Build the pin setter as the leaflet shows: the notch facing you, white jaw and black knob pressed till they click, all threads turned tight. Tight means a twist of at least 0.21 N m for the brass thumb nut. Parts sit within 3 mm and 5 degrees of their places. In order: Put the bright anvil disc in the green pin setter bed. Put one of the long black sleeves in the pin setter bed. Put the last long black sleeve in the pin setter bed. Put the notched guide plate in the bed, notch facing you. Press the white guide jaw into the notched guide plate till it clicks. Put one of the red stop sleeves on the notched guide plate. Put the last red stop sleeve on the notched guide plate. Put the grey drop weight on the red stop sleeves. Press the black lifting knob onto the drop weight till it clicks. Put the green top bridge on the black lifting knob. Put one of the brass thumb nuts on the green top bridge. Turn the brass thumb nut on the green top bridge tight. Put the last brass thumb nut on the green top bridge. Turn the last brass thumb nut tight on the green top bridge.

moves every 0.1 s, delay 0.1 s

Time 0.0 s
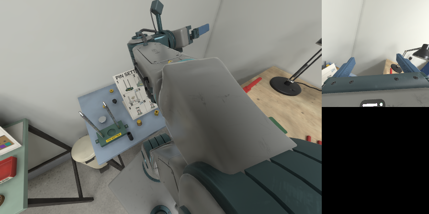C554 R527546369568506573568457440110e515526245 E451554

hold
R500498500
R500493500e500493500
R500486500e500485500
R500479500e500479500
R500474500e500478499
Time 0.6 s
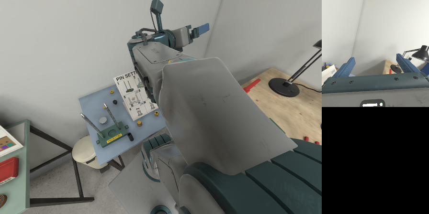C554 R527545369568506573568457440110e515527245 E451554

R500472500e500478499
R500476500e500478500
R500479500e500478500
R500478500e500478500
R500478500e500478500
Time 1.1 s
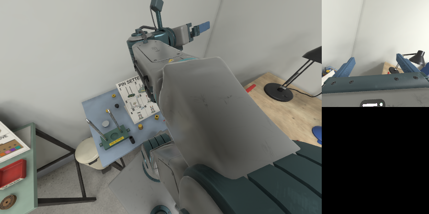C554 R527544369568506573568457440110e516527245 E451554

R500479500e500478500
R500479500e500478500
R500478500e500478500
R500478500e500478500
R500480500e500478501
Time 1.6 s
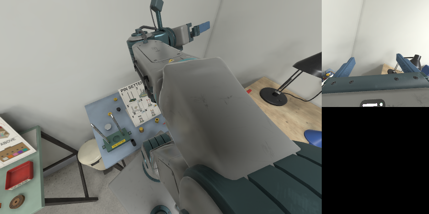C554 R527544369568506573568457440110e516528245 E451554

R500484501e500478501
R500490501e499484501
Re500493501
hold
hold
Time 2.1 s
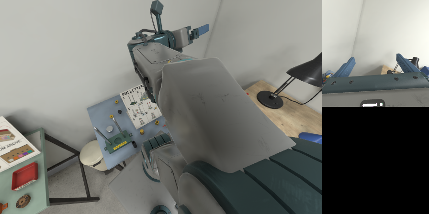C554 R527546369568506573568457440110e515526245 E451554

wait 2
E506501
E527502
R500500500 E560505
E595508
E622511
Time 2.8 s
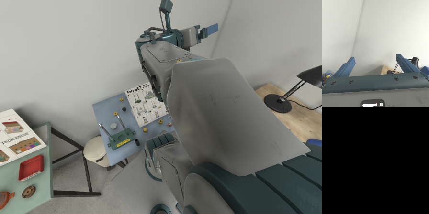C554 R539545366574506566562457434110e517526244 E456554

E635512
E632512
E614510
E582507
hold
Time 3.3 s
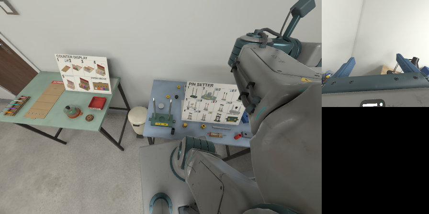C558 R613544315599506508510457410110e521525231 E493557

hold
hold
hold
hold
hold
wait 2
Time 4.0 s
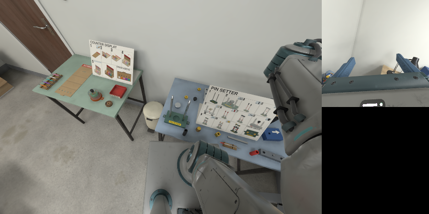C558 R624544296599506492495457410110e520525228 E503558

R500502501502500501500
R499506503504500502500
R498511506507500504500
R496516509511500507500e500498504
R495520512514500509500e500497506
R493525514517500510500e501497507
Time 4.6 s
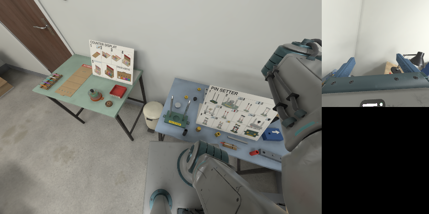C558 R624548298599513493498466406110e521524229 E503558

R491530517520501512500e503496507
R488534519523503515500e504496509
R484536523526504517500e504496510
R480539525529506519500e504495511
R475541527530509521500e505495512
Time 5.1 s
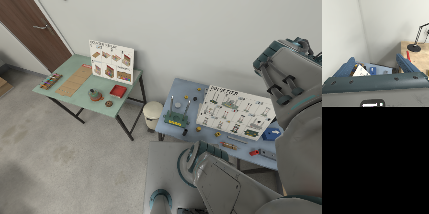C558 R618564308593536500498504400110e522522233 E503558

R470543529532512523500e506495513
R466543532533514524500e506495514
R461542533533518526500e506495515
R456541534533521529500e506495516
R452539536532524531500e507496516
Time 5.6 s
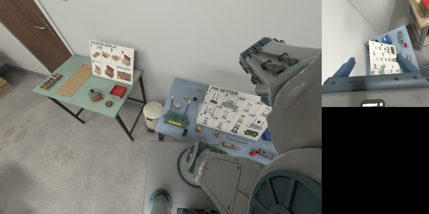C558 R602586323573568512465551422110e525520240 E503558

R448535536531528533500e507495516
R445531537530532534500e507496517
R444526537527535535500e507496517
R444522536524537537500e508497518
R444517536522539538500e508497518
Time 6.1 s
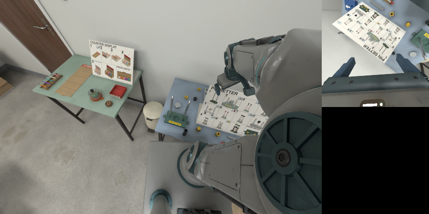C558 R575604342536589527410541486110e528517249 E503558

R446513535519541538500e507497518
R448509534515542538500
R452506533512542539500
R456503531509542539500
R460501529506542538500
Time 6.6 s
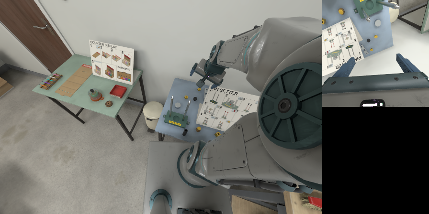C558 R548611360500590544423472558110e532516259 E503558

R464499527504542537500
R469499526502541536500
R474499523500538535500
R478499521498536534500
R481500518497534531500
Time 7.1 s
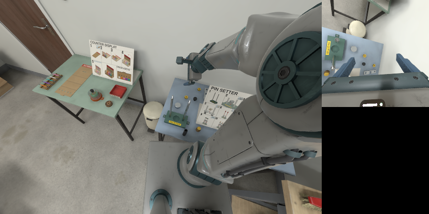C558 R530611374481580557510444582110e536516267 E503558

R484500515496532529500
R487501513496529526500
R490501511496526524500
R491502509496523521500
R493502507496520518500
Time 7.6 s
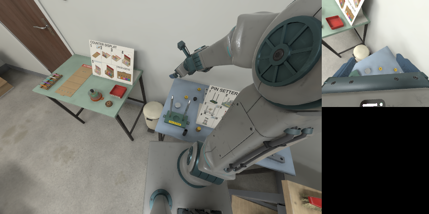C558 R522611382475573564575472560110e537516274 E503558

R495502505496517515500
R496501504496513512500
R497501503497510509500
R498501502499506505500
R499500501500503502500
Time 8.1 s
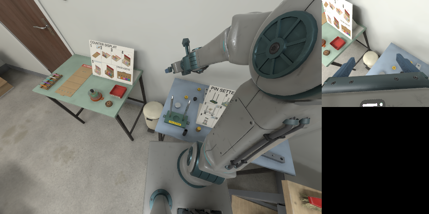C558 R519612385475571566593498537110e538516277 E503558

hold
hold
hold
R498505503500490500460
R496511506500479500460
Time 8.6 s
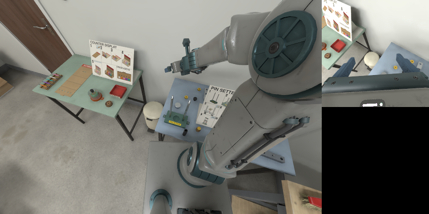C558 R519613385475571566594500535110e538516277 E503558

R494517509500469501470
R493520509500462501500
R493522508500457500500
R495523507500456500500
R495524504500456501500
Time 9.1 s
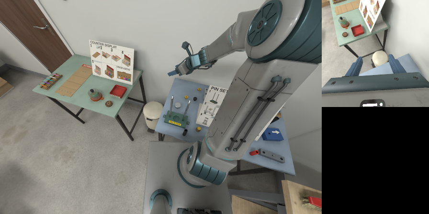C558 R516622389441571539554499584068e547522297 E503558

R496524502499456501500
R498523501499456500500
R499523500500456500500
R500523497500455501500
R502523496500455501500
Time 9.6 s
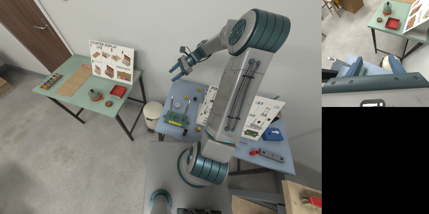C558 R515634390431571485478500598068e556540325 E503558

R503523495500456500500
R504523493500456500500
R505523490500456500500
R507523489499456500500
R508523487500456500500
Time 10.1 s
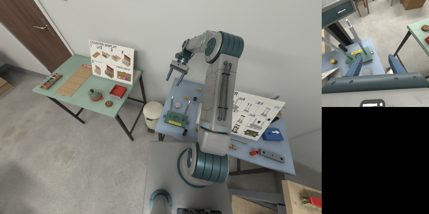C558 R517647386463571440415499552068e551561344 E503558

R508523486500456500500
R509523485500455500500
R509523487500455500500
R509524489500455500500e477503501
R509524491500455500500
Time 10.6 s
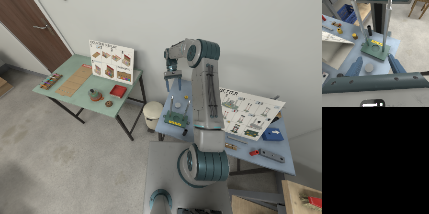C558 R522659380517570431403499475068e538570350 E503558

R508524494501455500500
R507524497501456500500
R506525500500456500500
R505526502500456500500
R503526504500457500500e485494495
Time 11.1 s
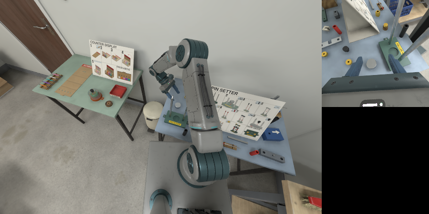C558 R526672378562570465451500413068e527569349 E503558

R502524504500460501500
R501520505500468501500
R500514504501477501500
R499507502501488500500
R500502500500496500500
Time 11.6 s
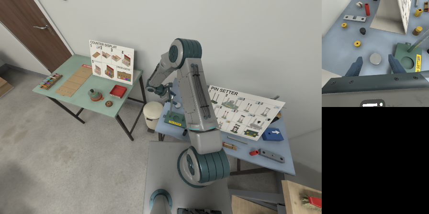C558 R526683380571571504506500400068e520567347 E503558

R501500500
R501500500500500500500
hold
R501501500
R506510501
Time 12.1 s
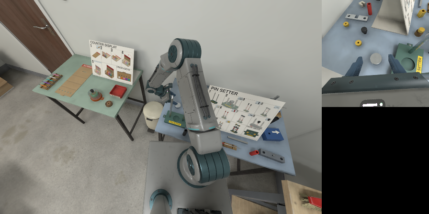C558 R526683380571570505508500400068e519567347 E503558

R511522501
R515533502
R516538502
R513534501
R507526500
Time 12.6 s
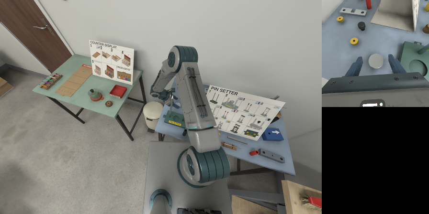C558 R533697381571570505507500400068e520576351 E503558

R503514500
hold
R500500500
hold
R500500500500500500460
R500500500500500500460e504501501
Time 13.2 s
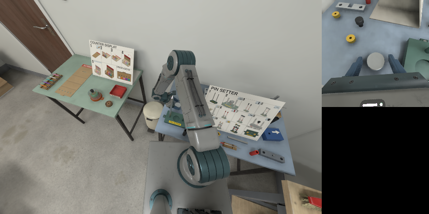C558 R534702381571570505508500400068e519581353 E503558

R500500500500500500460
R500500500500500500490
R500498500500500500490
R500487500500500500490
R501472501
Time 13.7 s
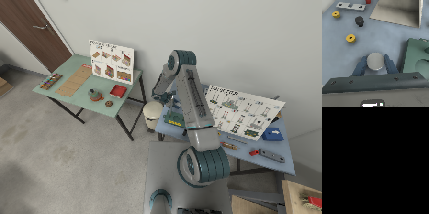C558 R534702381571570505508500400046e520581353 E503558

R501456500500499500500
R500445501500497500500
R501439505500492500500
R503438508500487500500e514450471
R505438511500483500500
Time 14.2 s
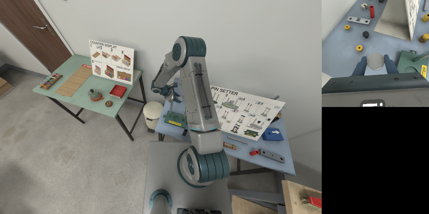C558 R534679382570571510513500401046e524562345 E503558

R505438513500481500500
R504438514500479500500
R504439514500479500500
R504442513500479500500
R504446512500480500500
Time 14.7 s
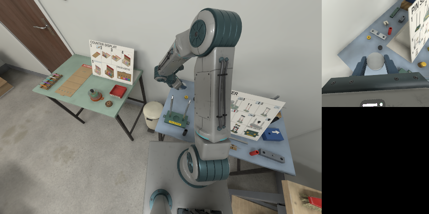C558 R536647389562571533547500411046e532537325 E503558

R502457510500484500500
R502469507500489500500
R501484504
R500494502500498500500
hold
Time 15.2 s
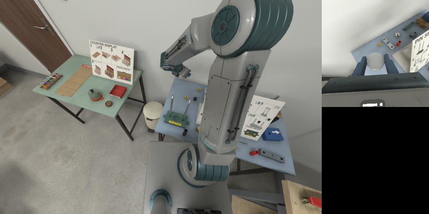C558 R538628393552571547567500426046e536526308 E503558

hold
R500489500
R500478500
R500467499
R500465499
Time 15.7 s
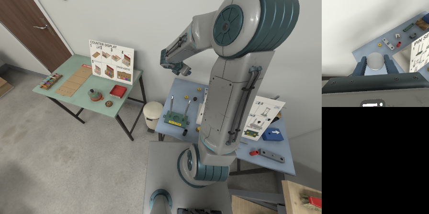C558 R538624393552571547567500426046e536525305 E503558

R500468500
R500477500
R500487500
hold
hold
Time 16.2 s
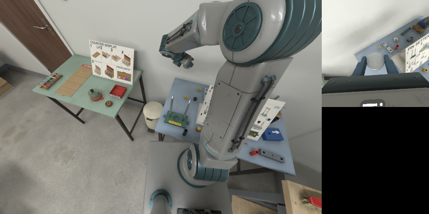C558 R538610393552571547567500426046e537521297 E503558

hold
B496500504
B485500514
B470499529
B455498544
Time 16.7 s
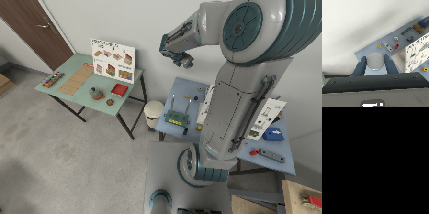C559 R538611393552571547567500426046e537522298 E503558

R498497497 B446497553
B442497555
B443497553
B450498546
B462499535
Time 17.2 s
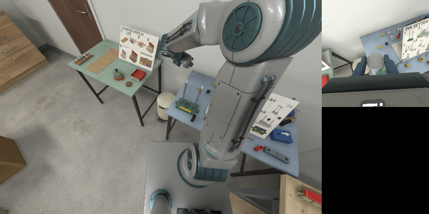C558 R537610393552571547567500426046e538522300 E503558

B478499519
B490500502
R502501502 B490500483
B480500464
R502498497 B468501448
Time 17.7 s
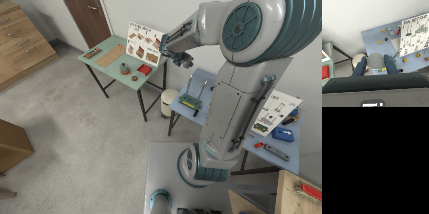C559 R538611393552571547567499426046e536522297 E503558

B461502437
R502498499 B458502433
R501499500 B461502438
B468502449
B479501466
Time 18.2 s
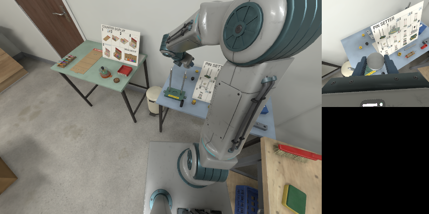C558 R538610393552571547567500426046e536521299 E503558

R499500502 B492500485
R498500502 B504500488
B512500474
B518500453
R502500500 B522499439
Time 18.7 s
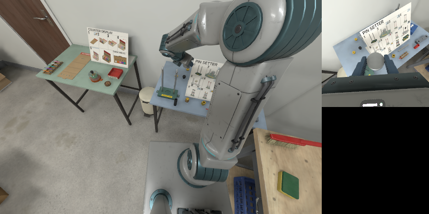C558 R538610393552571547567500426046e536521297 E503558

R502500500 B523499435
B521499440
B517499453
B511500471
R499498499
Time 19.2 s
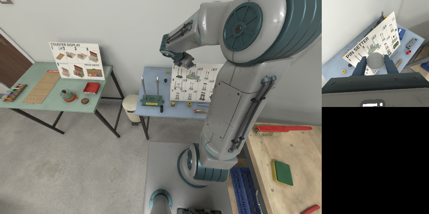C558 R538611393552571547567500426046e536522296 E503558

R497498498
hold
hold
hold
hold
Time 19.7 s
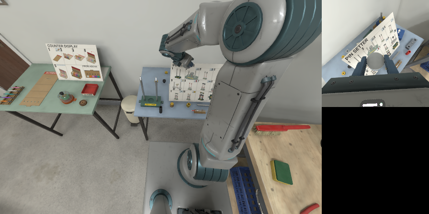C558 R538611393552571547567500426046e536522297 E503558

R492508492500497500500
R484519484500494500500
R475530475500491500500
R470536471500489500500
R466541470500487500500
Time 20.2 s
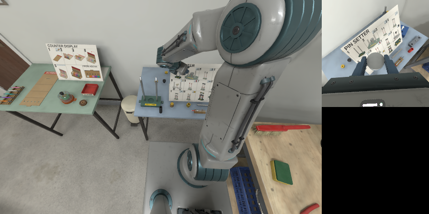C558 R530620386547571552574500433046e535521297 E503558

R463544471500487500500
R460545476500486500500
R458545482500486500500
R456546489500486500500
R454546495500486500500
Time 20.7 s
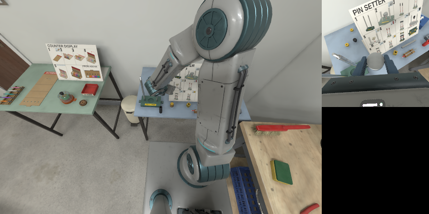C558 R509643374533571562588500453046e528526307 E503558

R453545502500486500500
R454544508500486500500
R457546511500486500500e477543541
R460549510500486500500
R468551508500486500500
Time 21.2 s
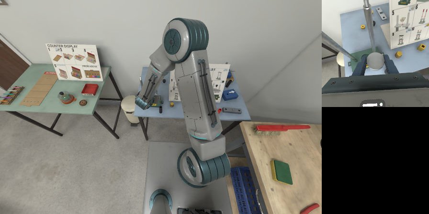C558 R486668377517571569597500476046e515545329 E503558

R477550506500487500500
R488542504500490500500
R496531502500493501500
R500516500
hold
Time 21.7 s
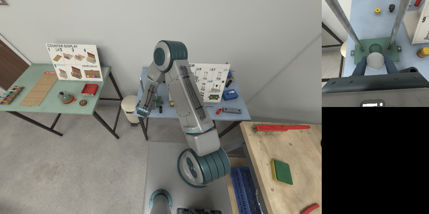C558 R477690379504571570600500494046e507566342 E503558

hold
hold
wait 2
R501498501
hold
hold
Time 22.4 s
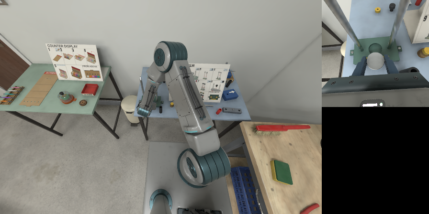C558 R477690379504571570600500494046e507567343 E503558

hold
R500502515
R501505531
R502510535
R502513528501499500500
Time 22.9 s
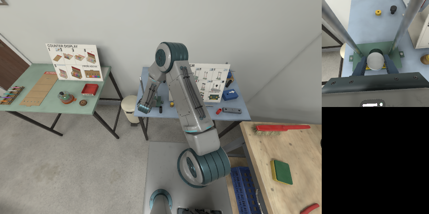C558 R478691387504571570600500494046e508568344 E503558

R501513515
R501510506
R501508500
R500507499
R500505499
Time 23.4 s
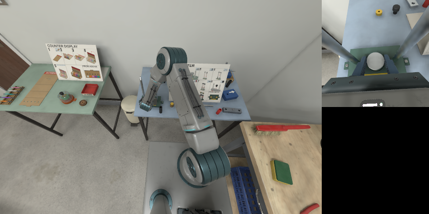C558 R478698393504570571600500495046e509575348 E503558

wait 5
R500500499
hold
hold
R500500499499500500510
hold
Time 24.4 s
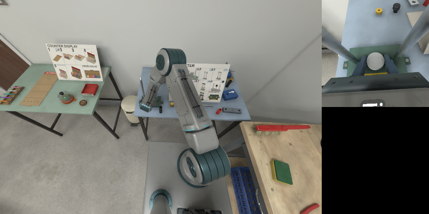C558 R478699393504570571600500494046e508576348 E503558

R500500500
hold
R500495496
R499487487501500500500e502489496
R498476478
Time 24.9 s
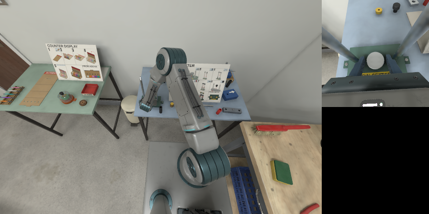C558 R478697392504570571600500495056e508575348 E503558

R499466472
R507464470500502500500
R522470469499504500500
R535481470499506500500
R540491470499506500500
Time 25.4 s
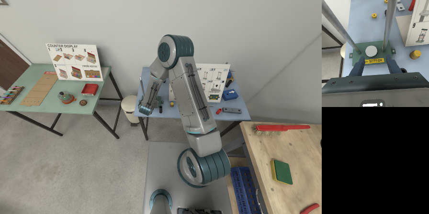C558 R483682377506570571600500491056e511560341 E503558

R535498473499505500500
R527500479
R517500487500502499500
R508500494
hold
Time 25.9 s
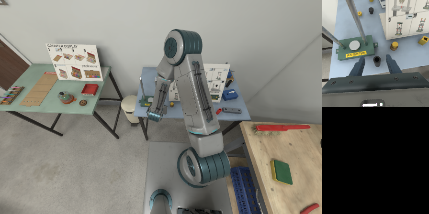C558 R497681366510571570599500485056e515556339 E503558

hold
hold
R501515505500500500488
R502530510
R503536510
R502530507
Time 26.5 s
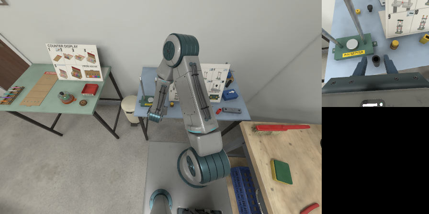C558 R498687368511571570599500485044e515562343 E503558

R501518503
hold
hold
hold
hold
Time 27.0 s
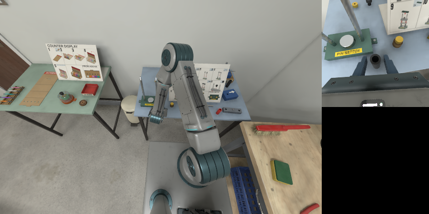C558 R498695370511571570599500485044e513571347 E503558

R500500500499500500460
R500500500499500500460
R501500500500500500460
R501500500500500500490
R500498500500500500490
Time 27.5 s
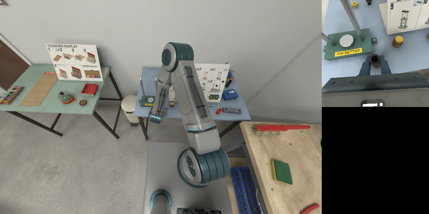C558 R498695370511571569599500485023e514570347 E503558

R499485500500500500490
R498469501501499500500e508470486
R497451503e513452474
R496440504500499500500
R494433505
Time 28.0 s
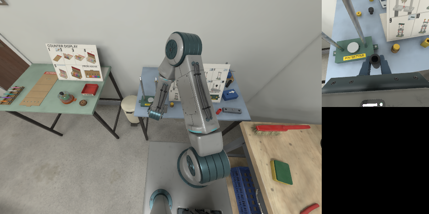C558 R497680371510571570599500486023e517559341 E503558

R494432506500498500500
R493432507
R493433508500498500500
R488434511
R483437517500498500500
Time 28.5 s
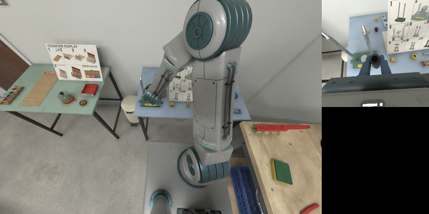C558 R494645374508571570599500489023e524529311 E503558

R473446527500497500500
R465456535
R459472541499498500500
R458484542500498500500
R465494535500498500500
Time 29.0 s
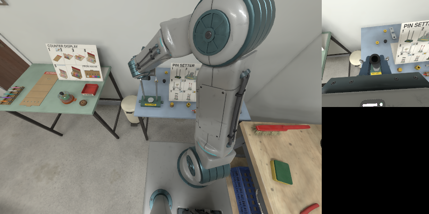C558 R478622390505572570600500493023e525524301 E503558

R474498525
R487500513
R496500505501499500500
hold
hold
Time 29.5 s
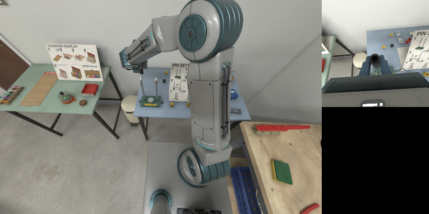C558 R468621399504571570600500495023e521529311 E503558

R496504491
R492509484
R493515486
R498519494
R500517499e498507510
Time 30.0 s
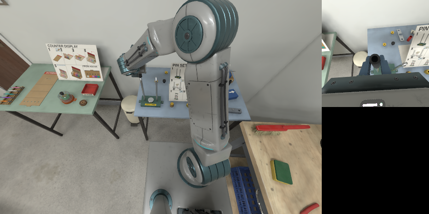C558 R466626395504571570600500495023e519530311 E503558

R500512500
R501508500
R500506500
R500503500
hold
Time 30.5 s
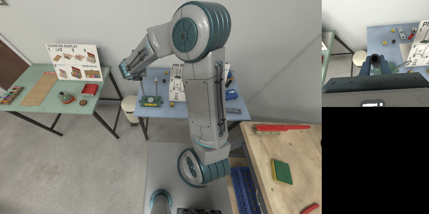C558 R466631394504571570600500495023e518532314 E503558

hold
R500513500
R500526500
R500536500
R500538499
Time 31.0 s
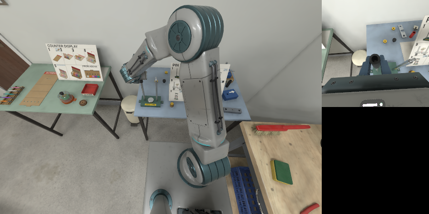C558 R466638394504571570600500495023e516534317 E503558

R501540499
R500540500
R501539500
R500539499
R500540499
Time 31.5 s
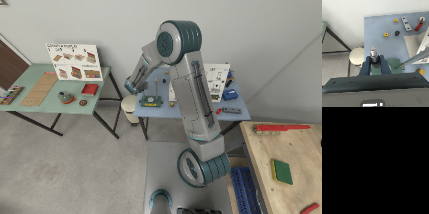C558 R466659395504571570600500495023e510545327 E503558

R500540499
R501540499
R500538499e493530520
R500535499
R500531499
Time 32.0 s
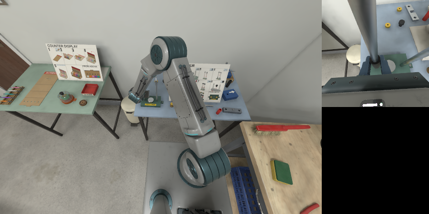C558 R466679394504571570600500494023e505560338 E503558

R500523499
R500515499
R501510499
R500508499
R500505499
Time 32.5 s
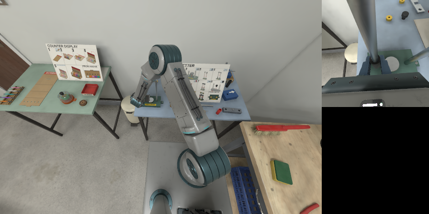C558 R466689395504571570600500495023e502569342 E503558

hold
hold
R500500499500500500521
hold
hold
hold
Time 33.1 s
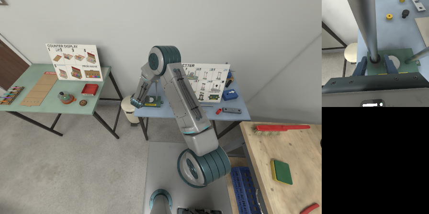C558 R466690394504571570600500494044e502570343 E503558

R500495494
R500487482
R499475468
R498463459
R498451464500501500500
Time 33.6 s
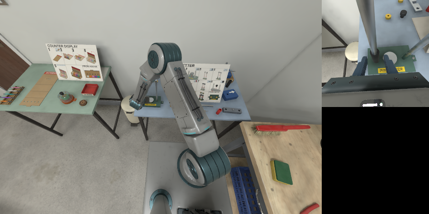C558 R465685387504571570600500495044e502564339 E503558

R499441479501502500500
R501434493e521451463
R501431499500502500500e525453461
R506431502500502500500e527457458
R512432504501502500500e529461456
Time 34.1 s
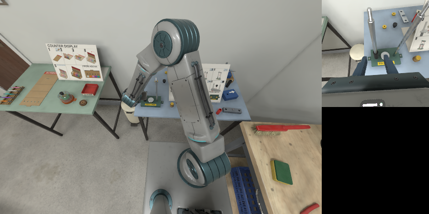C558 R465655377505570571600501493044e509540321 E503558

R525440508501503500500
R540450513501503500500
R552464517501503500500
R560479518
R564490520500502499500
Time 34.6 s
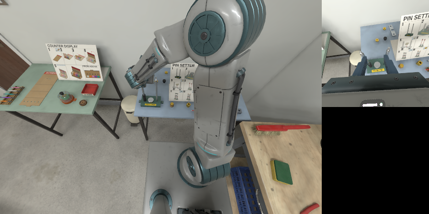C558 R481626382508569572599501488044e524524300 E503558

R566497520500502499500
R567500520501502500500
R567500519501502500500
R566500519501502500500
R565500520501502500500
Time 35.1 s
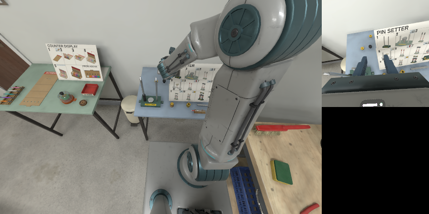C558 R515624392511568572599500485044e534520294 E503558

R566500520501502500500
R566500520501502500500
R566500519501502500500
R566500520501502500500
R566500520
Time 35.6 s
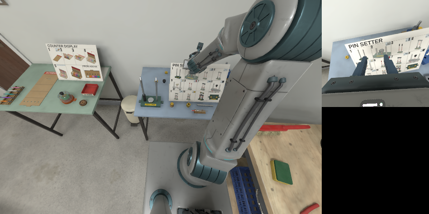C558 R549624402513567573598500482044e546522297 E503558

R566500520501502500500e541512510
R566500520e545514508
R566500520501502500500e543516508
R566500520e538518509
R565500520501502500500
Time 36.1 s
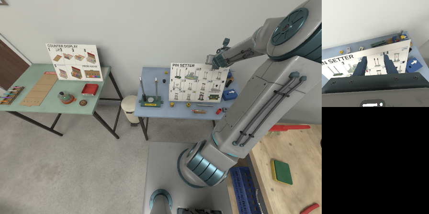C558 R584624412515567573598500479044e566528303 E503558

R565499520501502499500
R565499520501502499500
R566501520501502500500
R566505520501502500500
R563514519501502499500
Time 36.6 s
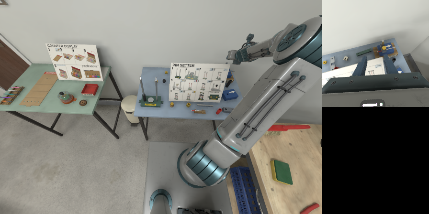C558 R619624422518566573597500476044e580539310 E503558

R557526518502502499500
R547541515502503500500
R533555510
R517563506501502499500
R507567503501502499500
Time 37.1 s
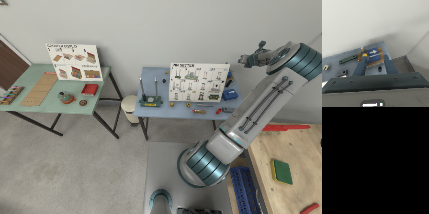C558 R646640430521565573596501472044e595560320 E503558

R501567501502502499500
R498567500502502500500
R498557500
R499543500501501500500
R499526500e510526497
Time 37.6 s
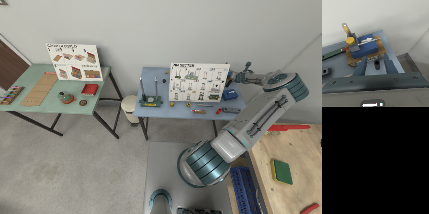C558 R648674431524563574595500469044e610586320 E503558

R499512499e505512497
Re502504499
hold
hold
hold
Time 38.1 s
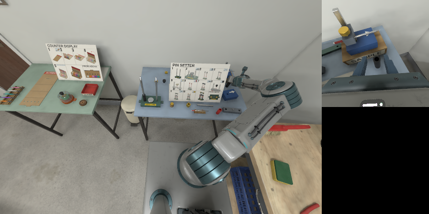C558 R648681431524563574595500469044e613593319 E503558

R503513507
R506526512
R505534512
R503529508
R501517504
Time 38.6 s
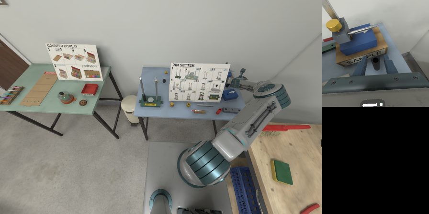C558 R649689434524563574595501469044e612602323 E503558

hold
hold
hold
R500500500
hold
hold
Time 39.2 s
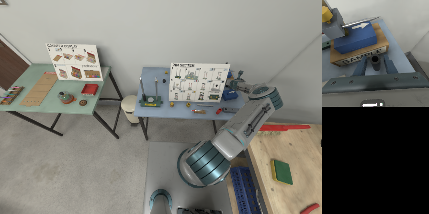C558 R650694436524563574595500469044e611606325 E503558

R500500501
hold
hold
hold
R500500500500500500460
R500500500500500500460
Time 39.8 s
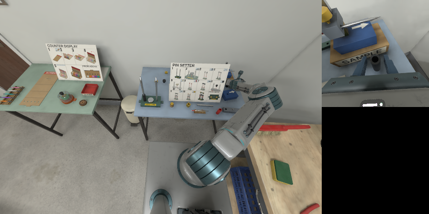C558 R650694436524563574595500468044e611607325 E503558

R500500500500500500474
hold
R500497500
R500484499
R500468499500499500500
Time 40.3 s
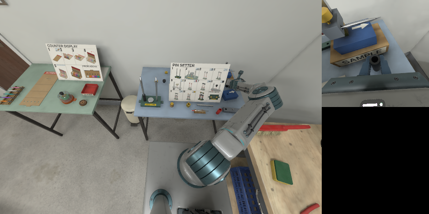C558 R650693436524563574595500469022e611606325 E503558

R501451497500497500500
R501440495500494500500
R502432493500493500500
R501431493500492500500
R501431493499492500500
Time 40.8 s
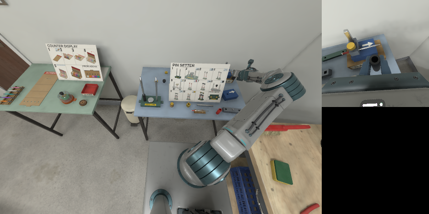C558 R650665434518562576597500476022e609585322 E503558

R501431493499492501500
R500430493500492501500
R498431492500492500500
R490434489500491500500
R479438485500490500500
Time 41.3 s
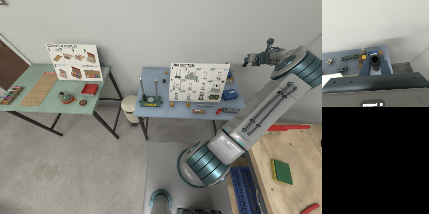C558 R649629430507563578600500491022e600562317 E503558

R465449479500490500500
R452462475500489500500
R441478473500490500500
R436490473500491501500
R434497473499491501500
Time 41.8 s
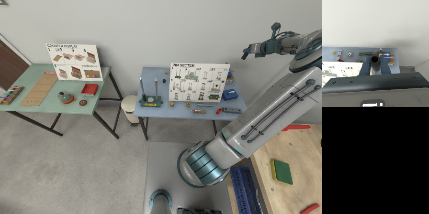C558 R627608418494562578600500508022e589541304 E503558

R434500472499491500500e481475471
R434501472500492500500
R434500472500492501500
R433500473500491501500
R433501475500491500500
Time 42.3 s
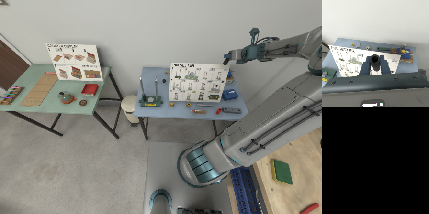C558 R593608404482563576597500523022e578528289 E503558

R432501477500492500500
R432500480499492500500
R431500483499491500500e473489489
R430500485500491500500
R431501487500492500500
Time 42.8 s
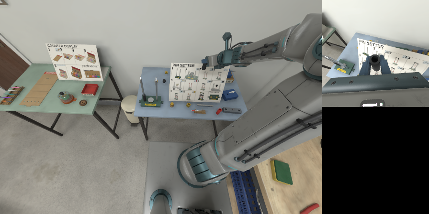C558 R557608394471563572593500537022e563521281 E503558

R430500489500492500500
R430500491500492500500
R431500492500492501500
R431500492500492501500e492500504
R430500492500492500500e498501508
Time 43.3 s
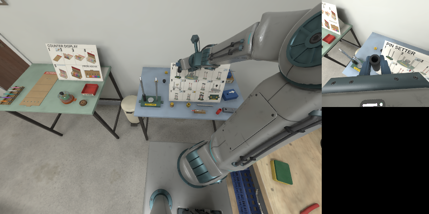C558 R521608389461563568587500550022e550518280 E503558

R430502492500492500500e502503514
R432504492500491500500
R444509494500492500500
R457513495500493500500
R464515495500494500500
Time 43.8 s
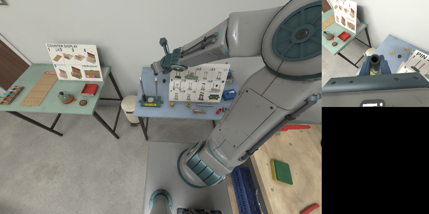C558 R488611385452563561579500561022e548519287 E503558

R474520496500495500500e485505520
R484525497500496500500
R494519499500497500500
R499508500
hold
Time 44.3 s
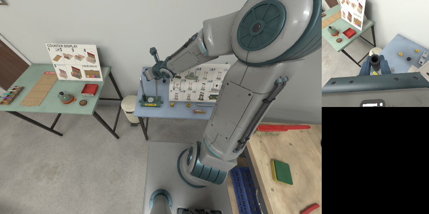C558 R478620384448563557574500567022e542521297 E503558

hold
hold
hold
R500499499
hold
hold
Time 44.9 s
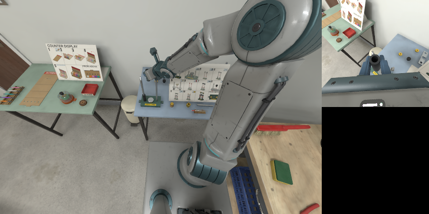C558 R478620384448563557574500567022e542522297 E503558

hold
R509500508e502501503
R519501516e509503508
R526505522e518507515
R527509523
R518515515
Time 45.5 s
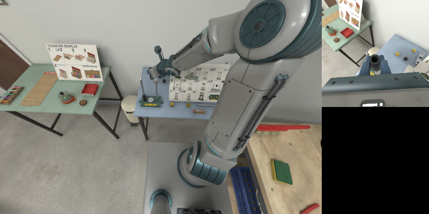C558 R484621389448563557574500567022e545523300 E503558

R507519506
R500516500
R500511500
R501508500
R500506500
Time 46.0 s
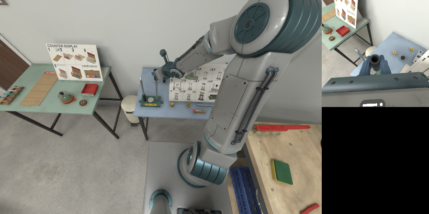C558 R489629393448563557574500567022e547526307 E503558

R499503500
R500501500
hold
hold
R500513499e488503507
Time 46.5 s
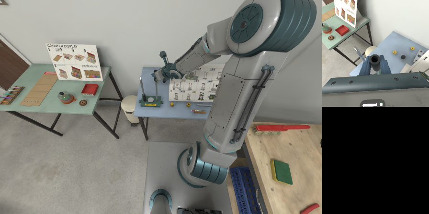C558 R489631393448563557574500567022e546527309 E503558

R500526499e478508516
R499536500e474512523
R500539499e474516526
R501540499e472519527
R500540500e471521526
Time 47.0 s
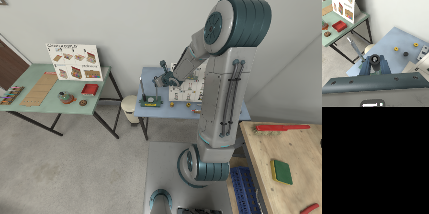C558 R489646393448563557574500568022e536532317 E503558

R500539500e470524525
R501539499e469526525
R501539499e467529524
R501539500e465532522
R501539500e465535520
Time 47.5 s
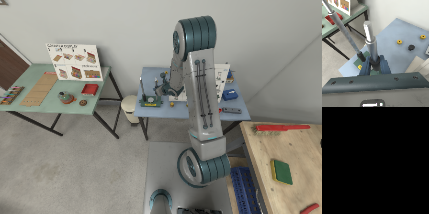C558 R489667393447563557574500568022e521545331 E503558

R501539500e465537518
R501536500e466536514
R500530500e466534509
R500521499e474526504
R501515499e482518502
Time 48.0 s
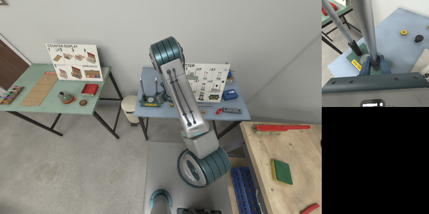C558 R489685393447563557574501568022e503563339 E503558

R501511500e488514502
R501509500e490511501
R501505500
hold
hold
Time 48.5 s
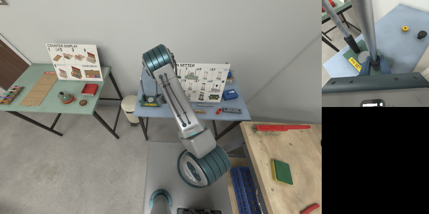C558 R489689393447563557574501567022e496570340 E503558

R501500500501500500522
hold
R500500499
hold
R501498498
R508491491e493496494
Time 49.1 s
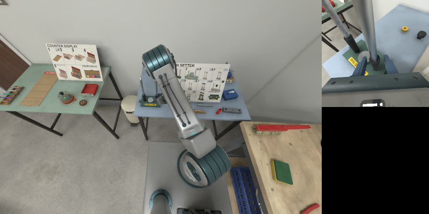C558 R489690393447563558574500567044e496570340 E503558

R517482482499500500500e493487489
R524469473
R528458470500502500500
R522446479500503500500
R510438489499504499500
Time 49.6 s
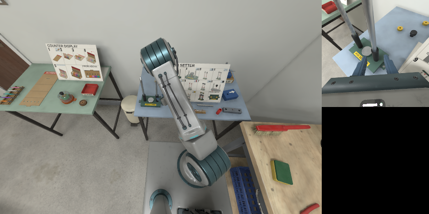C558 R498678383448563558575500567044e497560334 E503558

R503433497499505499500
R501431500498506500500
R501431501498506500500
R501432501499507499500
R503433502497513498500
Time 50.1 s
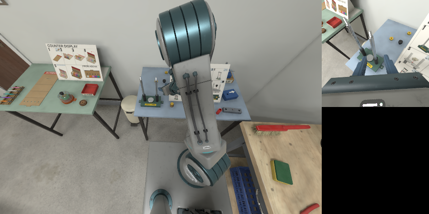C558 R501644380454565561580501560044e512529305 E503558

R507437504495521497500
R510453505495525497500
R510471505495525498500
R508482504494524498500
R509484504494527498500
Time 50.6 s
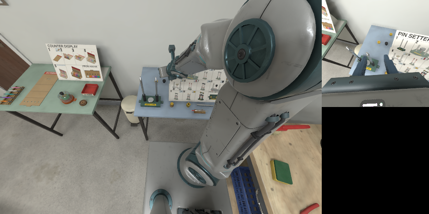C558 R504616382479571568596501529044e531517278 E503558

R513484504493534499500e489500499
R515486504491541500500
R514490503490544501500
R515493502490545503500
R514496501491544505500
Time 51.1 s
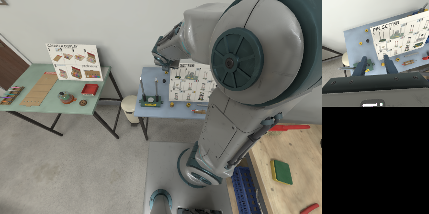C558 R511609384519580557594501466044e525518279 E503558

R512498500492544506500
R511500500493544507500
R510501500494544508500e472517529
R509501501495544509500
R507501501497544510500
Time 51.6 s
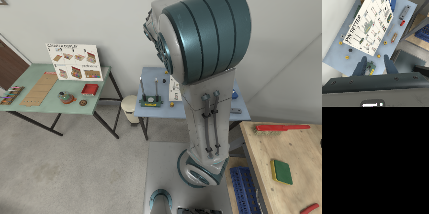C558 R517608384540590519541501409044e510524292 E503558

R507501502499544510500
R507502503501544510500
R506503503503544510500
R506504504504544509500e499508515
R506505505505544508500e499506512
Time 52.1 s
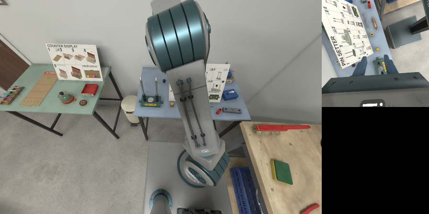C558 R520609385525596491463501407044e506530304 E503558

R505507506507544508500e500504508
R506510506508544507500
R507515506509543505500
R507524507509541503500
R505530506508535502500
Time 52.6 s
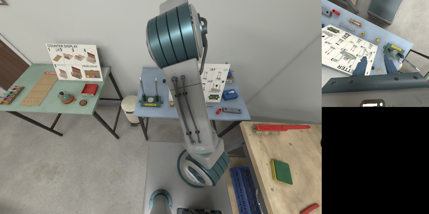C558 R523613388504600492408500461044e506533309 E503558

R503531504506522501500
R502526501503510500500e491507505
R501514500501503500500
hold
hold
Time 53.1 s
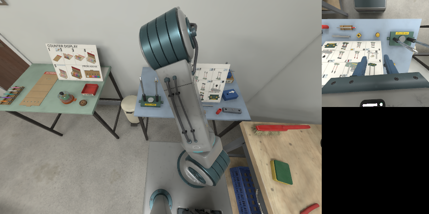C558 R525627389500600500400500496044e502536311 E503558

R501500500500500500500
R500500500 B502500500
B509500500
B520500500
B533500498
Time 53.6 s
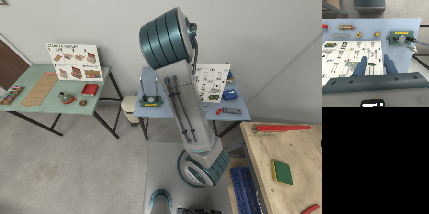C558 R525626390500600500400500497044e502536311 E503558

B545499494
B554499494
B561499495
B566499498
B568499498
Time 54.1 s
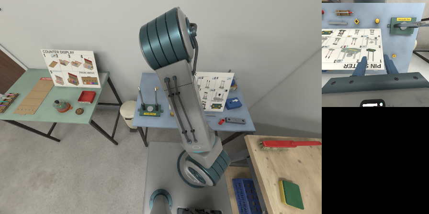C558 R525627390500600500400500496044e502536311 E503558

B568499499
B565499499
B560499500
B552499500
B543499501
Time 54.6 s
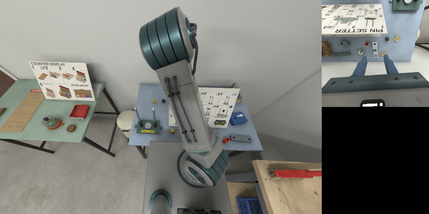C558 R525627389500600500400500496044e502536310 E503558

B533499502
B521499502
hold
hold
hold
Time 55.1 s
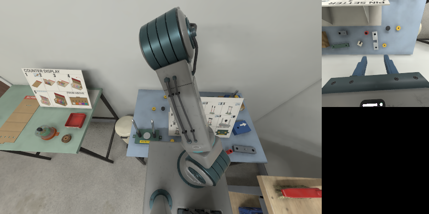C558 R525627389500600500400500496044e502536310 E503558

hold
hold
hold
R500502499500500500512 B500500500
R500514500
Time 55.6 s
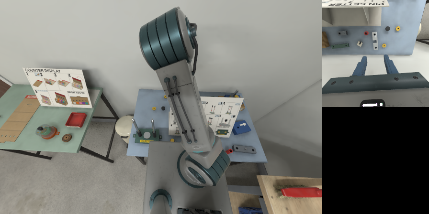C558 R525627390500600500400500496044e502536311 E503558

R501528500
R501544500
R501556500e491520522
R501562500e491525526
R501564499e493527527
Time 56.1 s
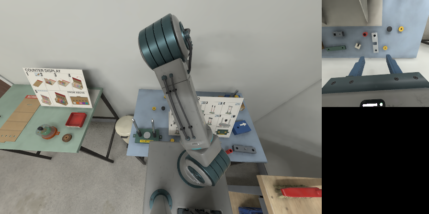C558 R525644390500600500400500496056e500541318 E503558

R502564499e496529528
R502564499
R501561500
R501557500
R501545500
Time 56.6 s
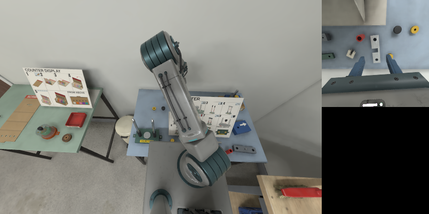C558 R525677389500600499400500496056e498557332 E503558

R500532499e499520513
R500516499e498511506
Re499504502
hold
hold
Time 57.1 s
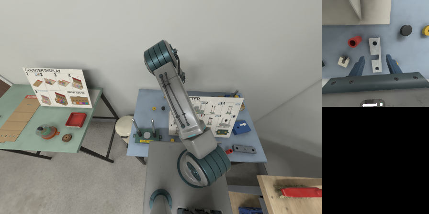C558 R526692389500600500400500497056e499566339 E503558

R499515500
R499530500
R500536499
R501530500
R500517499
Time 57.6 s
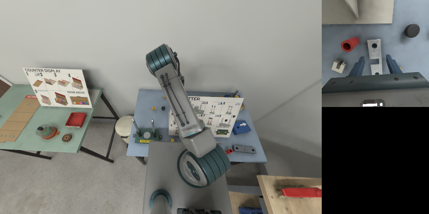C558 R525701389500600500400500497056e500572343 E503558

R500506500
hold
hold
R500500500500500500460
R500500500500500500460
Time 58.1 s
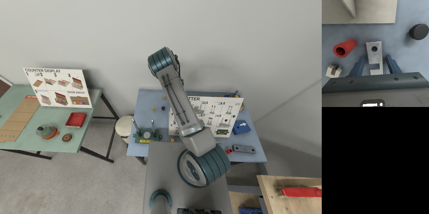C558 R525706389500600500400500497056e501575345 E503558

R500500500500500500460
R500500500501500499490
R499492500500500499490
R498480501500500500490
R492465503
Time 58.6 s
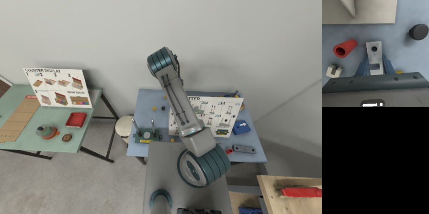C558 R525705389501600500400500497035e500575344 E503558

R482454504e484474477
R468456508e475481475
R454470512e471494478
R446489515e471508486
R443507515e472520492
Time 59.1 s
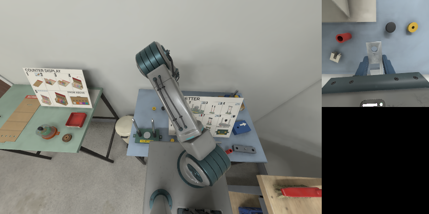C558 R513686393500600500400500497035e491565334 E503558

R451523513e477529500
R465537509
R480540506
R491534503
R498522501
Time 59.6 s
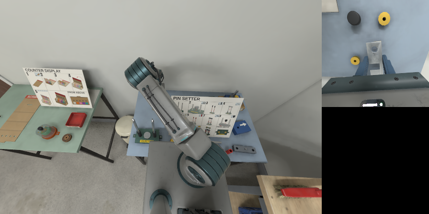C558 R491698398501600499400501496035e481580334 E503558

R500510500
hold
hold
hold
R500502500
R500504500
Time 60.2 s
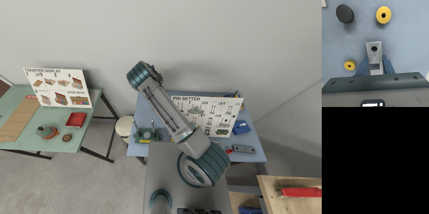C558 R490704398500600500400500497035e481584336 E503558

R500505500
R501504500
R501504500
R500499500
hold
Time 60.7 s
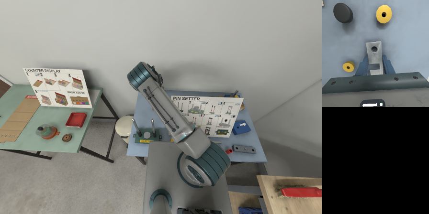C558 R490706399500600500400500497035e481585337 E503558

hold
hold
hold
hold
R500500500500500500521
hold
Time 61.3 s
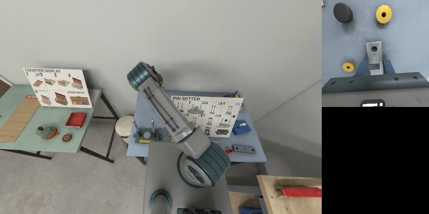C558 R490706398500600500400500497035e481585337 E503558

hold
hold
R501498500500499500500
R501488499499494500500
R500477497497488500500
R500476494495476499500
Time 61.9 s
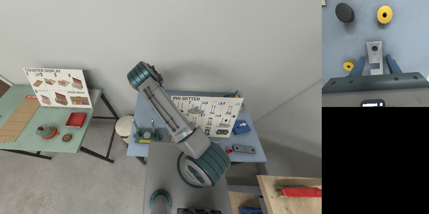C558 R490704398500600499400500493056e481584336 E503558

R502483492492464498500
R503491492491457496500e501498500
R503495492491455494500e495503498
R502497492492455492500e491504495
R503497493493456491500e490502493
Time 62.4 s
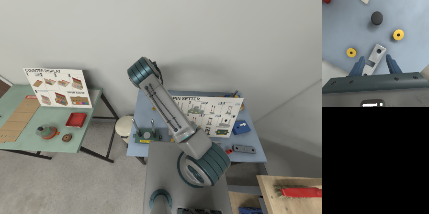C558 R491696395509599490423500436056e482579335 E503558

R504497495494456491500e488500489
R504496495496455490500e485496485
R504496496498455490500e483494482
R503496497500456490500
R503497498501456489500
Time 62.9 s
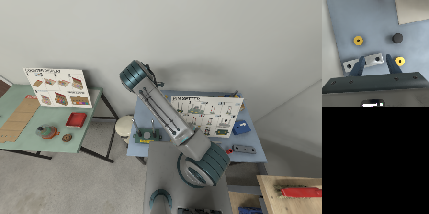C558 R493695392532595498494500400056e476578329 E503558

R501496499503455489500
R500496499505455490500
R499496499506456492500
R498496498507456493500
R497496499508456494500
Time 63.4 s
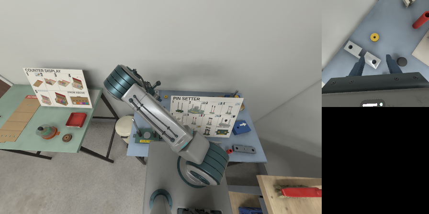C558 R493693391536587534568500427056e467573317 E503558

R495495498509457495500
R495496498510459497500e478519476
R495496497508466499500e484519485
R497497498506475500500e490516494
R497498500504486500500
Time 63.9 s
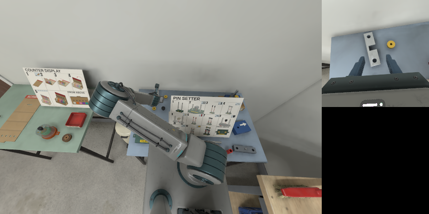C558 R491691390506577563600500491056e458578305 E503558

hold
hold
R500500500
hold
hold
Re506494506
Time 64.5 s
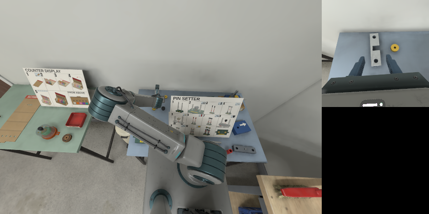C558 R491691390498575566600500503056e456582304 E503558

R501501500e514484515
Re521477521
Re524476523
Re526479523
R500500499e527480522
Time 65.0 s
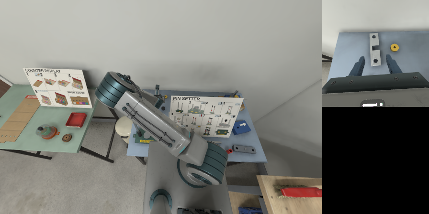C558 R491691390498575566600500503056e463574311 E503558

R500500499499499500500e528482522
R500500500e529483522
Re530486522
R500501500e528489520
Re518493512
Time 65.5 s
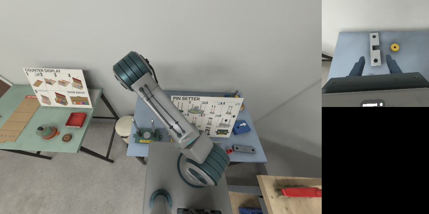C558 R491691390497575566600500504056e477565322 E503558

hold
hold
hold
hold
R500514505e490516504
R499529509e481533506
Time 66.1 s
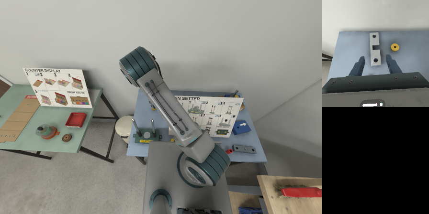C558 R491691390497575566600500504056e482563325 E503558

R498536510e476540504
R498530507e478536499
R500517504
hold
hold
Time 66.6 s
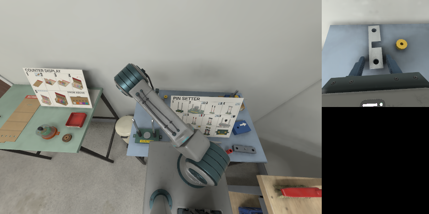C558 R490705393497575566600500504056e473579327 E503558

hold
R500500499500501500460
R500500500500501500460
R500500500500500500460
R500500500500500500490
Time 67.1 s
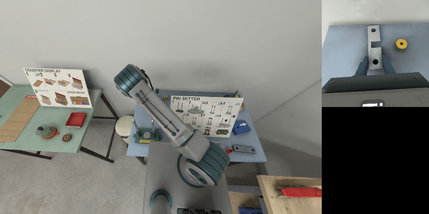C558 R490705394498575566600500503035e472580327 E503558

R500497500500500500490
R499484500500500500490
R498468501500501500500
R495450503500505500500
R491439505500508500500
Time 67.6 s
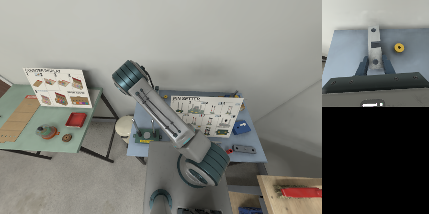C558 R489696394499576566600500502035e473574324 E503558

R487433505501511500500
R485434502501514500500
R481441494500518500500
R477448485500522500500
R472455475501527500500
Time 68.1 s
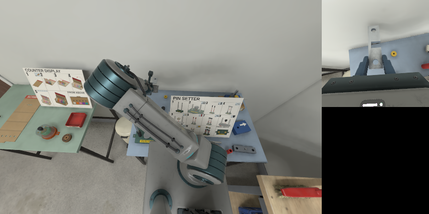C558 R482665393514576563597500477035e469555300 E503558

R468460464502532500500
R468465453502537499500
R473467444501540499500
R481469438500542499500
R489470434500542500500
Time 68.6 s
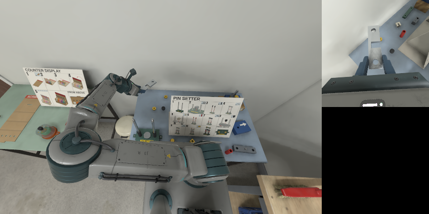C558 R468646371549576543566500425035e450574264 E503558

R495472432500541499500e499508478
R499473432500539499500e500505481
R501478441500534499500e501501485
R502483454500527500500e502497490
R502489471499518499500
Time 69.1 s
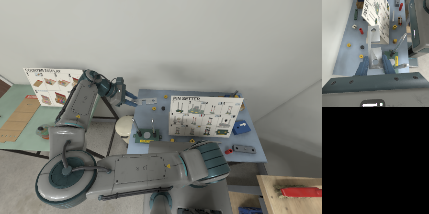C558 R466632338565576504506501400035e449577251 E503558

R501495487
hold
R501500500500500500500
hold
R500500500
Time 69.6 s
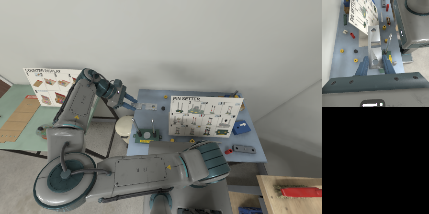C558 R466630333565576496495500400035e450576250 E503558

hold
hold
R501500501
hold
hold
R500500500
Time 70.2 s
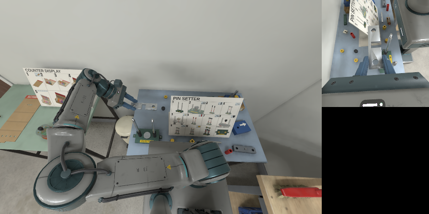C558 R466631333565576497495500400035e450576250 E503558

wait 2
Re507483505
R501500500e514467511
Re518460515
Re519462518
R500500500e520464520
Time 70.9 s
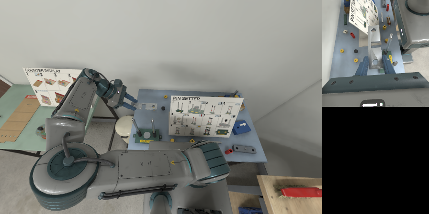C558 R466631333566575497495500400035e454565254 E503558

R500501499500500499500e525459526
Re526463527
Re521474525
Re521476525
Re520479526
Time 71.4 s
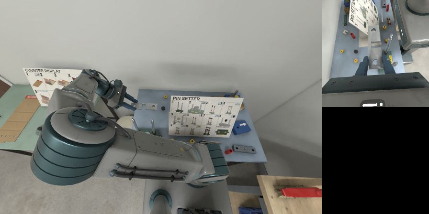C558 R466631333566575497495500400035e465549265 E503558

Re520482526
R500500500e519485526
R500500500499500500500e518488525
Re518490525
Re518491525
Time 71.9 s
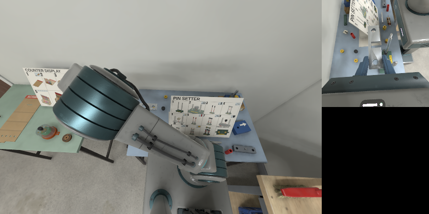C558 R466631333566575497495500400035e475540278 E503558

Re515493521
hold
hold
hold
hold
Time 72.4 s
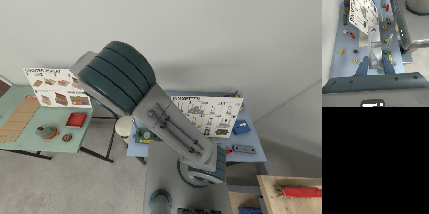C558 R466630333565576496495500400035e481537286 E503558

hold
R499501487
R497502473500500499500
R496504463
R496507463500500498500
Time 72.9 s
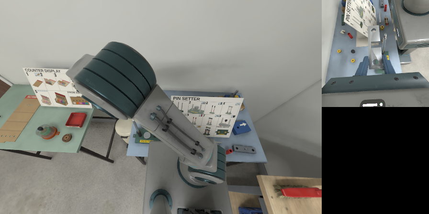C558 R465631326566575497495500400035e482536284 E503558

R498514476500500499500
R499520491
R501518500
R500513501
R500508500
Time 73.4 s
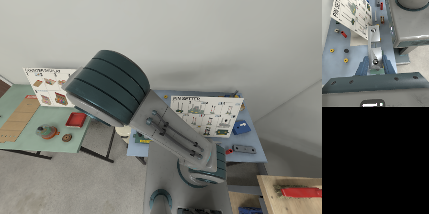C558 R465639318567574497495500400035e479537280 E503558

R500506500
hold
hold
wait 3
R500499499
hold
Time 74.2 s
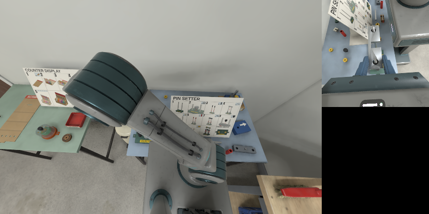C558 R464641318567575497495500400035e478538281 E503558

hold
hold
R500512500
R501525500
R500533500
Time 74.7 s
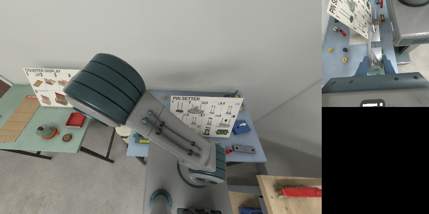C558 R464644318567575497495500400035e477539281 E503558

R500534500
R501535500e481520503
R501535500
R500535500
R500534500
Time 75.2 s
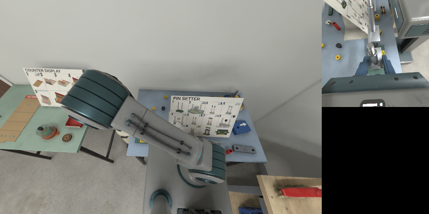C558 R465663318567574497495500400035e468549284 E503558

R500533500
R500531500
R501523500
R501516500
R500511500
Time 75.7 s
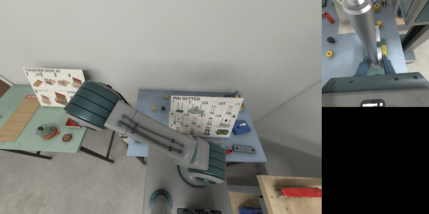C558 R465678318567574496495500400035e461560287 E503558

R500509500
R500506500
hold
hold
R500500500
hold
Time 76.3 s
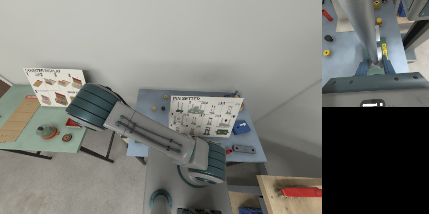C558 R464681318566575496495500400035e459562288 E503558

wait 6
R500500500500500500517
hold
hold
hold
hold
R493494500
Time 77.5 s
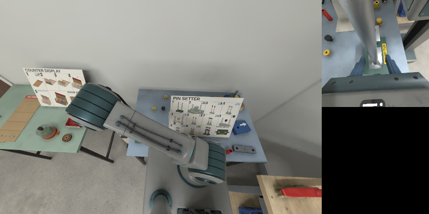C558 R464681318566575496495500400052e459562288 E503558

R480486501
R470478508500499500500
R466473518500497501500
R483477534500493503500
R510488549500489504500
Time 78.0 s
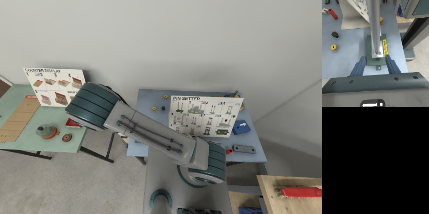C558 R454673322566575498497500400052e460561289 E503558

R531498559499487505500
R536501561499487505500e516490522
R537501560500487505500
R538501558500487505500
R541501556499487505500
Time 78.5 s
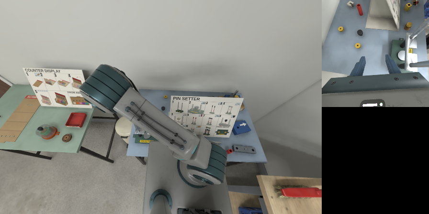C558 R466670350559580510518499402052e467557299 E503558

R543501554498487505500
R545500550498486505500
R549500547499486505500
R553500543499487505500
R555500539498487505500
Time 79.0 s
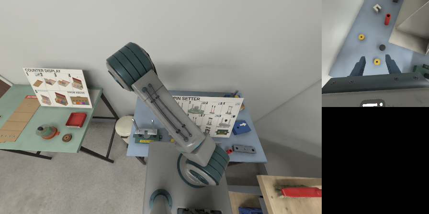C558 R489671377548585521541499409052e481552314 E503558

R557500534497487505500
R560501529497486505500
R562500524497486505500
R564501516497487504500
R565502509497487504500
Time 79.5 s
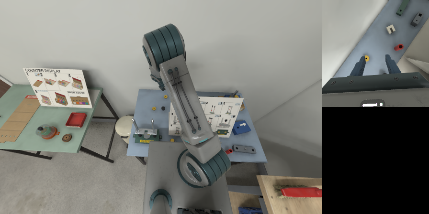C558 R519671394534590526562499421052e503548327 E503558

R566505501496486504500
R559516498496485504500
R548532497496485504500
R529540497496487504500
R513536498497490503500
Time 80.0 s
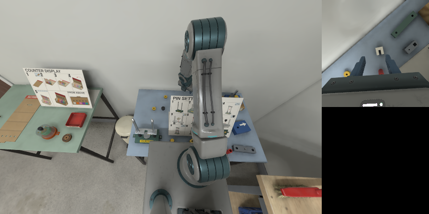C558 R550678396521594527580499440052e531548336 E503558

R503524499
R500511500499498500500
hold
R501499500500500500500
hold
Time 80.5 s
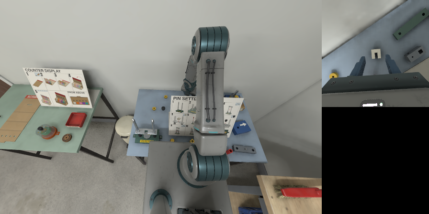C558 R554689396516595526585500448052e537555341 E503558

R501508502
R505523506
R506532508
R505532508
R503522504
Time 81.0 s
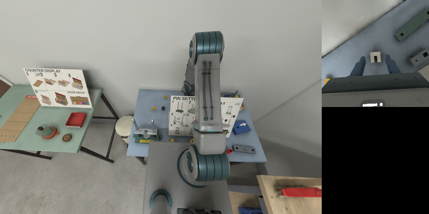C558 R555697398516595526585500448052e536561346 E503558

R501510501
hold
R500500500
R501500500500500500460
R501500500500500500460
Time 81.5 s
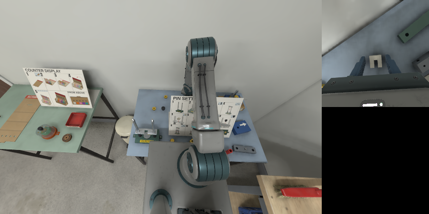C558 R556702399516595526585500448052e535567349 E503558

R500499500500500500460
R500500500500500500490
R500500500500500500490
R497492499500501500490
R492479499
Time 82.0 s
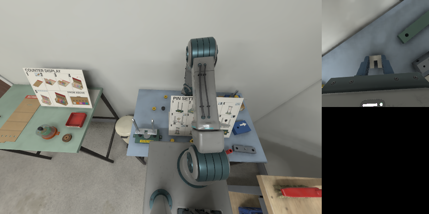C558 R556702399516595526585500447031e535567349 E503558

R477471497500502500500
R460470495500503500500
R446474493500504500500e461479481
R440476491500505500500e457482480
R439480489500506500500e459485480
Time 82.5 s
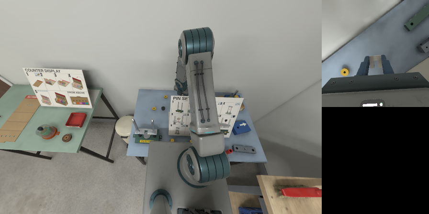C558 R538689397517595526582500443031e526556341 E503558

R438482487500506500500e461488479
R438487482500505500500
R439491478500505500500
R441495474500505500500
R442498471500505500500
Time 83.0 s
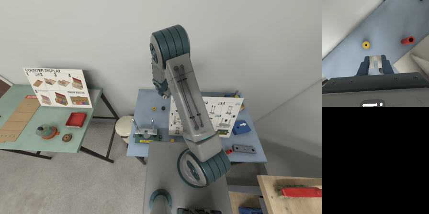C558 R506681388520595524576501435031e505550330 E503558

R443499468500505500500
R445500465500505500500
R448500461500505500500
R450500458500505500500
R451503456500506500500
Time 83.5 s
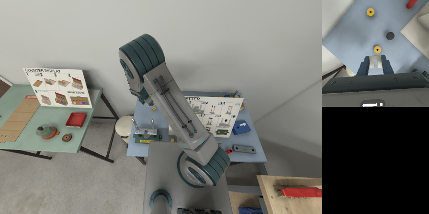C558 R477681369522595522570501428031e487550317 E503558

R454508456499506500500
R465522465499505500500
R480539480500505500500
R493545492
R498537498
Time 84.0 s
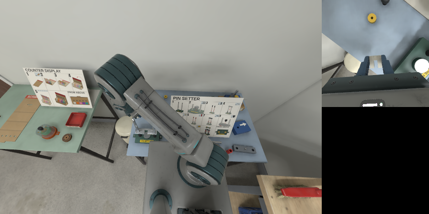C558 R459693352525595520562500422031e472557308 E503558

R500522500
R500509500
hold
hold
R501500500
R500502500
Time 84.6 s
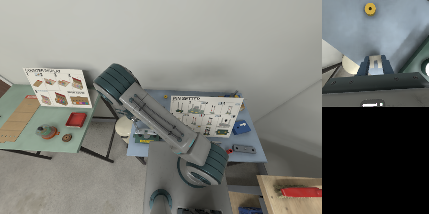C558 R459701352524595520562500422031e467566309 E503558

R500504500
R500505500
R501505500
R501505500
R500505500
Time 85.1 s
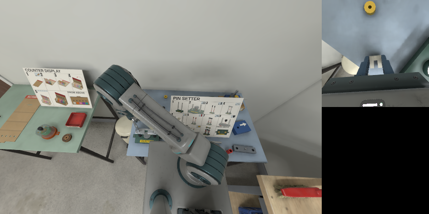C558 R459703352524595520562500422031e466567310 E503558

R500500500
hold
hold
hold
hold
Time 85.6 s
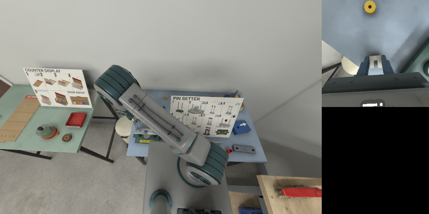C558 R459703352524595520562500422031e466567310 E503558

hold
R500500500500500500521
hold
hold
hold
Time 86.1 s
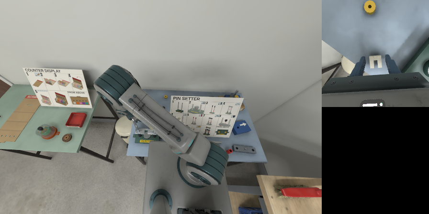C558 R459703352524595519562500422052e466567310 E503558

R501495500500503500500
R501483500501508499500
R502475500501517499500
R503477499501529498500
R505486499501539496500
R504493499501544495500
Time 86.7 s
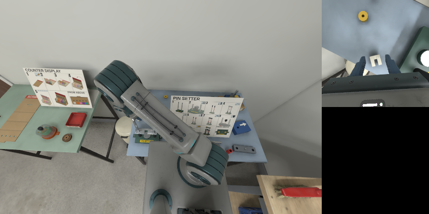C558 R459695352529595514542500409052e468563310 E503558

R504496498501545495500
R504497498500545495500
R503498498499545496500
R502498497498545496500e504512516
R501497497498545496500
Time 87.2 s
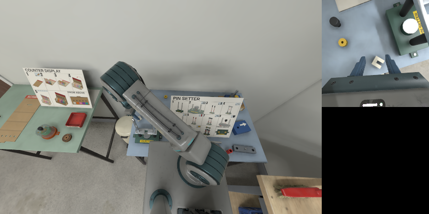C558 R461692351538591486463500407052e469568315 E503558

R500498497497545497500
R499498498496545498500
R499497499496545498500
R498497498496545498500
R498497499496545499500
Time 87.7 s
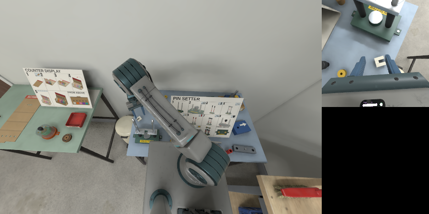C558 R461691350518588456407500463052e475572325 E503558

R497497501496545501500e520493514
R497497502496545502500
R496497503496544502500
R497497503496543502500
R498498504497538502500
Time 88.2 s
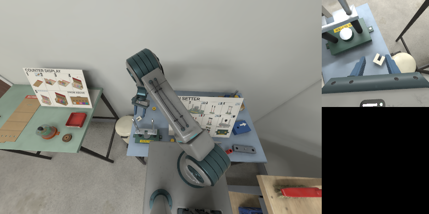C558 R460689350477584450409500542052e486568332 E503558

R499498504498530502500e516490504
R499498503499520502500e509493501
R500499501499510501500
R500500500
hold
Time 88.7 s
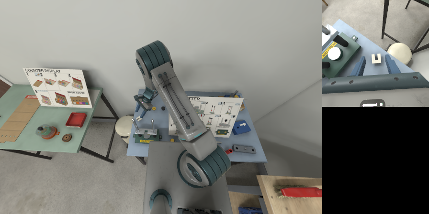C558 R459688352454581464438500579052e493563333 E503558

hold
R496514497
R493528495
R492534494
R494529496501500500500
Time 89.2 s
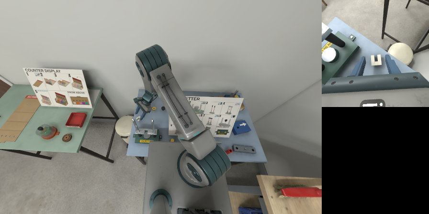C558 R457696351454581463438501579052e491567335 E503558

R498518498
hold
R500500500
hold
R500499500500500500460
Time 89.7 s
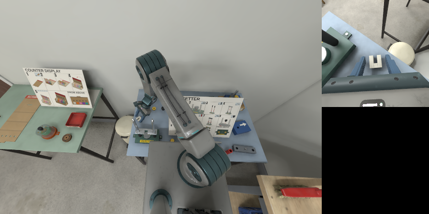C558 R456702350454581464438500579052e490573338 E503558

R500500500500500500460
R500500500500500500460
R500500500500499500490
R501497499500499500490
R503485496500496500490
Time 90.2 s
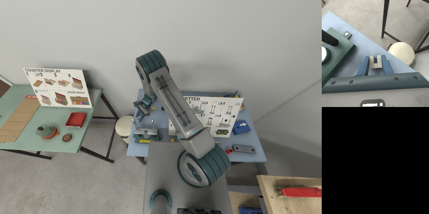C558 R456702350454581464438500578031e490573338 E503558

R507471491500491500500
R518460477500477500500
R528457464499464500500e496466474
R534457458499457500500e494467470
R534460460499457499500
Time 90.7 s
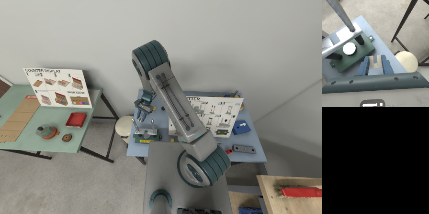C558 R464685339470581450413499550031e490561331 E503558

R529468468499464499500
R522477477499474499500
R512488488499486499500
hold
R501500499499499500500
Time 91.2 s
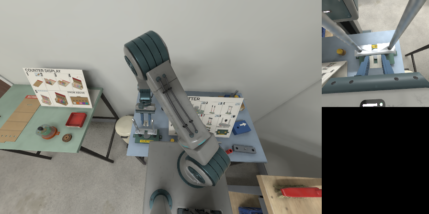C558 R475673327497581442400500506031e490549319 E503558

hold
hold
R499501489
R499502478500499500500
R500502472
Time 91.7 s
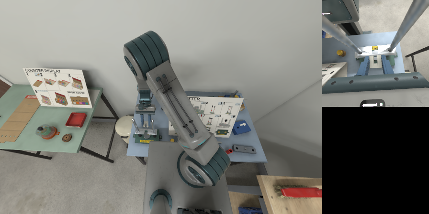C558 R475673323497581441400500505031e489549318 E503558

R500503474500499500500
R500505484
R500507493
R500507499
R500506500
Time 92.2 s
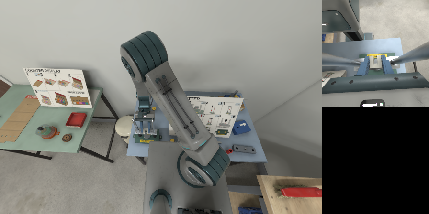C558 R475676315498581441400500504031e488548316 E503558

hold
hold
R500501500
R500498500
R500497500
hold
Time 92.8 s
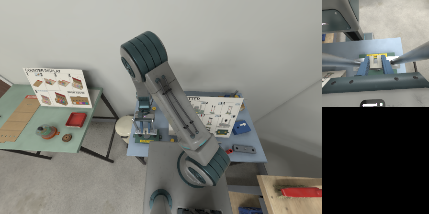C558 R475676315498581441400500504031e488548316 E503558

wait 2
R500501500
R500503501
R500504501
R500504501
hold
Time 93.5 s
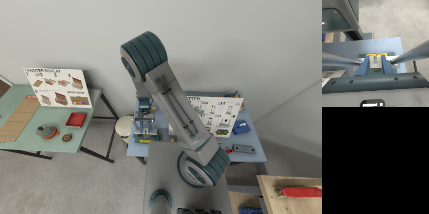C558 R475676315498581441400500504031e488548317 E503558

R500501500
hold
hold
R500502500
R500504501
R500505501
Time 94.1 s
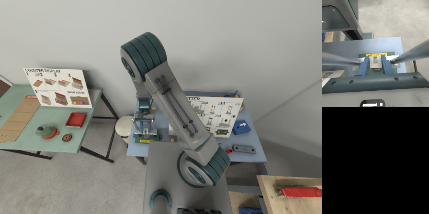C558 R475677315498581441400500504031e488549317 E503558

R500504500
R500505500
R500506500
R500506500
hold
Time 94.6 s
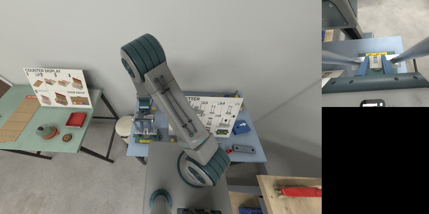C558 R474679316498581441400500504031e487550318 E503558

hold
R500502500e497501498
R500499500
R500498500
hold
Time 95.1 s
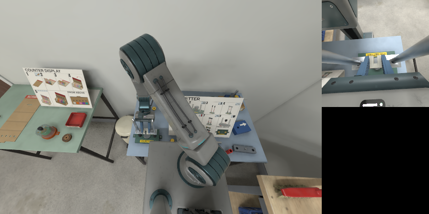C558 R475678316498581441400500504031e487550317 E503558

hold
hold
R500499500500500500515
hold
hold
hold
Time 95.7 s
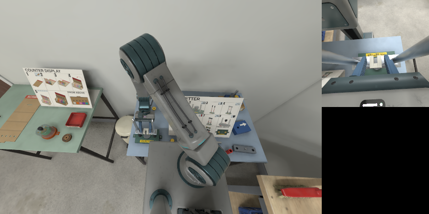C558 R475678316498581441400500504046e487550317 E503558

R500499502
R500491510
R502482521500499500500
R506475535500494500500
R512475546499487500500
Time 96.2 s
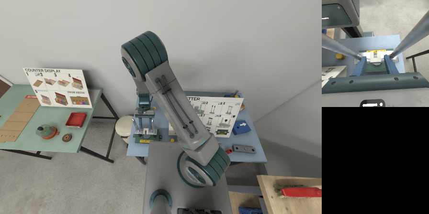C558 R475673322499581441400500502046e488548317 E503558

R521484554497478500500
R529495557496469499500e495524522
R535501559496464498500e492529522
R539502557497462498500e494527520
R546503552497461498500e498521516
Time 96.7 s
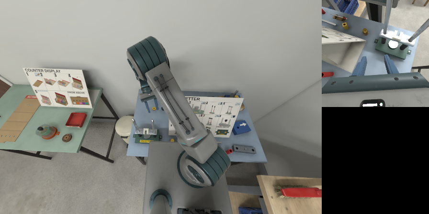C558 R489667350528578444410500456046e489555325 E503558

R552503547497460498500e500513511
R558502540497460497500
R562502533498461496500
R564507527499462496500
R562513523499464497500
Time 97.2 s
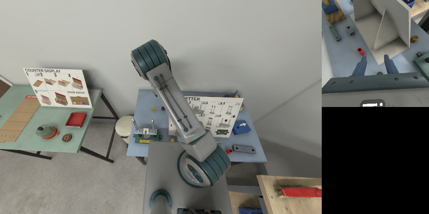C558 R517669371562573472459500409046e490560330 E503558

R552525518499470497500
R539536512499477498500
R521538506500486499500
R508531502
R501518500
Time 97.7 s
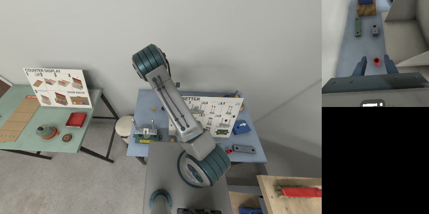C558 R538683379571571499498500400046e489566333 E503558

R500507500
hold
hold
hold
R506515499
R511530498
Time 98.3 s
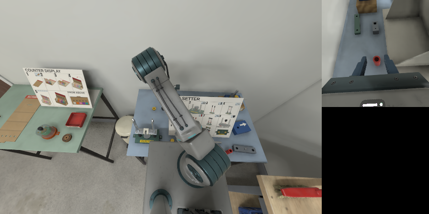C558 R538686379571571499498500400046e488569335 E503558

R511537498
R507531499
R504519499
hold
hold
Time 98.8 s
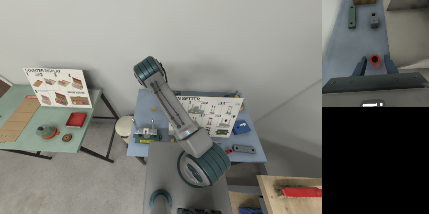C558 R542701378571571499498500400046e487581340 E503558

hold
R500500500500500500460
R500500500500500500460
R500500500500500500460
hold
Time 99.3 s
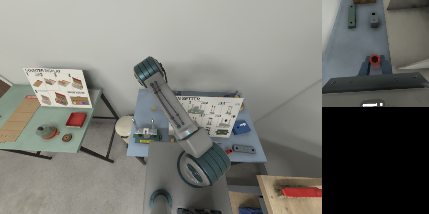C558 R542701378571571499498500400022e487582340 E503558

R498493500
R496480501500499500500e497484491
R486467504500496500500
R473460508500493500500
R462457512500490500500
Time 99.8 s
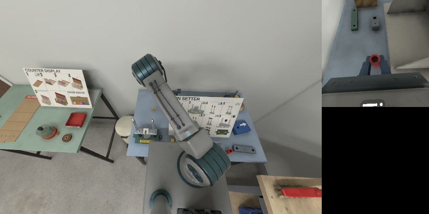C558 R539694379570571501501500400022e486575336 E503558

R457456514500488499500
R454457514500488499500
R453457514500488500500
R453457514499488500500
R454457514499488500500
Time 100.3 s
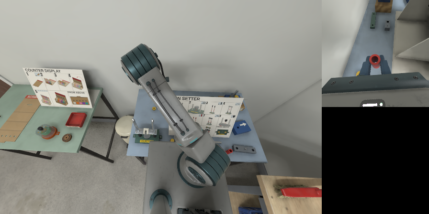C558 R517671386569571515521501402022e484559324 E503558

R453458515500488500500
R454458515500488500500
R453457514500487500500
R453457514500487500500
R453457514500488500500
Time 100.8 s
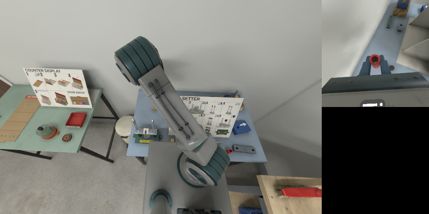C558 R493648393564571529542500409022e484550315 E503558

R453458514500488500500
R454458514501488500500
R456460514501488500500
R462466512500490500500
R471474509500492500500
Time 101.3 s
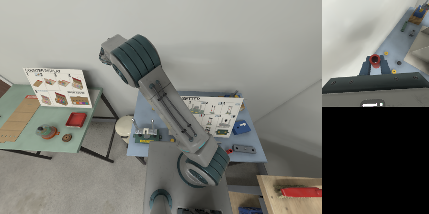C558 R469626400556571543561500420022e484548311 E503558

R482484505500495500500
R492493502
hold
hold
hold
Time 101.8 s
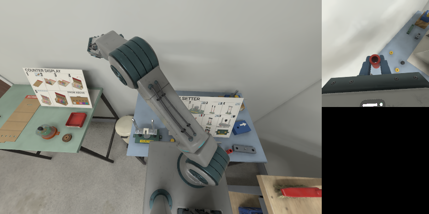C558 R460619403553571547567500425022e483549311 E503558

hold
hold
B495500500
B485500500
B473500500
R500498497 B463500501
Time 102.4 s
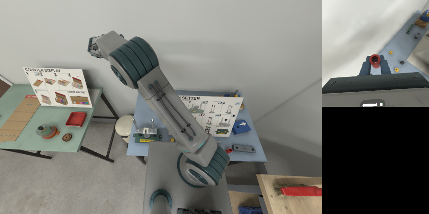C559 R460619402553571547566500425022e483549310 E503558

B454500502
B445500501
B439500501
B434500501
B431500501
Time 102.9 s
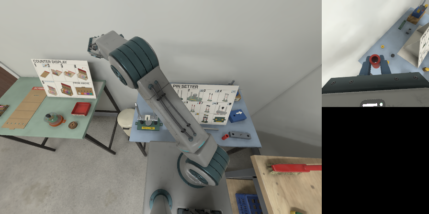C558 R460619403553571547566500425022e483549311 E503558

B429500501
B430500501
B433500501
B437500500
B443500500
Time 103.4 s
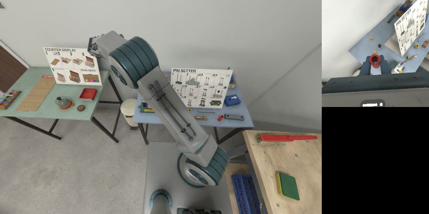C558 R460618403553571547566500425022e483549311 E503558

B450500500
B459500500
B469500500
B480500500
hold
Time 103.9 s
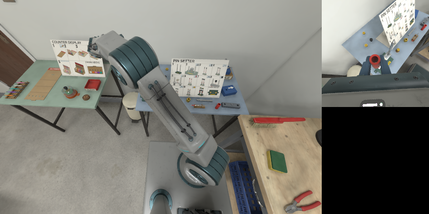C558 R460618403553571547566500425022e483548312 E503558

hold
hold
hold
hold
hold
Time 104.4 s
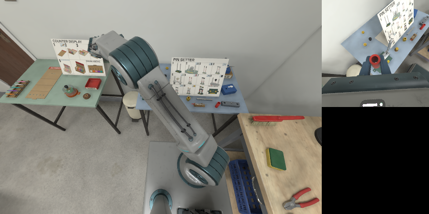C558 R460619403553571547566500425022e483549311 E503558

hold
R508504504
R517509508
R525514513
R527516515
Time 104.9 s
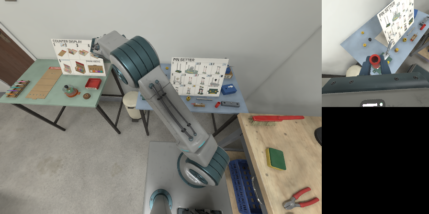C558 R464620404553571547566500425022e484548312 E503558

R524514513
R518510510
R509505505
hold
R500500500
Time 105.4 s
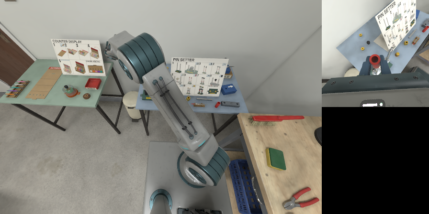C558 R474627410553571547566500425022e486549315 E503558

hold
R500500500
R493505500
R486511499501501499500
R488517499
R495518500
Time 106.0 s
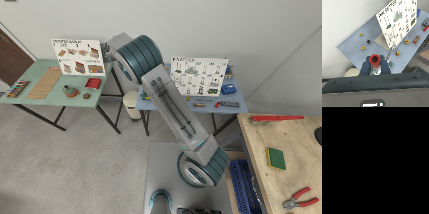C558 R471629410553571547566500425022e484551316 E503558

R501515500
R501510500
R500507500
R500506500
hold
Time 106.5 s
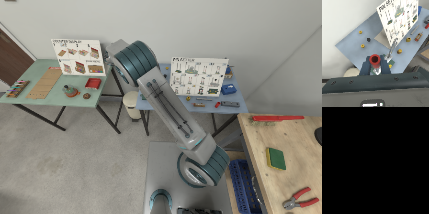C558 R470636410554570547566500425022e482554317 E503558

hold
hold
R500514500
R501529500
R501540500
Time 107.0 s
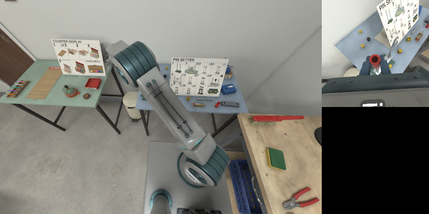C558 R470638410554570547566500425022e481556318 E503558

R500541500
R500542499
R500542499
R500540500
R500536500
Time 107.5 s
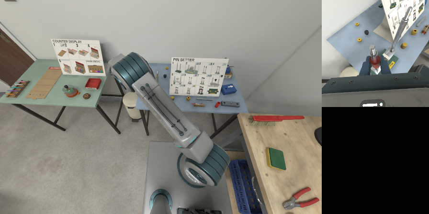C558 R470660410554570547566500425022e476567322 E503558

R500527500
R500517500
R500511500
R500510499
hold
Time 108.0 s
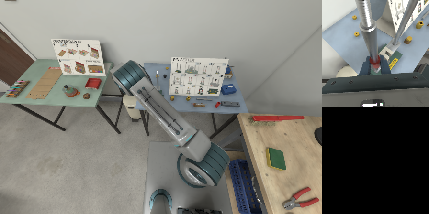C558 R470673410554570547566500425022e473575325 E503558

R500502500
hold
hold
R500501500500500500522
hold
hold
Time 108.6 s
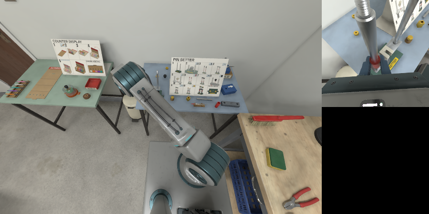C558 R470674410554570547566500425022e473576325 E503558

hold
R496494495
R486486487
R481477475
R484471464
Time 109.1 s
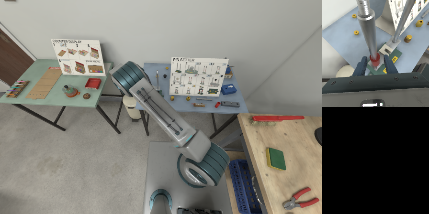C558 R467672407554570547566500425044e472574323 E503558

R506474463
R537486468e509463477
R560496474e513466481
R566499475
R566499475
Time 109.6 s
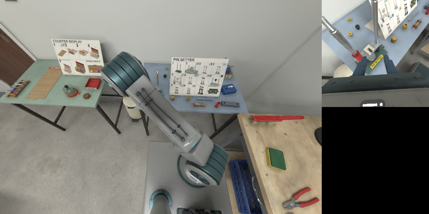C558 R476663391553570547566500425044e474557311 E503558

R566499475
R566499476
R566499477
R567500480
R568500484501500499500e491504493
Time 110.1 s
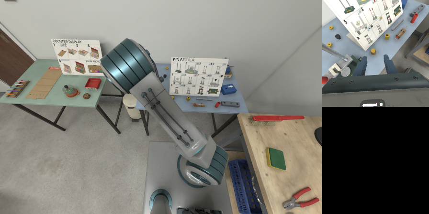C558 R510663379553570547566500425044e480546305 E503558

R563499489e480515494
R553499492e494508506
R546500495499500500500e526492524
R549501498e549482535
R557500501e559484538
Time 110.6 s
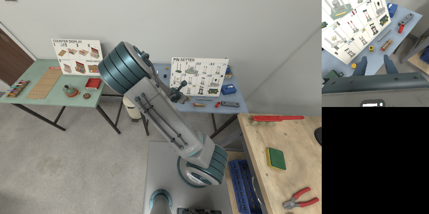C558 R541663373554570548566500425044e482547308 E503558

R564500503e563488537
R568500506500499500500e565493534
R569501507e564496528
R568501507e563499523
R566504506e560504521
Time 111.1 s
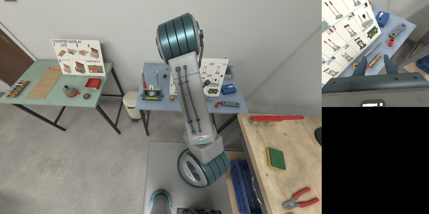C558 R574663375554569548567500425044e513542325 E503558

R561511505e556511521
R555519504500499500500e558516520
R544533504e563525521
R534545503e564534522
R519546501e553535518
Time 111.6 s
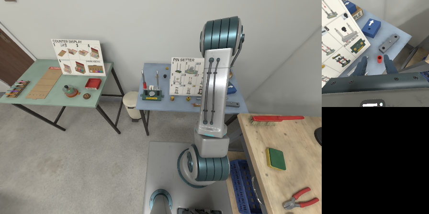C558 R604671377553569548567500426044e544548336 E503558

R507537500501499500500e539529511
R500520500e522517505
R499507500e510506501
hold
hold
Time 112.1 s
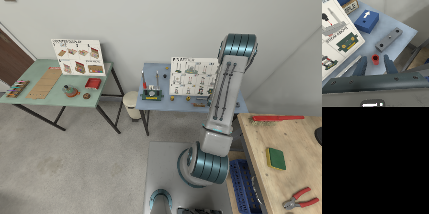C558 R609686378553569550568500426044e561560341 E503558

hold
R500500500
R502507502
R507520508
R510531511
R510533509
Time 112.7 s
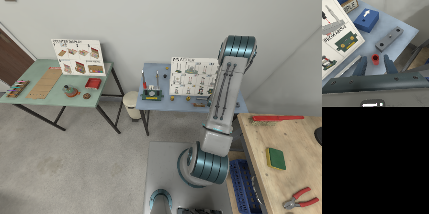C558 R610690379553569550568500426044e563563343 E503558

R506526505
R502513502
hold
R500499500
hold
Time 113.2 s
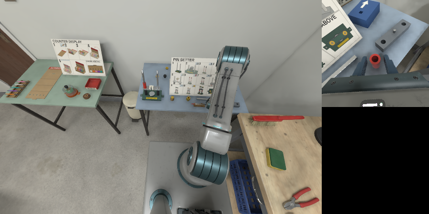C558 R613700382553569549568501426044e566574347 E503558

R500500500500500499460
R500500500500500499460
R500500500500500500460
R500500500500500500490
R499493501500500500490
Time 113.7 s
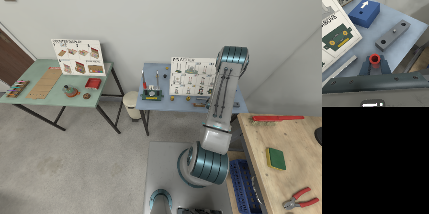C558 R613700382554568549568500426023e566574348 E503558

R497481502500499501490
R492466505500497501500e497467484
R483455509500493501500e504456473
R475447515500490500500e506451465
R471445518500489500500e507452460
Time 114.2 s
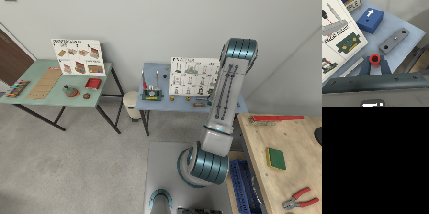C558 R609688384551569552571501430023e565562341 E503558

R469445520500488500500e503456459
R469445520500488500500e495459461
R469444520500487500500e490463462
R469445520500487501500e484466464
R467446520500488501500e483471465
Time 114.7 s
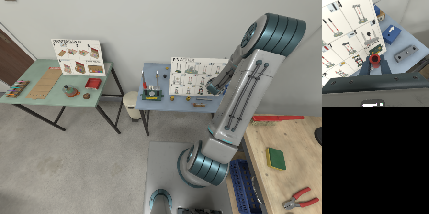C558 R594659394539569561584500446023e564539321 E503558

R463448520500487500500
R459453520500487500500
R453458521500486500500
R446467521500486500500
R441477519500487500500
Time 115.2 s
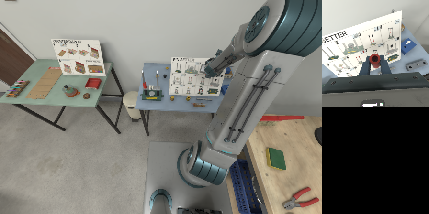C558 R573633404524569569595500467023e552527306 E503558

R438487517500487500500
R435495516501487500500
R434499513501488501500
R434500509500488501500
R433500506500487500500
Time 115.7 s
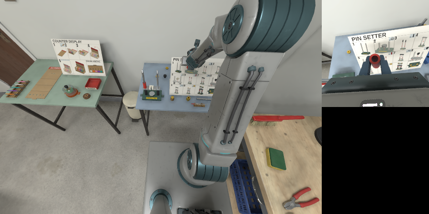C558 R541627413507568573599500490023e540526307 E503558

R432500503500487500500
R434499501500488500500
R437499499500489500500
R444500498500490500500
R457500499500492500500
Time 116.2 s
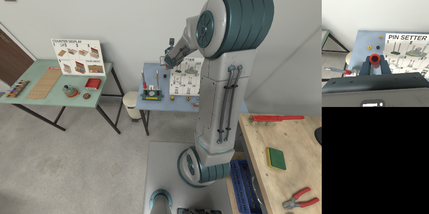C558 R506626414491569572599500512023e528527309 E503558

R473499499500495500500
R488499499
hold
hold
hold
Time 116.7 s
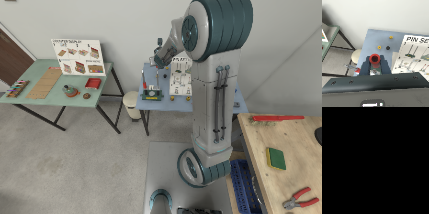C558 R493626414486569571598500520023e523528309 E503558

R498504492e503499499
R496509485e506498500
R497515487501500500500e507501506
R499518495e507505512
R500516500
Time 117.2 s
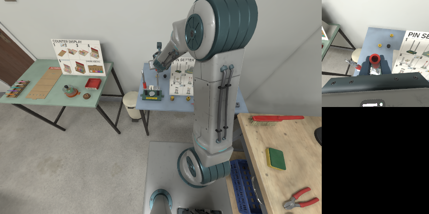C558 R492630410486568572598500519023e524528310 E503558

R500510500
R500506499
R500506500
hold
hold
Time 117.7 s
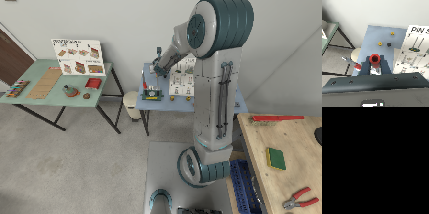C558 R492636409486568572598500519023e526531314 E503558

hold
R500514500
R501529500
R501540501
R500542500
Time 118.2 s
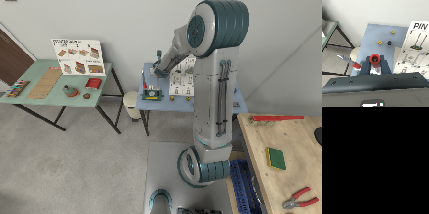C558 R492642410486568572598500519023e528534319 E503558

R500543499
R500543499
R500540499
R500536499
R501527499
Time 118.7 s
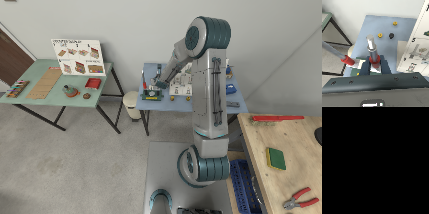C558 R492663410486568572598500519023e530548335 E503558

R500517499
R500511499
R500510499
R500507499
hold
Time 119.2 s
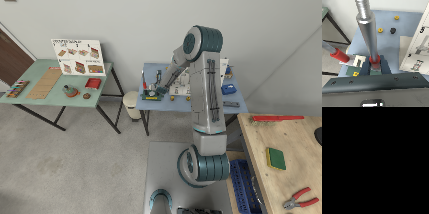C558 R492673410486568572598500519023e531555341 E503558

hold
R500500500
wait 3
R500500500500500500521
hold
hold
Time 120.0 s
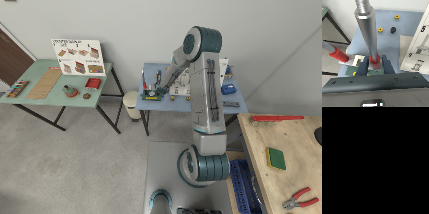C558 R492674410486568572598500519044e531555342 E503558

hold
R500499499
R502493490
R505485478
R514477466501502500500
R524475459501506500500
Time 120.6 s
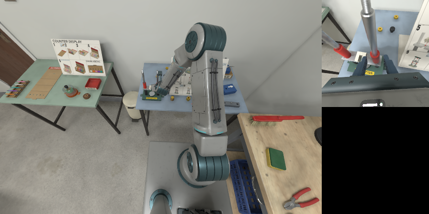C558 R494670404486568572598500519044e532552339 E503558

R541485468501513500500
R558500484502521500500
R570511496502526500500
R572513499502528499500
R572513498502528499500
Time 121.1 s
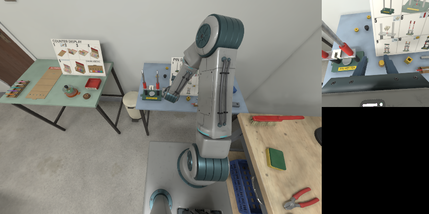C558 R520667392509566575599500487044e537545333 E503558

R571513498503528499500
R572514498502528498500
R571513498502527498500
R570513497502527498500
R570514496502528498500
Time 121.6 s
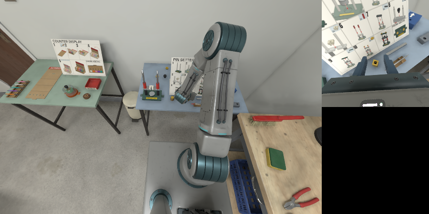C558 R557674391545562564581500442044e545551338 E503558

R569513496502528498500
R569513495502527497500
R569513495501527497500
R568513495501527498500e524523509
R567513495501527498500e526524508
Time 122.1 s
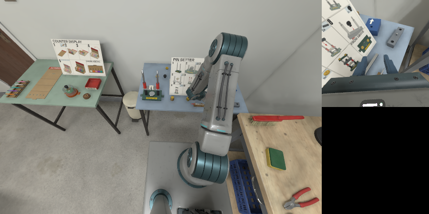C558 R594681389573559535544500410044e554561344 E503558

R567513494501527497500e525528508
R565513494500526497500e526530506
R561512495500525497500e527532505
R550510495500521498500e525528503
R536507496500515499500
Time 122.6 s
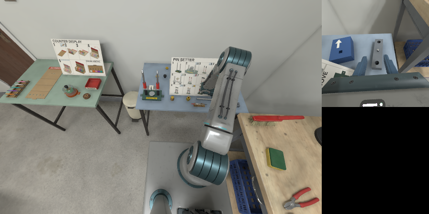C558 R627688386583555498498500400044e568576347 E503558

R519504498500508499500
R507501499
hold
hold
R506514500501500500512
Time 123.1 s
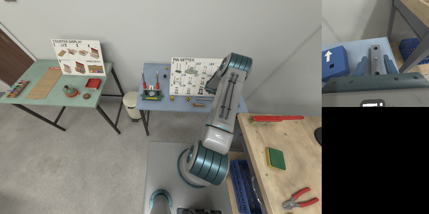C558 R634690385583554489487500401044e574582348 E503558

R511529499
R511536498
R508530498
R504518499500500500500
hold
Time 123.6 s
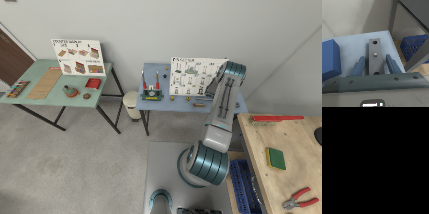C558 R639703384583554489487500401056e575593350 E503558

hold
hold
hold
R500500500500500500460
R500500500500500500460
R500500500500500500460
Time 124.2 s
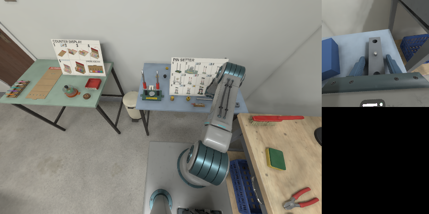C558 R639704384583554489487500401054e576595350 E503558

R500500500500500500490
R499498500500500500490
R495486499500500500490
R487473498e495473496
R471463496e487464496
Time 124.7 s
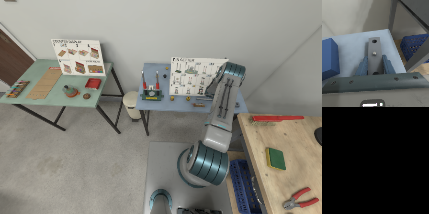C558 R637703383583555489487500401036e575593350 E503558

R453463493e477463498
R441466492500499499500e470464499
R438468491e468467498
R439470489500499499500e468471497
R439470490e468473495
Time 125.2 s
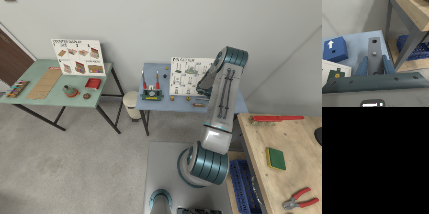C558 R614686380583555490488500401036e564574348 E503558

R438470490e468475494
R438470490e468477493
R438470490500499499500e469478492
R438471490
R438471490
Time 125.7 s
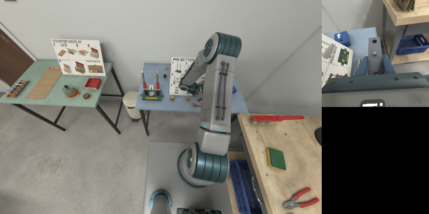C558 R582672375583555491489500401036e549561344 E503558

R438471490
R438471490500499499500
R438471490
R438470490500499498500e473490491
R438470491e474493491
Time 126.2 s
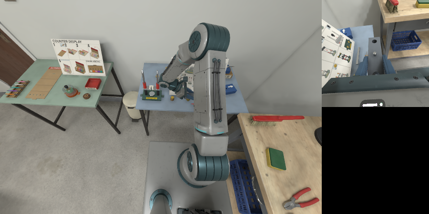C558 R550658370583556492490500400036e533552339 E503558

R438471491500499499500
R438472490
R437471490
R437471490500499499500
R437471490
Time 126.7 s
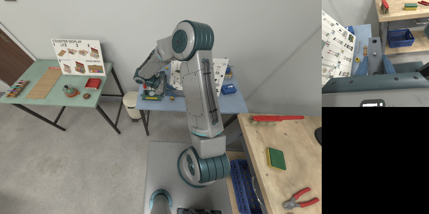C558 R518644365583555493492500400036e519548334 E503558

R437471490
R438472490500499499500
R439472490e462505486
R440472490e454504477
R443473491e451504471
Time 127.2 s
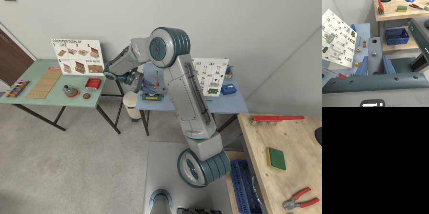C558 R486630360583555494493500400036e502550328 E503558

R454479492500499500500e461505475
R468484495e473506482
R485491498e486504491
R496495499
hold
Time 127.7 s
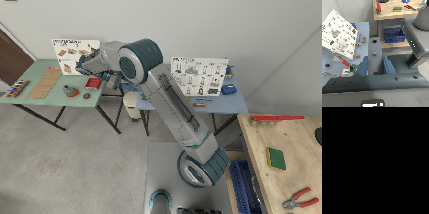C558 R465621357583555494494499400036e485553318 E503558

hold
hold
R500498500500500498500
B503500500
B513500500
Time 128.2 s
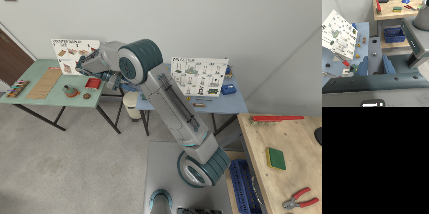C558 R466621357583555494494500400036e485553318 E503558

B528500500
B543500500
B554500499
B560500499
B563500499
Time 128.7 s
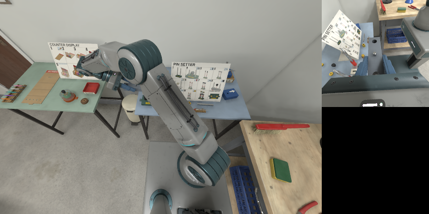C558 R466621357584554495494500400036e485553318 E503558

B562500500
B556500500
B547500500
B535500500
B520500500
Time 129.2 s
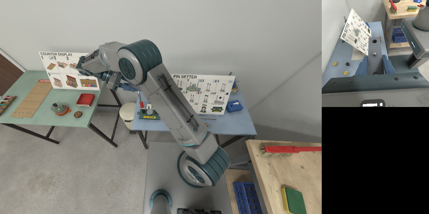C558 R466621357584554494494499400036e485553318 E503558

hold
hold
hold
hold
hold
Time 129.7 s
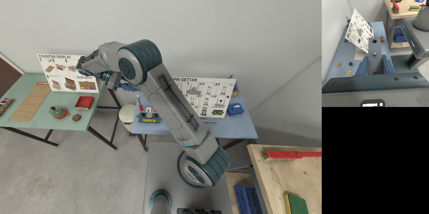C558 R465621357584554495494500400036e485553319 E503558

hold
hold
hold
R501503509
R503508518
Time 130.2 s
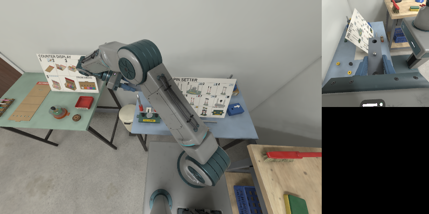C558 R465621357584554494494500400036e485553318 E503558

R505513527
R505514530
R505512526
R504508520
R502503510
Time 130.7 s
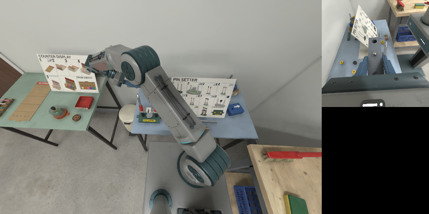C558 R467628369584554494493499400036e483561325 E503558

hold
R500498499
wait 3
R500497499
hold
hold
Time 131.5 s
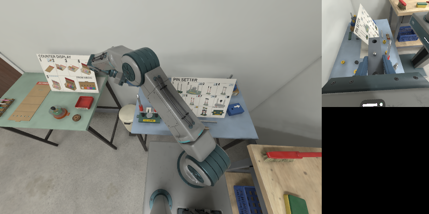C558 R468629372584554494494500400036e483563326 E503558

hold
R508498486
R515499472500500498500
R521499461
R521502460500500498500
R515511473
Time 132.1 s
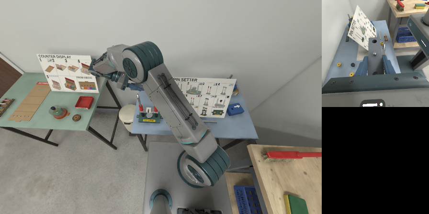C558 R473630363584554495494500400036e486555322 E503558

R506519488
R500520498
R500514499
R501507499
R501505499
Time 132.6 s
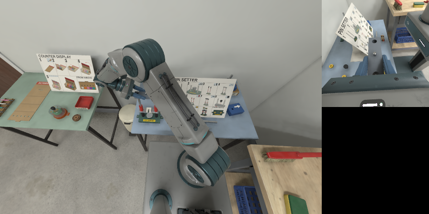C558 R477638356585553495494500400036e487554321 E503558

R500504499
hold
hold
hold
R500510498
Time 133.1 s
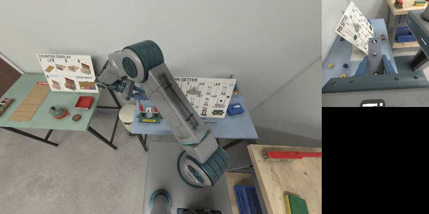C558 R477640356585553495494500400036e486555322 E503558

R500523498
R500532498
R500533498
R501531498
R501527498
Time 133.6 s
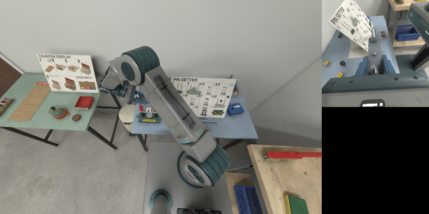C558 R477652356585553495494500400036e483562325 E503558

R500520498
R500513498
R500510497
R500508497
R500505497
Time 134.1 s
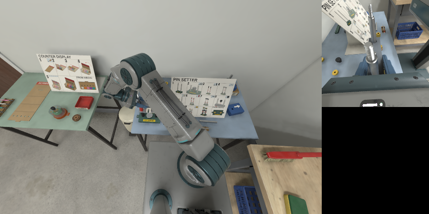C558 R477663356585553495494500400036e480569327 E503558

hold
hold
R499498500500500499500
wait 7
R500500500500500500516
hold
hold
hold
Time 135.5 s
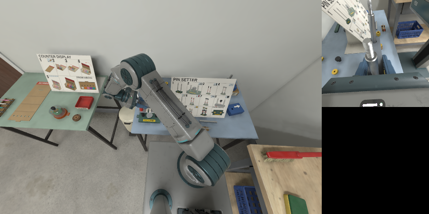C558 R476664356584554495494500400036e480570328 E503558

hold
hold
R498498499
R487490499
R472481501
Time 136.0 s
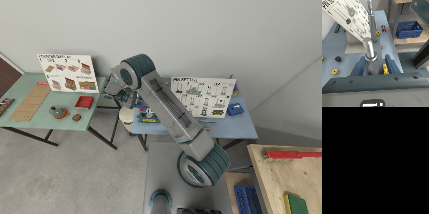C558 R476663356584554495494500400052e479570328 E503558

R457473505
R452471512499499501500
R466476531500497504500
R487485550500496506500
R511493562500495506500
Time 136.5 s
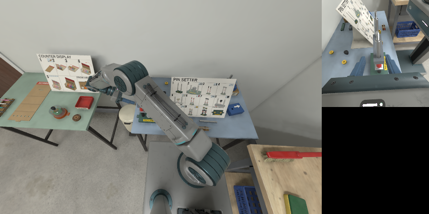C558 R458651362583556496496500400052e474574325 E503558

R527499564500495506500
R538501559500495507500
R546501554500495507500
R554501547500495507500
R558504539500495507500
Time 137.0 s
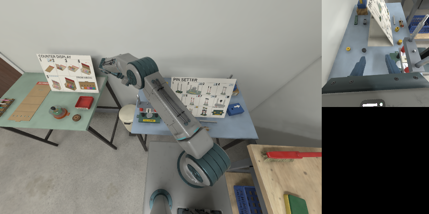C558 R471650392576565502504499400052e484576335 E503558

R559511531500494507500
R556522525499494508500
R544540519499494508500e532499515
R530556513499494508500e523513517
R515564507499494507500e512523516
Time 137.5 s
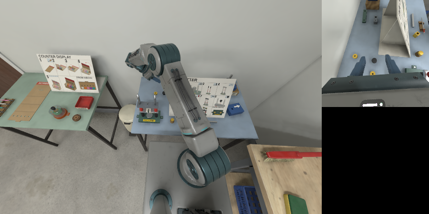C558 R499659408566574509514499401052e502569343 E503558

R506562503499495506500
R501550500499496505500
R499535500500498504500
R500517500500499502500
R500506499
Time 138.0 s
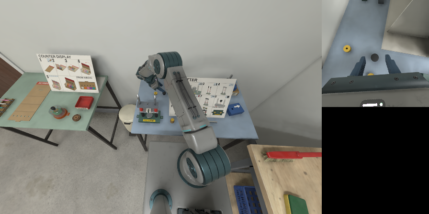C558 R503687410558581512521499402052e505581349 E503558

hold
hold
hold
hold
R500500501
hold
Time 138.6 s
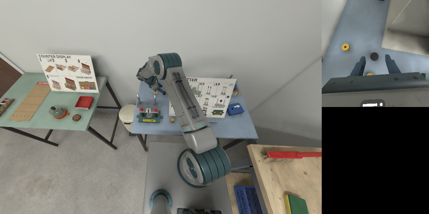C558 R502688410557581512522499402052e505582349 E503558

hold
hold
R507513503
R513526505
R514533505
R509529504
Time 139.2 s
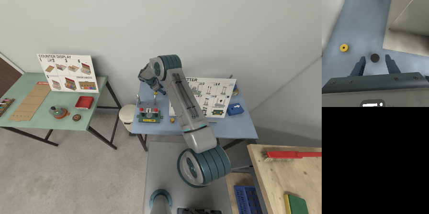C558 R505694411558581512522499402052e506586351 E503558

R505518501501499500500
hold
R500500500
hold
R499500500500500500460
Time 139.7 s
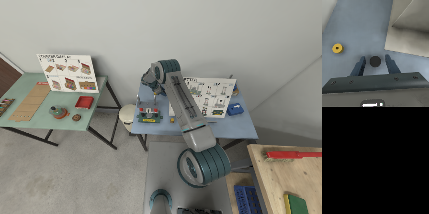C558 R508702412558581513522500403052e506591352 E503558

R500500500500500500460
R500499500500500500463
hold
R500497500
R501485499
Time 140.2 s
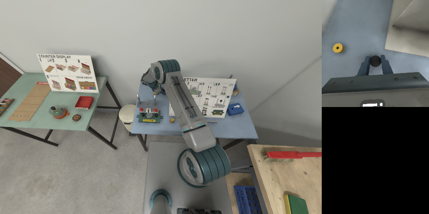C558 R508702412558581513522500403028e506591352 E503558

R501469499
R500451500
R500440500
R500434500e513456486
R501433500
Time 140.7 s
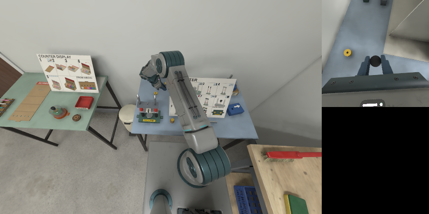C558 R508683412557581514523500403028e508577349 E503558

R501432501
R500432500
R500432500500501500500
R500433499500500500500
R497435494500496500500
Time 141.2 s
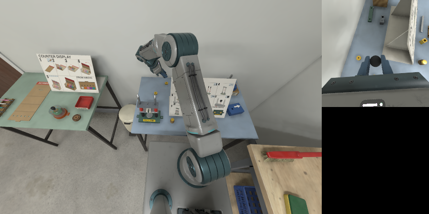C558 R508648412557581513522500403028e514557339 E503558

R493441484500491500500
R486460467500481500500
R478480451499471500500
R473494442499466500500
R471498441500465500500
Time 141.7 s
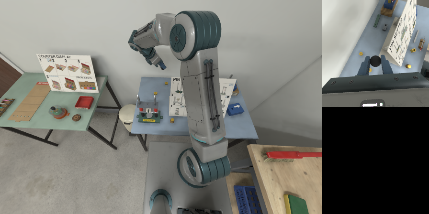C558 R502624400552581528547500412028e518536320 E503558

R472500441500465500500
R471500440499465500500
R471500439499465501500
R471503440499465501500
R474516445499469500500
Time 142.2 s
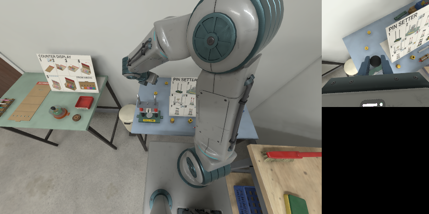C558 R486623369525580554591500458028e524521292 E503558

R478531454499474500500
R486548474499484500500
R495556490e478516545
R499550499e478519548
R500535500
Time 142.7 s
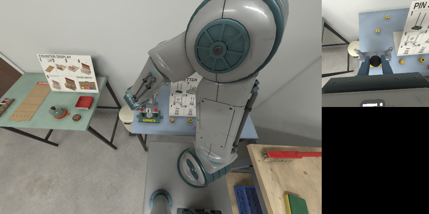C558 R477641350504581559600500494028e520522293 E503558

R500517499
R500506499
hold
hold
R500501514
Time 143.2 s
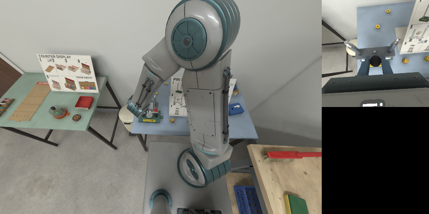C558 R477650350503581559600500494028e515526302 E503558

R499503526
R499506525
R500507514500499500500
R500508504
R500507501
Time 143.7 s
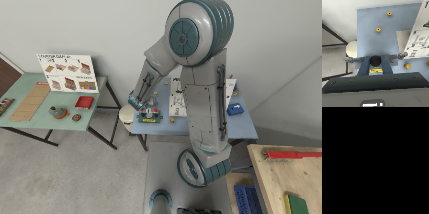C558 R477653358504581559600500494028e515529307 E503558

hold
hold
hold
hold
R500502500
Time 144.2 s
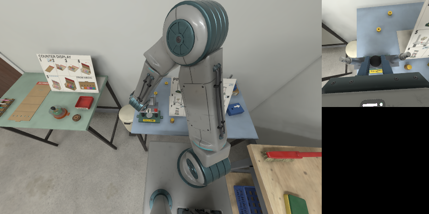C558 R477655358503581559600500494028e514530309 E503558

R500504500
R500505500
R500505500
R500506500
R499508500
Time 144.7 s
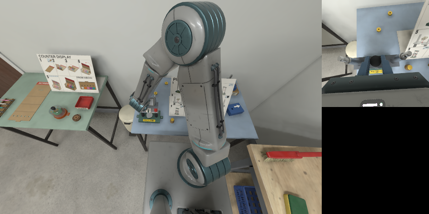C558 R477655359503580560600500494028e514531311 E503558

hold
R499508500
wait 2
R500503500
R501499500
R501498500
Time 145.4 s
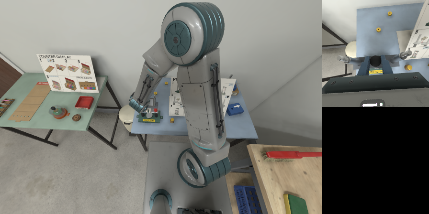C558 R477656359503580560600500494028e513531311 E503558

hold
hold
R500500500
hold
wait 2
R500500499500500500520
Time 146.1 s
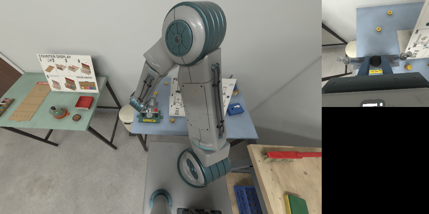C558 R477656359503581559600500494028e514531310 E503558

hold
hold
hold
R501499500
R500493490
R500484477
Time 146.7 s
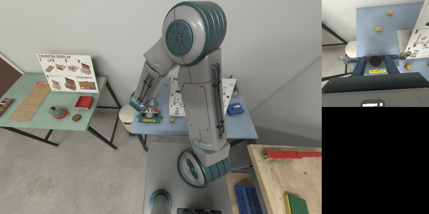C558 R477655358503581559600500494048e514531310 E503558

R504471467500502500500
R512460465501506500500
R526455484502513500500
R541456509503519500500
R552464528502523499500
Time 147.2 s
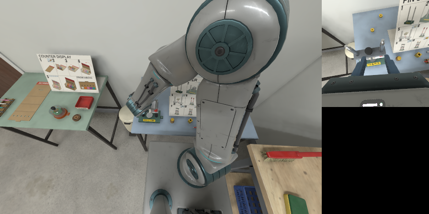C558 R484637347510579560598501482048e521520289 E503558

R557471535502524499500
R560480536503524498500
R561487536504524498500
R562493536503524497500
R562497537503524497500
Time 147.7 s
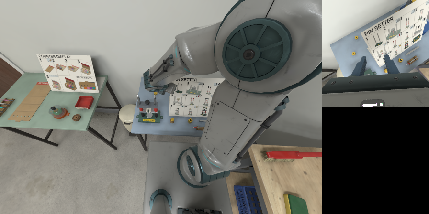C558 R514626364536576554582501443048e530518282 E503558

R562499537503523497500
R562500536503523497500
R562500536502523497500
R561501536502523497500
R561501536502522496500
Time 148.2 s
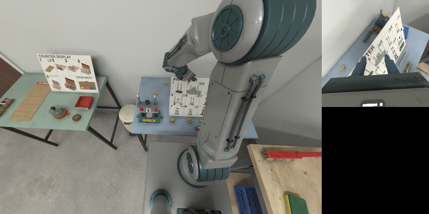C558 R547625382559573536552500415048e533522299 E503558

R561501535502522496500
R559500534502522496500
R556500533501521497500
R546501527501518497500
R534501520501513497500
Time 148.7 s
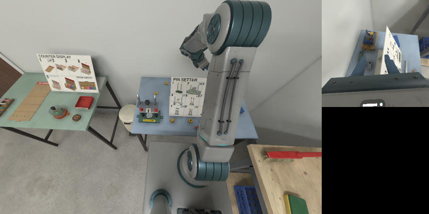C558 R577626400572569511515500401048e539533320 E503558

R519500511501507498500
R507499504
R501499500500500500500
hold
hold
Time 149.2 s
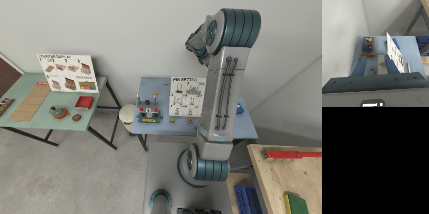C558 R584626404574567504506500400048e541539327 E503558

hold
hold
hold
R499501501
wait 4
B507500500
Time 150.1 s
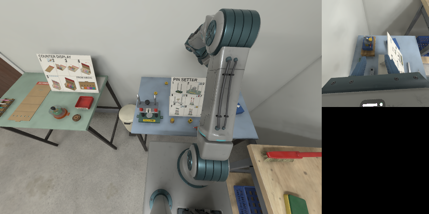C558 R584626404574567504506500400048e541539327 E503558

B520500500
B537500500
B549500499
B556500499
R500500500 B555500499
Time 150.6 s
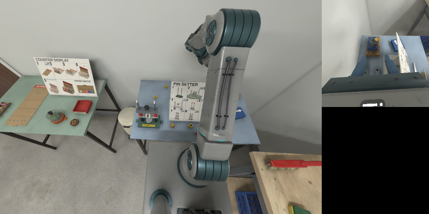C558 R584626404574567505506500400048e541539327 E503558

B548500499
B534500500
B518500500
hold
hold
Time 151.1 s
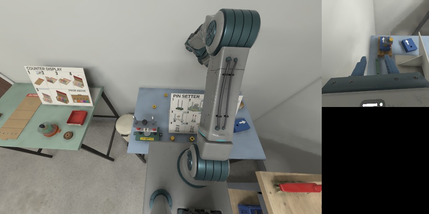C558 R584626403574567504506500400048e541539326 E503558

hold
hold
hold
hold
R500514500
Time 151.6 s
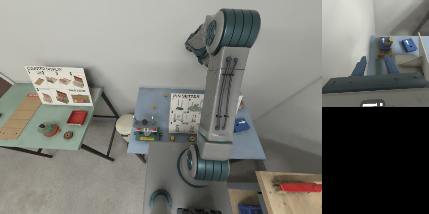C558 R584626404574567504506500400048e541539327 E503558

R500529500
R501546500
R501555500
R501562500
R501564500
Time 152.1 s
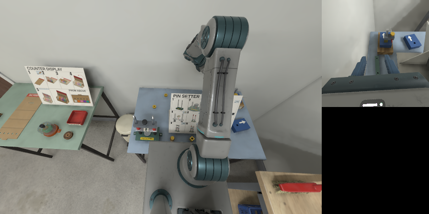C558 R584643404574567504506500400048e541546335 E503558

R502564500
R501563500
R501561500
R501557500
R501545500500500500500e500534516
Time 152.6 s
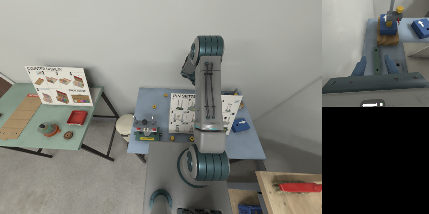C558 R585676404574567504506500400048e539566349 E503558

R500532500e501524510
R500516500e501513505
R500506499
hold
hold
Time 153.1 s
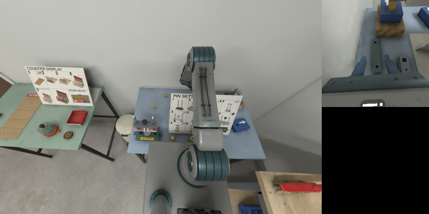C558 R585690404574567504505500400048e539578354 E503558

hold
hold
R506514500
R512528500
R513535500500500499500
R509530501
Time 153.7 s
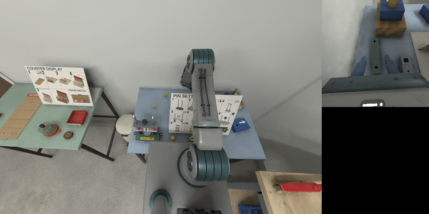C558 R588696404574567504505500400048e540582355 E503558

R503518500
R501506500
hold
R500500500
R500500500500500500460
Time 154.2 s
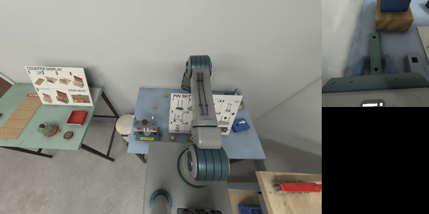C558 R590704404575566504505500400048e540590357 E503558

R500500500500500500460
R500500500500500500464
R500500500
R500497500
R499485499
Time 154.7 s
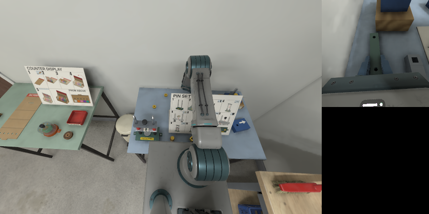C558 R590704404575566504505500400027e540590357 E503558

R496469498
R490453494500501500500
R484443490
R480437488500502500500e495447477
R478436487e496448473
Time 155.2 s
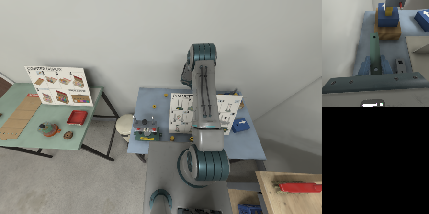C558 R585684401574567504505500400027e538574352 E503558

R478436487e495451471
R477437487500502499500
R475438486
R472440484499502500500
R467445481
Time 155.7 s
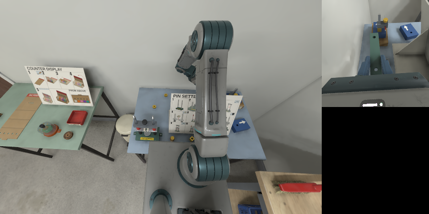C558 R573651394575566502503501400027e535549337 E503558

R459452477500502500500
R452463473
R446473470
R443485467499502499500
R441493466
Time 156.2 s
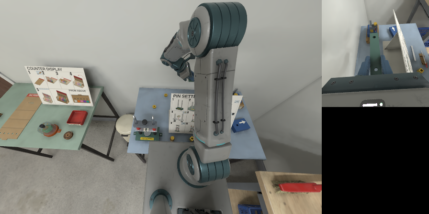C558 R549631381574567501501501400027e528534320 E503558

R440498467
R440499466500501500500
R440500466500502500500
R440500466500502500500
R440501466
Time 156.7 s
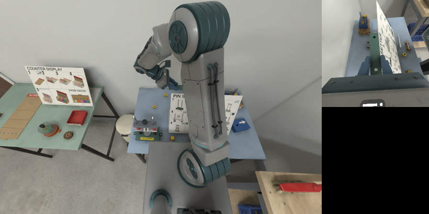C558 R519630363575567499498500400027e517532314 E503558

R440500466500501500500
R440500466500502500500
R440501466
R442501467
R446501469500501500500
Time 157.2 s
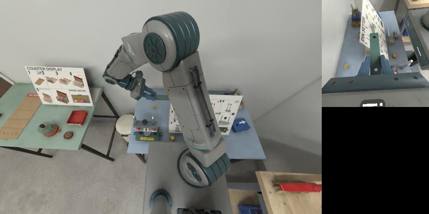C558 R488631346574567497496501400027e503535311 E503558

R456500475
R469500482499501500500
R484500491
hold
hold
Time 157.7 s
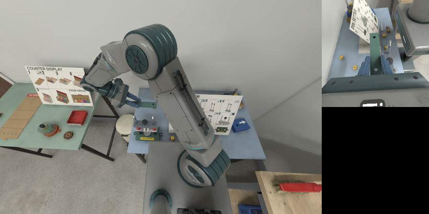C558 R471631336574567496495500400027e493540310 E503558

R501500500
hold
hold
hold
R501500500
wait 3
R500500486500500499500
R499501472500500498500
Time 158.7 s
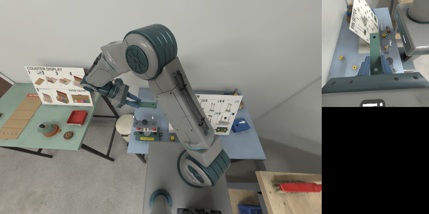C558 R471631336574567496495500400027e493540310 E503558

R499503465500500497500
R499505469
R500507482500500499500
R500508493
R500508499
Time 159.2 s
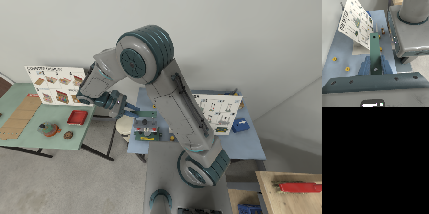C558 R470633323576565496495500400027e491539306 E503558

R500507500
R500507500
hold
hold
R500502500
R500498500
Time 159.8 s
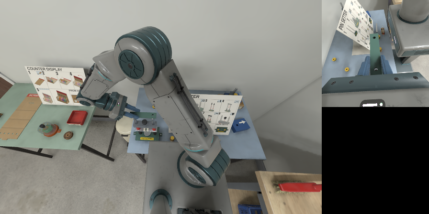C558 R470634323577564496495501400027e489540307 E503558

R501497500
R501496500
hold
hold
R499501500
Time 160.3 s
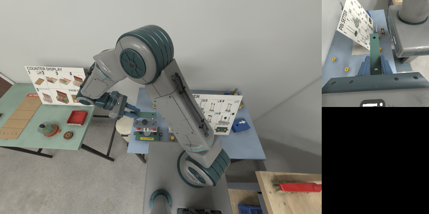C558 R470633322576565496495500400027e491539306 E503558

R498501500
R499502500
R500503500
R500504500
R500503500
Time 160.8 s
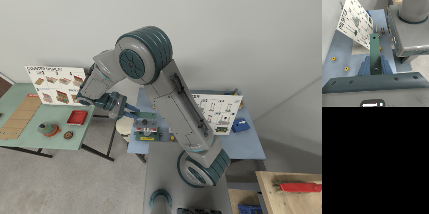C558 R470634322576565496495500400027e490540306 E503558

R500502500
hold
hold
hold
R500504500
R500509500
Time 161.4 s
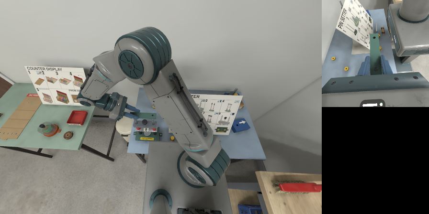C558 R470635322576565496495500400027e490540307 E503558

R500511500
R500510500
R501506500
hold
hold
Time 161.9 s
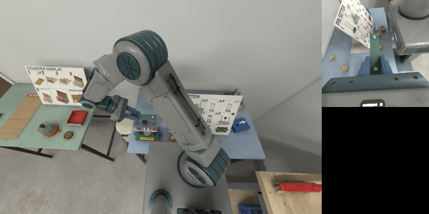C558 R470640323576564496495500400027e488543308 E503558

R500500500
hold
hold
R500500500500500500500
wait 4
R500500500500500500521
hold
hold
hold
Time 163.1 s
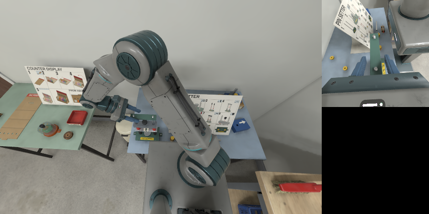C558 R470640323576564496495500400048e488543308 E503558

R499497500
R494486500
R489474503500500501500
R488469513500499504500
R493475526500498508500
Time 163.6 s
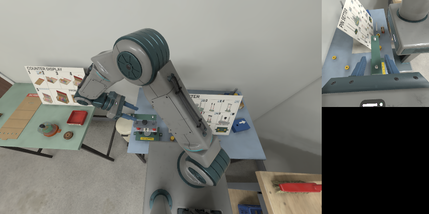C558 R467632324576565496495500400048e489541307 E503558

R506500539500497513500
R517525547500496516500
R523537550500496517500
R522539549500496517500
R521541547500495518500
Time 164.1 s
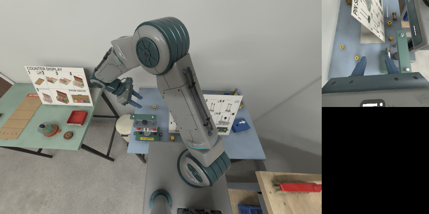C558 R472639345557582500501499400048e499537311 E503558

R520545545500495518500
R518549541499495518500
R515552537499496519500
R512556532499496519500
R510558528499495518500
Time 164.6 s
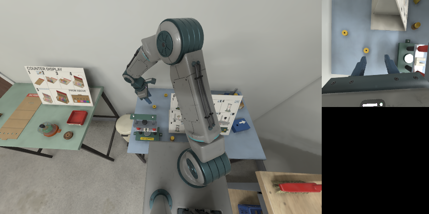C558 R482664367529596502509500400048e510543325 E503558

R508559522498495517500
R505555517498496516500
R504544512498497513500
R502531508499498509500
R500516504500499505500
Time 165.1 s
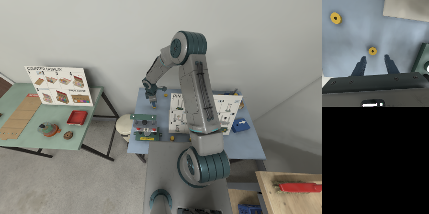C558 R485690377503600500516500401048e521559342 E503558

hold
hold
hold
R500514502500500500503
R500528503
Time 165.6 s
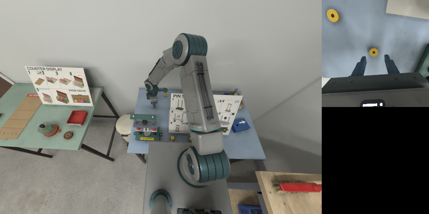C558 R485693378500600500517500401048e522562345 E503558

R500534503
R501528502
R500516500
R500506500
hold
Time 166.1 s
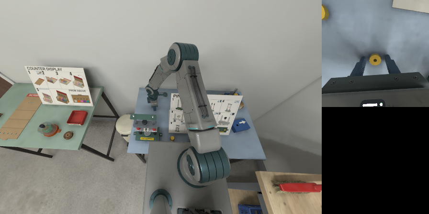C558 R485706379500600500517500401051e519572349 E503558

hold
R501500500500500500460
R501500500500500500460
R500499500500500500461
hold
R500497500
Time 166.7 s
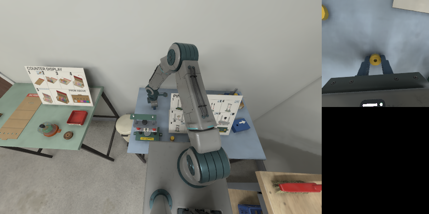C558 R485706379500600500517500401028e519572349 E503558

R499486499
R498470497500498500500
R495453492500494500500
R492443487500491500500
R489438484500489500500
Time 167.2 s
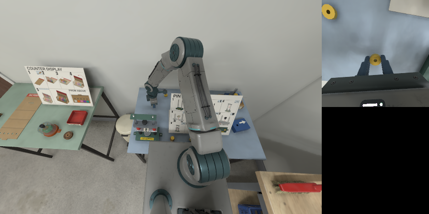C558 R484695377500600500521500402028e521563345 E503558

R488437482499488500500
R488437482499487500500
R488437482499487500500
R487437481499487500500
R487437480499487500500
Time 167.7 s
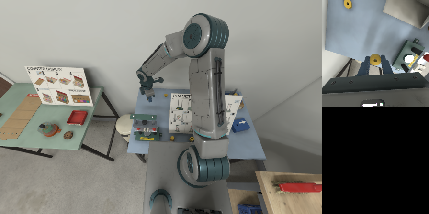C558 R478662368500600501541501409028e528542330 E503558

R486439478499486500500
R484442473500486500500
R481452463500486500500
R479463453499485500500
R479480444499485500500e498486471
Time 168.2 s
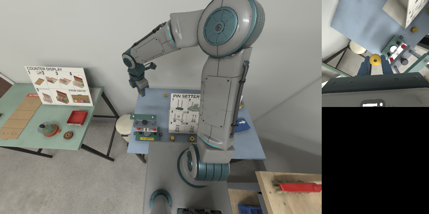C558 R470632355500600501562501422028e532528311 E503558

R480493440499487500500
R484502438499488500500
R488506442499488500500
R493513459500489501500
R497518478500492501500
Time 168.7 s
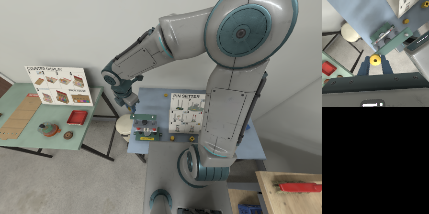C558 R461628324501600500579500439028e529522297 E503558

R499514492499495500500
hold
R500500500500500500500
hold
R501500502
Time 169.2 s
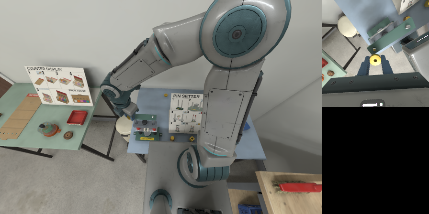C558 R460633318500600500584500445028e528522298 E503558

R504502508
R508504514
R507506512
R503507505
R501507500
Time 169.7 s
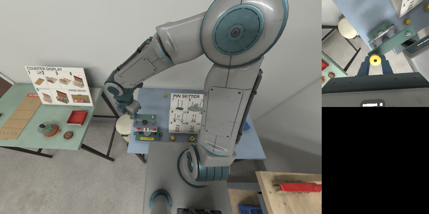C558 R462635322500600500584500445028e528523300 E503558

R500506499
hold
hold
R500502499500523500500
R500502499500546500500
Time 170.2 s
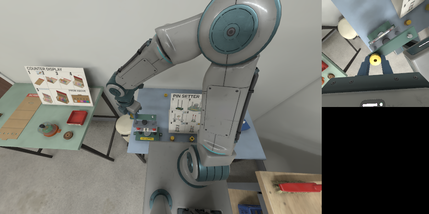C558 R462637323500600500584500445028e528524301 E503558

R500502499500558500500
R500502500500559500500
R501502499500559499500
R501502499500559499500
R501502499500559499500
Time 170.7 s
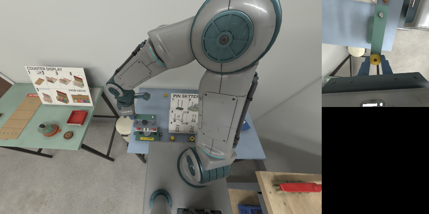C558 R462637323500600500506500400027e524522295 E503558

R501502498500559499500
R501502498500559499500
R501502497500559499500
R501502497500559499500
R500502497500559499500
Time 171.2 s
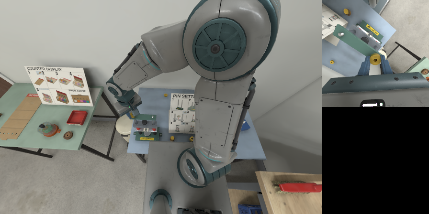C558 R462637323500600500416500445027e520521290 E503558

R500502497500559499500
R499502497500559500500
R499502497500559500500
R499501497500559500500
R498501497500559500500
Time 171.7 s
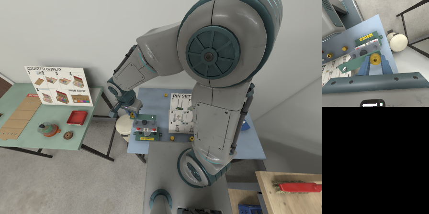C558 R463637323500600500411499546027e518520287 E503558

R498501497500558499500
R497501497500558500500
R497501498500555500500
R497501498500536500500
R497501499500515500500
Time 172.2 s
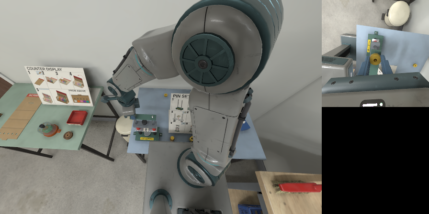C558 R463637323500600500493500600027e516520285 E503558

hold
hold
R499500500
hold
hold
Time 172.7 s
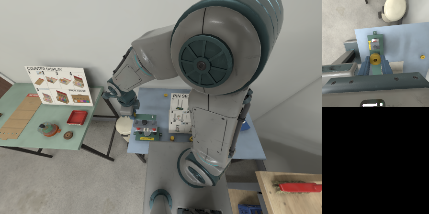C558 R463637323500600500506500600027e516520284 E503558

hold
R500500500
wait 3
R500500500500496500512
R498501499500476500500
R497501499500453500500
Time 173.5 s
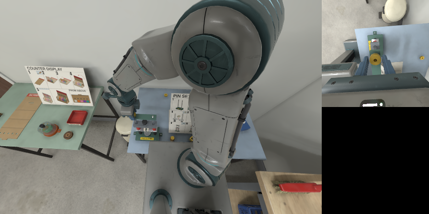C558 R463637323500600500500500600039e517520284 E503558

R498501499499442500500
R500500500499440500500
R500500500499439500500
R500500500500439501500
R500500500500439501500
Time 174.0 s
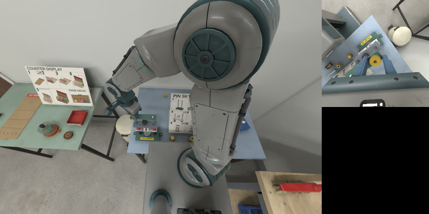C558 R462637323500600500414500551039e517520287 E503558

R501500500500439500500
R500500500499439500500
R500501500499440500500
R500501500500440500500
R500500499500439500500
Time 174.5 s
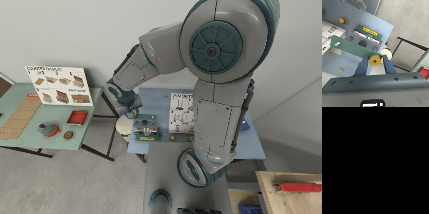C558 R462638323500600500415500447039e520521290 E503558

R500500500500439500500
R500500500500439500500
R501500500500439500500
R501500500499440500500
R500500500499440500500
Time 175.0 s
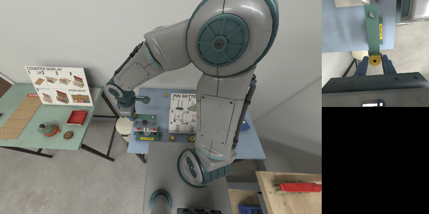C558 R462638323500600500508500400039e522521293 E503558

R500500500500439500500e509504514
R500500500500439501500
R500500500499440501500
R500500500500440500500
R500500500500439500500
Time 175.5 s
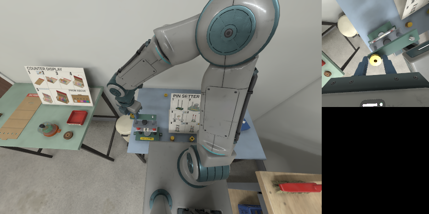C558 R462637323500600500592500461039e527523301 E503558

R500501499500439500500
R501500500499444500500
R500500500500464500500
R500500500500486501500
hold
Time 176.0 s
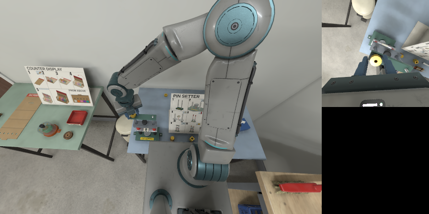C558 R462638323500600500589500545039e532527310 E503558

hold
R500500500500524499461
R500500500500549499500
R499499499500560500500
R499499499501561500500
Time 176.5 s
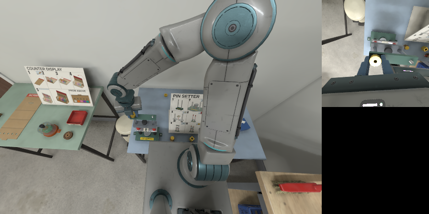C558 R463638323500600500600500503029e530526307 E503558

R499499499501561500500
R499499499500561500500
R499499499500561500500
R499499499500561500500
R499499499500561499500
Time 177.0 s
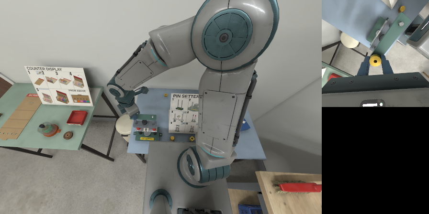C558 R462638323500600500549500413029e525522297 E503558

R500499499500561499500
R500499499500561500500
R500499499500560500500
R500499498500560499500
R500499499500561499500
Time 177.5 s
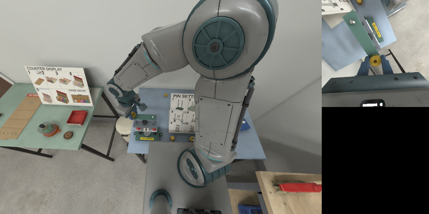C558 R463638323500600500445500416029e521521292 E503558

R500499498501561499500
R500499498501561499500
R499499498500561500500
R499498498500561500500
R499498498500560499500
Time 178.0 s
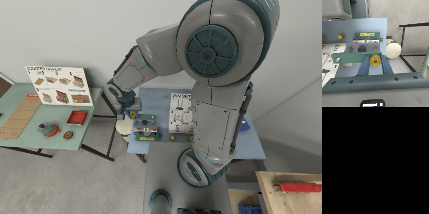C558 R463638323500600500401500510029e518521288 E503558

R499498498500560499500
R499498498500561500500
R499498499500561500500
R498498498500561500500
R499498499500557500500
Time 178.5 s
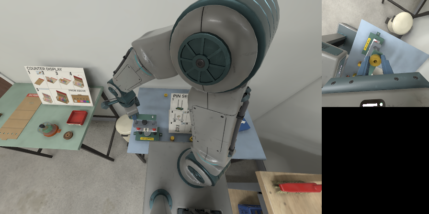C558 R463638323500600500463500593029e516520285 E503558

R499498499500536500500
R498498499500514500500
hold
hold
R500500499500500500500
hold
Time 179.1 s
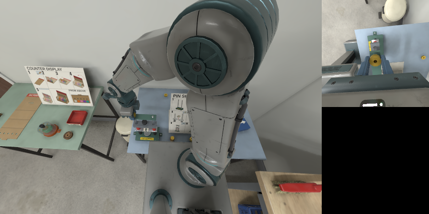C558 R463638323500600500506500600029e515520284 E503558

hold
hold
R500500500500500500500
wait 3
R500500500500495500510
R499499499500474500500
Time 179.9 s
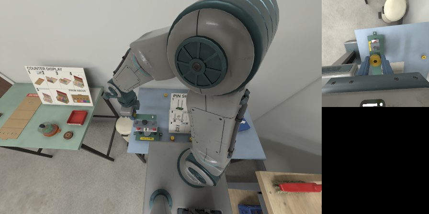C558 R463638323500600500506500600029e515520284 E503558

R499498499500453500500
R499499499500442500500
R500500500500439500500
R500500500499439500500
R500500500499439500500
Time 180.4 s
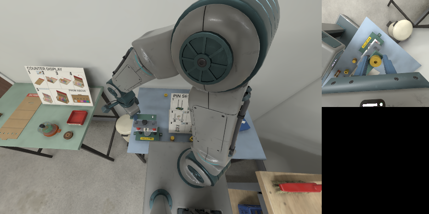C558 R462638323500600500427500568039e517520286 E503558

R500500500499439500500
R500500500500439500500
R500500500500440501500
R500500500499440501500
R501500500499439500500
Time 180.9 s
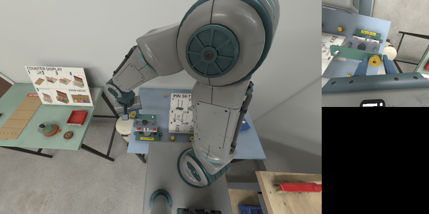C558 R462638323500600500406500467039e519521288 E503558

R500500500500439500500
R500500500500440500500
R500500500500440500500
R500500500500439500500
R500500500500439500500
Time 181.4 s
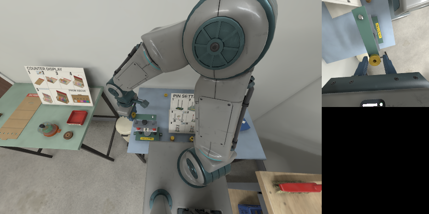C558 R462638323500600500486500401039e521521292 E503558

R501500500499439500500
R501500500499440500500
R500500500500440501500
R500500499500439501500
R500500500500439500500e511505518
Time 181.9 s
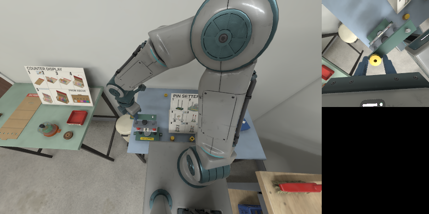C558 R462638323500600500581500442039e524522297 E503558

R500500500500439500500
R500501500499440500500
R500501499499444500500
R500500500500464500500
R500500501500486501500
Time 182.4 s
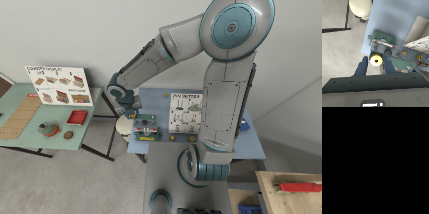C558 R462638323500600500591500540039e530526307 E503558

hold
R500500500500500500500
R500500500500504500461
R500500499500524500500
R501500499500547500500
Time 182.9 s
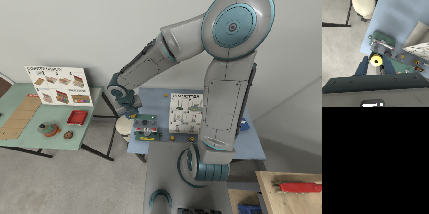C558 R463638323500600500591500540028e531526308 E503558

R499499499500559499500
R499499499500561499500
R499499499501561499500
R499499499501561499500
R499499499500561499500
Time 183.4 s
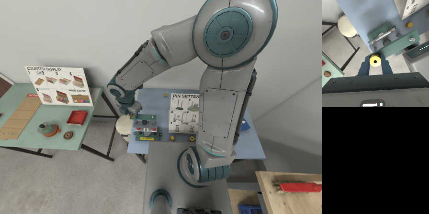C558 R462638323500600500581500442027e525523299 E503558

R499499499500561500500
R499499499500562499500
R499499499500562499500
R499499499500561500500
R499499499500561500500
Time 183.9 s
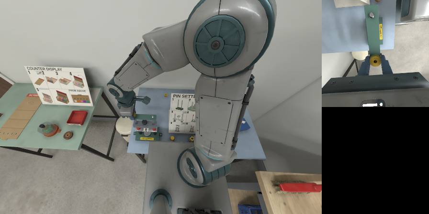C558 R463638323500600500486500401027e521521293 E503558

R499499499500561500500
R499499499500561500500
R499499499500561499500
R499499499500561499500
R499499499501561499500
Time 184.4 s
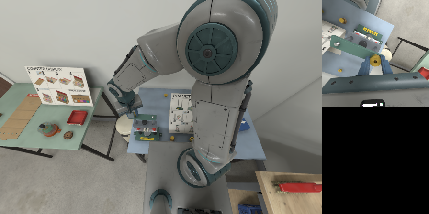C558 R463638323500600500406500466027e519521289 E503558

R499499499501561499500
R499499499500562499500
R499499499500562500500
R499498499500561499500
R499498499500561499500
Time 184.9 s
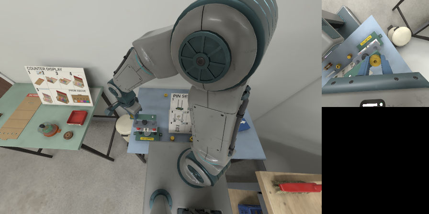C558 R463638323500600500427500568027e516521286 E503558

R499498499500561499500
R499498499500557500500
R499498499500537500500
R499498499500515500500
hold
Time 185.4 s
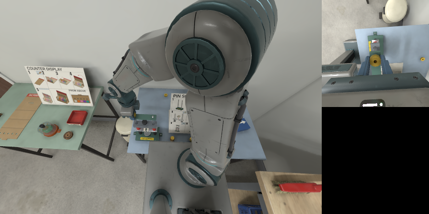C558 R463638323500600500505500600027e515520284 E503558

hold
R500500500
hold
hold
hold
R499499499500476500512
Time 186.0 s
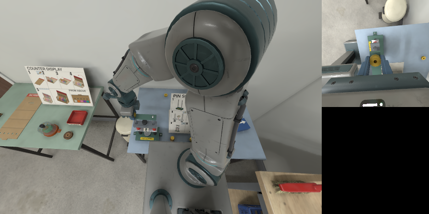C558 R463638323500600500505500600027e515520284 E503558

R499498499500452500500
R500499499500440500500
R500500500500439500500
R500500500500439500500
R500500500499440500500
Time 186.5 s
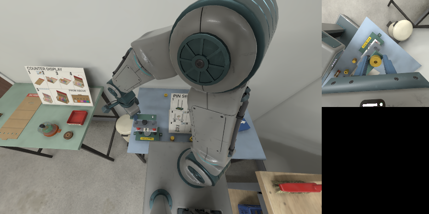C558 R462638323500600500427500568039e516520285 E503558

R501500500499439500500
R500500500500439500500
R500500500500439500500
R500500500500440500500
R500500500499440500500
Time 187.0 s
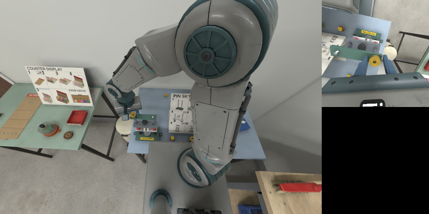C558 R462638323500600500406500466039e518521288 E503558

R500500500499439500500
R500500500499439500500
R500500500500439501500
R500500500500440501500
R501500500500440500500
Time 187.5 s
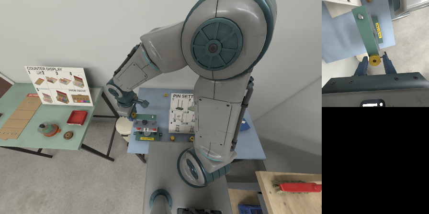C558 R462638323500600500486500401039e520521292 E503558

R500500500500439500500
R500500500500439500500
R501500500499439500500
R501499500499440500500
R500500500500440500500
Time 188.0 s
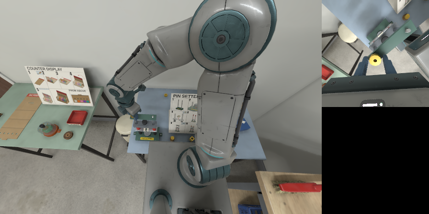C558 R463638323500600500582500442039e524522296 E503558

R500500500500439501500
R500500499500439501500
R500500500500444500500
R500500500500464500500
R500500500500486500500
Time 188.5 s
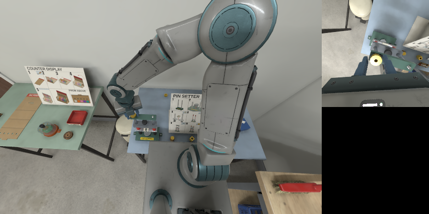C558 R462638323500600501591500540039e528525304 E503558

hold
R500500500500500500500
hold
R500500500500504500461
R501500500500524500500
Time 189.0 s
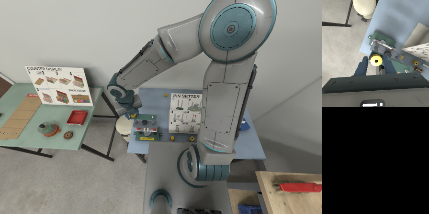C558 R462638323500600500589500545039e529525305 E503558

R500500500500547500500
R499500499500559500500
R499500499500561500500
R499500499500561500500
R499500499500561500500
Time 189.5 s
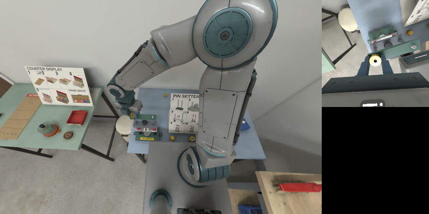C558 R463638323500600500592500461028e525523299 E503558

R499499499500561500500
R500499499500560499500
R500499499501560499500
R500499499500561499500
R500499499500561500500
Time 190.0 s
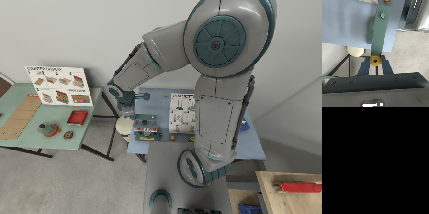C558 R462638323500600500508500400028e521521293 E503558

R500499499500561500500
R500499498500561500500
R500499498501561499500
R500499498501561499500
R500499498500561499500
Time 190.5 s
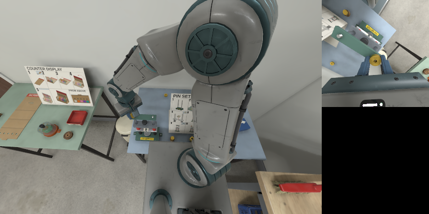C558 R462638323500600500415500447028e519521289 E503558

R499499498500560500500
R499499498500560500500
R499499498500561500500
R499499498500561500500
R499499498500561499500
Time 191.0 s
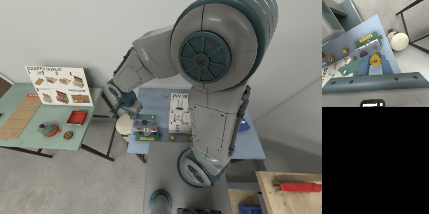C558 R463638323500600500414500551028e516521286 E503558

R499499498500561499500
R498499498500561500500
R498498498500556500500
R498498499500536500500
R498498499500515500500
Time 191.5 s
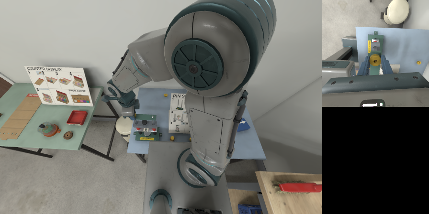C558 R463638323500600500500500600028e514520284 E503558

hold
hold
R500500500500500500500
hold
hold
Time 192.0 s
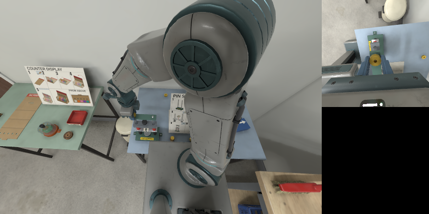C558 R463638323500600500507500600028e514521284 E503558

hold
R499499499500474501511
R498499499500450501500
R499499499500440500500
R500499500500440500500
R500500500499439500500
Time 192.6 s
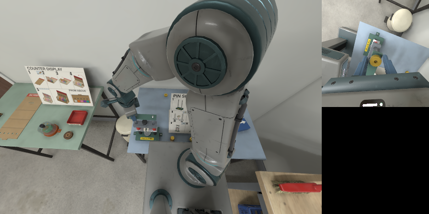C558 R462638323500600500453500588039e515520284 E503558

R500500500499439500500
R500500500500439500500
R500500500500439501500
R500500500499439500500
R501500500499440500500
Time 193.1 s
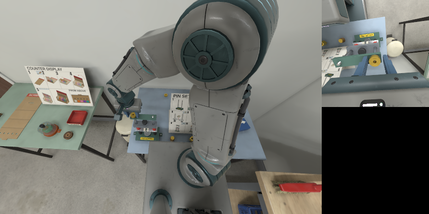C558 R462638323500600500400500499039e517521287 E503558

R500500500500440500500
R500500500500439500500
R500500500500439500500
R500500500499440500500
R501500500499439500500
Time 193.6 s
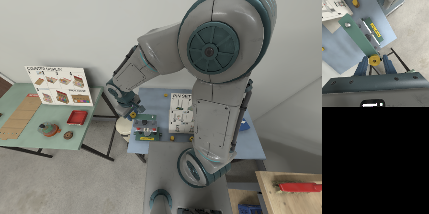C558 R462638323500600500455500411039e519521290 E503558

R500500500500439501500
R500500500500439501500
R500500499500440500500
R501500500500440500500
R500500500500439500500
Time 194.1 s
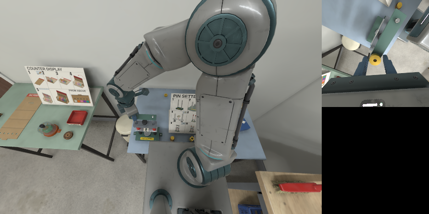C558 R462638323500600500558500419039e522522294 E503558

R500500500499439500500
R500500500499439500500
R500500500500440501500
R501500500500444501500
R501500500500464500500
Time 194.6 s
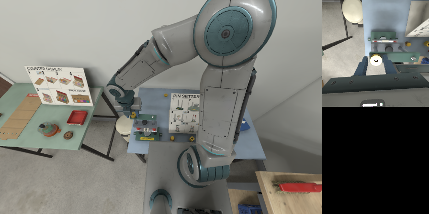C558 R462638323500600500599500514039e527524301 E503558

R500500500500486500500
hold
R500499500500500500500
hold
hold
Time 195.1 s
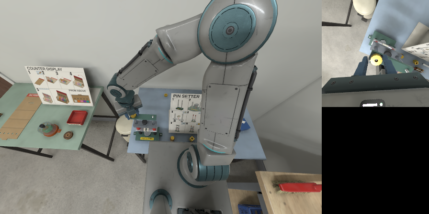C558 R462638323500600500589500545039e528524304 E503558

R500500500500523500460
R500500500500545500500
R500500499500555500500
R499500499500556500500
R499500499500556500500
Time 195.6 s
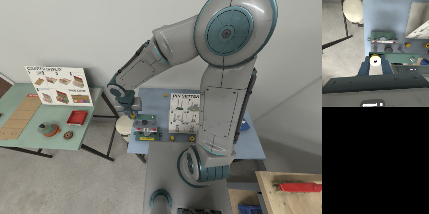C558 R462638323500600500600500497027e526523300 E503558

R499500499501556499500
R499500499500556499500
R499500499500556499500
R499500499500556500500
R499500499500557500500
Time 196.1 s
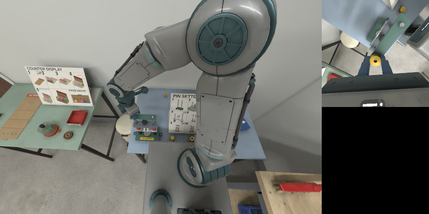C558 R463638323500600500551500414027e522522294 E503558

R499500499500557499500
R499499499500556499500
R499499499500556500500
R499499499500556500500
R499499499500556500500
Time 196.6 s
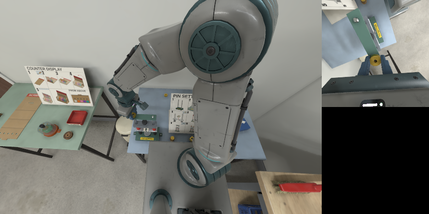C558 R463638323500600500454500411027e519521290 E503558

R499499499500556500500
R499499499500556499500
R499499499500556499500
R499499499501556499500
R499499499501556499500
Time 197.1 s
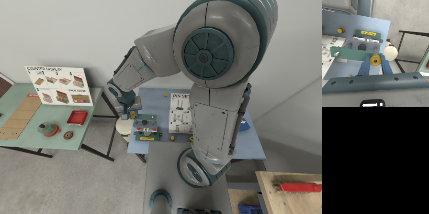C558 R463638323500600500400500491027e517521287 E503558

R499499499500556499500
R499499499500556500500
R499499499500556500500
R499499499500556499500
R499499499500556499500
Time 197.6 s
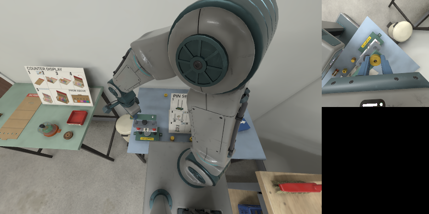C558 R463638323500600500439500580027e515520285 E503558

R499499499500553499500
R499499499500534500500
R499499499500513500500
hold
hold
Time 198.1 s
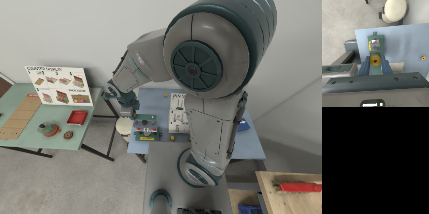C558 R463638323500600500506500600027e514520283 E503558

R499499499500478500512
R499499499500456500500
R499499499500445500500
R499499499500444500500
R499499499500444500500
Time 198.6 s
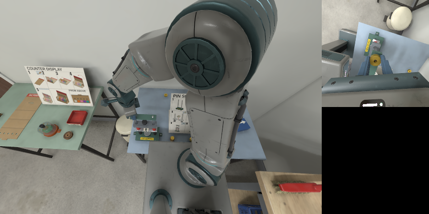C558 R463638323500600500459500591032e515520284 E503558

R500500500499445500500
R501500500499445500500
R500500500500445500500
R500500500500445500500
R500500500500446500500
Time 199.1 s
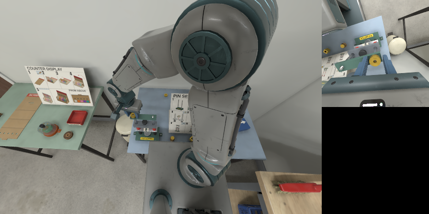C558 R462638323500600500401500515039e517520286 E503558

R500500500499446500500
R501500500499446500500
R501500500500445500500
R500500500500445500500
R500500499500445500500
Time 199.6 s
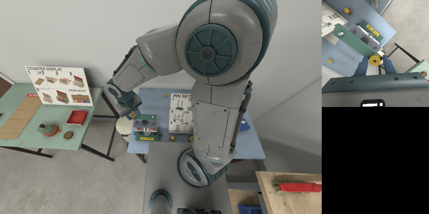C558 R462638323500600500432500426039e519521289 E503558

R500500500499449500500
R500500500499468500500
R500500500500488500500
hold
hold
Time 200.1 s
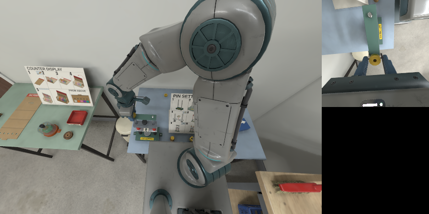C558 R462638323500600500494500400039e520521291 E503558

R500499500500522500461
R500499500500543500500
R500500500500554500500
R500500498500555500500
R500500498500555500500
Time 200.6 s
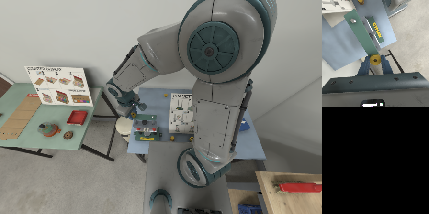C558 R462638323500600500448500414028e519521290 E503558

R500500498500555500500
R500500498501555500500
R500499498500555499500
R499499498500555500500
R499500499500555500500
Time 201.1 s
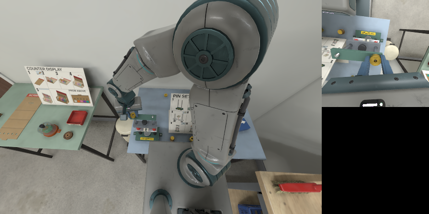C558 R463638323500600500400500495027e517521287 E503558

R499500499500555500500
R500500500500500500500
R500500500
hold
hold
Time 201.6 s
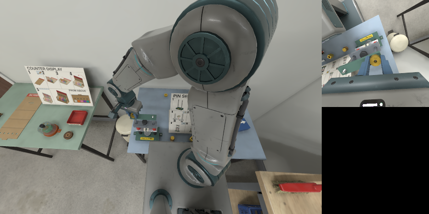C558 R463638323500600500406500535027e516520286 E503558

hold
R500500500500500500500
R500500500500505500500
R500500500500512500500
R500500500500517500500
R500500500500518500500
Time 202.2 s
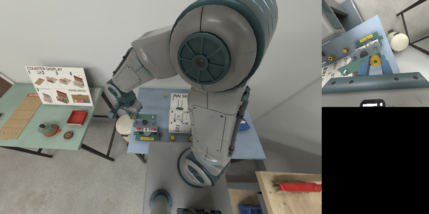C558 R463638323500600500409500542027e516520286 E503558

R500500500500518500500
R500500500500518500500
R500500500500513500500
hold
hold
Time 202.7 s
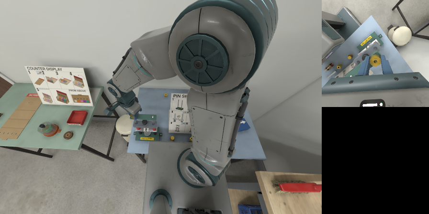C558 R462638323500600500421500562028e516520285 E503558

R501500500500502500518
hold
hold
hold
R500498501
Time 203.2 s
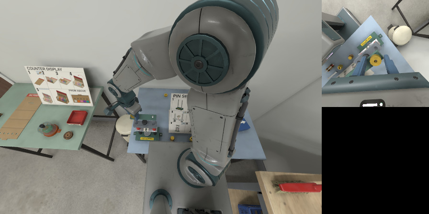C558 R463638323500600500422500563045e516520285 E503558

R502487505
R506479512500502500500
R515488529500510500500
R524505545500518500500
R529517556500522500500
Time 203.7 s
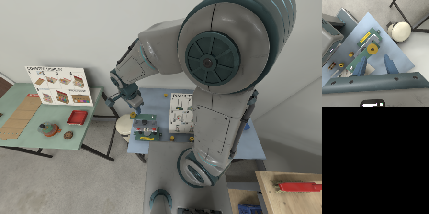C558 R467633331500600500429500570045e518520285 E503558

R530520557500523500500
R530521556500524499500
R530521556500524499500
R530522556501524500500
R530523556501524500500
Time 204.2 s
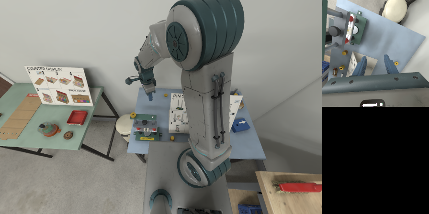C558 R483644360500600499464501593045e515526301 E503558

R529526554501524500500
R528531552501524500500
R526537549501524500500
R525542546501525499500
R522548541501525499500
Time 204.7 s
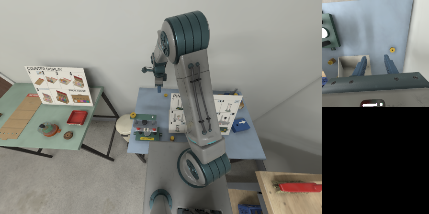C558 R497660387500600499507501600045e512540322 E503558

R518552536501525500500
R516554531501523500500
R514553526501521500500
R510544519501517500500
R506531513501512500500
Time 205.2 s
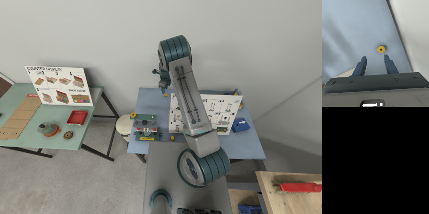C558 R507687404500600499547501588045e510563342 E503558

R502516507501507500500
hold
hold
R500499500
R500502500500500500504
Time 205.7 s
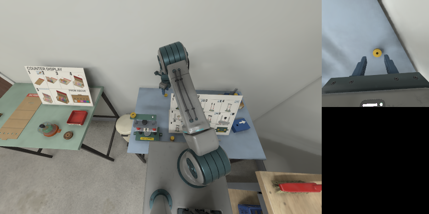C558 R508693407500600500555500584045e509570346 E503558

R503514501
R505527502
R505533502
R502529502
R501517500
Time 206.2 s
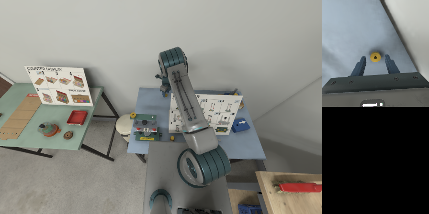C558 R509703408500600500555500584049e510577349 E503558

hold
hold
R500500500
R500500500500501500460
R500500500500501500460
R500500500500500500465
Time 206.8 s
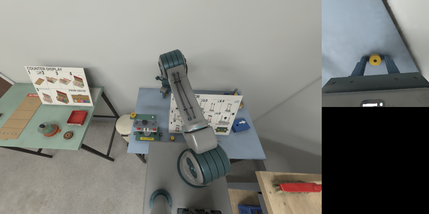C558 R509706408500600500555500583035e510581350 E503558

R500500500
hold
Re493501498
Re482504495
Re475507493
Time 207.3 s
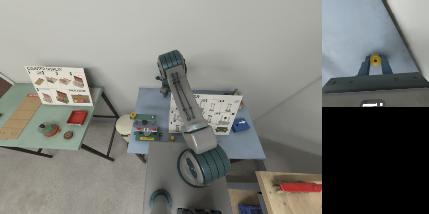C558 R509706408500600500555500583027e509581350 E503558

R500499500e473509492
Re472511491
Re471514490
Re471516489
R500500501e472519489
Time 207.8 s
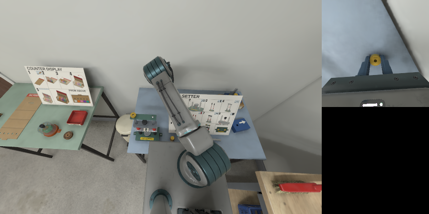C558 R509706407500600499555500583027e495586346 E503558

R501499501e473522489
R501499501501500500500e473523487
Re474527487
Re476531487
R499500500e478535487
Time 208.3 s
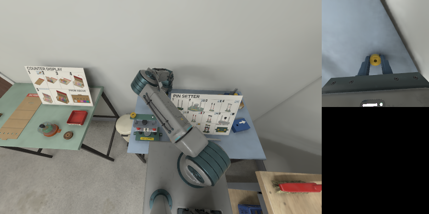C558 R510706408500600500555500583027e481598340 E503558

R499499501e481537487
hold
hold
R500494500
R499481498500501500500
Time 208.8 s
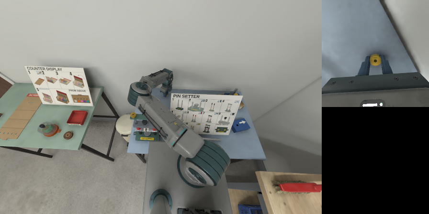C558 R509706408500600500555500584027e474610336 E503558

R496466494500503500500
R492453486500507500500
R489446479500510500500e467516466
R487442475500512500500e464525462
R482443474500512500500e473500466
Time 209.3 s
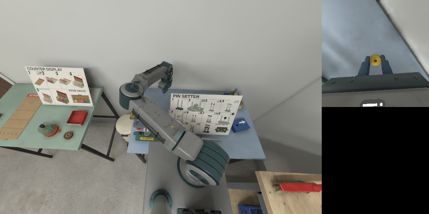C558 R506685401500600500564500577027e466604328 E503558

R485441474499514500500e483468472
R487442473499513500500e487466474
R485442474499513500500e488468472
R485442473500514500500e490470471
R486443471500514500500e491471469
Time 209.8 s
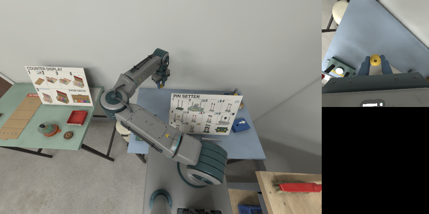C558 R498655388500600500580500560027e456595312 E503558

R485446467499514500500e491474466
R484450462499515500500e490479462
R483458456499515500500e489484456
R482471448500515500500e487492448
R483483441500514500500e487499443
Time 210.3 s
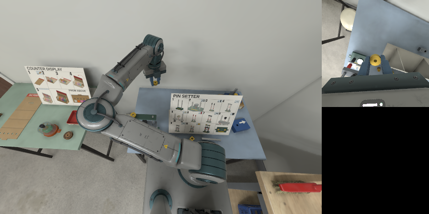C558 R490630369500600500593500537027e451582292 E503558

R486493437499514500500e488506440
R491498435499514500500e492509439
R497500435499514500500e497506437
R503501435499513500500e505495434
R507504438499513500500e507501438
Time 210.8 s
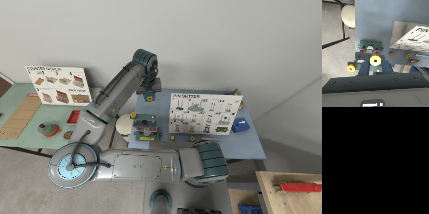C558 R485627336499600501599500513027e446584261 E503558

R508509448499513500500e504515451
R506516466499511499500e497532473
R503517483499507499500e494533490
R502511494e495522499
R501503498500501500500
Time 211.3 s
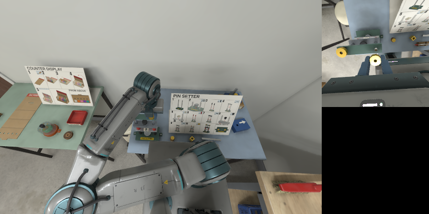C558 R487633317500600500600500495027e447593241 E503558

hold
hold
R502503510
R503506517
R503508514
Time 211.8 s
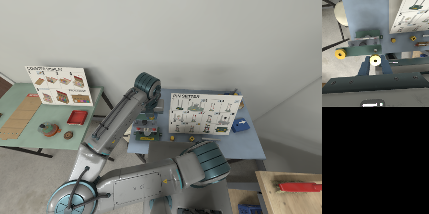C558 R488634319500600500600500495027e446595242 E503558

R501508505
R501507500
R500506500
R500504500
hold
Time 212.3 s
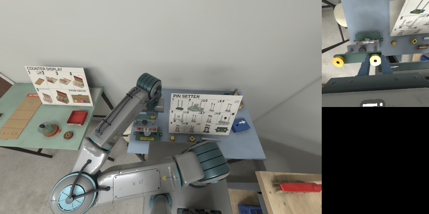C558 R488638321500600500600500495027e445596246 E503558

hold
R500500500500476500512
R500500500500452499500e506478492
R501500500500440499500
R501500500500439499500
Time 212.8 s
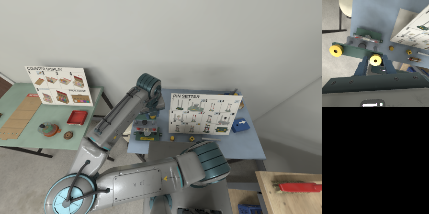C558 R488638321500600500593500537039e446591244 E503558

R500500500500439500500e509476493
R500500500500439500500e504490496
R500500500500439500500e500500499
R500499500500439500500e499501500
R501500500500440500500e500499501
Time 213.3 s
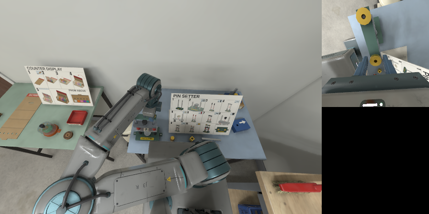C558 R488638321500600500509500600039e450582242 E503558

R501500500500440500500e500498499
R500500500500439500500e500500501
R500500500500439499500e499503500
R500500500500439499500e499503500
R500500500500439500500e500500499
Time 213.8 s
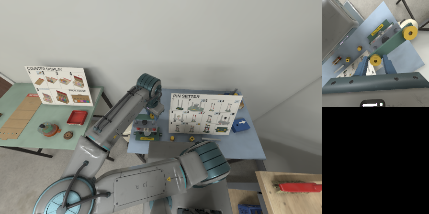C558 R488638321500600500416500555039e449582242 E503558

R501500500500440500500e501497499
R501500500500440500500e501496499
R500500500500439499500e499502500
R500500500500439499500e499504500
R500499500500439500500e500500501
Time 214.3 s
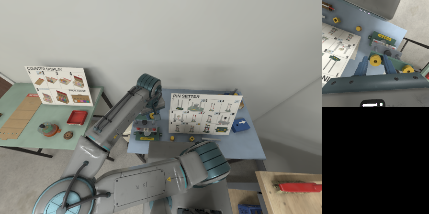C558 R488638321500600500413500451039e449582242 E503558

R500499500500439500500e501498500
R501500500500439500500e500499500
R500501500500439499500e499503500
R500500500500440499500e499502500
R500500500500444500500e500500501
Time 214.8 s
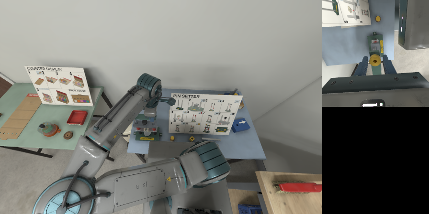C558 R488638321500600500504500400039e450582242 E503558

R501500500500464500500e500500500
R501500500500485500500
hold
hold
R500500500501525500461e495515502
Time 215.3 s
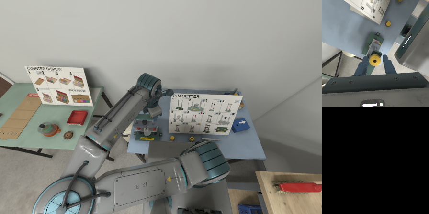C558 R488638321500600500546500411039e450581242 E503558

R500500500501550500500e491528506
R500500499500561500500e490532509
R500500499500562501500e495516505
R500500499500562501500e498507502
R500500500500562501500e500500500
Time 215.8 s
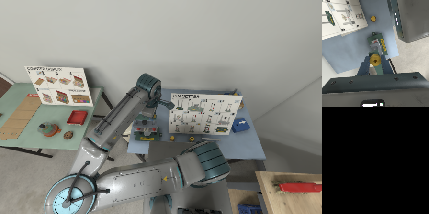C558 R488638321500600500459500409029e446592244 E503558

R500500500500562501500e500500500
R500500500500561501500e500500501
R500500499500561501500e501498500
R500500499500562501500e500501501
R500500499500562501500e501497500
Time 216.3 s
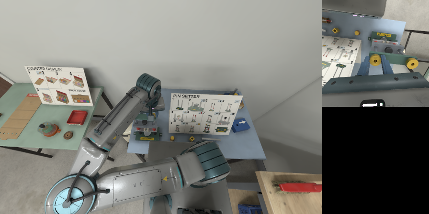C558 R488638321501600500400501495029e446592244 E503558

R500500499500562501500e500500501
R500500499500562501500e500500501
R500499499500562501500e500499500
R500499499501562502500e501499501
R500499500501562501500e501497499
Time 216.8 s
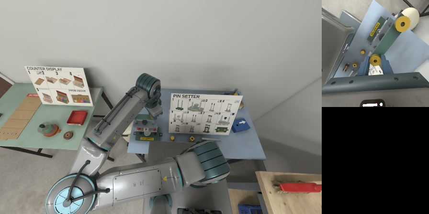C558 R488638321501600499451501587029e446592244 E503558

R500499499501562501500e500502500
R501499499501561501500e501499500
R500499499501562501500e501499498
R500499499501562500500e501500498
R501499499500562500500e500500499
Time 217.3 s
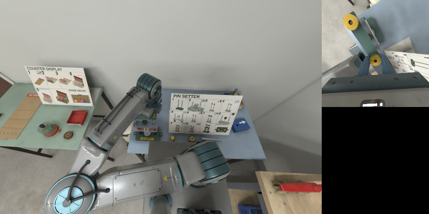C558 R488638321500600500557500582029e446592244 E503558

R500499499500561500500e499504501
R500499499500562500500e500500498
R500499499500559501500
R500499499500544501500
R500499499500528500500
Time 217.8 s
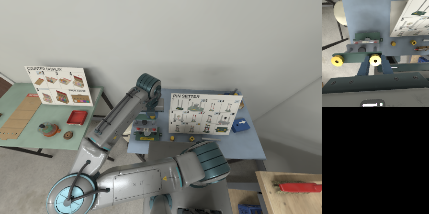C558 R488638321500600500600500490029e446593245 E503558

R500499499500519500500
R500499499500516501500
R500499499500516500500
R500499499500517500500e497516506
R500498499500517501500
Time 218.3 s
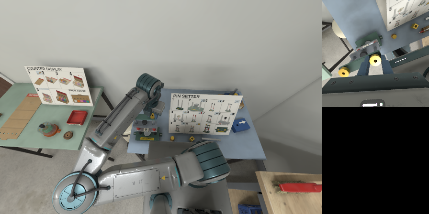C558 R488638321501600500590499457029e445598246 E503558

R500499499500511500500
hold
R500499499500501500500
Re499520511
hold
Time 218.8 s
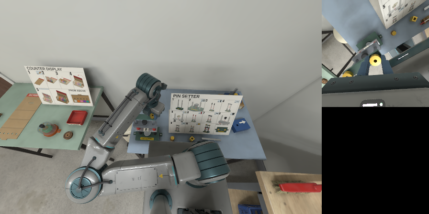C558 R488638321500600500584499445029e443609251 E503558

hold
R500499499500476500510e502472485
R500499499500453500500
R500499499500441500500
R501500501501439500500
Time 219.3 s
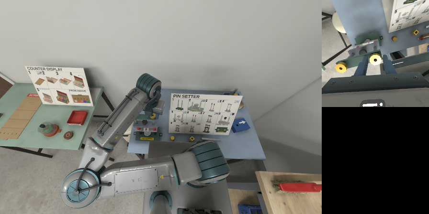C558 R488638321500600500599500484039e443605250 E503558

R500500501500438500500e506471490
R501500500500438499500
R500500500500438499500
R500500500500439500500e509470490
R501500500500439500500e509473492
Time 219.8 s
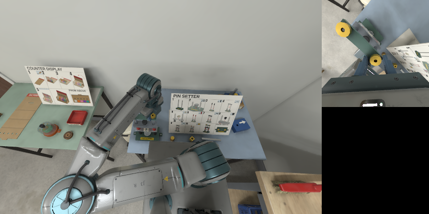C558 R488638321500600500558500582039e447589244 E503558

R501500500501439500500e505487495
R500500500500438500500e501496498
R500500500500438499500e501498499
R500500500500438499500e501498499
R501499500500439500500e499502500
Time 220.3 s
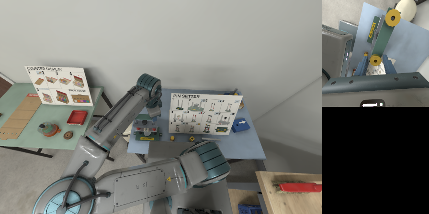C558 R488638321500600500453500588039e450582242 E503558

R500499500500439500500e499503501
R500500501500438500500e499500499
R500500500500438499500e500499498
R501500500500439499500e500499500
R500500500500439500500e499501500
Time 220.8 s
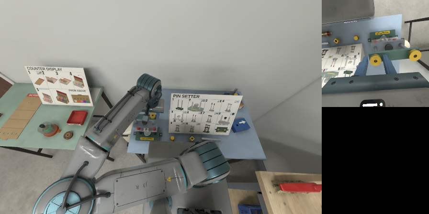C558 R488638321500600500400500497039e449582242 E503558

R500500500500438500500e500501501
R500500500500438499500e501500501
R500500500500438499500e500500499
R500500500500438499500e501499501
R501500500500439500500e499501500
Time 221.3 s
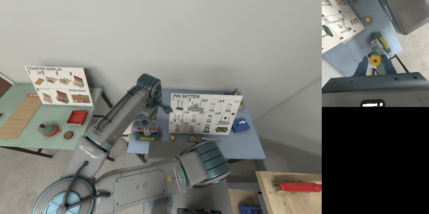C558 R488638321500600500458500409039e450582242 E503558

R501500500500439500500e499501500
R500500500500441500500e500499499
R500500500500460500500
R500500500500483500500
hold
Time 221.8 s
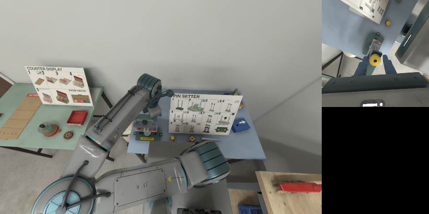C558 R488638321500600500545500411039e450581242 E503558

hold
R500500500500525500461e493517501
R501500500500550500500
R501500499500561500500e489533508
R501500499500562500500
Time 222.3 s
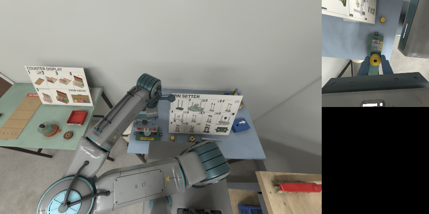C558 R488638321500600500503500400028e448585243 E503558

R501500499500562500500e496515504
R501500499500562501500e500500500
R501500499500562501500e500500500
R501500499500562500500e501498499
R501500499499562501500e499501501
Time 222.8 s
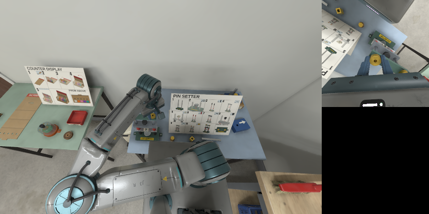C558 R488638321500600501412501453028e446593244 E503558

R501500499500562501500e501498501
R500500499500562501500e501498500
R500500499500561501500e501498501
R500500499500561501500e501497500
R500500499500562501500e500501502
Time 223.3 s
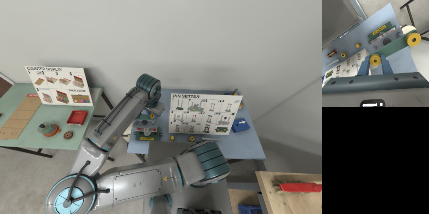C558 R488638321501600500418501558028e446592244 E503558

R500500499500562501500e501497500
R500500499500562501500e500500500
R500500499501562501500e501499499
R500499499501562501500e501499499
R500499499501561501500e500502500
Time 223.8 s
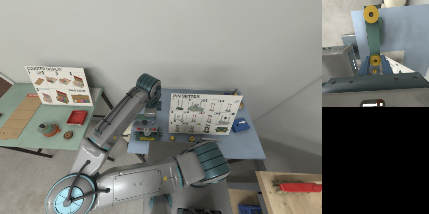C558 R488638321500600500516500599028e446592244 E503558

R500499499500562501500e500499499
R500499500500562500500e500500500
R500499500500562500500e500499498
R500499500500562501500
R500499500500559501500
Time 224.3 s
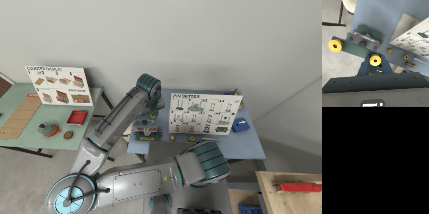C558 R488638321500600500595500530028e446592244 E503558

R500499500500546500500
R500499500500531500500
R500499500500524501500
R500499500500522501500e497513506
R500499500501522500500e495537514
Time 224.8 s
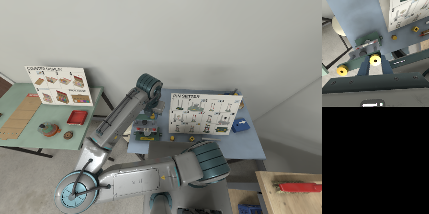C558 R488638321500600500593500463028e444600247 E503558

R500499500501517500500
R500499500500509500500
Re498520510
hold
hold
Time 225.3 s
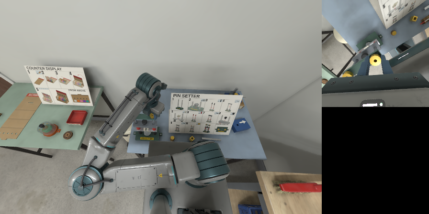C558 R488637321500600500584500445028e443612253 E503558

hold
R500499500500476500511e502470485
R500499500500453500500
R501500499500441500500
R501501500500439499500
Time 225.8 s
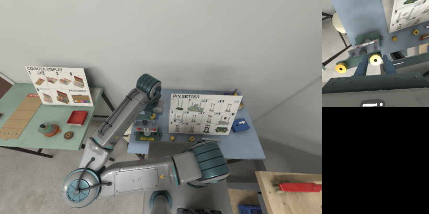C558 R488639321500600500599500484039e443606250 E503558

R500500500500438499500e506473488
R501499500500438500500
R500499500500438500500e508471490
R500500500500439500500
R500500500501439500500e510472491
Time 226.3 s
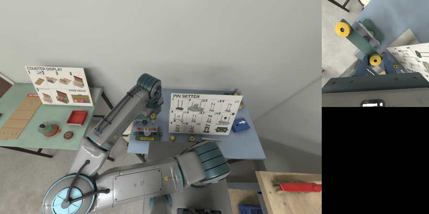C558 R488638321500600500558500582039e447590244 E503558

R501500500500438500500e506483496
R501500500500438499500e502495498
R500500500500439499500e501499499
R500500500500439500500e499501499
R500499500500438500500e499502500
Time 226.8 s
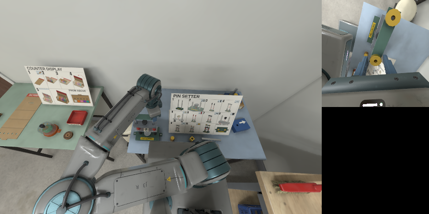C558 R488638321500600500453500588039e450582242 E503558

R500500500500438500500e500500500
R500500500500438500500e500499499
R501500500500439499500e501498500
R500500500500439499500e500501500
R500500500500438500500e499502500
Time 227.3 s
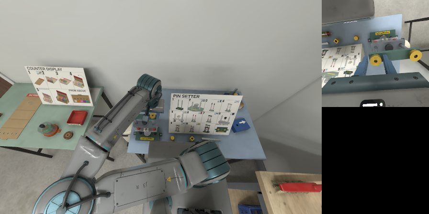C558 R488638321500600500400500498039e450582242 E503558

R500500500500438500500e500500501
R501500500500438500500e500499500
R500500500500438499500e501498499
R500500500500439499500e499502500
R500500500500439499500e499503500
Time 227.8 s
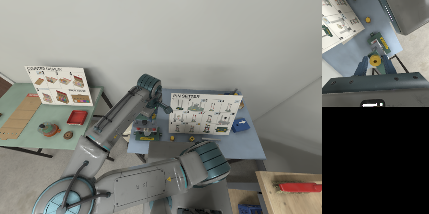C558 R488638321500600500458500409039e450581242 E503558

R501500500500439500500e500500501
R500500500500441500500e500500500
R500500500500460500500
R500500500500483500500e500500499
hold
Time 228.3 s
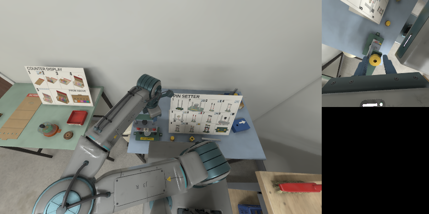C558 R488639321500600500545500411039e450582242 E503558

hold
R500500500500525500461e495513503
R500500500500550500500e491526506
R500500501500561500500e489532508
R500500499500561501500e494519505
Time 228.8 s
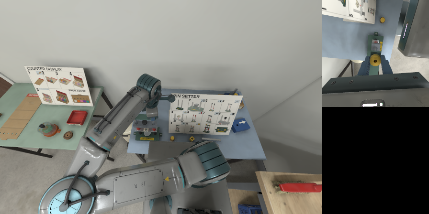C558 R488638321500600500502500400027e448587243 E503558

R500500500500562501500e497509503
R500500500500562501500e500499499
R500500500500562500500e500500500
R500500500500562501500e500498499
R500500500500562501500e500499500
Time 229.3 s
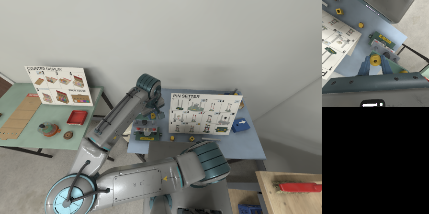C558 R488638321501600500412500453027e446592244 E503558

R500500500500561501500e500500501
R500500500500561501500e500498498
R500500500500562501500
R500500500501562501500e500502500
R500500500501562501500e499504500
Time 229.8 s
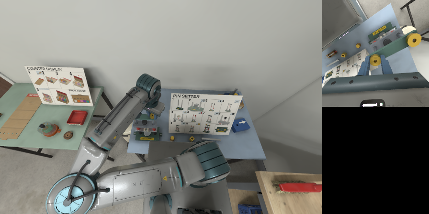C558 R488638321501600499418501558027e446593245 E503558

R500499500501562501500e501497498
R501499500501562501500e500499499
R501499500501562501500e500499498
R501499499501562501500e501498498
R501499499501562501500e500502499
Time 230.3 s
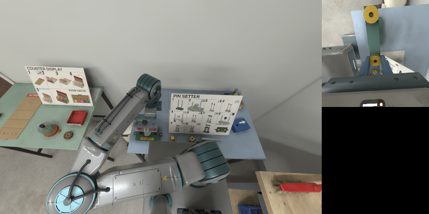C558 R488638321500600499516501599027e446593245 E503558

R501499499501562501500e501498498
R501499499500562500500e500500500
R501499499500561500500e500499497
R501499499500561500500
R500499499500559500500
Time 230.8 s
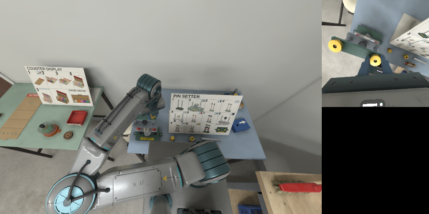C558 R488638321500600500595500531027e446593245 E503558

R500499499500547500500
R500499499500532501500
R500499499501524501500
R500499499501522500500e498515504
R500499499500522501500e495534516
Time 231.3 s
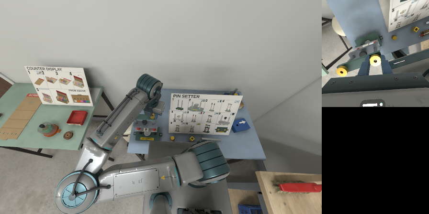C558 R488639321500600500593500463027e444600247 E503558

R500499499500517501500e495546523
R500499499500509500500
hold
hold
hold
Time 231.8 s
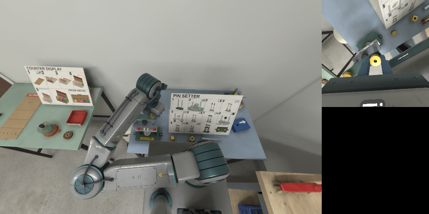C558 R488638321500600500583500445027e443613254 E503558

R500500500500500500500
hold
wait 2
R500499499500476500512e502471484
R500499499500452500500
R500499499500440500500
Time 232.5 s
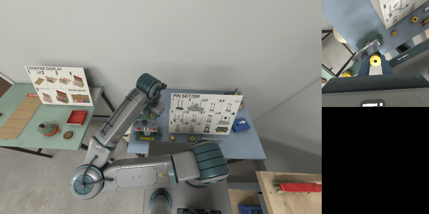C558 R488638321500600500589500454038e443610252 E503558

R501500501501439499500e506472487
R500500500501438499500
R500499499500438500500e507472490
R500499500500439500500
R501500501500439499500
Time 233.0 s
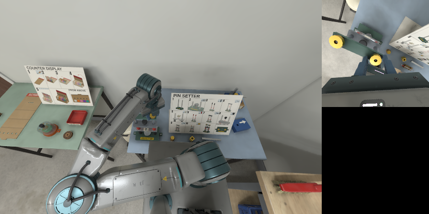C558 R488638321500600500581500558039e446592244 E503558

R501500500500438499500e509474493
R500499500500438500500e505486497
R500500500500439500500e501498499
R500500500500439500500e499502500
R500500500500438499500e500501499
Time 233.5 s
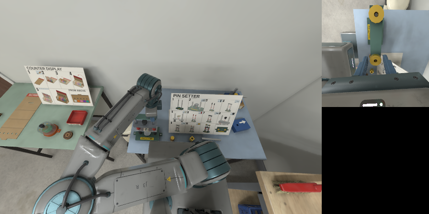C558 R488638321500600500484500599039e449582242 E503558

R500500500500438499500e500500498
R500500500500439500500e499501499
R501500500500439500500e499501501
R501500500500438500500e500500501
R500500500500438499500e501499500
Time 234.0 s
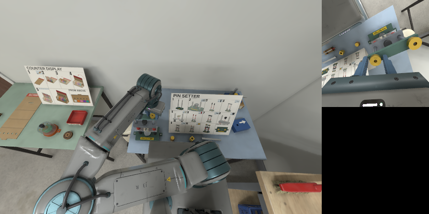C558 R488638321500600500405500530039e449582242 E503558

R500499500500438499500e501499501
R500500500500438499500e500501500
R500500500500439500500e499502500
R500500500500439500500e500500500
R501500500500438500500e500499500
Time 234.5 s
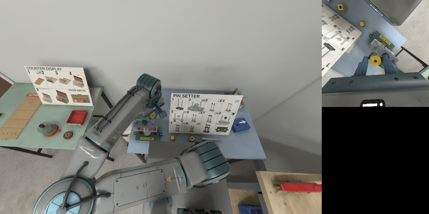C558 R488638321500600500430500428039e449582242 E503558

R501500500500438499500e500501500
R500500500500439499500e499502499
R500500500500441499500e499502499
R500500500500460500500e499502500
hold
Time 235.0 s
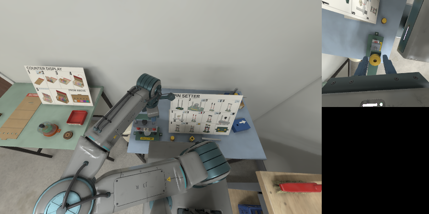C558 R488638321500600500532500405039e449582242 E503558

R500500500500497500500
hold
hold
R500499500500525500461e495514504
R500499500500550501500
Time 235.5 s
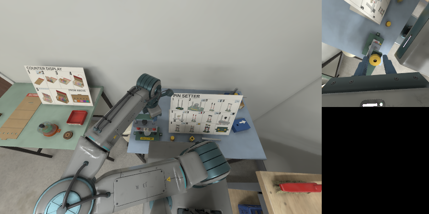C558 R488638321500600500546500411039e449582242 E503558

R501500500500561500500e490531509
R501500499500562501500e495516505
R501500499500562500500e497510502
R501500499500562501500e500500500
R501500499500562500500e500500499
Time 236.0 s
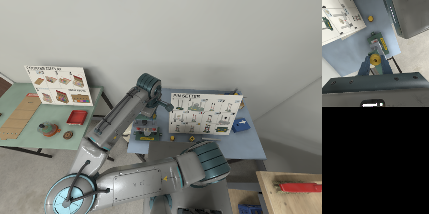C558 R488638321500600500449500414027e446592244 E503558

R501500499500561500500e500501500
R501500499500561501500e500499499
R501500499500562501500e500500501
R500500499500562501500e501497499
R500500499500562501500e500500499
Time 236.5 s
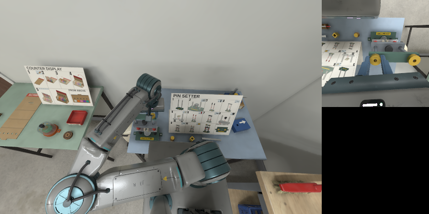C558 R488638321500600500400500506027e446593244 E503558

R500500499500562501500e500500500
R500500499500562501500e501497500
R500500499500561501500e500499500
R500500499500561502500e500497499
R500499499501562502500e500501501
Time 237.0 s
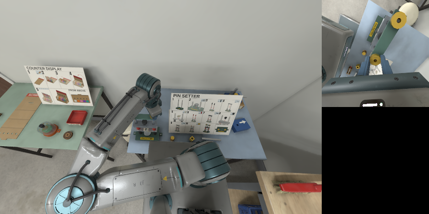C558 R488638321501600500461501592027e446592245 E503558

R500499499501562501500e501498498
R500499499501562501500e501499498
R500499499501562501500e500502499
R500499500501562500500e501499499
R500499500500562500500e500500501
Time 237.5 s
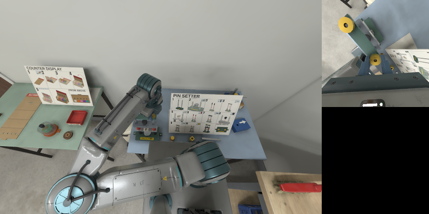C558 R488638321500600500565500576027e446593245 E503558

R500499500500561501500e500498498
R500499500500559501500
R500499500500544500500
R500499500500528500500
R500499500500519500500
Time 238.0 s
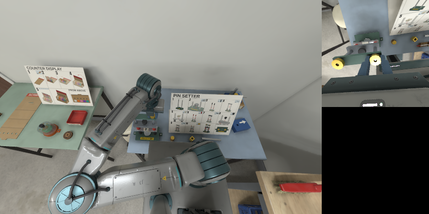C558 R488638321500600500599500485027e445595246 E503558

R500499500500517500500
R500499500501517500500
R500499500501517500500e497518506
R500499500500516501500
R500499500500511501500
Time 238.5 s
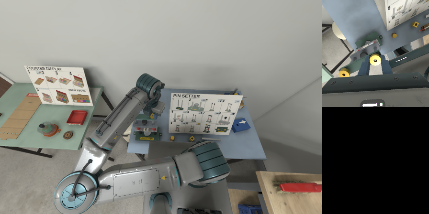C558 R488638321500600500589499454027e444601247 E503558

Re496540520
hold
hold
R500499500500477500512e502473487
R500499500500454500500
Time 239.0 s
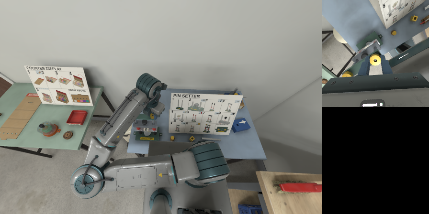C558 R488638321500600500584500445027e443614254 E503558

R501499500500441500500
R501500500501440500500
R500500500501439500500e506472487
R500499499500439499500
R500500500500439499500
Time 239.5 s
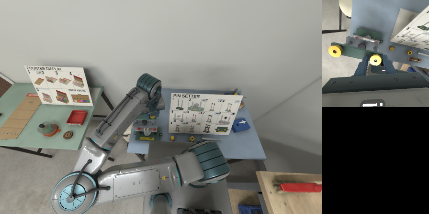C558 R488638321500600500593500537039e445596246 E503558

R500500500500440500500e510468491
R501500500500440500500e510471494
R501499500500439499500e506483495
R500499500500439499500e502495497
R500500500500439500500e500500499
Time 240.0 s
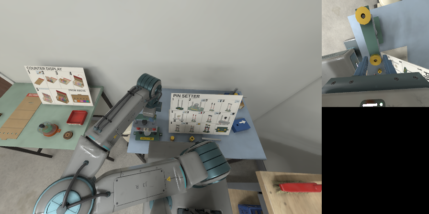C558 R488638321500600500509500600039e449582242 E503558

R500500500500440500500e500501500
R501500500500440500500e499501500
R500500500500439500500e499501500
R500500500500439500500e500499500
R500500500500439499500e501499500
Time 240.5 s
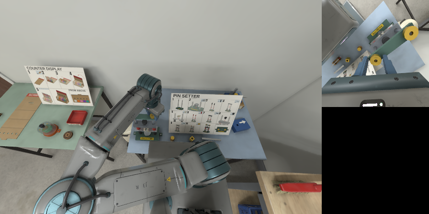C558 R488638321500600500416500554039e449582242 E503558

R501500500500439499500e500500500
R500500500500439499500e500502502
R500500500500440500500e499502501
R500499500500440500500e500500500
R501500500500439500500e500499500
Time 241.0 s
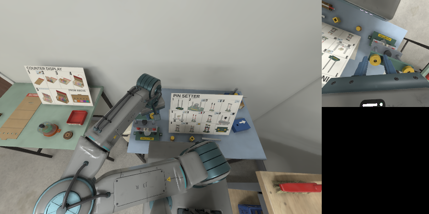C558 R488638321500600500413500451039e449582242 E503558

R500500500500439499500e501498499
R500500500500442499500e499503500
R500499500500461500500e498505501
R501500500500484500500
hold
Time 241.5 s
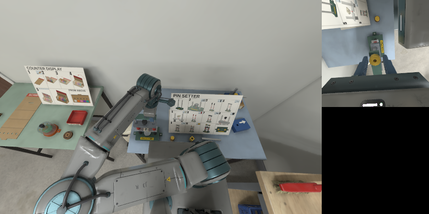C558 R488638321500600500492500400039e449583242 E503558

hold
R500500500500523500461e495513503
R500500500500545500500
R500500500500555501500e491528508
R500500500500556501500e495514504
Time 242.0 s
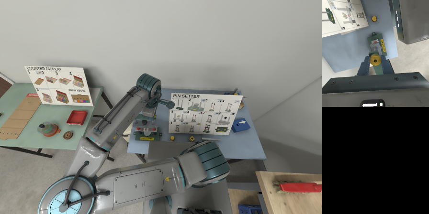C558 R488638321501600500465500406029e448588243 E503558

R500500500500556500500
R500500500500556500500e500499498
R500500500500556501500
R500500500500556501500e500498498
R500500500500556501500e500499500
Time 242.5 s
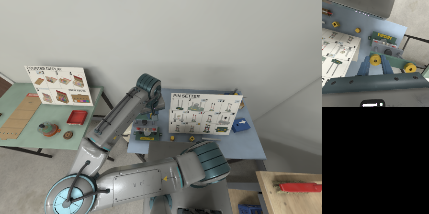C558 R488638321500600500402500479029e446592244 E503558

R500500500500556501500e501496499
R500500500500556501500e500500501
R500500500500556501500e500498499
R501499500501556501500e500501501
R501499500501556501500e500500500
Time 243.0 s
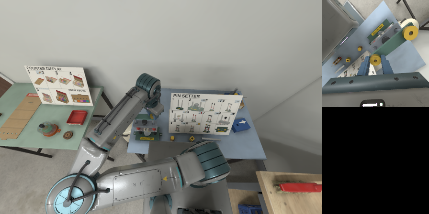C558 R488638321501600500430501572029e446592244 E503558

R501499500501557501500e501496498
R501499500501557501500e501497499
R501499499501556501500e501499499
R501499499501554501500e500503500
R500500500500484500500e500500501
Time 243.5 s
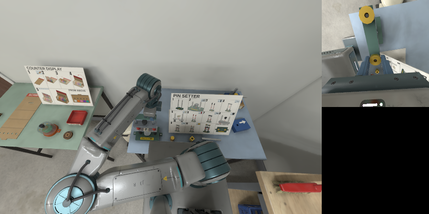C558 R488638321500600500523500597029e446592244 E503558

hold
hold
hold
hold
R500500500500507499500
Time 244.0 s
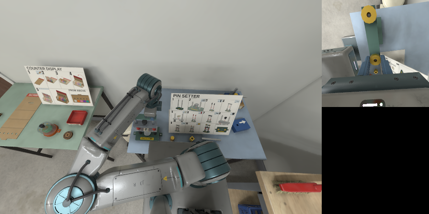C558 R488638321500600500509500600027e446592245 E503558

R500500500500513499500
R500500500500516500500
R500500500500516500500e501498501
R500500500500517500500e503490497
R500500500500516500500
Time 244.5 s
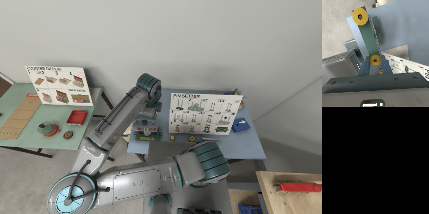C558 R488638321500600500528500596027e446593245 E503558

R500500500500511500500
hold
hold
R500500500500501500540
R500500500500501500540
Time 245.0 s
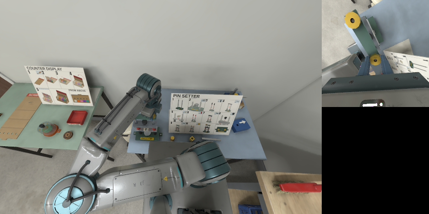C558 R488638321500600500542500591027e446591244 E503558

R500500500500501500540
R500500500500501500523
hold
hold
R501498500
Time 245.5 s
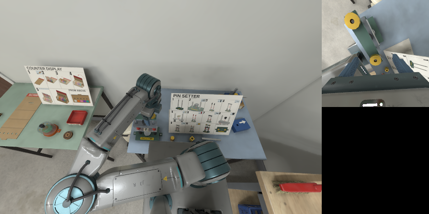C558 R488638321500600500543500590090e446592244 E503558

R501488499500499500500
R503475497
R508462491500499500500e511469491
R513454485e511472491
R517453480e506485495
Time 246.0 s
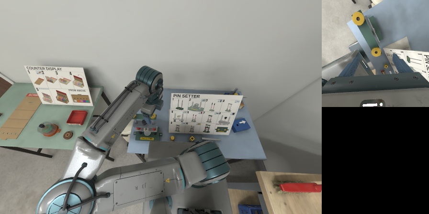C558 R490626319500600500542500591090e448585243 E503558

R518458479e501496501
R515467482e501496501
R511477487
R506488493
hold
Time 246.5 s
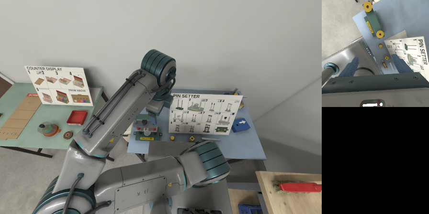C558 R497608310500600500542500591090e450579241 E503558

hold
hold
R501500500
hold
hold
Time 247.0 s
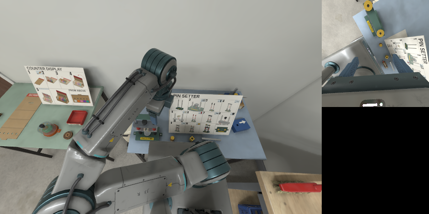C558 R498608310501600500542500591090e451579241 E503558

hold
hold
hold
hold
hold
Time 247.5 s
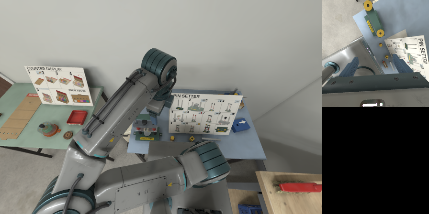C558 R498608310501600500542500591090e451579241 E503558

done
